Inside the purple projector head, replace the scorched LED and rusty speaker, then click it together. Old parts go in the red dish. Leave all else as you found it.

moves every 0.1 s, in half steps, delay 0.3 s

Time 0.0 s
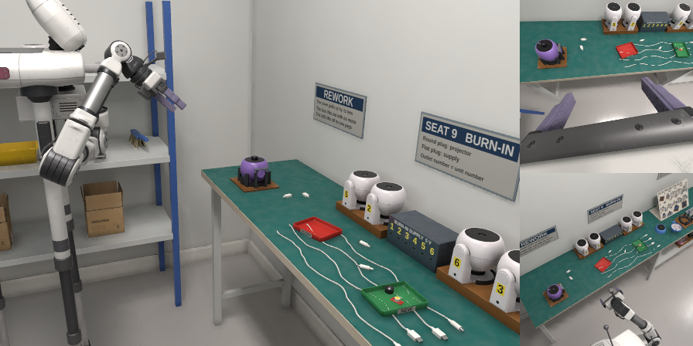C519 R437571614571569513540475412110e365601558

hold
B501499500
B503495499
B506490498
B509485498
B511481498
B514476497
B516472496
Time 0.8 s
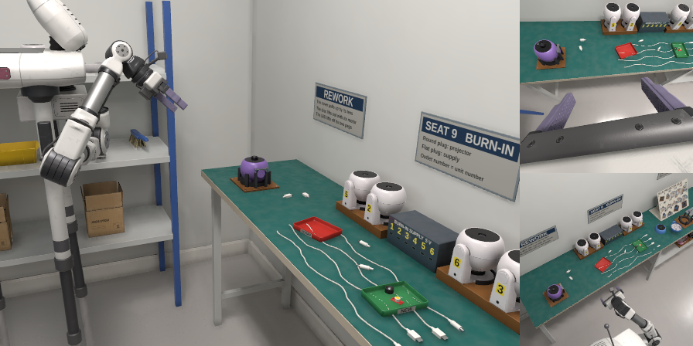C519 R438571612571569513540475412110e366601557

B519469495
B520466494
B522463494
B523460494
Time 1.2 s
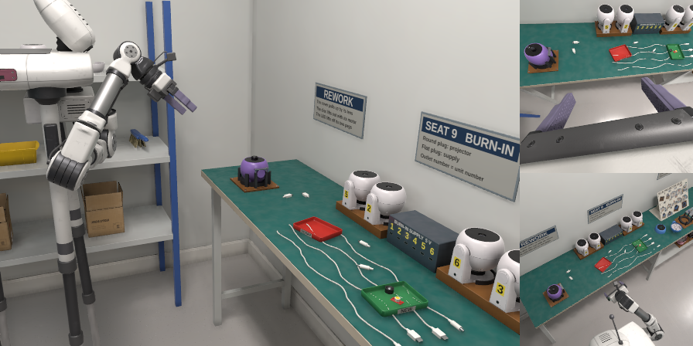C519 R449571602571569512539475411110e378601546

B525458494
B525457494
B525457494
B525457494
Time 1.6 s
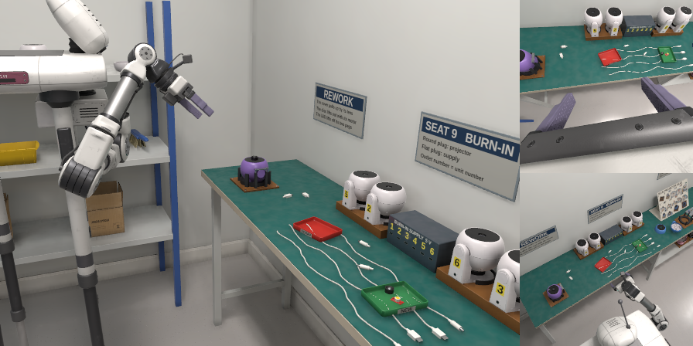C519 R463571588571569511538475411110e392601533

B526457493
B525458493
B524459494
B523461495
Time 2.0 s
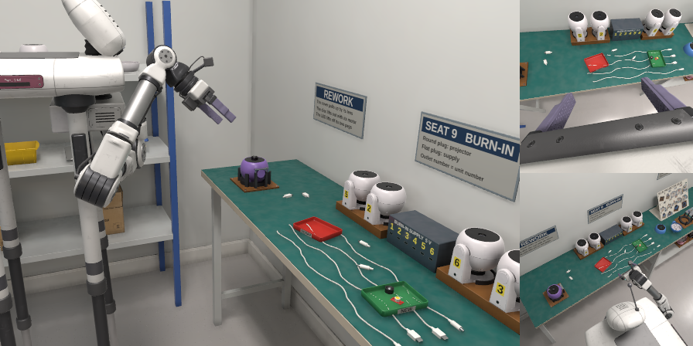C519 R480571571571569510536475410110e407601517

B521464495
B519467495
B517471495
B515475496
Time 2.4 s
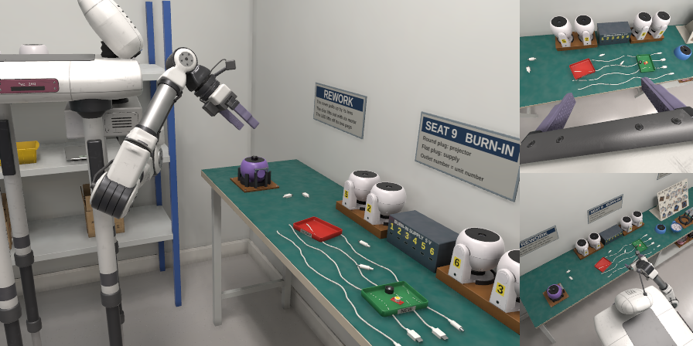C519 R493571557572569508534475409110e418601506

B513479497
B510483498
B507488498
B504493499
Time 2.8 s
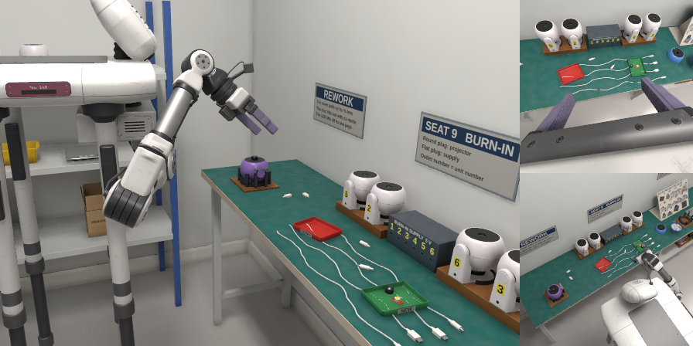C519 R505571544572569507533475409110e430601494

hold
hold
hold
hold
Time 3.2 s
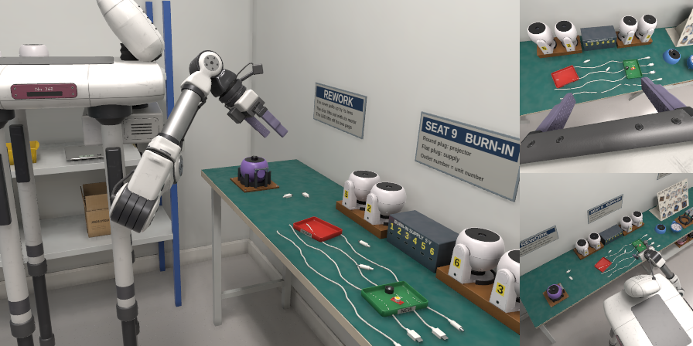C519 R509571540572569507533476409110e432601491

R502500501500500500460
R512504507500498500460e492490501
R526510516499496502460e484480500
R546516533500494503460e513474503
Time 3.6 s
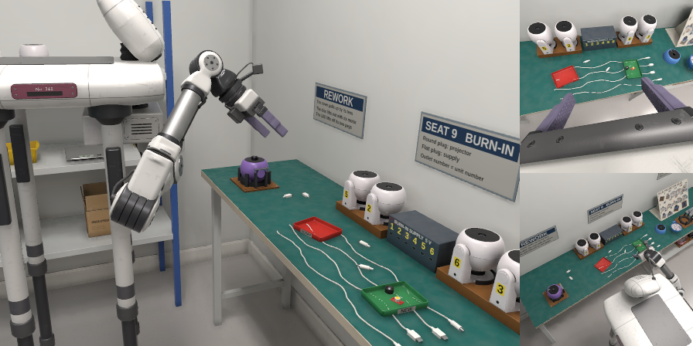C519 R509571540572569507533475409110e432601491

R564522548502492504460e550480505
R577530561502488504473
R579532568502488504500
R572530576502488504500
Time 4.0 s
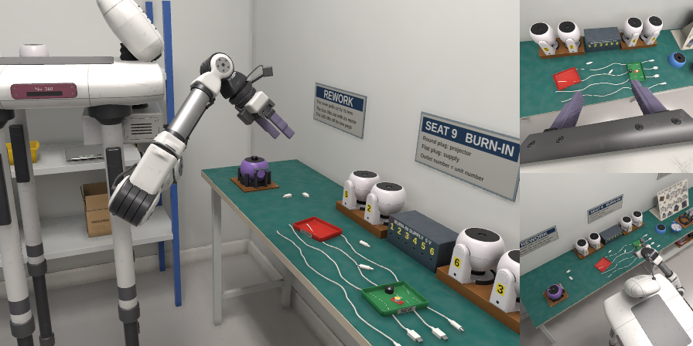C519 R516574545570570509536476410072e432598491

R566528583502488504500
R559528588503488505500
R553526593503488505500
R544526597503490503500
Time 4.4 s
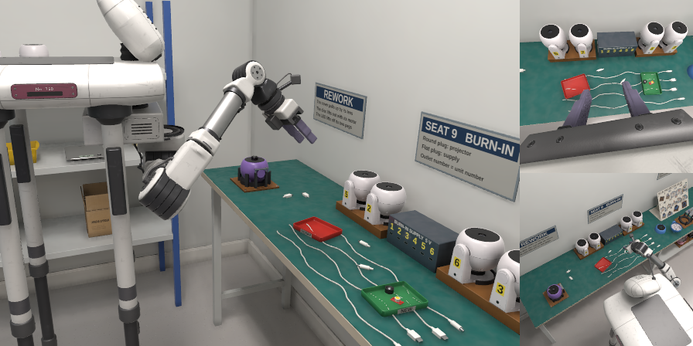C519 R534581563566573517546479414052e452593495

R538526602503490503500
R531526604503490503500
R527526605503490503500
R520524605503488503500
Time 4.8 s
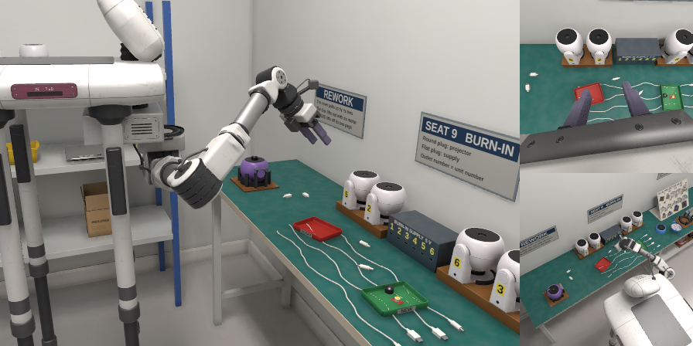C519 R544587584562575524553483417052e469589502

R514524605503488503500
R507524607503490503500
R501524608503490503500
R496522608503490503500
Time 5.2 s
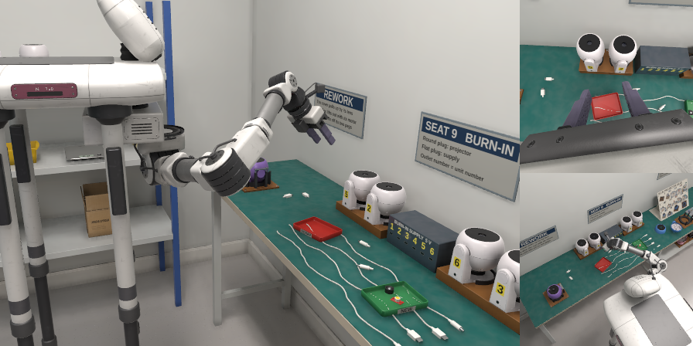C519 R549593606558576530560486422052e484586512

R489522608505490504500e556492567
R483522605503490503500e556502570
R478522604503490503500e555512572
R473522605503490503500e550508575
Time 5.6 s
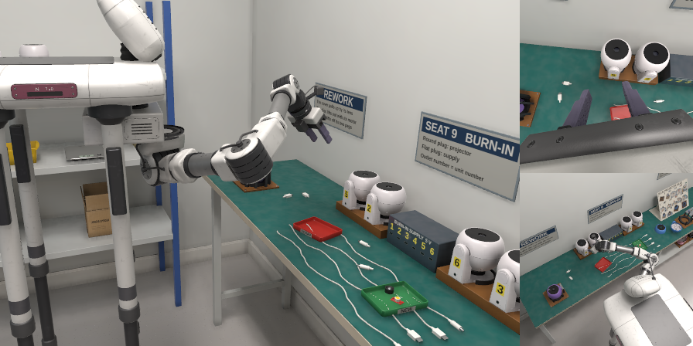C519 R549597627554577535565488425052e493583522

R468522604503490503500
R461522600503490503500
R457522599503492503500
R451522597503492503500
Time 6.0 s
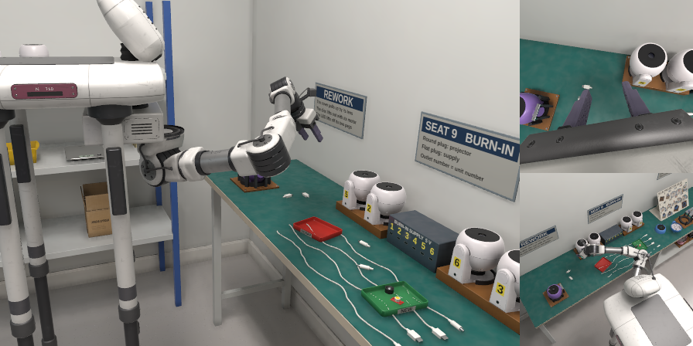C519 R544602650549577540571491430052e505584538

R445520595503490503500
R440520591503490503500
R436520587503490503500
R429520582504490501500
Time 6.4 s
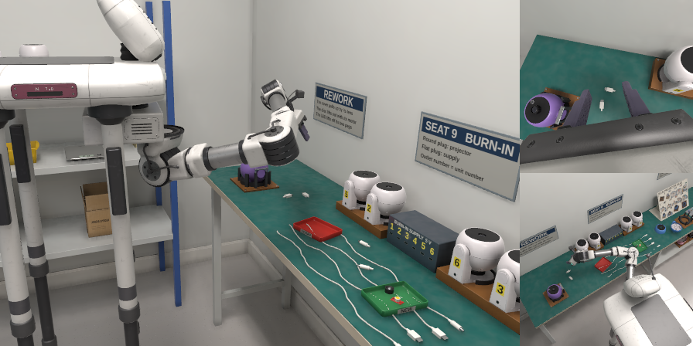C519 R534607671545577545575494435052e512582554

R425520578504490501500
R420520574503492503500
R417520572503492503500
R418520567503490503500
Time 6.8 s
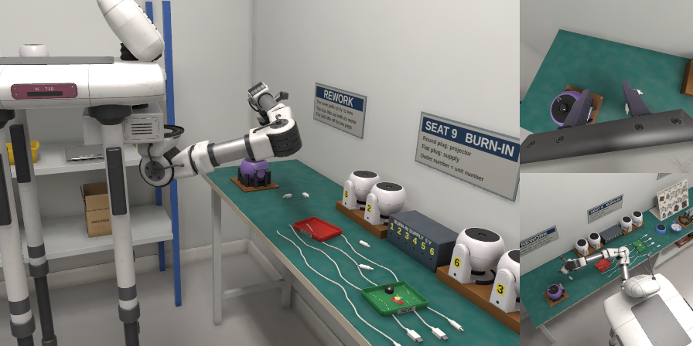C519 R519611690540577550580497440052e515581571

R425522560503492503500
R439532545502494501500
R458542532
R479542516502496501500
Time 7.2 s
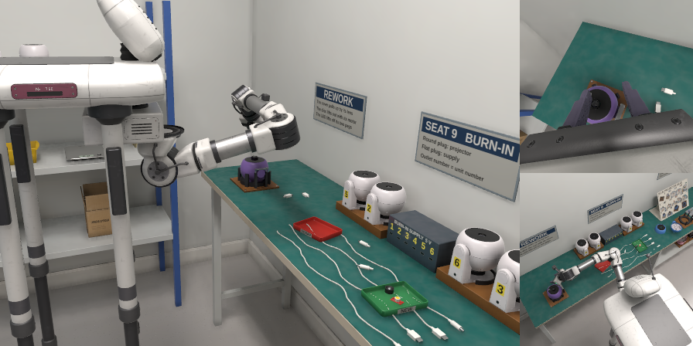C519 R502615705536576554584499445052e515581588

R491534505
R498520499
hold
hold
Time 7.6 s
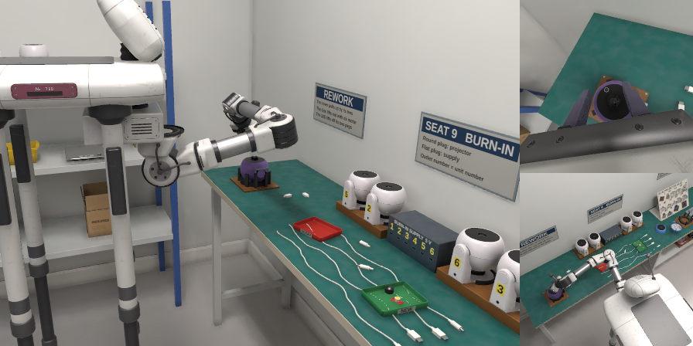C519 R494624711534576556585500448052e515583597

hold
R501508498
R502518494
R502528491
R503534490
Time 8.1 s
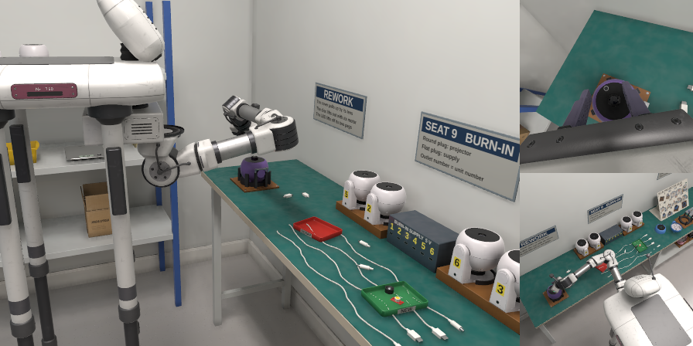C519 R494625711534576556585500448052e515585597

R502534494
R501532498
R500528500
R498520499
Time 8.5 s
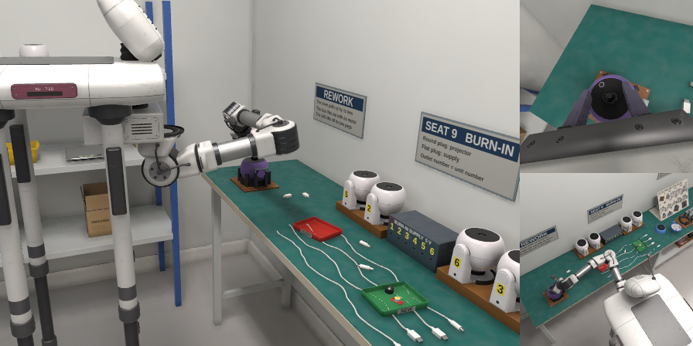C519 R495632709534576556585500448052e516589595

R498510499
R500504500
hold
R500500500500500500460
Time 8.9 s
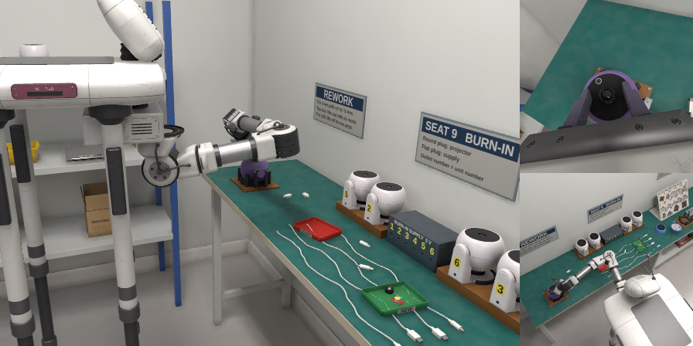C519 R495637709534576556585500448052e517591595

R500498500500500500460
R500498500500500500460
R500500500500500500460
R500500500500500500468
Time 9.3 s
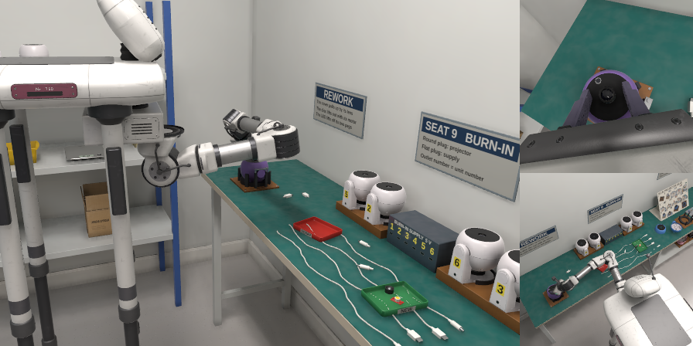C519 R495637709534576556585500448047e517591595

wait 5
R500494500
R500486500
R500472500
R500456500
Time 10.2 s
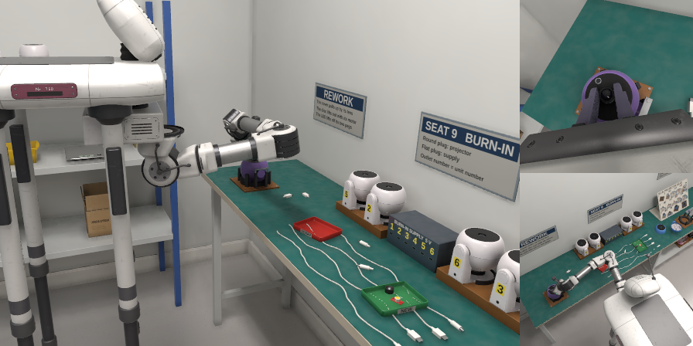C519 R495637709534576556585500448025e517591595

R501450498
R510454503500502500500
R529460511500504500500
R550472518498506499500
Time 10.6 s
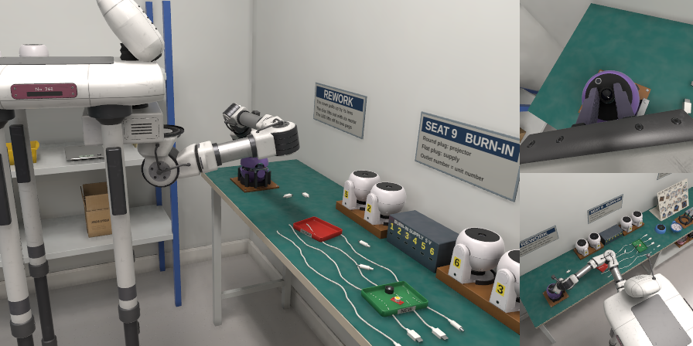C519 R495630709534576556585500448026e516588595

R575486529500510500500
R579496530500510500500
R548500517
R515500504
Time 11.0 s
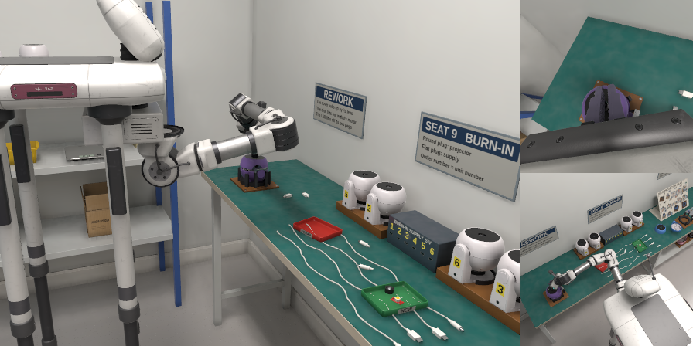C519 R503623712536576554583500445001e516585595

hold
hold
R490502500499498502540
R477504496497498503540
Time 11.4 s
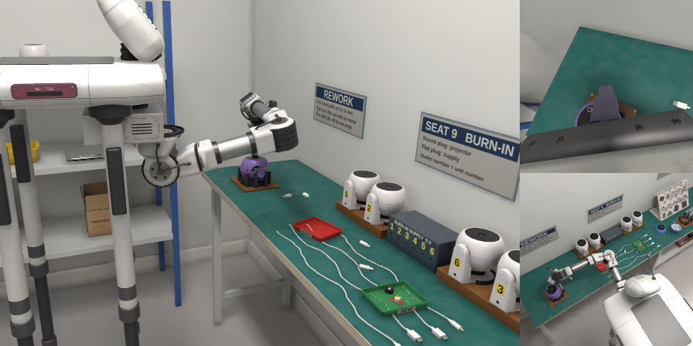C519 R511623715538576553582500442000e516586597

R454508493495496503540
R438512490493492505540
R440516491493492505533
R451520493495494503500
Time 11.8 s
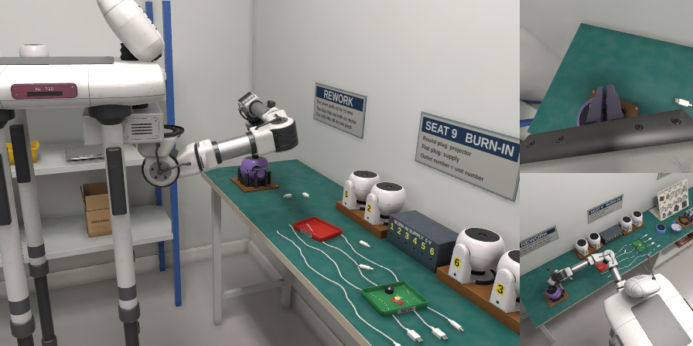C519 R508623714536577552582500443012e515586597

R470522496496496502500
R486522498
R497514500
hold
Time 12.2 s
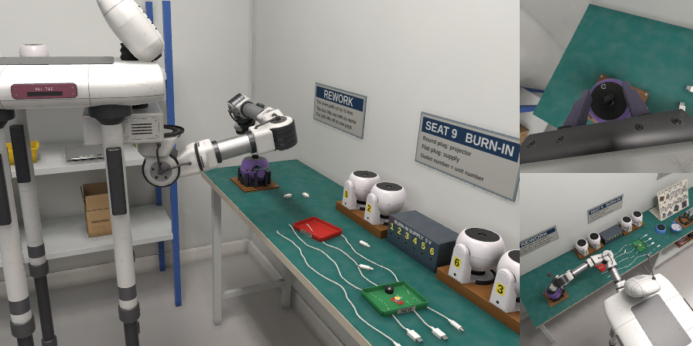C519 R496627713531580551585500447052e515586600

hold
hold
R500506500
R498516499
R498524499
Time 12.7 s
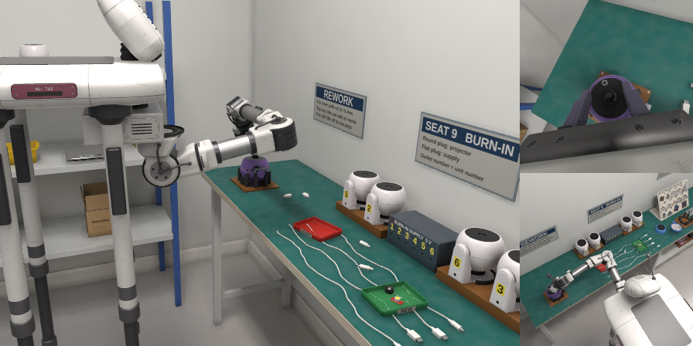C519 R496629713531581550585500448052e515587600

R498528499
R501526498
R500520500
R500510500
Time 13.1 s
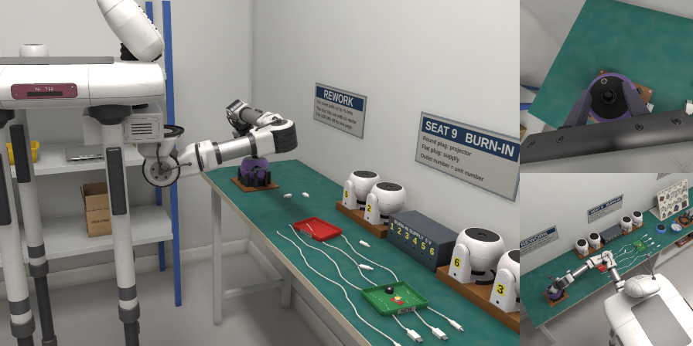C519 R495633713531581550585500448052e515588600

hold
hold
R500500500500500500460
R500500500500500500460
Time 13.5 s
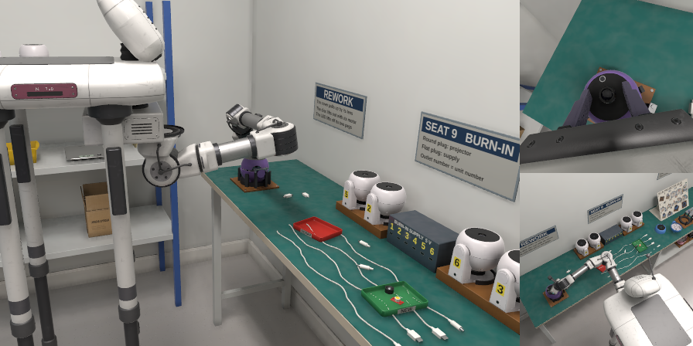C519 R495637712531581550585500448052e516590601

R500500500500500500460
hold
hold
R500500500500500500461
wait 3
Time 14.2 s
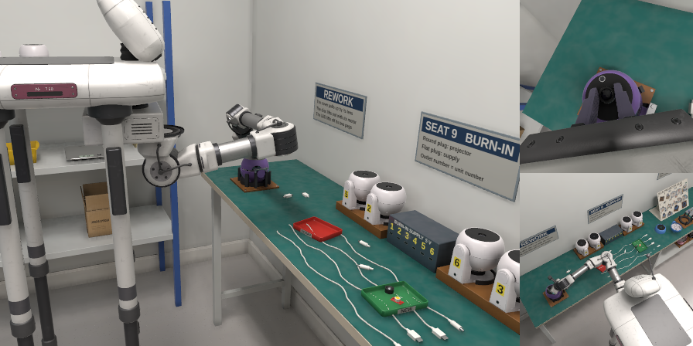C519 R495637712531581550585500448026e516590600

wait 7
R500490500
R500478500
R500464500
R503454500
R513450503500502500500
R529454509501504498500
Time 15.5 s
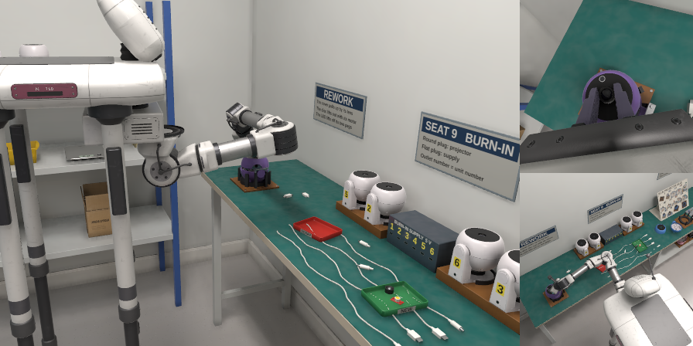C519 R495634712531581550585500448025e515588600

R558472517503506497500
R585488526504510498500
R601498529504512498500
R605502530505514497500
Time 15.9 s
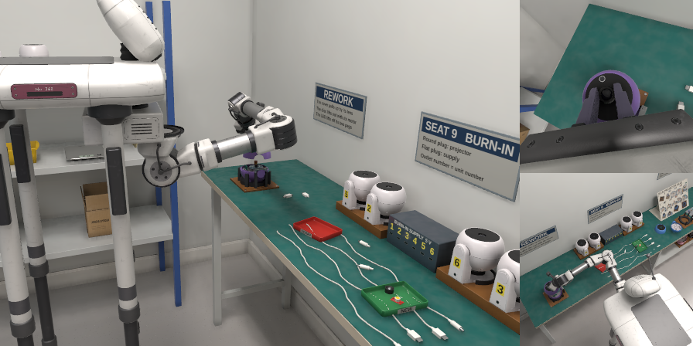C519 R498625713532581550584500446025e515585600

R605514530505514494500
R598530529505512494500
R582556524504510495500
R560580519503508497500
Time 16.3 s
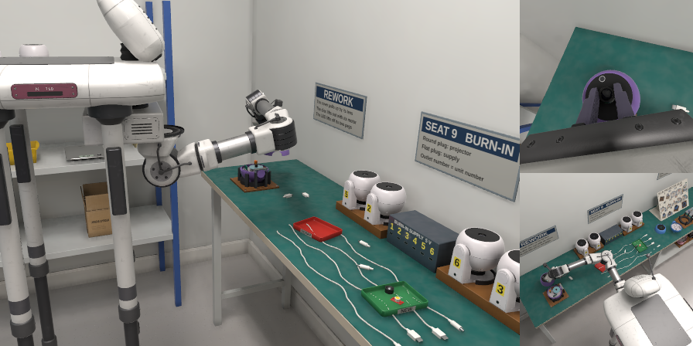C519 R521623720538578549579500438025e515588603

R534596510
R513596503
R502576501
R497552500
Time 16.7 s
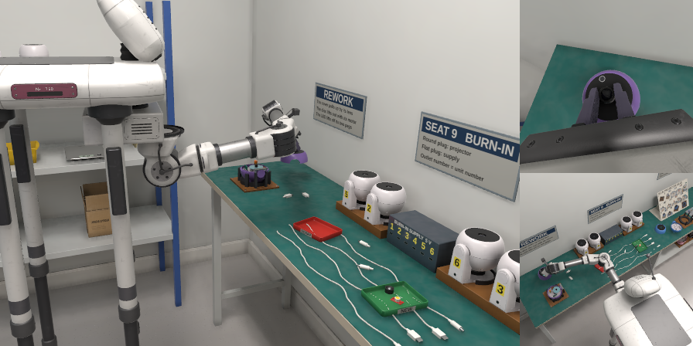C519 R536634725543577548575500433025e515594606

R497532500
R498522499
R500512500
hold
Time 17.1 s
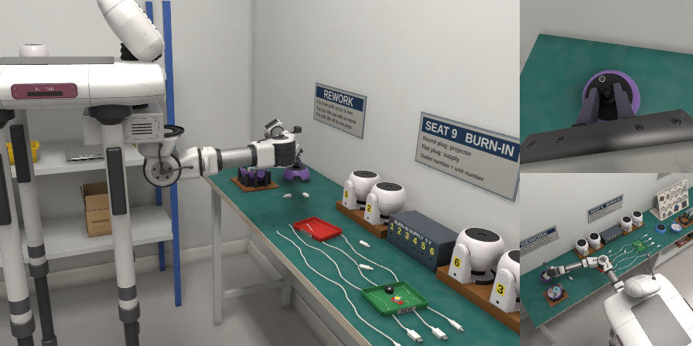C519 R538651725544576548574500433025e516602606

hold
R499502502
R499500502499500502515
hold
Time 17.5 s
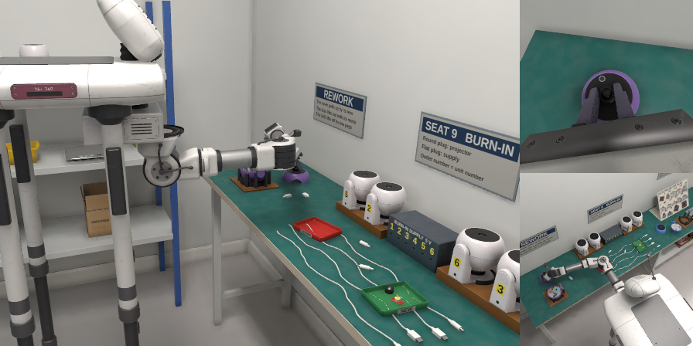C519 R538653725544576548574500433025e516604606

R500500500500500500500
hold
hold
hold
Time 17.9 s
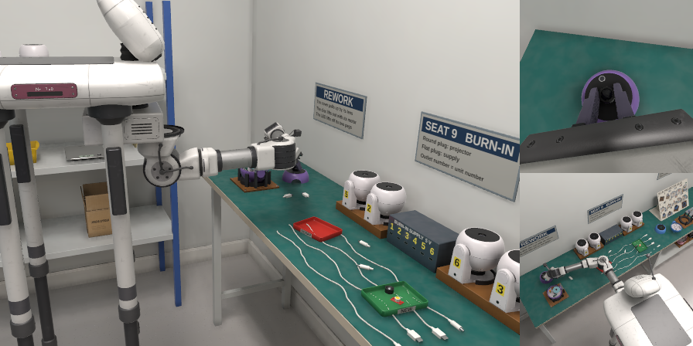C519 R538653725543576548574500433032e516604606

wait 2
R500488500
R500472500500500500486
R498452499
R493438496
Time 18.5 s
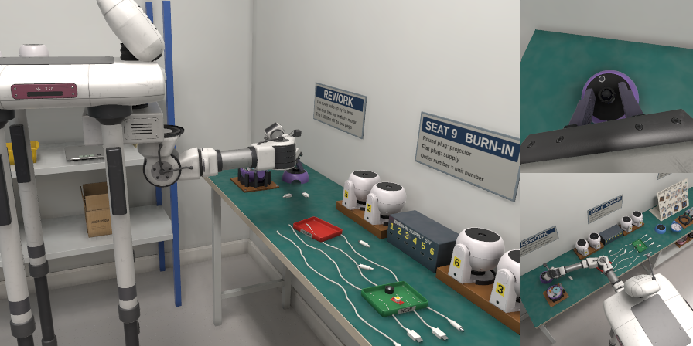C519 R538653725543576548574500433040e516604606

R475426487500496500500
R455424479500494500500
R434444466500492500500
R418468461499490502500
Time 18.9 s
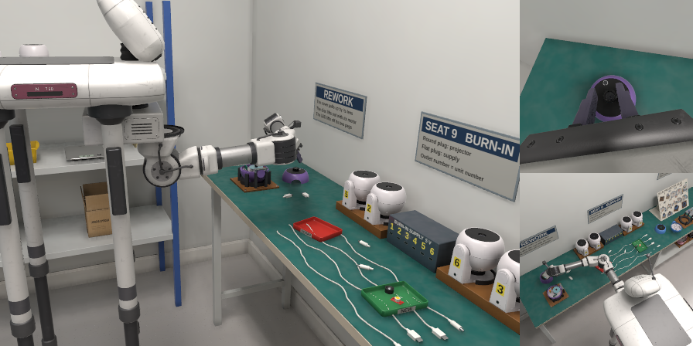C519 R537642724543576548575500433026e516599606

R411486457499488502500
R408496455499488502500
R406502453499488502500e503486468
R411504457499488502500
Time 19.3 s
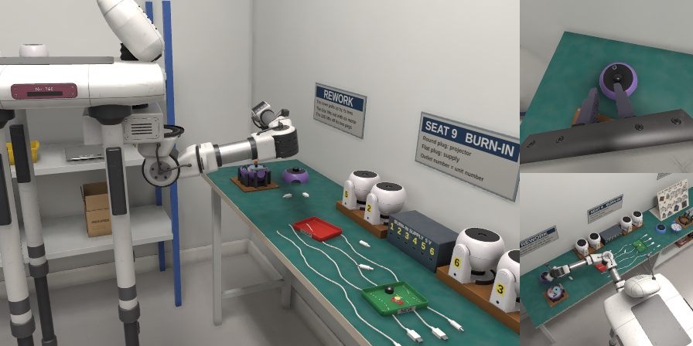C519 R519631716539576551580500440026e517591597

R427518463499490502500
R446532474499494502500
R470536486499496502500
R487530494
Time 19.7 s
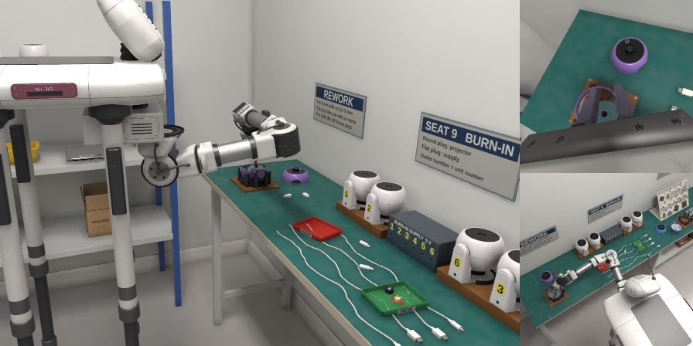C519 R501632706535577554584500446026e517589591

R497516497
hold
R500502500
hold
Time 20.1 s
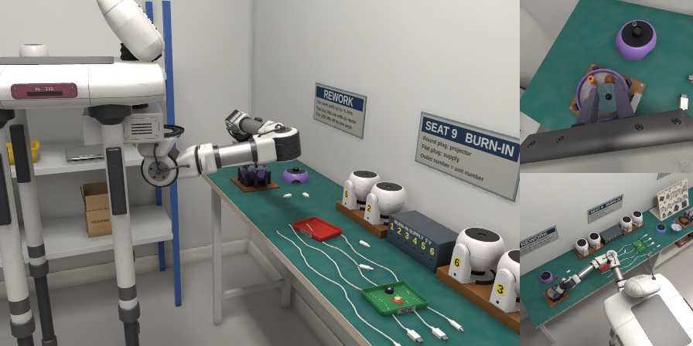C519 R497638704533577554585500448026e518592591

hold
hold
R499508502
R499518502
R502522501
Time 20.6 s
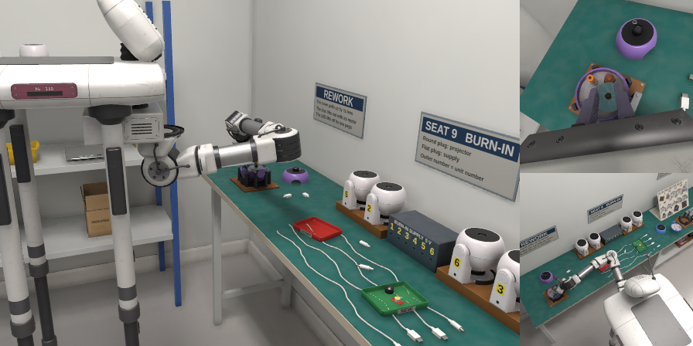C519 R497638704533577554585500448026e518592591

R502520501
R500512500
hold
hold
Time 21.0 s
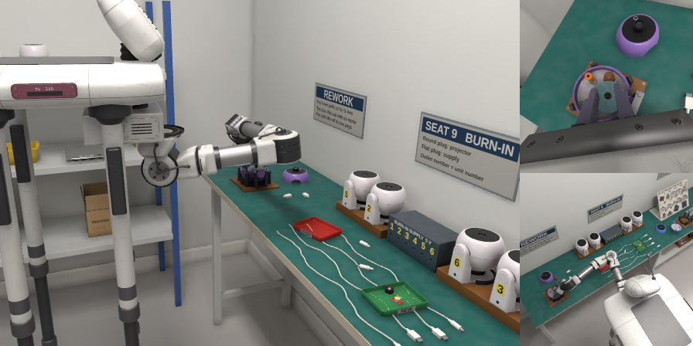C519 R497642705533577554585500448026e518594591

R500500500500500500474
hold
hold
hold
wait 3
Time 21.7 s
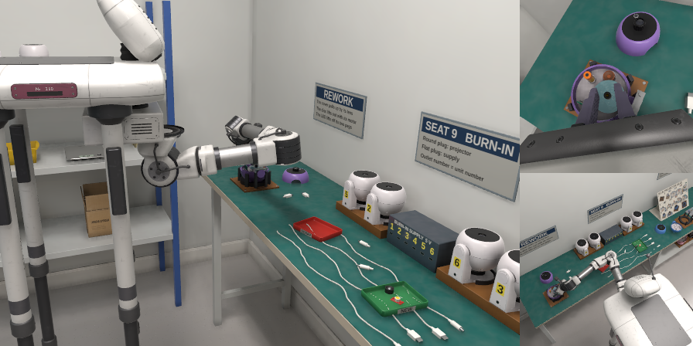C519 R497643705533577554585500448026e518595591

hold
R500486500
R500470500
R500456500
R497448503
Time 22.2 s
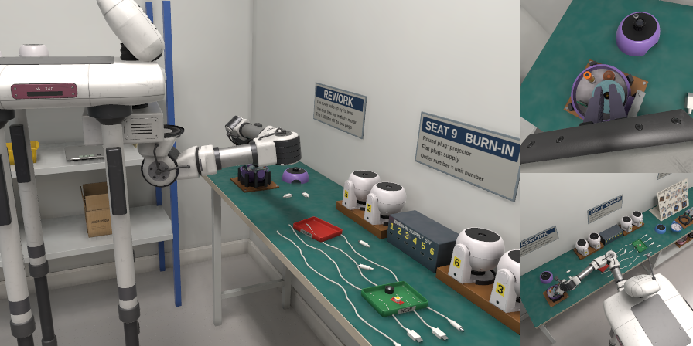C519 R497643705533577554585500448011e518594591

R488450514500498500500
R476456529500494500500
R455472554501490498500
R439490574501486498500
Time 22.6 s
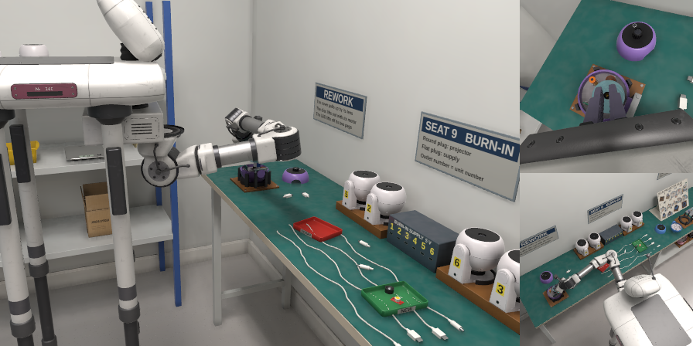C519 R496633705533577554585500448011e517589592

R428500583500484500500
R427502585500484500500
R427510585500484500500
R429524582503484500500
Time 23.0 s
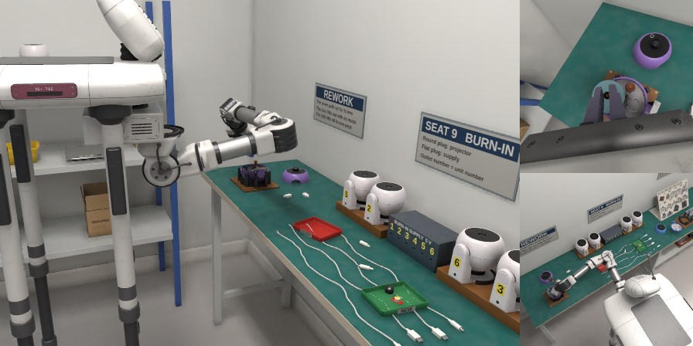C519 R488628715530577557589500454011e515587603

R438548571503486500500
R450572557500488500500
R467588537e481542542
R482594519500496500500e491544524
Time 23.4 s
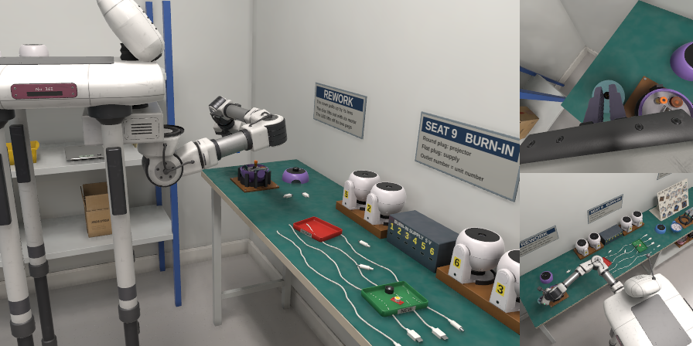C519 R472631734523577560594500465011e508589622

R493576505e499536507
R498554499
R498534499
R500522500
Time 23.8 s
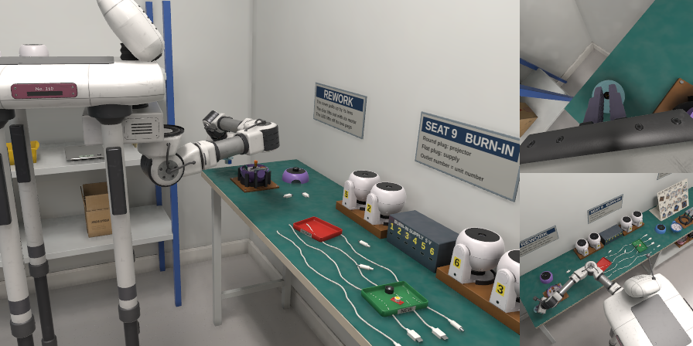C519 R464648743519577561596500470011e503598632

R501512498
R501504498
hold
hold
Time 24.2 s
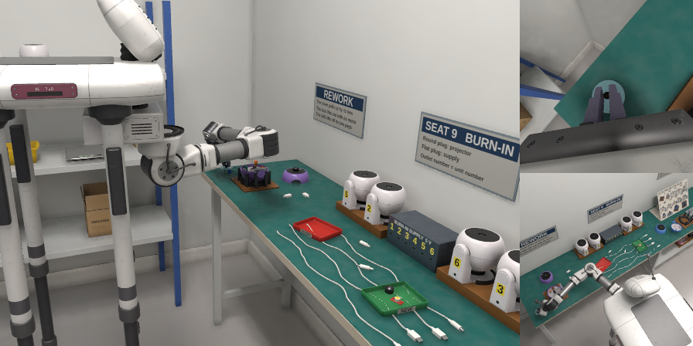C519 R464657743519577561596500471011e503602632

R500502500
R500500500500500500513
hold
hold
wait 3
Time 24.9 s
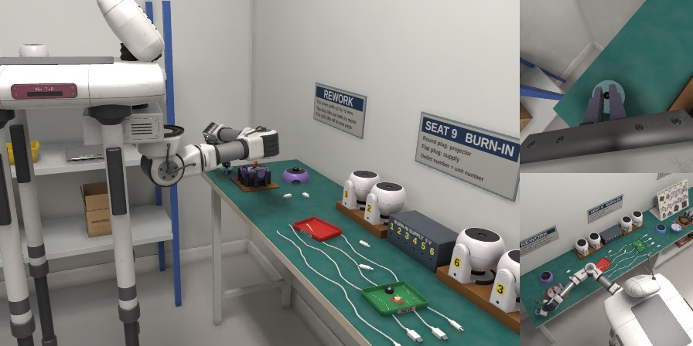C519 R464657743519577561596500471011e504603632

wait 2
R500486500
R501470498500500500496
R503448497
R507430495500502500500
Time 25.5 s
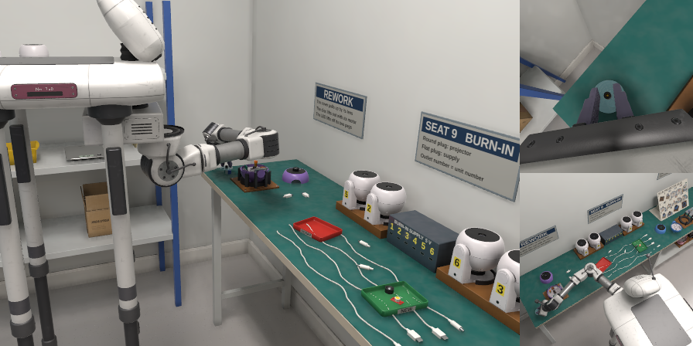C519 R464656743519577561596500471024e504602632

R517416483499504502500
R530416467499508502500
R547432450499512502500
R561454436497514500500
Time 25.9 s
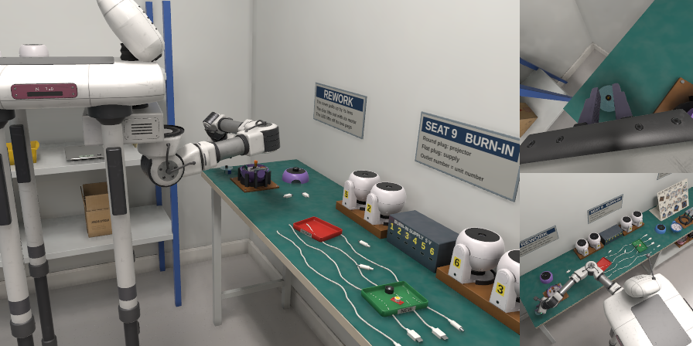C519 R465644742519577561595500470020e504597631

R570476425497516500500
R572492422497516500500
R572500422497516500500
R570506425499516502500
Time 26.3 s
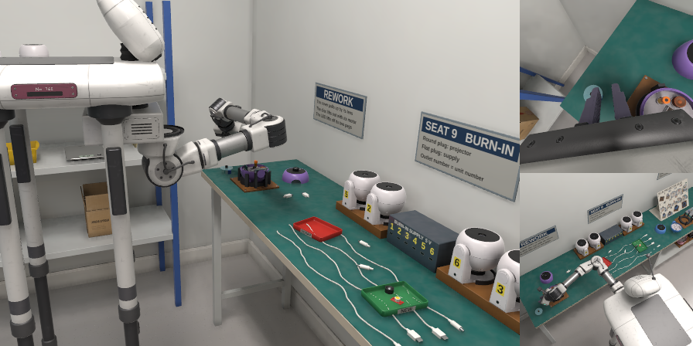C519 R478631728525578558592500460020e510589616

R557524438499514502500
R541540456497510500500e512510458
R521544478
R506534492500502500500
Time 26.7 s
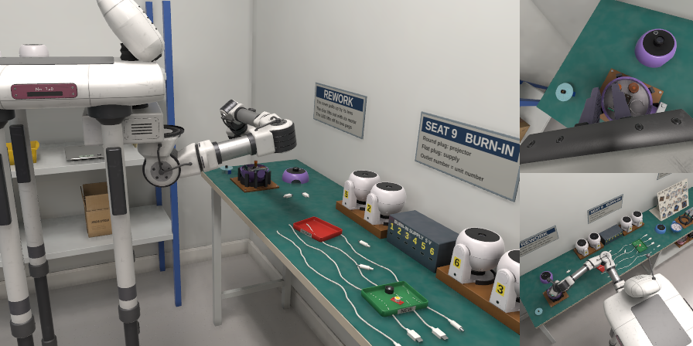C519 R491632713530578554587501451020e515588603

R503518497
hold
R500500500
hold
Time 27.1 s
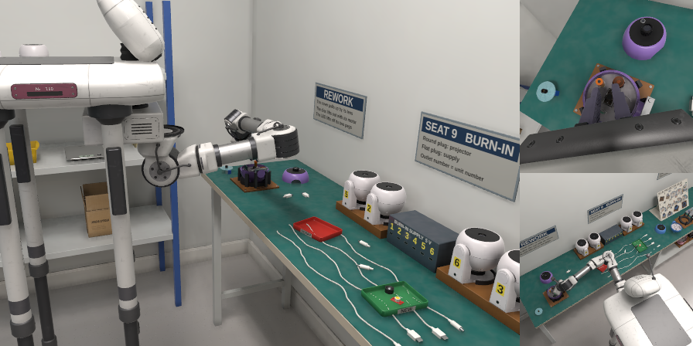C519 R495640709532579553585500448020e517591597

R499502502
R500512500
R500522500
R498528499
R497526500
R499516502
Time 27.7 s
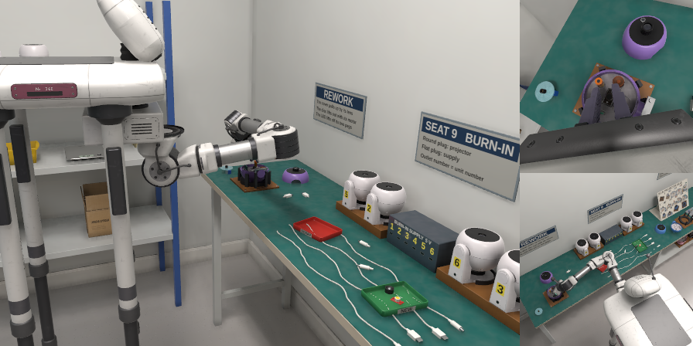C519 R495642709532579553585500448020e517593597

hold
hold
R500498500500500500480
hold
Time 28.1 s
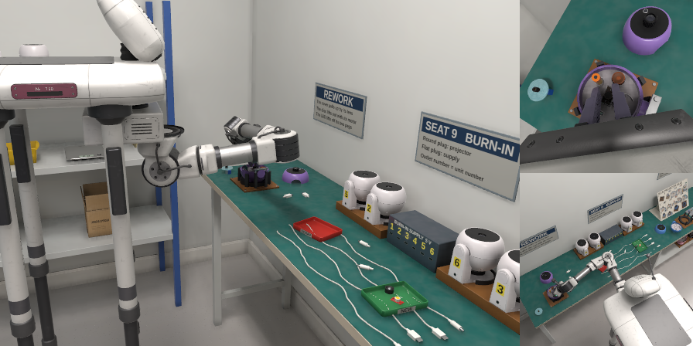C519 R495646709532579553585500448020e517595597

hold
hold
hold
hold
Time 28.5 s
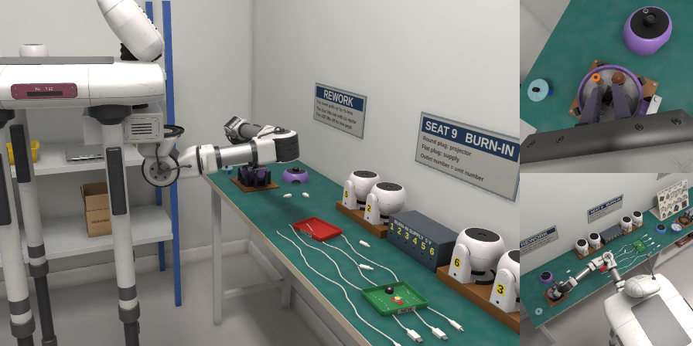C519 R495646709532579553585500448020e517595597

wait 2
R500488500
R501472498
R503454497
R506444492500502500500
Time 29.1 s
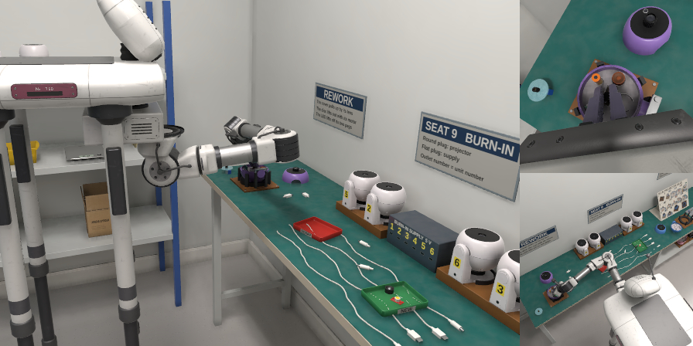C519 R495646709532579553585500448012e517595597

R516448472500508500500
R527456449500514500500
R541474425500520500500
R550492409500526500500
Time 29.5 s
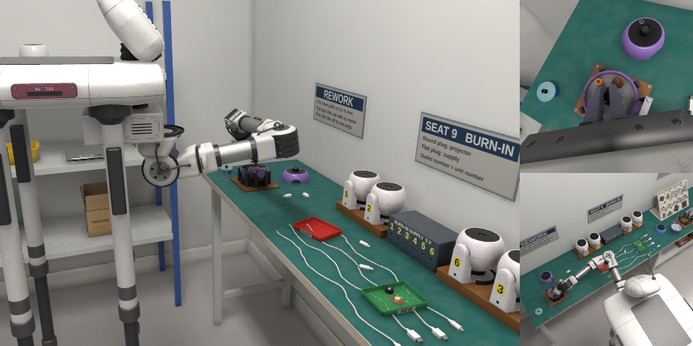C519 R495637708532579552585500447012e517591596

R553500401500528500500
R553500401499526502500
R553500401497526500500
R553502401498526499500
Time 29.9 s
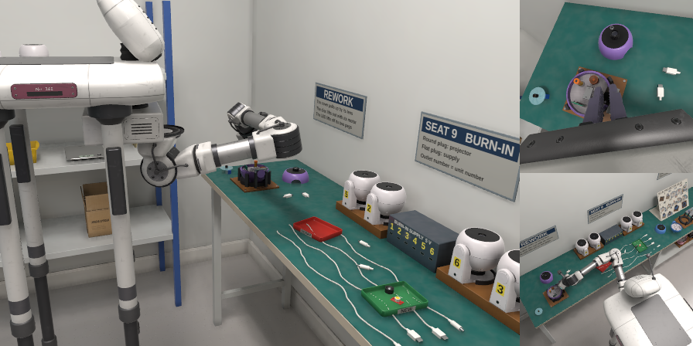C519 R503631693540579548577500436012e517587582

R555502400500528500500
R555500400500528500500
R552500400500528500500e471498413
R549500400499526502500e465496417
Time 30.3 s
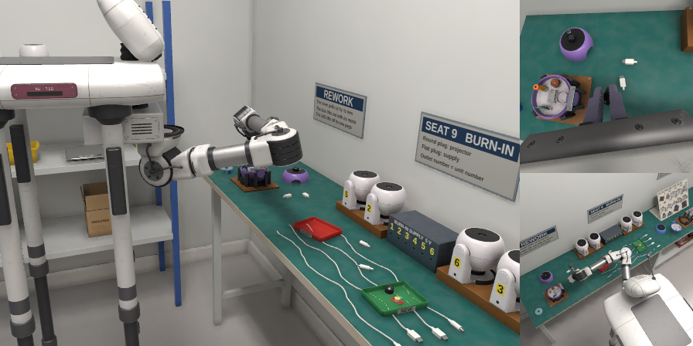C519 R515631672548579539563500422012e515587563

R547500399499526502500
R547500396498526499500
R544500396498526499500
R540502395500526500500
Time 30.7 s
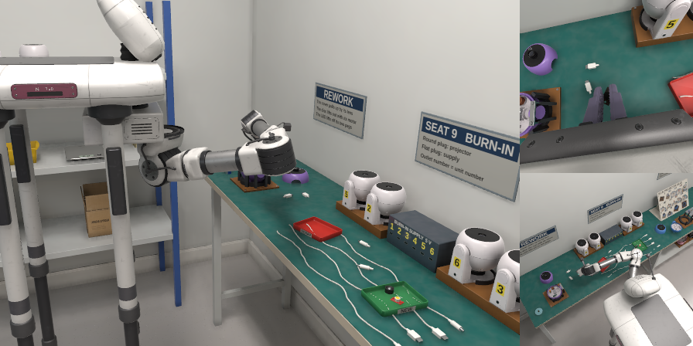C519 R527631647555579527543501410012e507587539

R536504394500528500500
R534512396500526500500
R529536409499522502500
R520564429500518500500
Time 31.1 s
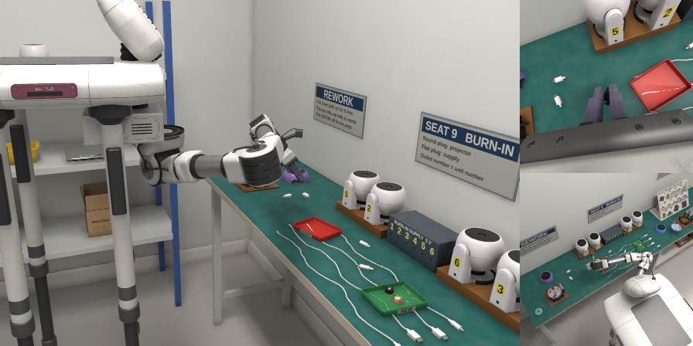C519 R537631624560579516525500403012e496589523

R513584453498512499500
R506586474498506499500
R502566488
R500542497
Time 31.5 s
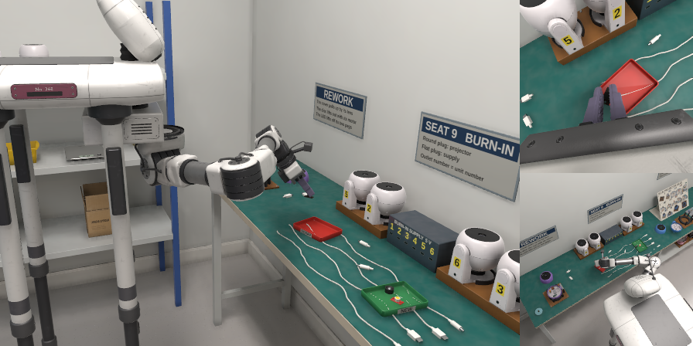C519 R542641606561579506510501400012e488596513

R500520500
hold
hold
hold
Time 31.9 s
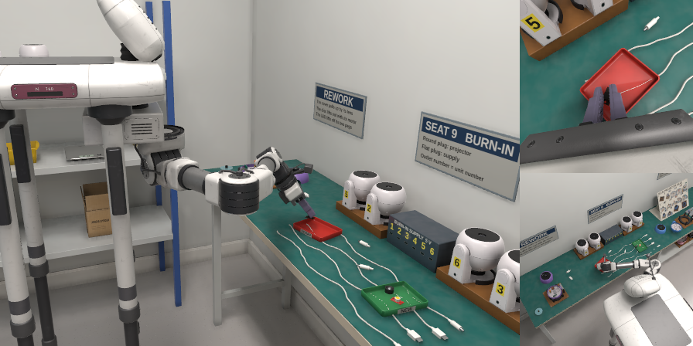C519 R543653604562579505508500400012e488601513

R505504497
R512510495
R514518493
R512520495
R507522498
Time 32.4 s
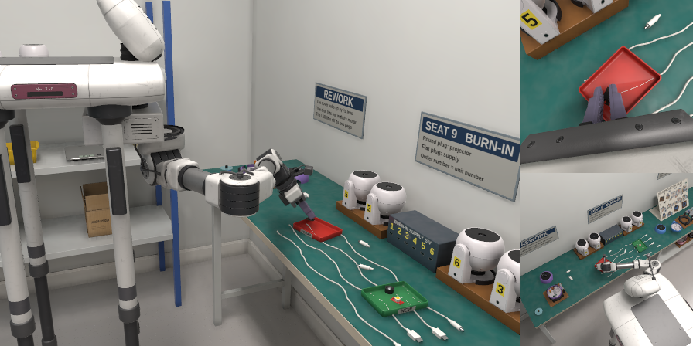C519 R544655604562579505508500400012e488602512

R502522501
R500518500
R498516499
hold
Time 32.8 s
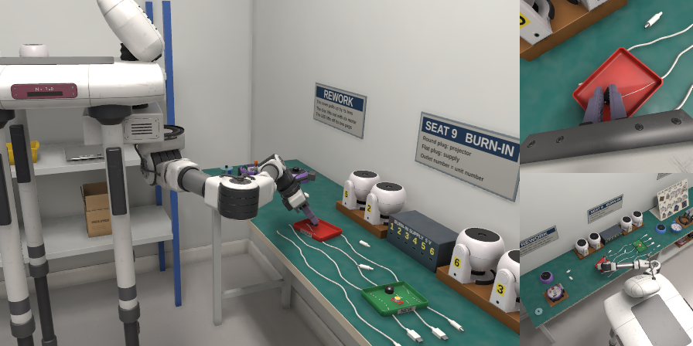C519 R546659603562579505508500400012e488605512

hold
R500502500
R500500500499500502510
R500500500499500502507
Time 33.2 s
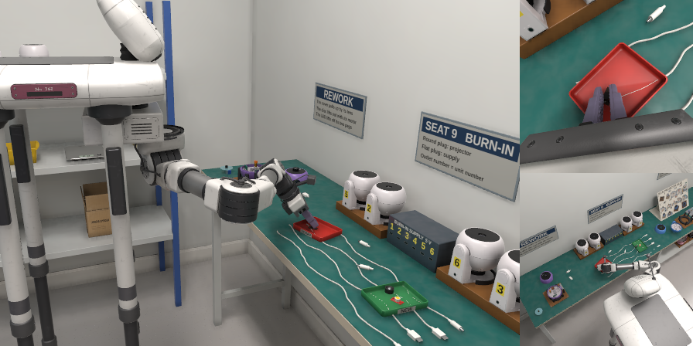C519 R546661603562578505508500400012e488606512

hold
hold
hold
hold
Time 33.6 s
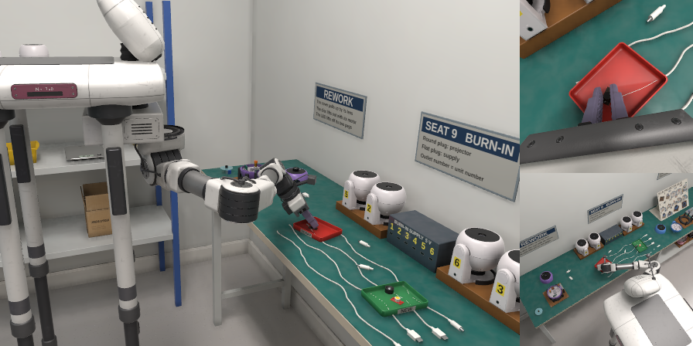C519 R546661603561579505508500400021e488606512

hold
hold
hold
R500486500
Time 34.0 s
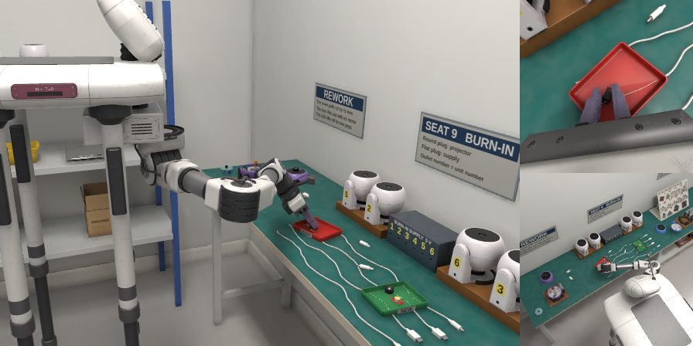C519 R546661603561579505508500400019e488606512

R501468498500500500505e497476497
R503446490500502500500e491460495
R508432478500504500500
R518436453500508500500
R529452425501512498500
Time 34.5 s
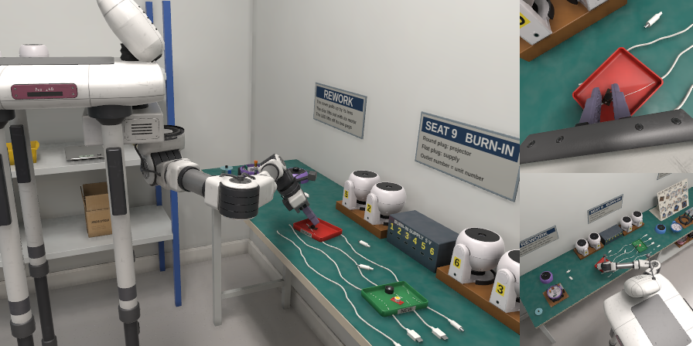C519 R546655602561579504507500400019e487601512

R535476404501516498500
R539492394498518499500
R541500391498518499500
R540502393501518498500
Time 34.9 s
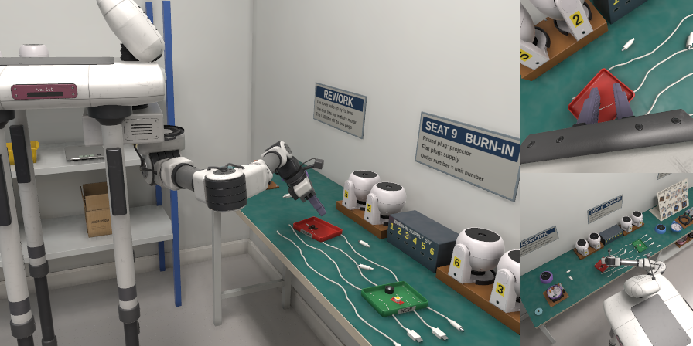C519 R550644590562578501501500400024e480597507

R538502391501518498500
R540500393498518499500
R540500393498520499500e467494486
R540500393498520499500e475496490
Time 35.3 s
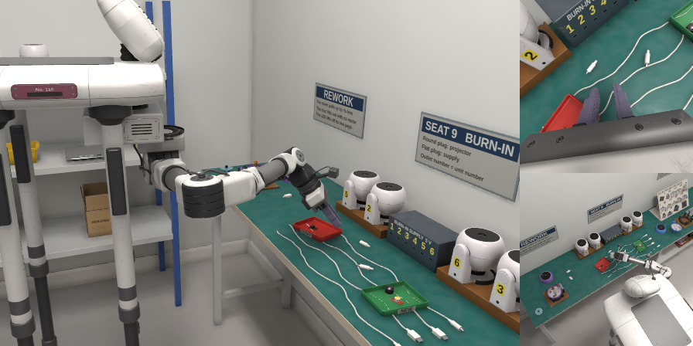C519 R559644567562578493487501401024e468598500

R538498391498518499500
R538500391500518497500
R538500391498518499500
R539500394498518499500
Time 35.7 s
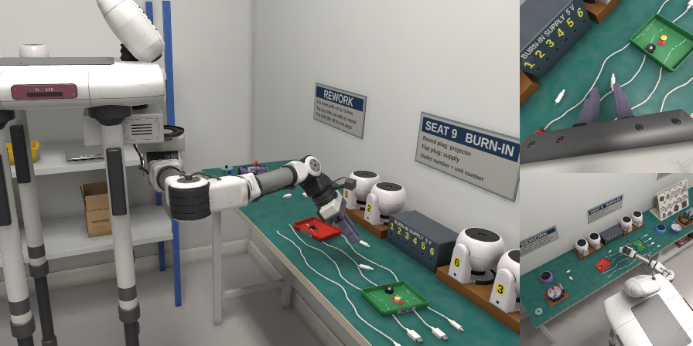C519 R567644544561578483474500404024e461598497

R539502394498518499500
R536508397498518499500
R529528418498514499500
R522548443498510499500
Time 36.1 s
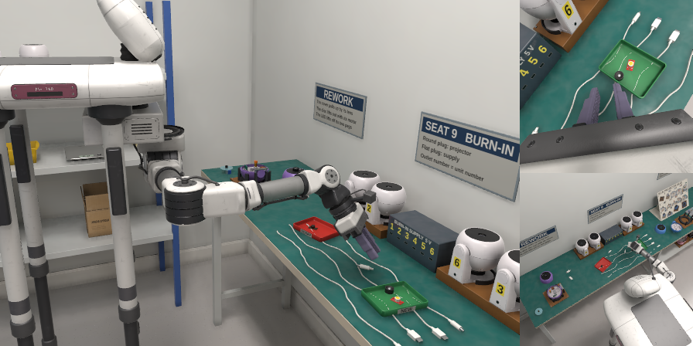C519 R576644520558577475461500408024e459600496

R513550469498506499500
R505538488
R498518499
R499506502
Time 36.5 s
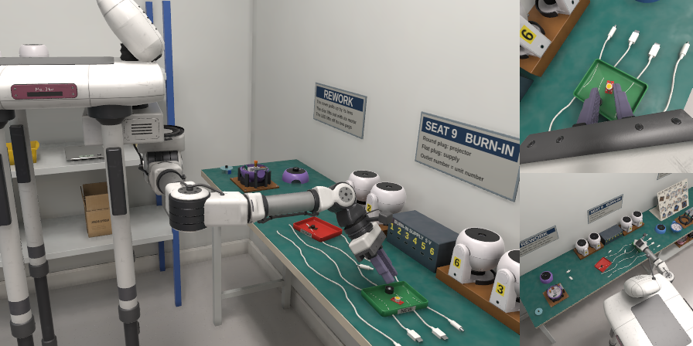C519 R582651504556577469452500412024e461604496

hold
hold
R508500496
R518500491
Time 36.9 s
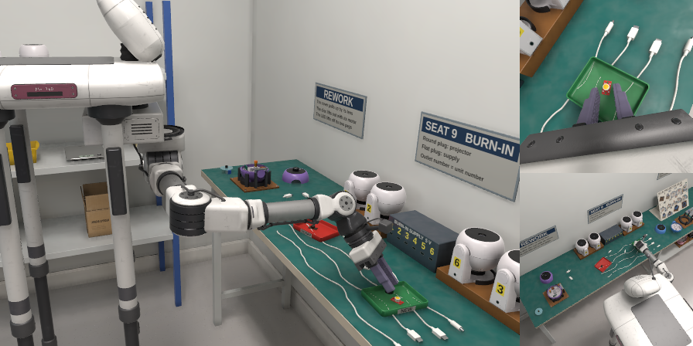C519 R582655504556577469452500412024e461607497

R523500491
R520500491
R512500495
hold
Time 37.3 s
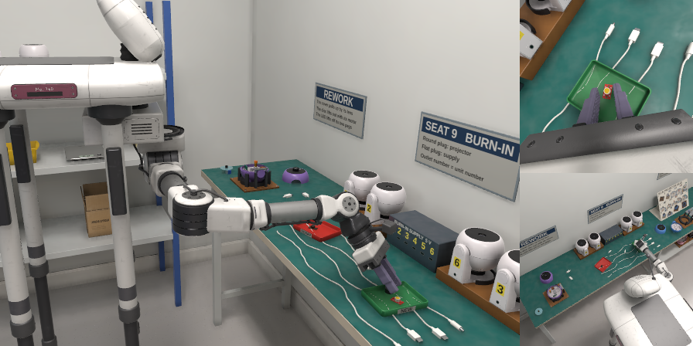C519 R584655502556577469452500412024e463607497

hold
hold
R500512500
R500522500
R500528500
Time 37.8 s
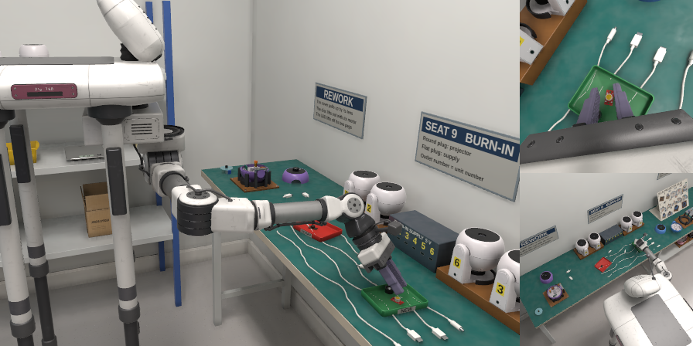C519 R586655502556577469452500412024e465607498

R500524500
R500516500
hold
hold
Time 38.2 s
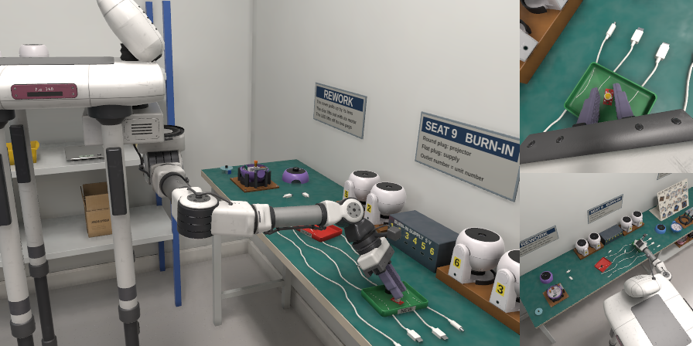C519 R586659502556577469452500412024e465609498

R499500502500500500476
hold
R500500500
hold
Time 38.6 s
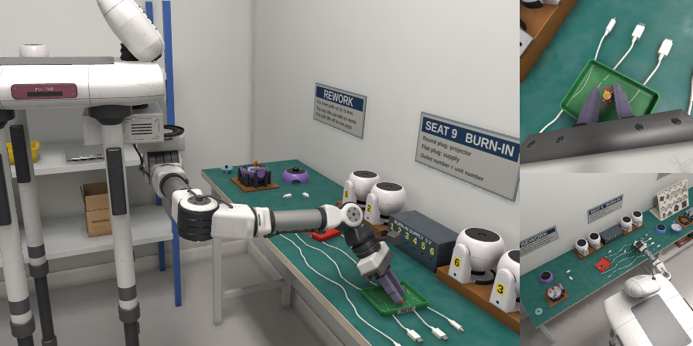C519 R586661502556577469452500412024e465611498

hold
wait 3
R500486500
R500470500e498478499
R499448502
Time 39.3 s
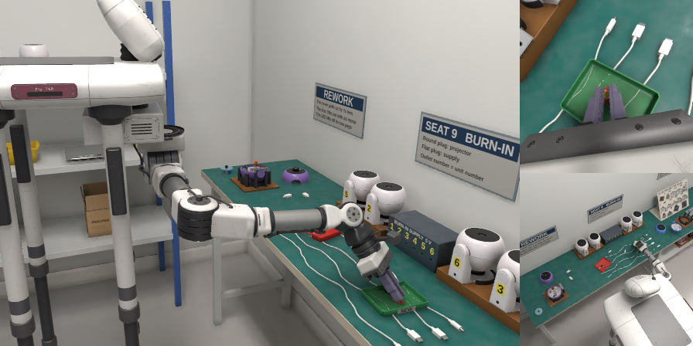C519 R586661502556577469452500412011e465611498

R498430506
R493414520500496500500
R488408537500494500500
R479418560500490500500
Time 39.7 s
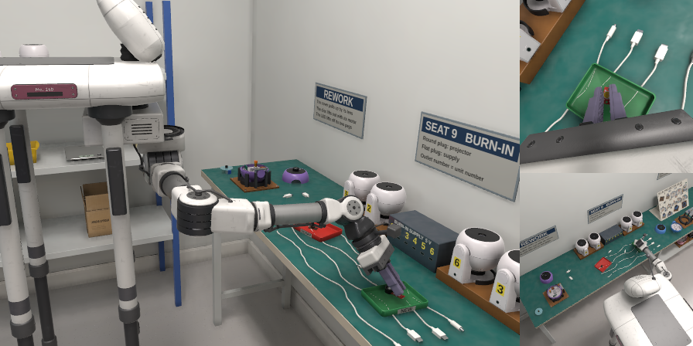C519 R586655502556577469452500412011e465607498

R473438579500486500500
R470462592500484500500
R467480600502484501500
R464494606502482501500
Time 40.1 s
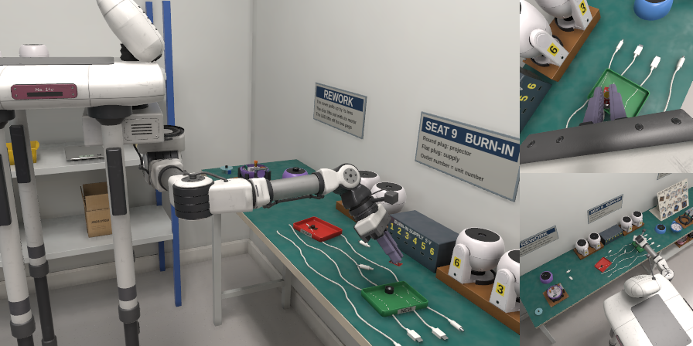C519 R583635512558576472457500410011e463596498

R464498606500482500500
R466500604500482500500
R464500606502482501500e511486506
R464500606502482501500
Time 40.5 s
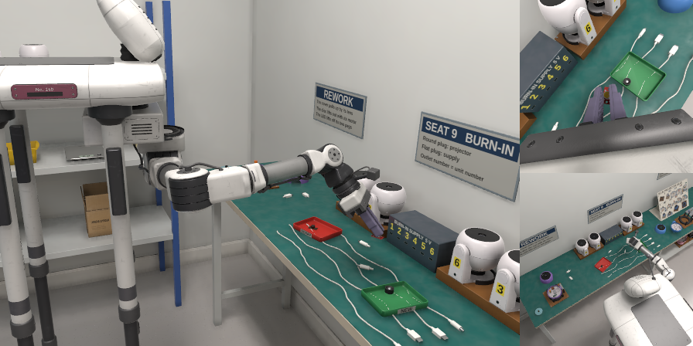C519 R576631531561577479467500405011e462593498

R463500604502482501500
R461502603500482500500
R461500603500482500500
R461500603500482500500
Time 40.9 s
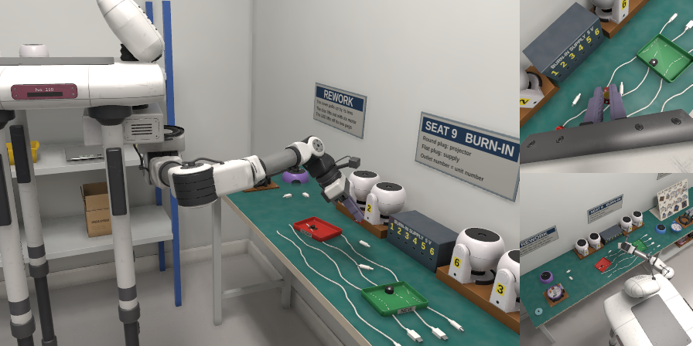C519 R567631556563576488482500402011e466591500

R461500603502482501500
R460500605502482501500
R458500603500482500500
R457500602500482500500
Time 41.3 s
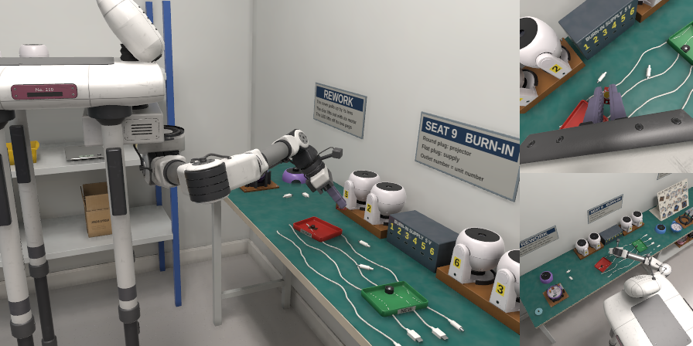C519 R559631579565576496495499400011e474589504

R457500602502482501500e551484542
R457500602502482501500
R454500602500482500500
R454502602500482500500
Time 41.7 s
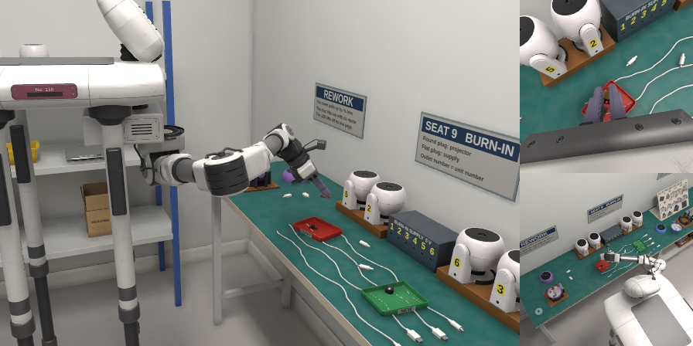C519 R551631598564576504507500400011e482588510

R455500601500482500500
R454500599500482500500
R451500600500482500500
R451500600502482501500
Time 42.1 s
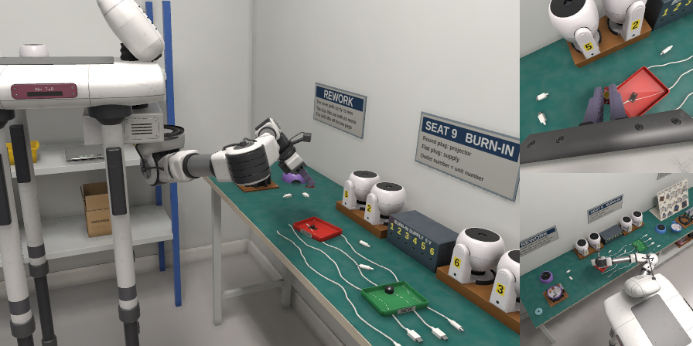C519 R541631620563576513520500402011e494584523

R451500600502482501500
R451500600500482500500
R451500600500482500500e531486594
R449500598500482500500
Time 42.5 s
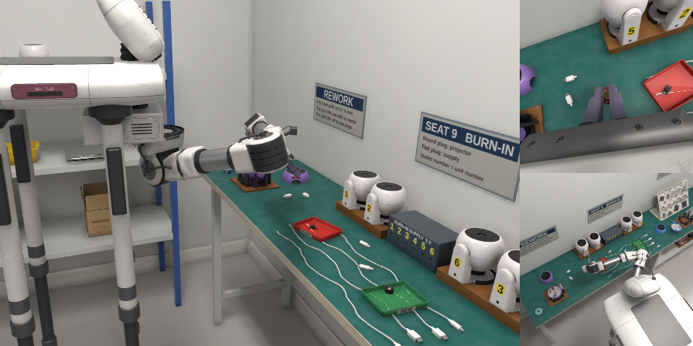C519 R530631645560577522534500406011e508582544

R448500597500482500500
R448502597500482500500
R448500597500482500500
R446500596502482501500
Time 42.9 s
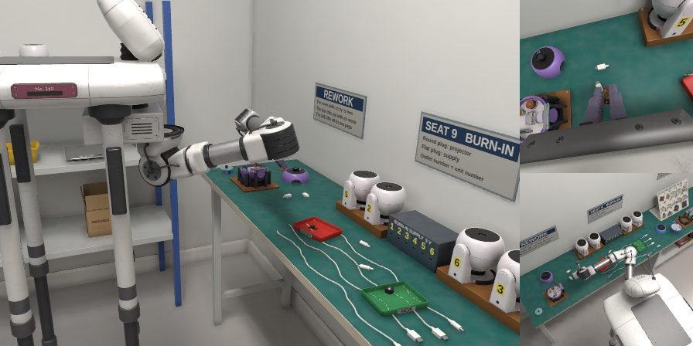C519 R519631666557577530547500412011e514580565

R446500596502482501500
R446500596501482498500
R446502593501482498500
R455514577500484500500
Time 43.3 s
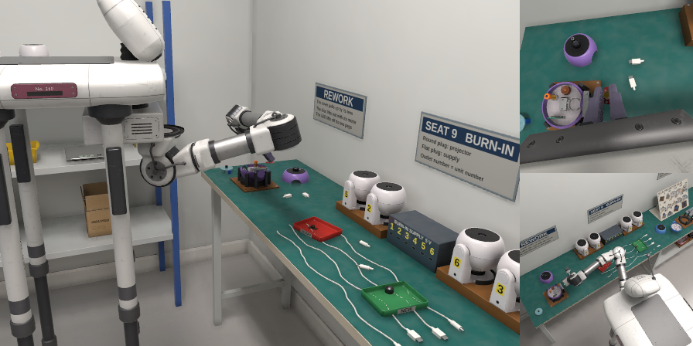C519 R509631685553577536557500418011e515580581

R466528557500488500500
R480540533
R493546512
R499540502502498501500
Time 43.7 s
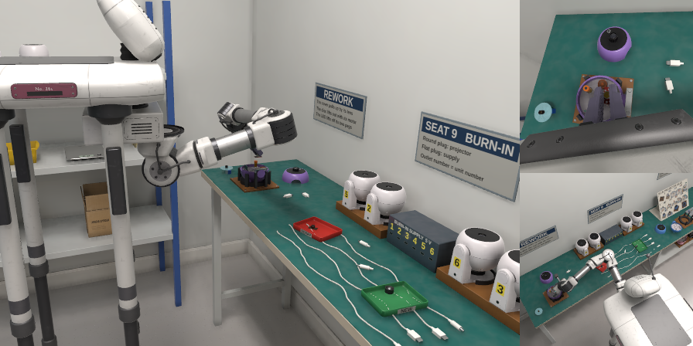C519 R497633706548577543567499426011e513582603

R500530500
R501516498500500500500
hold
hold
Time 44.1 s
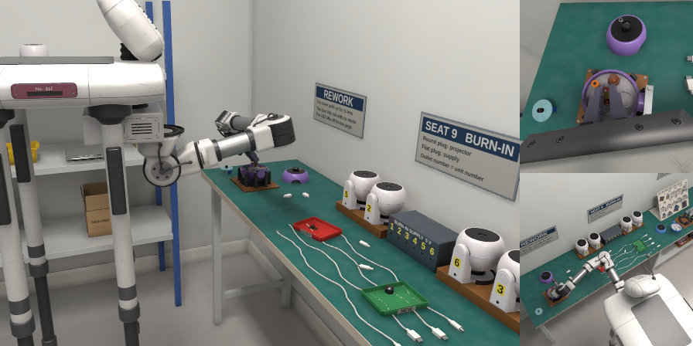C519 R495641709547577544569500427011e514586605

hold
R500502500
R500506500
R500512500
R500512500
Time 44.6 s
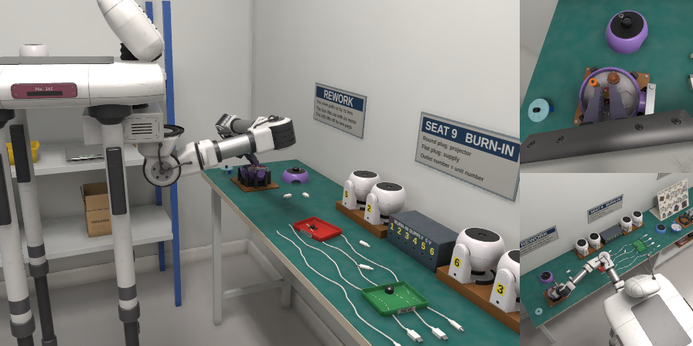C519 R495643708547577544569500427011e514587605

R500512500
R500508500
hold
hold
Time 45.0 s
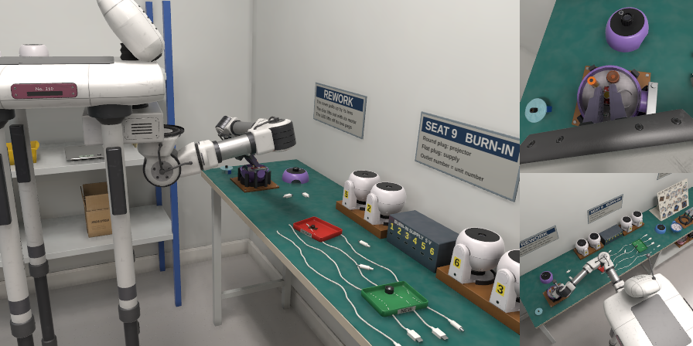C519 R495646708547577544569500427011e514589605

R500500500
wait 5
R500500500500500500510
R500500500500500500508
hold
hold
hold
hold
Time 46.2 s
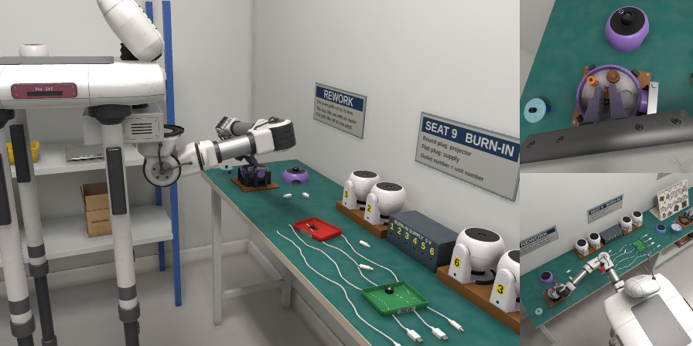C519 R495646708547577544569500427011e514589605

hold
hold
R500488500
R502474501
R502462501499502502500
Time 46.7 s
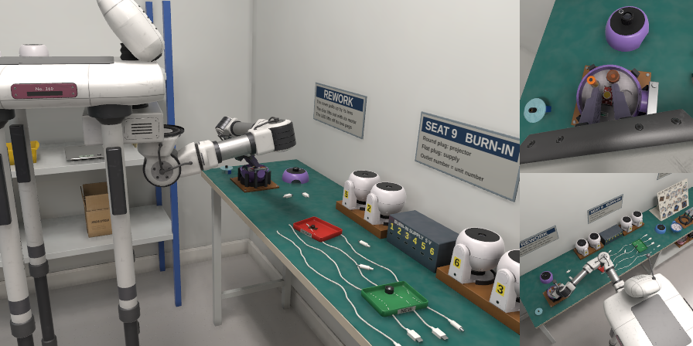C519 R495646708547577544569500427019e514589605

R502460501496504505507
R506468502491510511500
R507480504487516515500
R510488503483520520500
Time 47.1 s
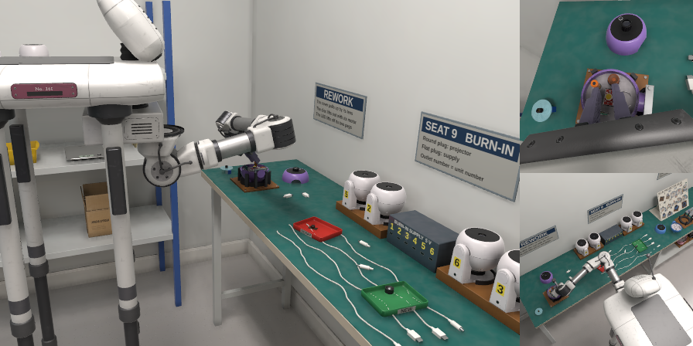C519 R495639709546578543568500426019e514585605

R510494503482522524500
R510498503482522524500
R509500502484522526500
R509502502485522527500
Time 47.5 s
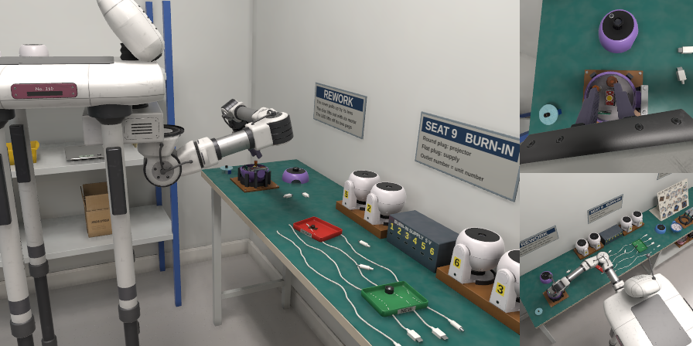C519 R497636709540587529559500419026e512584609

R512504502485524527500
R512506502487522528500
R510508500488522527500
R509512502491522526500
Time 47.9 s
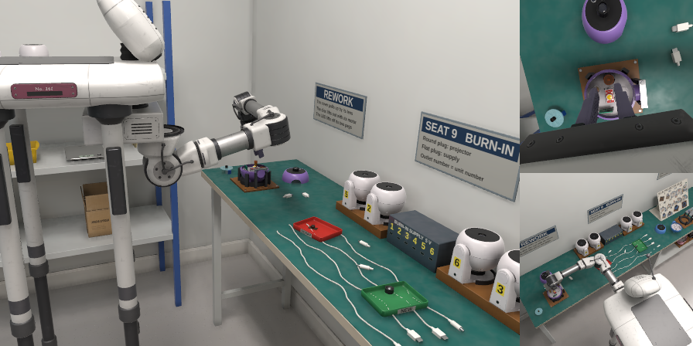C519 R499636710525596513544500410026e511586615

R506516502492520525500
R506520499494512516500
R503522500498506509500
hold
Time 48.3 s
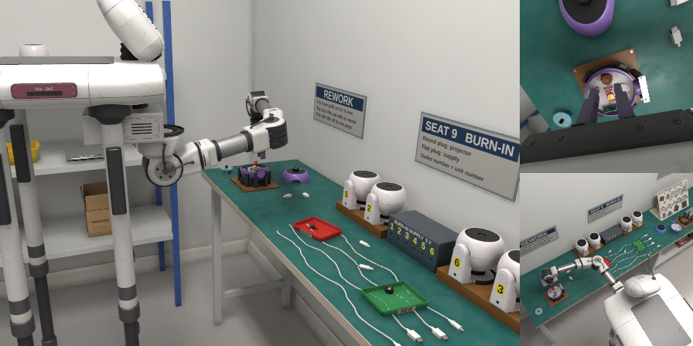C519 R501638710506600502529500404026e509590619

R500504500
R500500500500500500500
hold
R500502500
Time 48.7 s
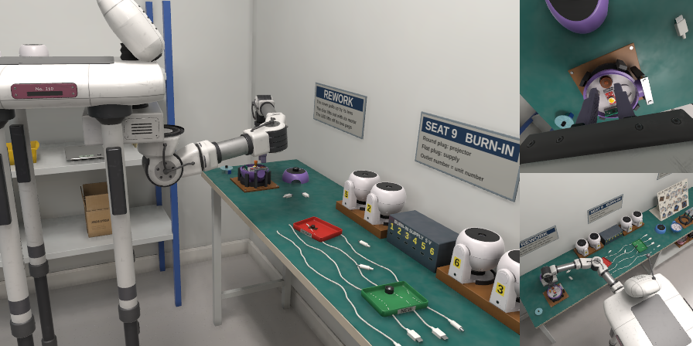C519 R501641710500600500525500403026e510594620

R500508500
R500516500
R500524500
R500528500
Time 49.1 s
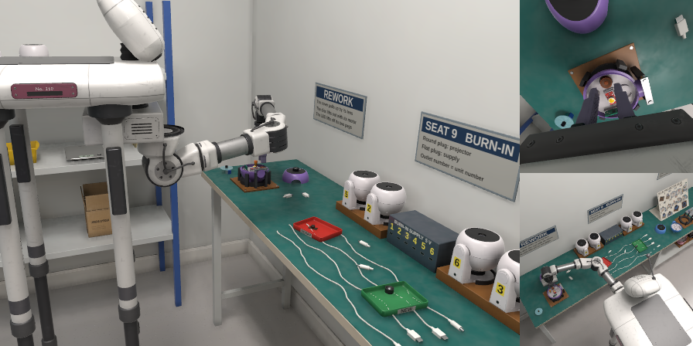C519 R501642710500600500525500403026e510594620

R500526500
R498520499
R498512499
R500504500
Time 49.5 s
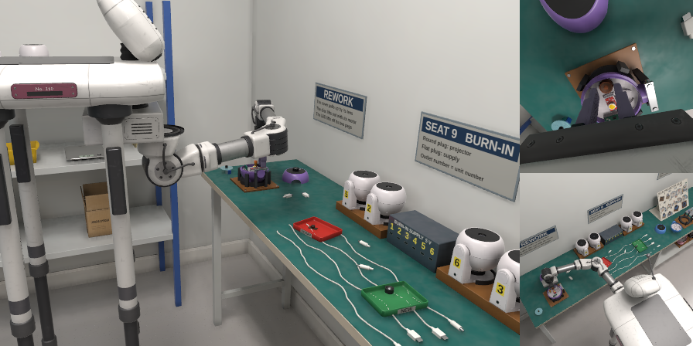C519 R501647710500600500525500403026e510597620

hold
R500498500500500500474
hold
R500500500
hold
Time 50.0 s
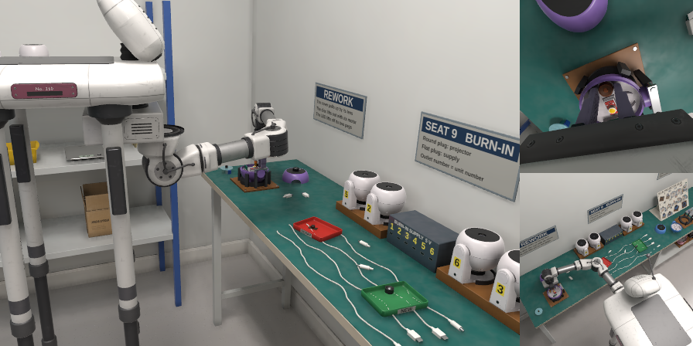C519 R501649710500600500524500403026e510597620

hold
hold
hold
hold
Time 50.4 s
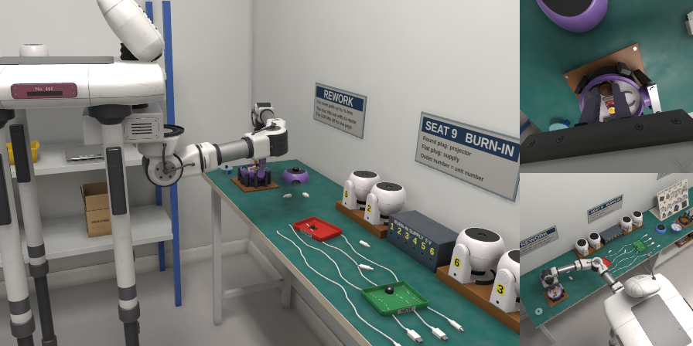C519 R501649710500600500524500403020e510597620

R500488500
R500472500
R500456500
R503446497
R509442479500502500500
R519446456
R530466429500504500500
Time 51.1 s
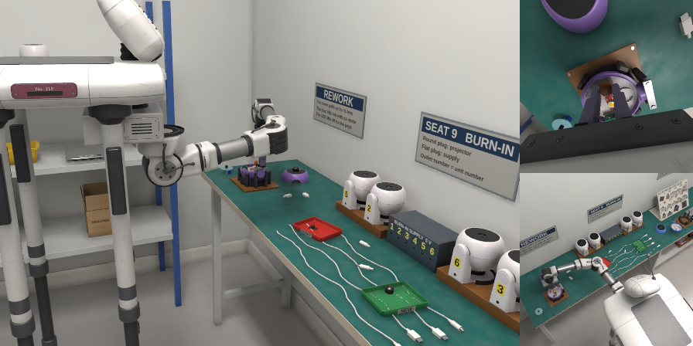C519 R501643710500600500524500403020e510594620

R536486410499504502500
R541498401499504502500e530508405
R542500400500504500500
R542500400500504500500
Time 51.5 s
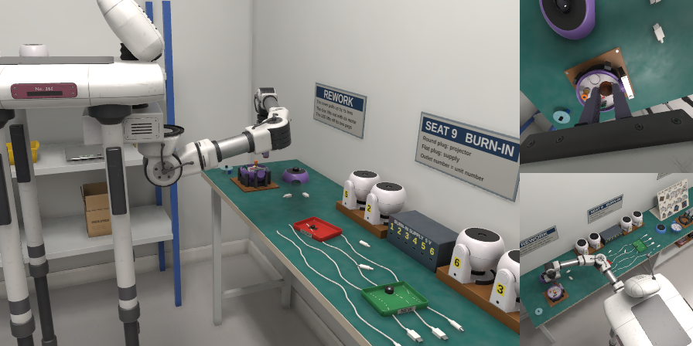C519 R506633698500600501522500403020e514589606

R540498398499504502500
R542500400497506500500
R542500400e495492402
R542500400499504502500e487480400
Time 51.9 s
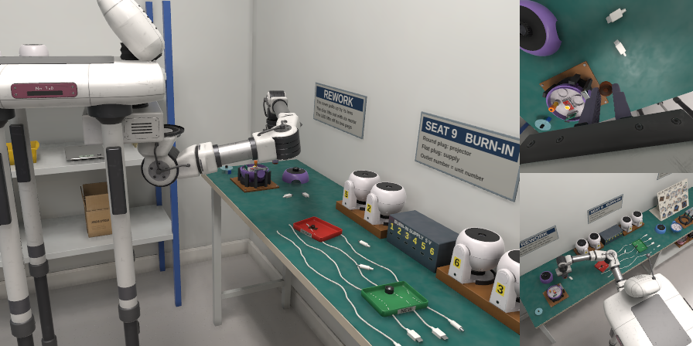C519 R514632679500600501520501402020e518590589

R542500400500506500500
R542500400500506500500
R542500400
R542500400499504502500
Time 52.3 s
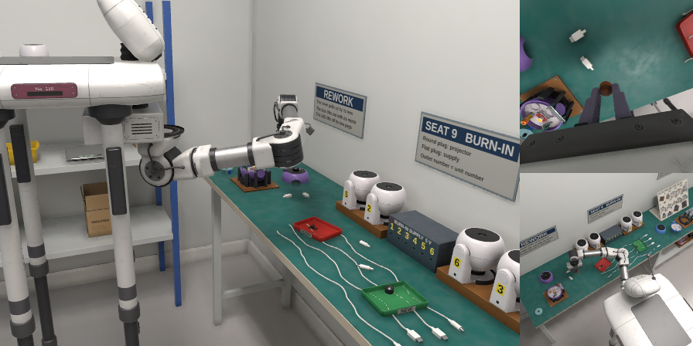C519 R524632655500600500516500401020e516588562

R542500400500506500500
R542500400
R542500400498504499500
R542506400497504500500e461498434
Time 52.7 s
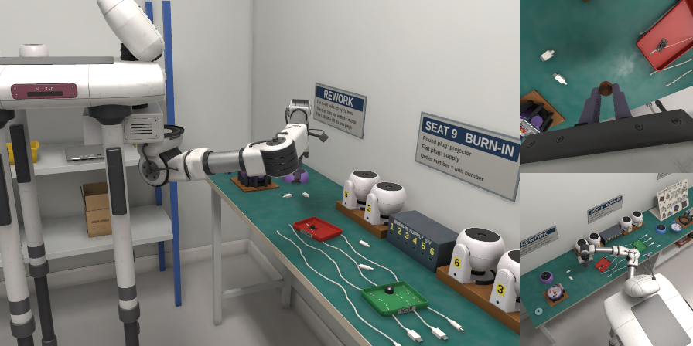C519 R533632633500600500512500401020e510590544

R541516401499506502500e457488439
R537538409500504500500
R531558422498504499500
R522576445
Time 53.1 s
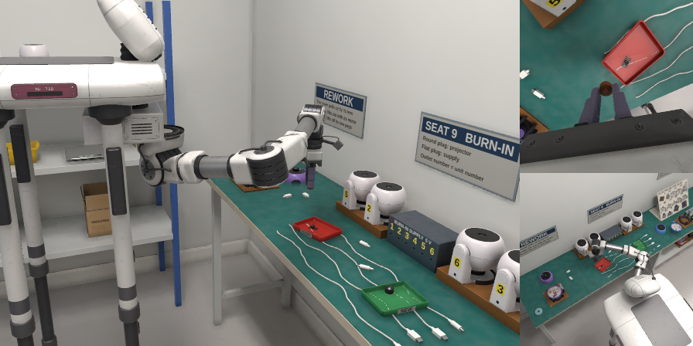C519 R541633614500600500510500400020e504590532

R513582469
R506566487
R501542496
R501520498
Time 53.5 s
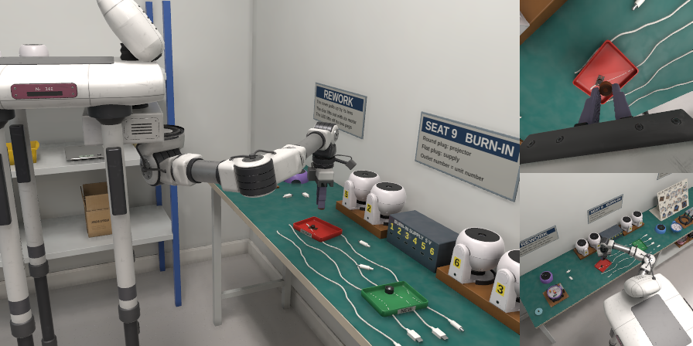C519 R548644597500600500507500400020e497594522

R500506500
hold
hold
R500510500
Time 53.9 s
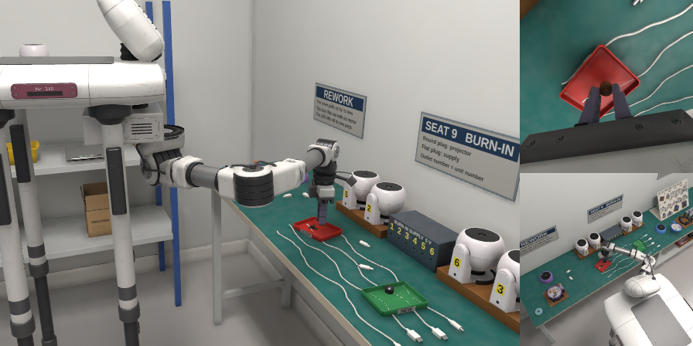C519 R549655595500600500507500400020e496599521

R502520501
R500526503
R499526502
R500524500
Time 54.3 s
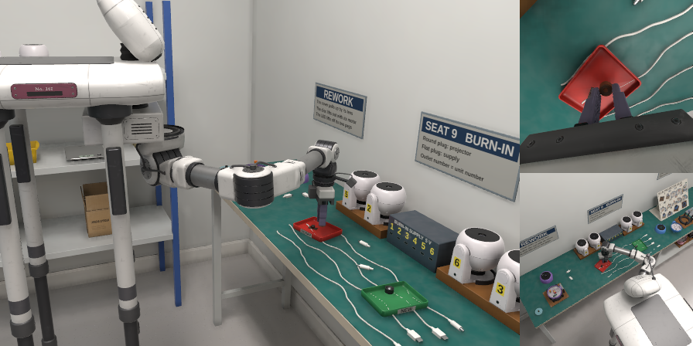C519 R549657595500600500507500400020e497600521

R500520500
R500512500
hold
hold
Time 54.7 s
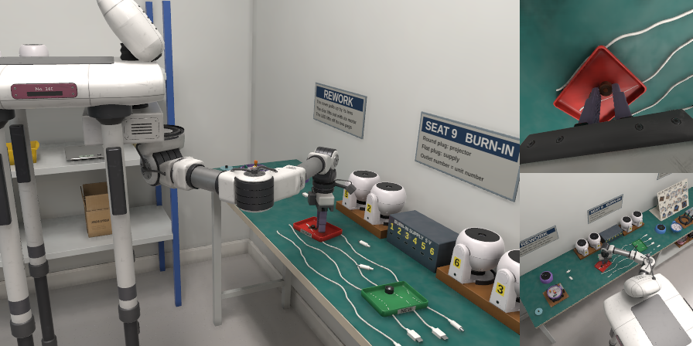C519 R549662596500600500506500400020e497603521

R500502500
R500500500500500500510
R500500500500500500505
hold
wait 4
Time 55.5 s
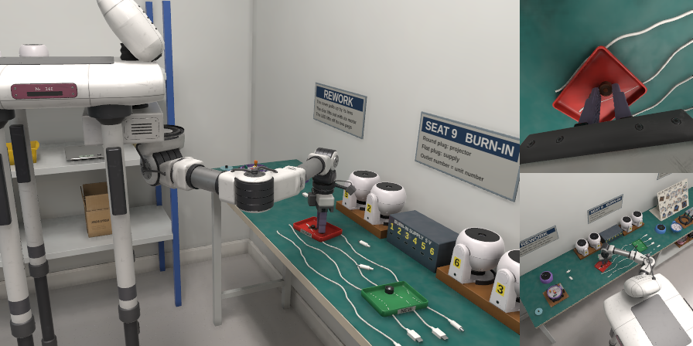C519 R549662596500600499507499400026e497602521

hold
R500486500
R501470498
R504450493500496500500
R507440485500490500500
R513446469500482500500
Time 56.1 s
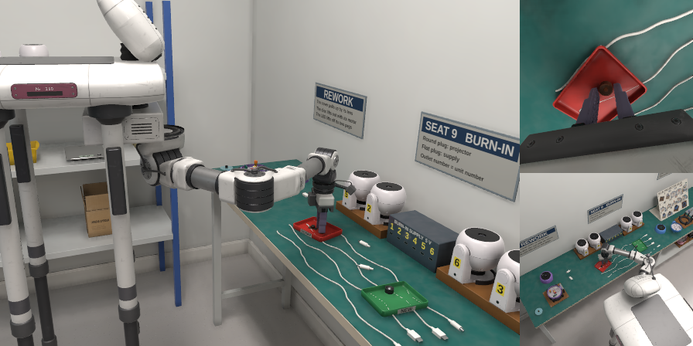C519 R549661596500600500507500400025e497602521

R520460454500472500500
R525478445500466500500
R525492442500464500500
R526500441500464500500e484514482
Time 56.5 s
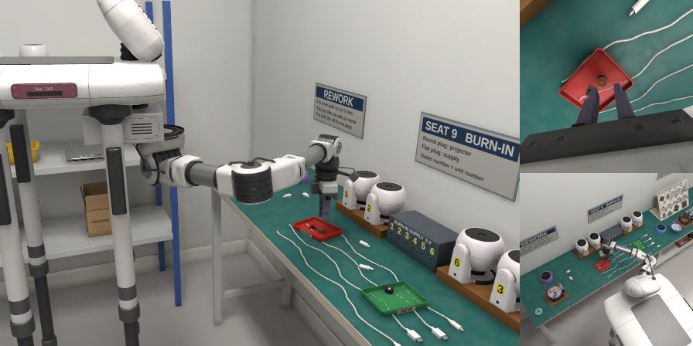C519 R551648591500600500517500401025e494596519

R526502441500464500500
R526502441500464500500
R526500441498464499500
R524500440498464499500
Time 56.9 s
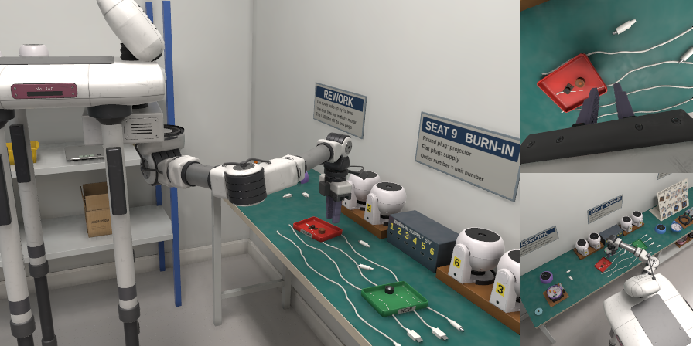C519 R556646580500600500539500408025e491597516

R524500440500462500500
R524500440500462500500
R524500440498464499500
R524500440498464499500
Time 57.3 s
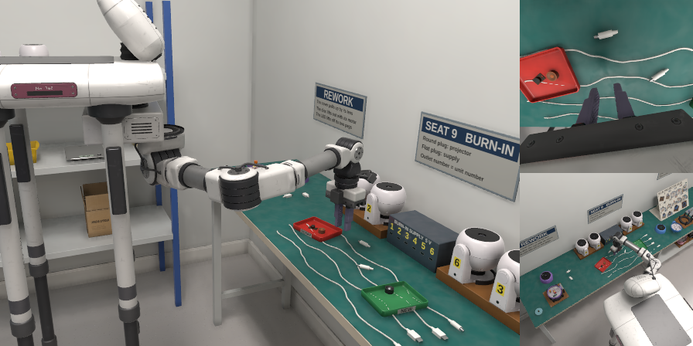C519 R562647565500600500565500424025e488598513

R526500441500464500500
R524500440500464500500
R524500440498462499500
R524500440498462499500
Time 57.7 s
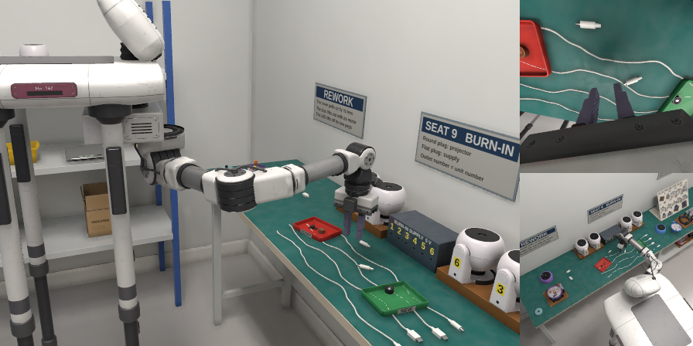C519 R567647552500600500583500445025e486599511

R524500440498464499500
R523500438497464500500
R523500438499464502500
R523500438500464500500
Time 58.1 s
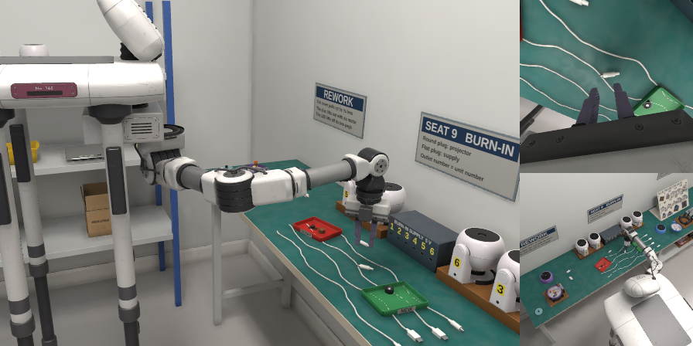C519 R572647539500600500595500470025e486599511

R524500437498462499500
R524502437498462499500
R523508441500464500500
R519524449500470500500
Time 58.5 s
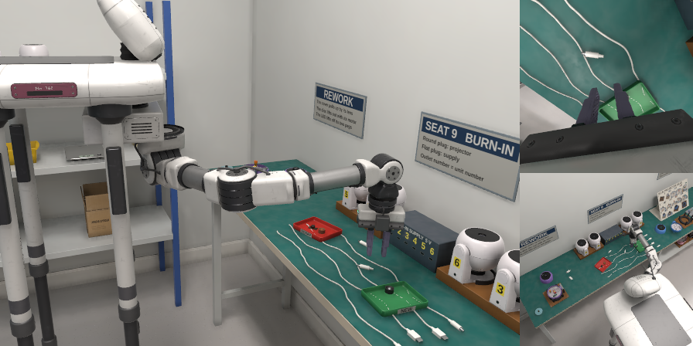C519 R577647528500600500600500493025e488599513

R516538459498476499500
R509540476497486500500
R503534490
R500518497500498500500
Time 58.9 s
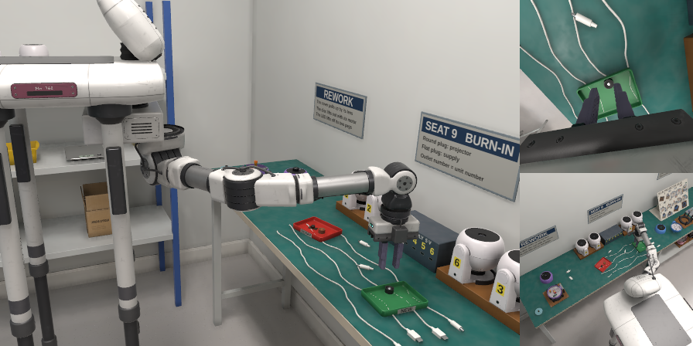C519 R582650514500600501598500521025e492601516

hold
hold
hold
R500512503
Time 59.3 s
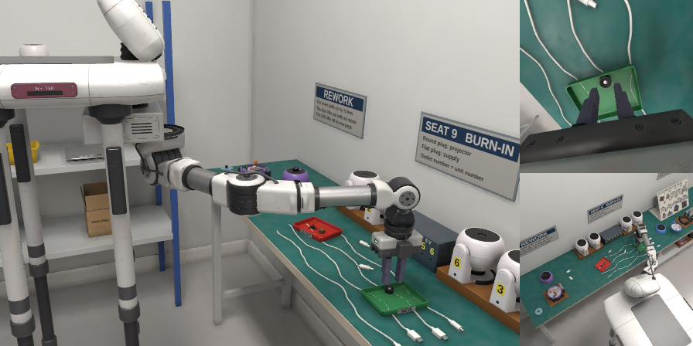C519 R583656512500600500597500526025e492603517

R499524504
R499530504
R499526502
R500514500
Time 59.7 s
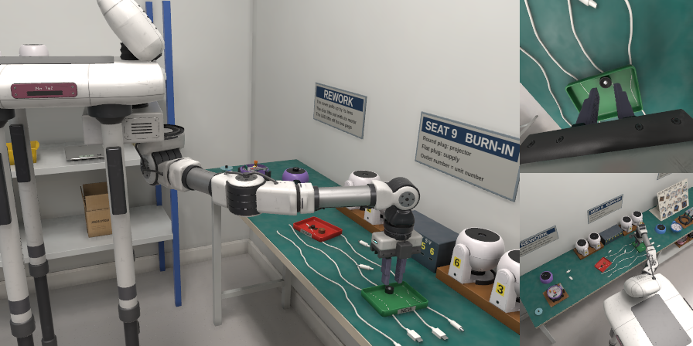C519 R583657512500600500597500526025e492604516

hold
hold
R500500500500500500475
hold
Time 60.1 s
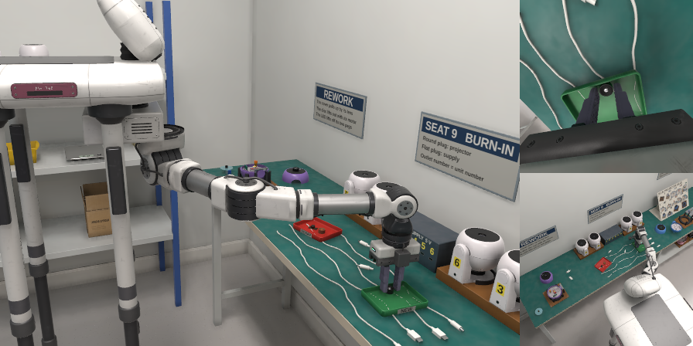C519 R582662512500600500597500525025e492606516

hold
hold
hold
hold
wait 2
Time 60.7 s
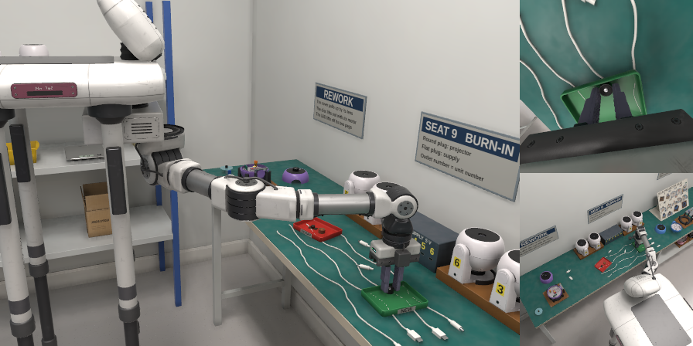C519 R583662512500600500597500526020e492606516

R500488500
R500470500
R499446502
R496428507500502500500
R491414524500506500500
R485408540500510500500
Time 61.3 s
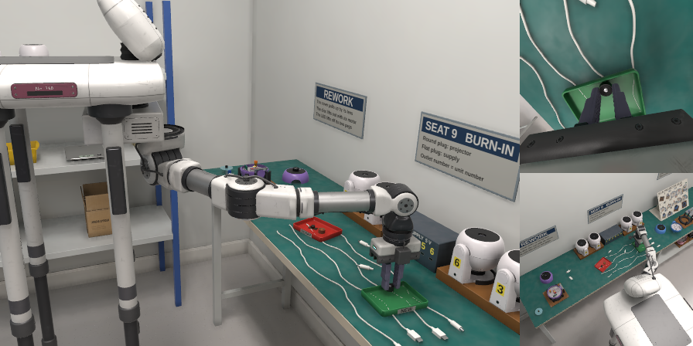C519 R582658512500600500597500526020e492603516

R477420562500514500500e484470492
R469442581502518501500
R463466591502520501500
R461482600502522501500
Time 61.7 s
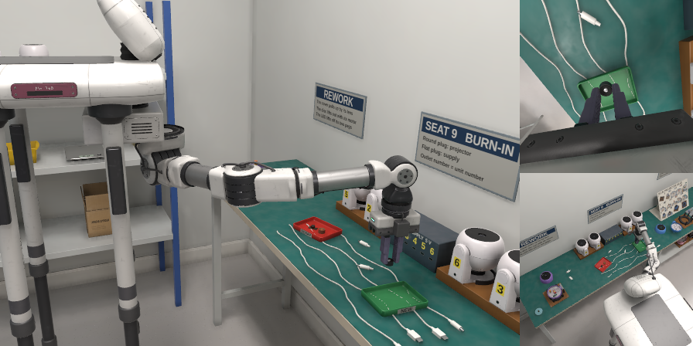C519 R581641517500600500598500522020e491595516

R460494602502524501500
R460500602502524501500
R458502603503522500500
R458502603503522500500
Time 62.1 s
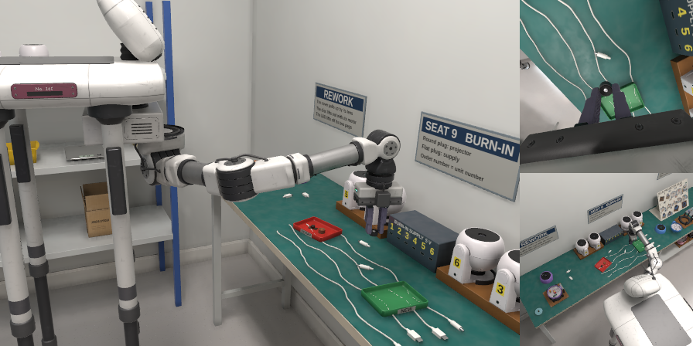C519 R572632539500600499600500505020e487592513

R458500603502524501500
R461500603502524501500
R461500603502524501500
R460502602500522500500
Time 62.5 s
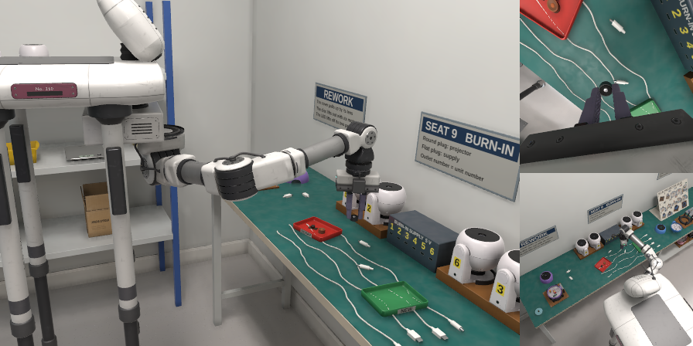C519 R563632561500600500599500488020e488591514

R458500600500522500500
R460500602502524501500
R460500602502524501500
R458500603502524501500
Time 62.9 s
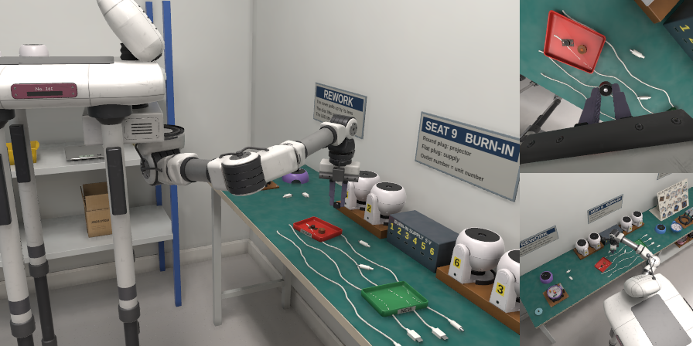C519 R554632583500600499596499471020e493589519

R458500600500524500500
R458500600500522500500
R460500602503522500500
R460500602503524500500
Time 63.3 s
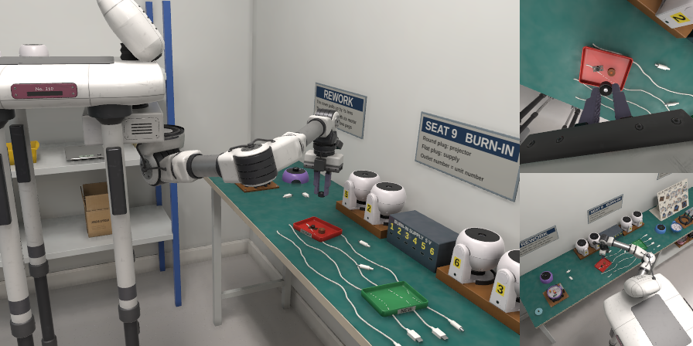C519 R545632605500600499589500454020e500585529

R458500600500524500500
R458500600500524500500
R460500602500524500500
R458500600502522501500
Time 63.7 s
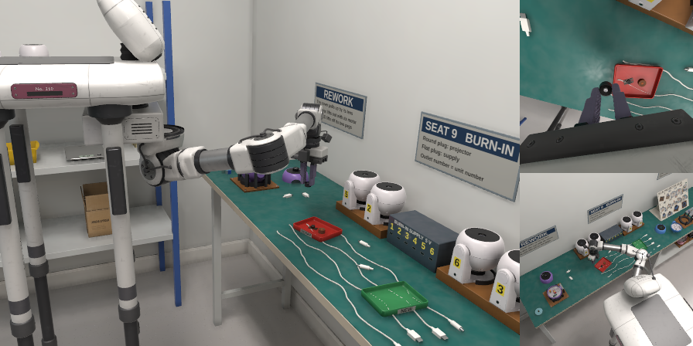C519 R536633627500600500580500439020e507581543

R458500600502522501500
R458498600501524498500e517494589
R458500600501524498500
R458502600500524500500
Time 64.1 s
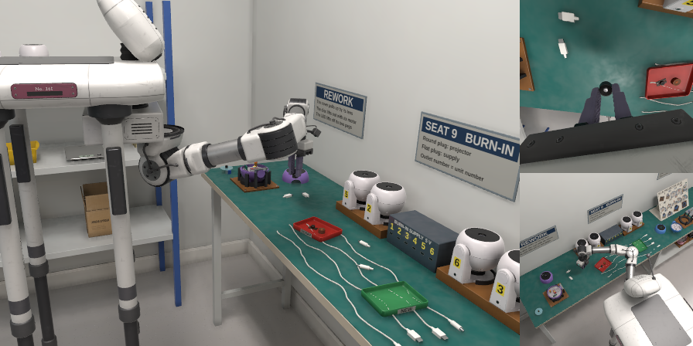C519 R528633646500600499570500428020e512579557

R460500602500522500500
R458500600500522500500
R458500600503524500500
R458500600503524500500
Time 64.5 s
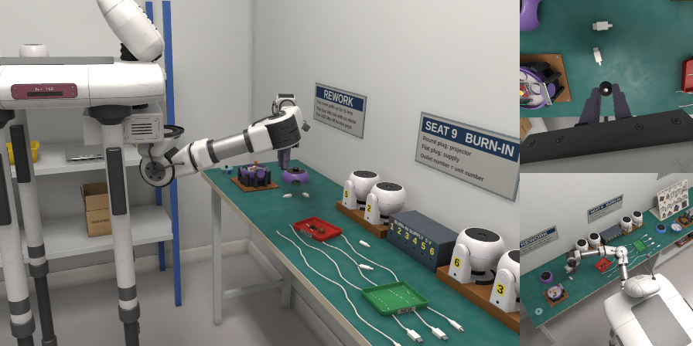C519 R519633667500600499556500417020e514577577

R458500600500522500500
R459502596500522500500
R464514584501520498500
R472528568501516498500
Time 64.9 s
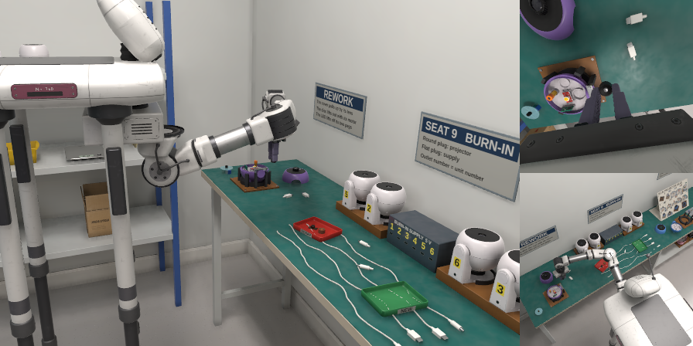C519 R510633689500600500540500408020e512576599

R484542541
R493548518502504501500
R499542502
R500530500
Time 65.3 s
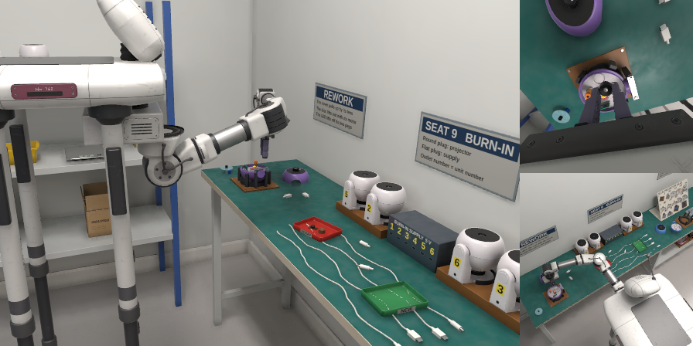C519 R502636708500600499526499404020e507579617

R500516500
hold
hold
hold
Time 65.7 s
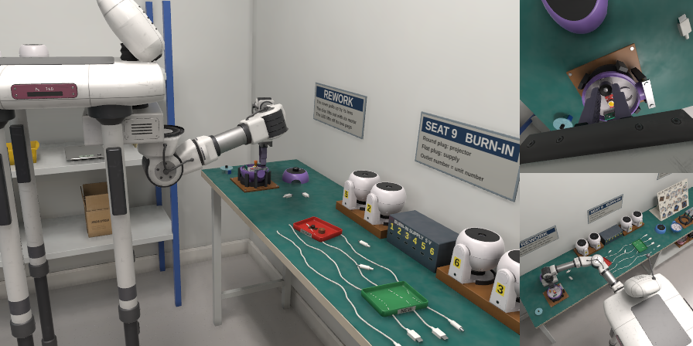C519 R501645710499600500524500403020e507583619

R500502500
R498506499
R498510499
R498512499
R500512500
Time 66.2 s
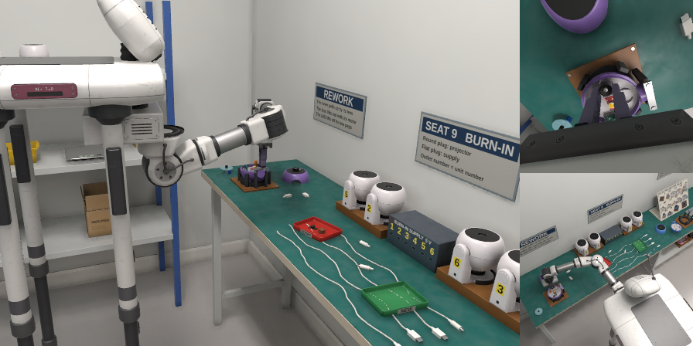C519 R501645710500600500525500403020e507583619

R500510500
R500508500
R500506500
hold
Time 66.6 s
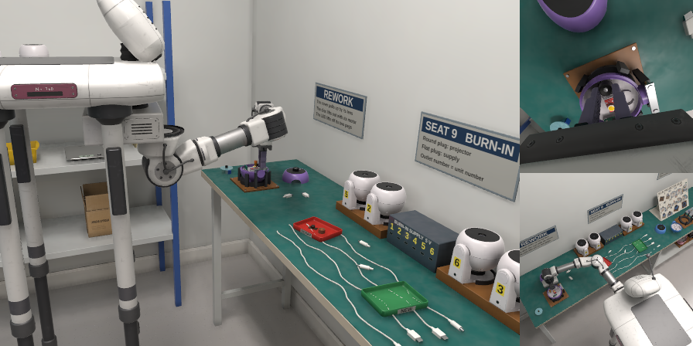C519 R501648710500600500525500403020e508584619

R500502500
hold
hold
R500502500500500500510
R500502500500500500505
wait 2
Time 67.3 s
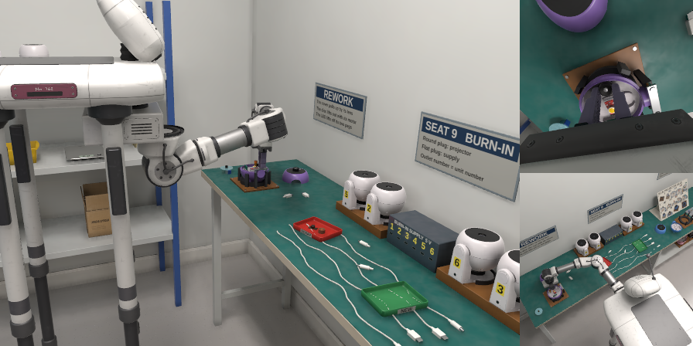C519 R501649710500600500525500403020e508585619

hold
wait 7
R500488500
R500474500
R500458500
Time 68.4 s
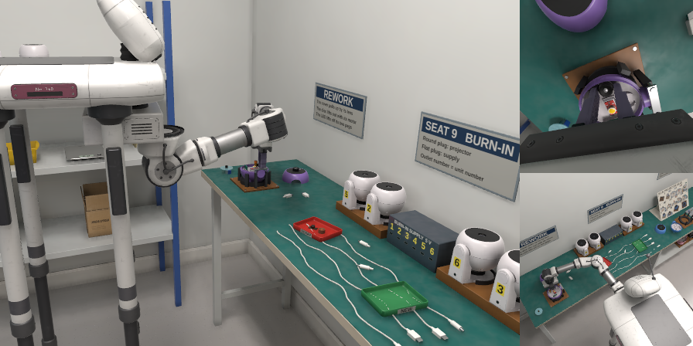C519 R501649710500600500525500403025e508585619

R499450502500498497500
R491446508501492493500
R482446519503484490500
R473460527506478487500
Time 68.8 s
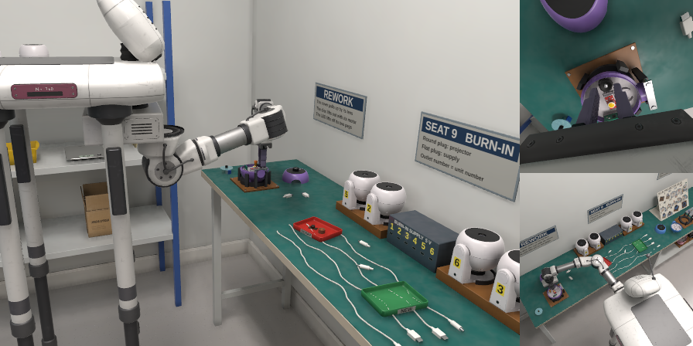C519 R501642710500600500525500403025e507581619

R466478532506474484500
R462490533507470482500
R462496536510470482500e492504519
R462498533510470482500e497518519
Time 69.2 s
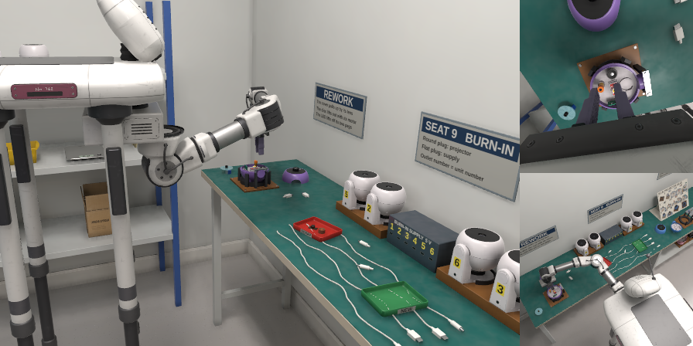C519 R498633713507600503535500406025e504576621

R462498533511470483500e496512515
R461498535514470483500
R461498535514470483500
R462500533514470486500
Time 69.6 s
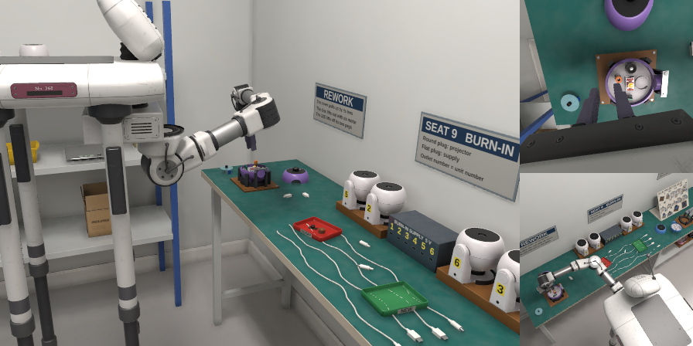C519 R489632721518598512555500416025e502577626

R462500533514470486500
R462502533516470487500
R460506532517470488500
R462514531516470490500
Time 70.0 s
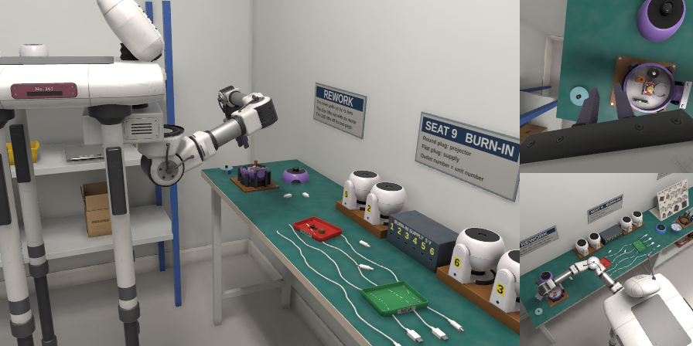C519 R481631728526593526572500431025e500576628

R463520532516470490500
R462532533518470491500
R462546531519472493500
R468564523515478494500
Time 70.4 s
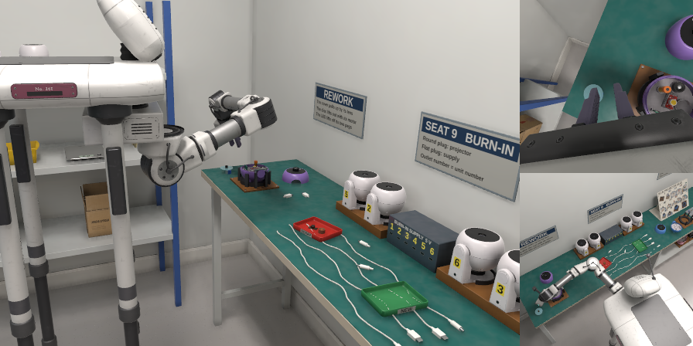C519 R473633735526586543586500448025e500577629

R479574516511484496500
R488560508506490499500
R496538502
R500518500
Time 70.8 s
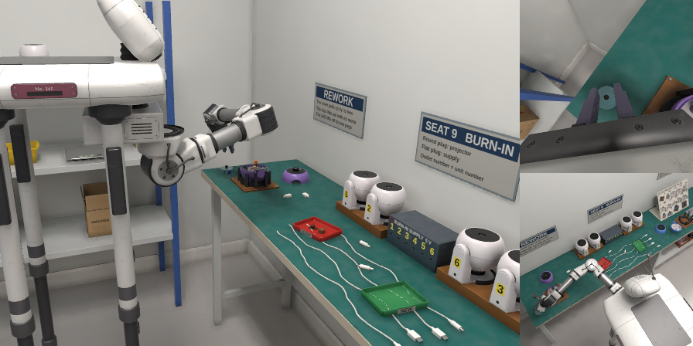C519 R465643742521579558594500466025e501584631

hold
hold
hold
R500508500
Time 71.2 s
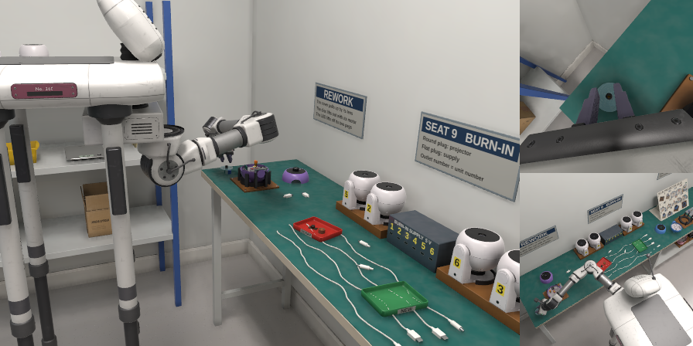C519 R464652743519577561596500471025e502590632

R500518500
R500524500
R501522498
hold
R500504500
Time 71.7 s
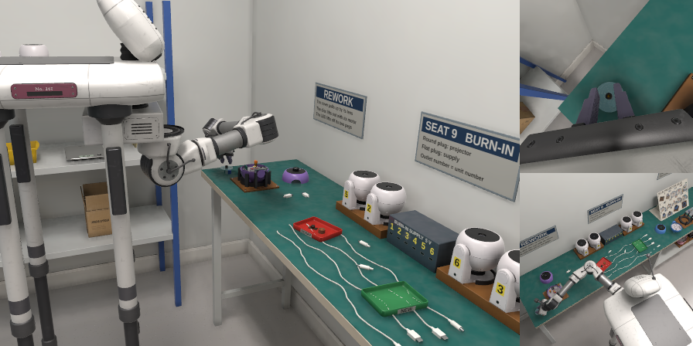C519 R464655743519577561595500470025e502591633

hold
R500500500500500500475
hold
hold
hold
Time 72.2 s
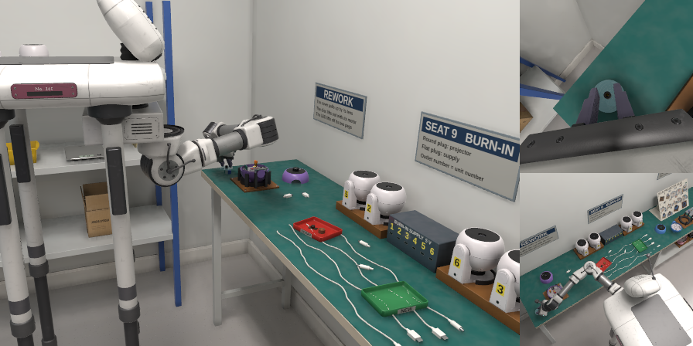C519 R464657743519577561596500470025e502592633

hold
hold
hold
hold
hold
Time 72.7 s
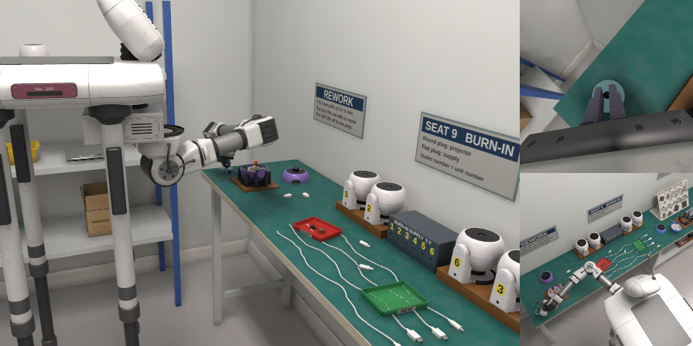C519 R464657743519577561596500470011e502592633

hold
R500486500
R500468500
R501442498
R505422494
R518408481501504498500e504442470
R532408464500508500500
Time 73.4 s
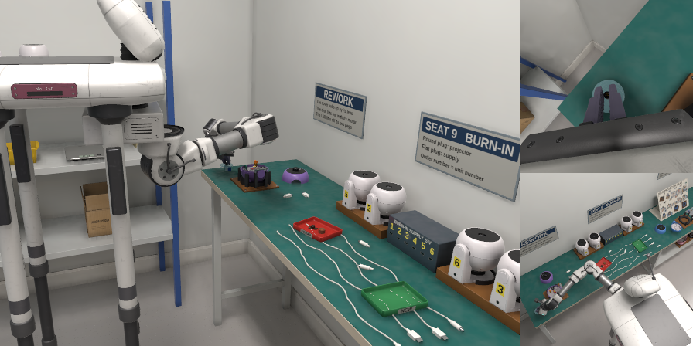C519 R464652743519577561596500470011e502591632

R549426444500512500500
R560452428500514500500e539496425
R571476418500514500500e542514418
R576492415500516500500
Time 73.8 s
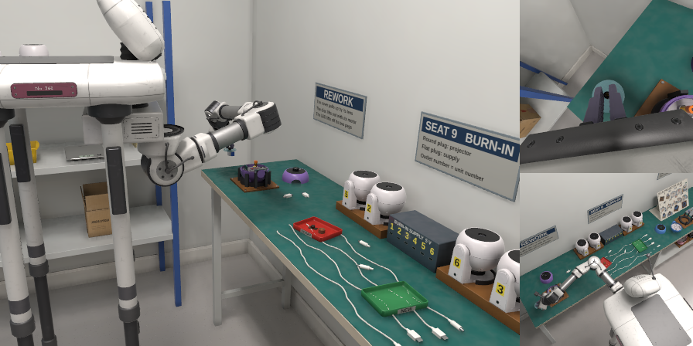C519 R469633737521577560594500467011e503580626

R574498414500516500500
R572502417499516502500
R563510427499514502500
R549522444498512499500
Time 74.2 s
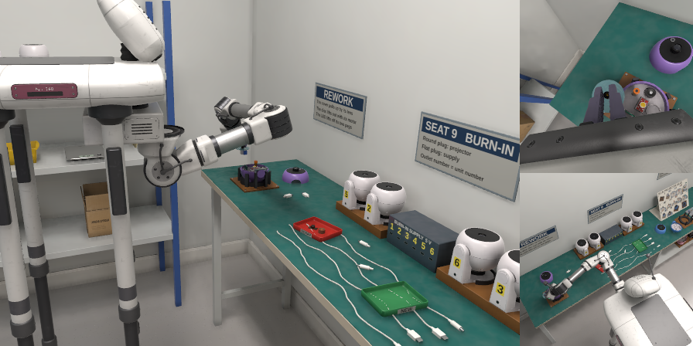C519 R486628717529576558589500455011e512579603

R527536468
R512544486
R503540497
R500532500
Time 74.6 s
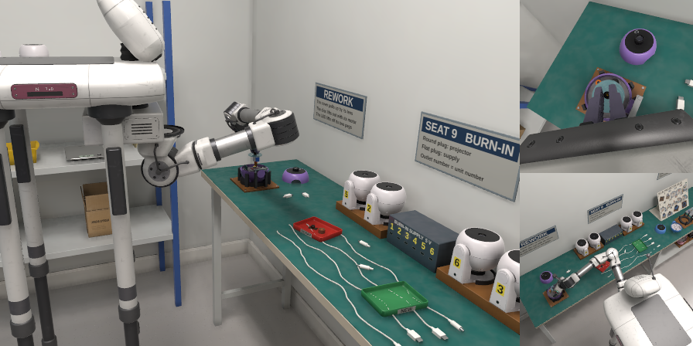C519 R496633705534577555585500448011e515580590

R499516502
hold
hold
R500500500
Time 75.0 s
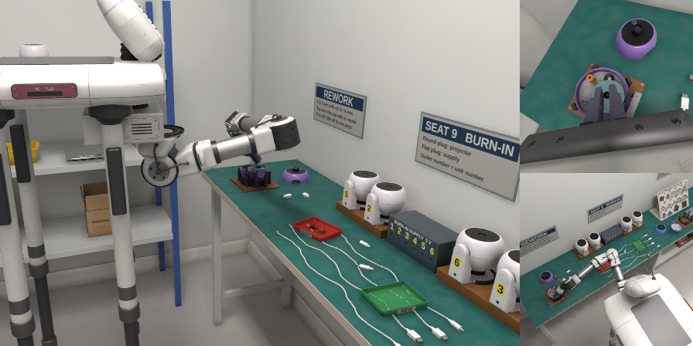C519 R497639704534577555585499448011e516584591

R500504500
R500510500
R500512500
R500512500
R498510499
R500510500
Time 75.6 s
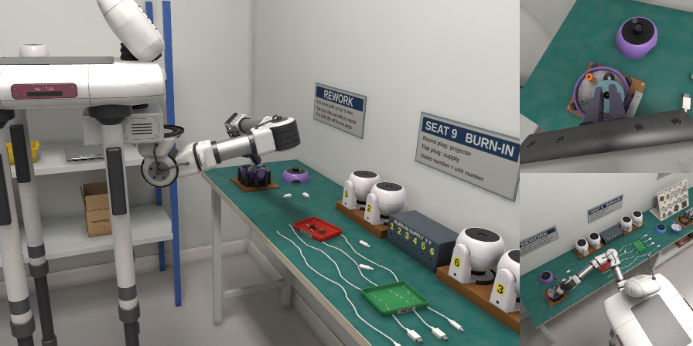C519 R497641704534577555585499448011e516585591

R500508500
hold
R500500500
hold
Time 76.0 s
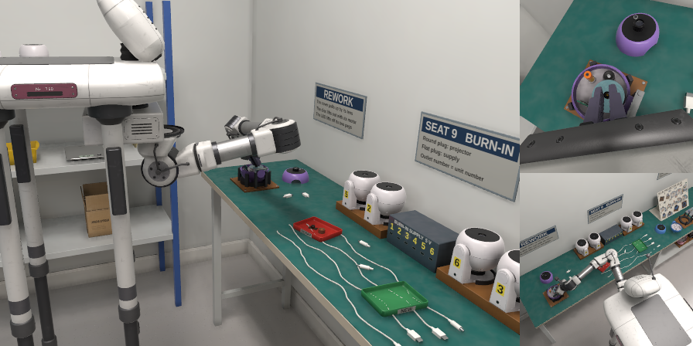C519 R497643704534577555585499448011e516586591

hold
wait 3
R501500498500502500512
hold
R500500500500500500500
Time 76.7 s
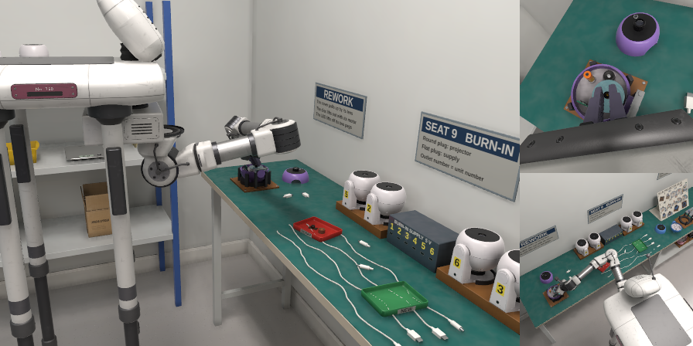C519 R497643704534577555585499448011e516586591

hold
hold
hold
hold
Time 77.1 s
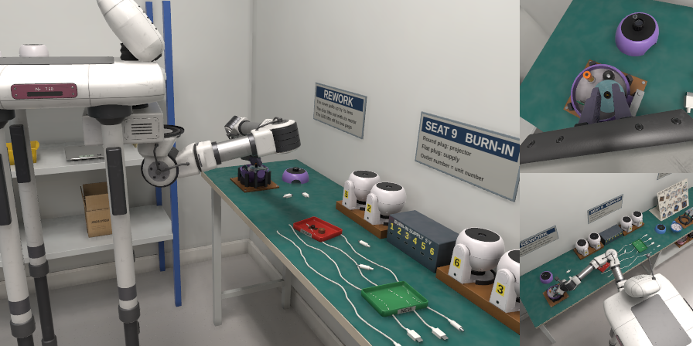C519 R497643704534577554585500448023e516586591

hold
R500488500
R502474501500500500523
R507456504500502500500
R519448508500506500500
R543458520500512500500
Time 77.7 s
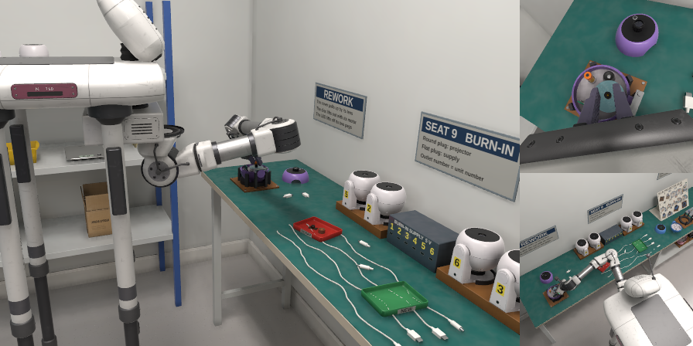C519 R497641704534577554585500448023e516585591

R564474532500518500500
R582490539500524500500
R591498544501526498500
R594500544501526498500
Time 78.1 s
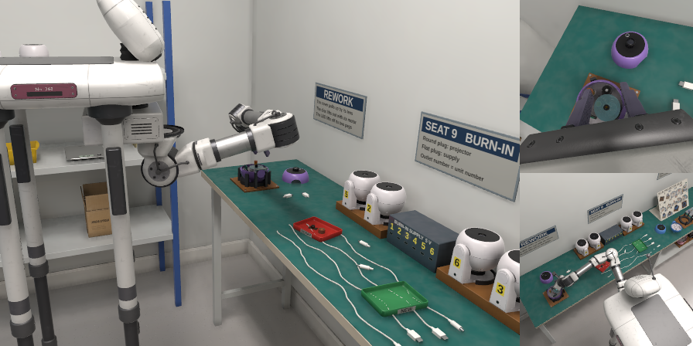C519 R505631708538577551580500441046e515581593

R594504544501526498500
R588520542501526498500
R579538537501522498500
R558558527501516498500
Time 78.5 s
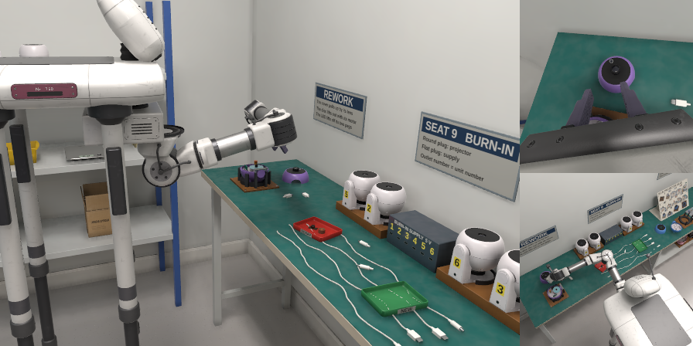C519 R525631718547577543567500426046e514583603

R536568517501510498500
R516558508501506498500
R505538504
R500518500
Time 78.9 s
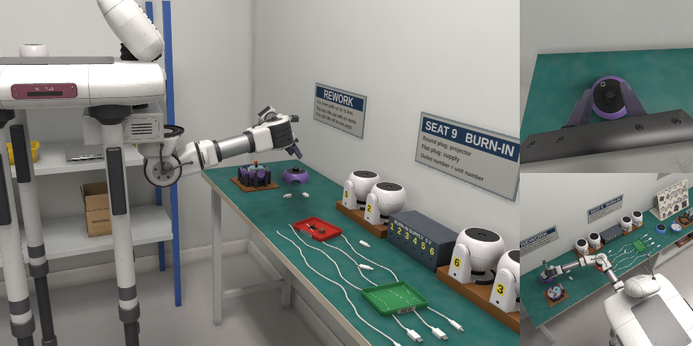C519 R537641724552577537558500419046e513589610

hold
R500500500
hold
R499502502
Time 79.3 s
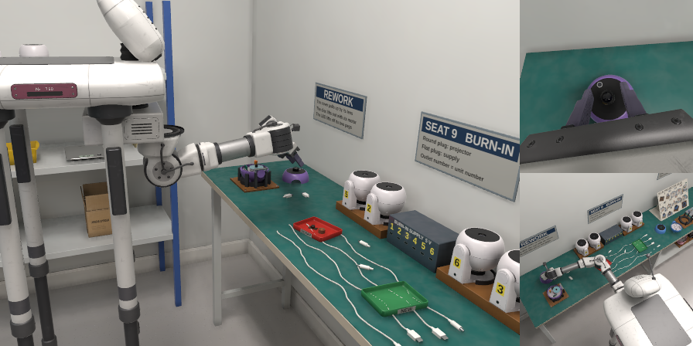C519 R539648724554576537556500417046e513594613

R497512503
R497522503
R497526503
R499524502e499504504
R500514500
hold
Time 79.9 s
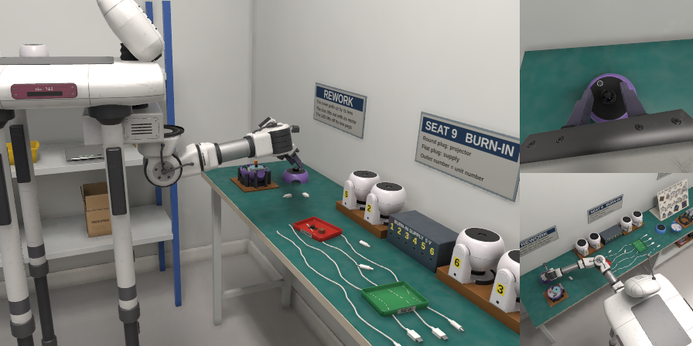C519 R538650725554576537557500417046e513595613

hold
R500500500500500500460
R500500500500500500460
R500500500500500500460
hold
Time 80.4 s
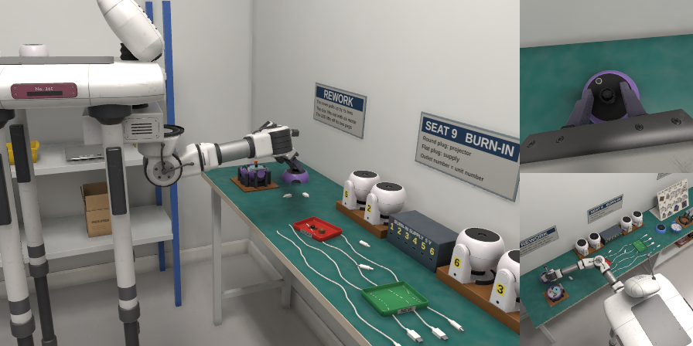C519 R538653725554576537556500417046e513596614

hold
hold
R500500500500500500470
hold
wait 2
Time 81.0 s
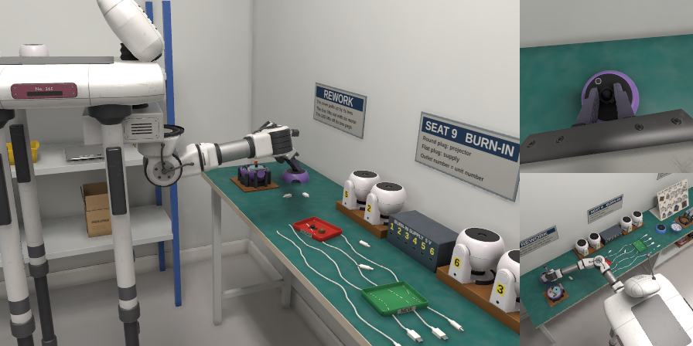C519 R538653725554576537556500417025e513596614

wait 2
R500486500
R500470500
R500444500
R497422497500498500500
R482408493500494500500
R465406486500490500500
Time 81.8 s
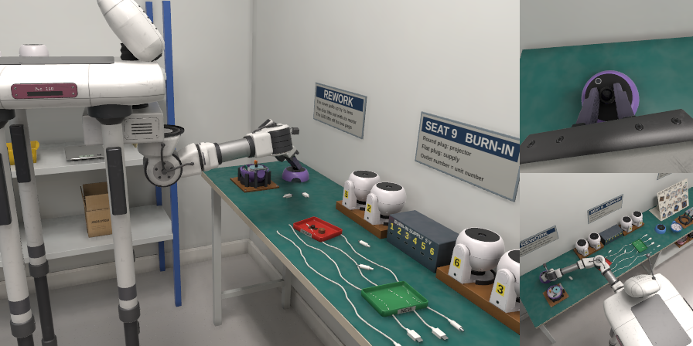C519 R538650725554576537557500418025e513594613

R440422479500484500500
R418444471500478500500
R403470466500472500500
R396488463499470502500
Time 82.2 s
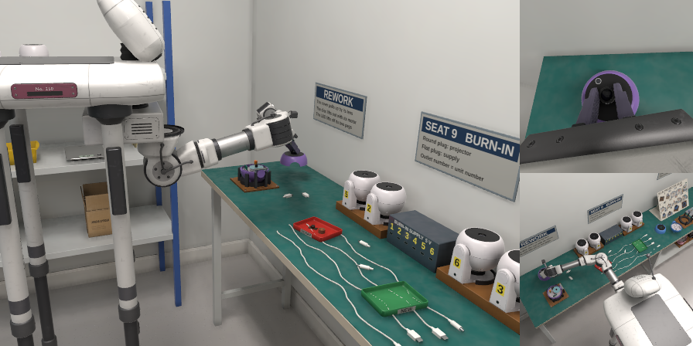C519 R534632723552576539560500420025e512585610

R394498461499470502500
R399504462499472502500
R416514469500476503500
R437524479500482503500
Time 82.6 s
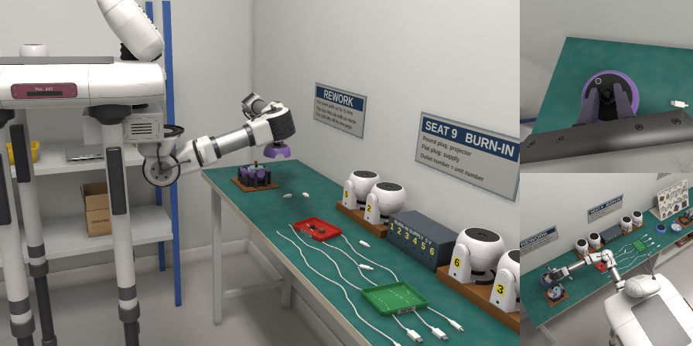C519 R512624715543576549576500435025e513578598

R465530489
R485532496500496500500
R496520499
hold
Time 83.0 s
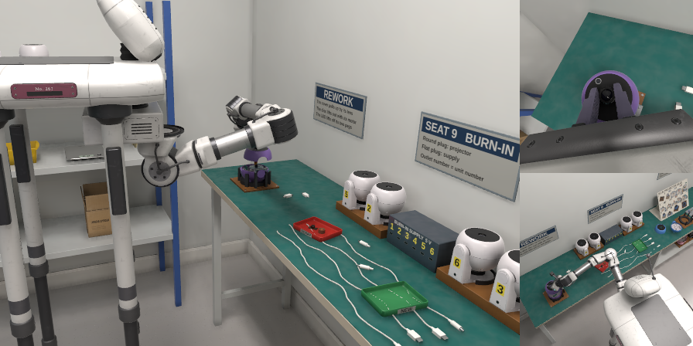C519 R497626709534576555585500447025e514579594

hold
R502510501
R502520501
R500526500
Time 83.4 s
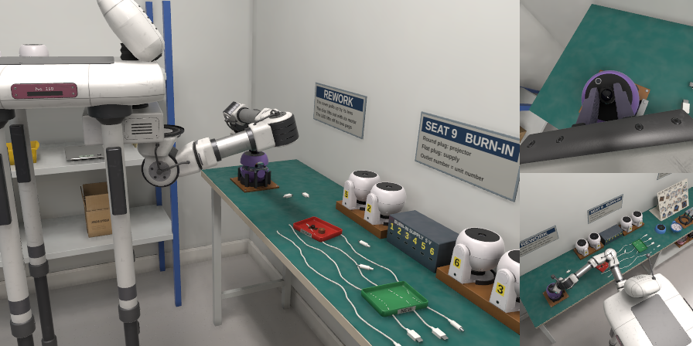C519 R495630709533576556586500448025e515581594

R498526499e500506503
R498522499
R500518500
R500516500
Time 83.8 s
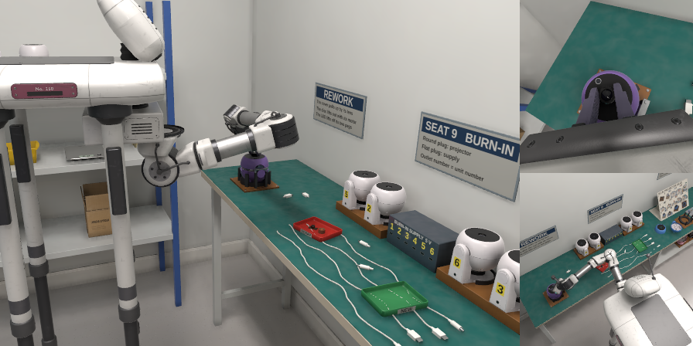C519 R495634709533576556586500448025e515583595

R500522500
R500528500
R501532498
hold
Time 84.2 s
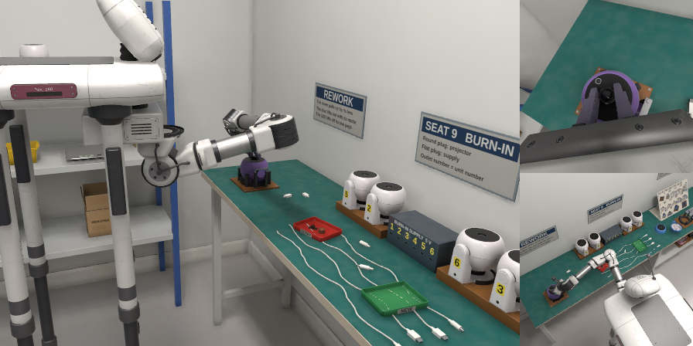C519 R495637709534575556586500448025e515584595

hold
hold
R500522500
R500514500
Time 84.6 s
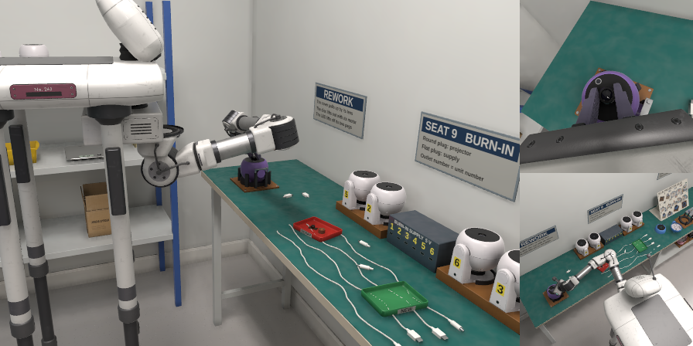C519 R495637709535574558586500448025e516584595

R500506500
R500500500
R500498500
hold
hold
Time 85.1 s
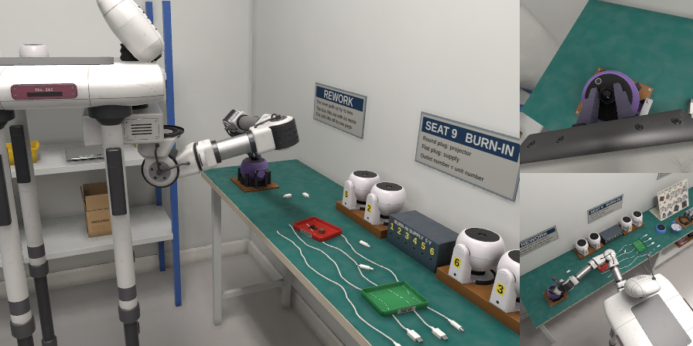C519 R495637709534576556586500448025e515584595

hold
R500500500500500500535
hold
hold
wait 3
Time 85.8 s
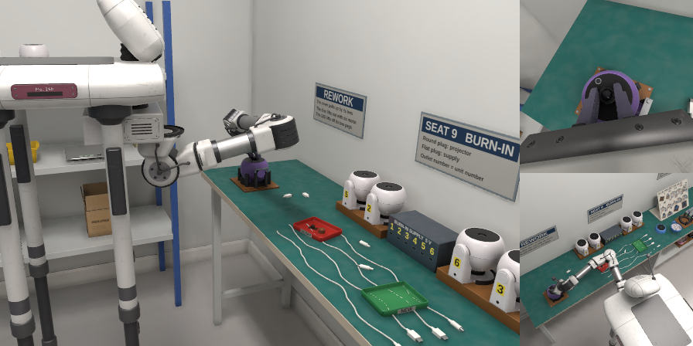C519 R495637709534576556586500448025e515584595

hold
hold
hold
hold
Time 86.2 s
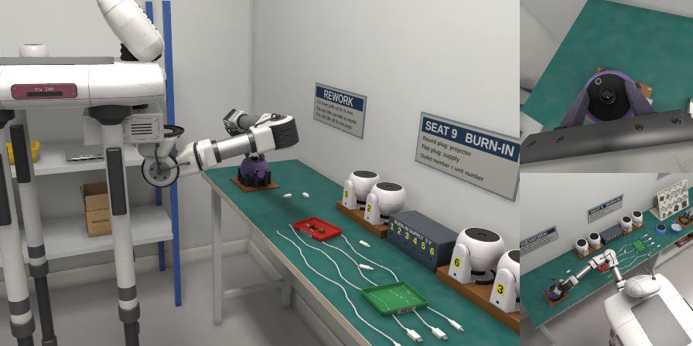C519 R495637709534576556586500448060e515584595

R500488500
R500472497500500500540
R495450491500500500540
R490434481500500500540
R476432460500500500540
R462440440500500500540e501490462
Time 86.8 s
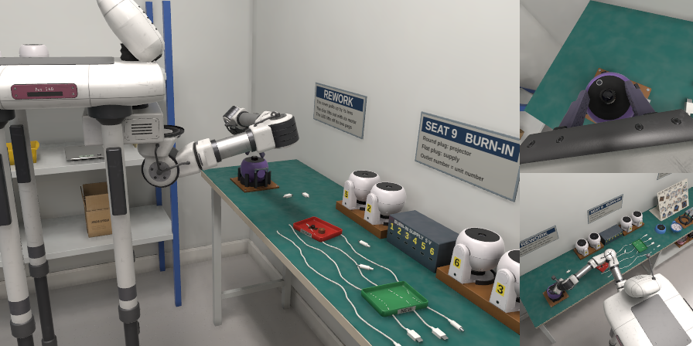C519 R494631708534576556586500448060e515581594

R460450433499500502531e505502460
R463458438499500502500e501494462
R472470453
R480482471
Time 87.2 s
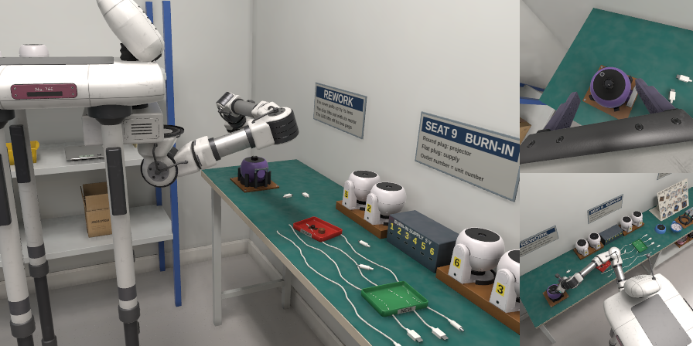C519 R488618697533576556586500448107e514577586

R492492488
hold
hold
hold
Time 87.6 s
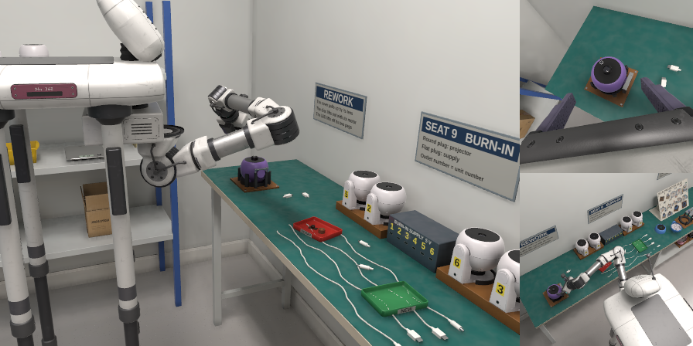C519 R483613690533576556586500448109e514575582

hold
hold
hold
hold
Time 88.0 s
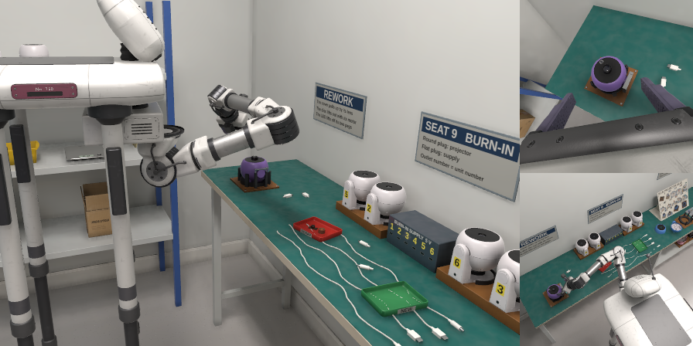C519 R483613690533576556586500448109e514575581

hold
hold
hold
hold
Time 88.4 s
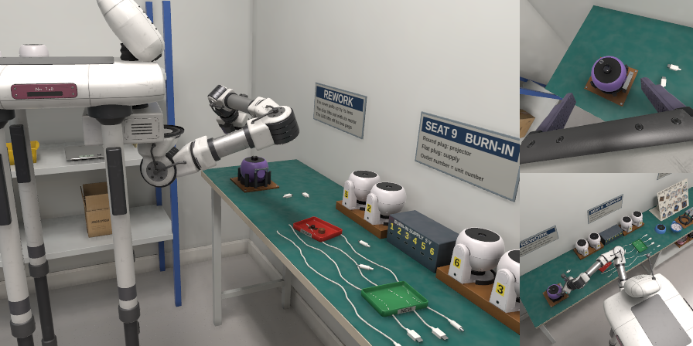C519 R483613690533576556586500448109e514575581

done
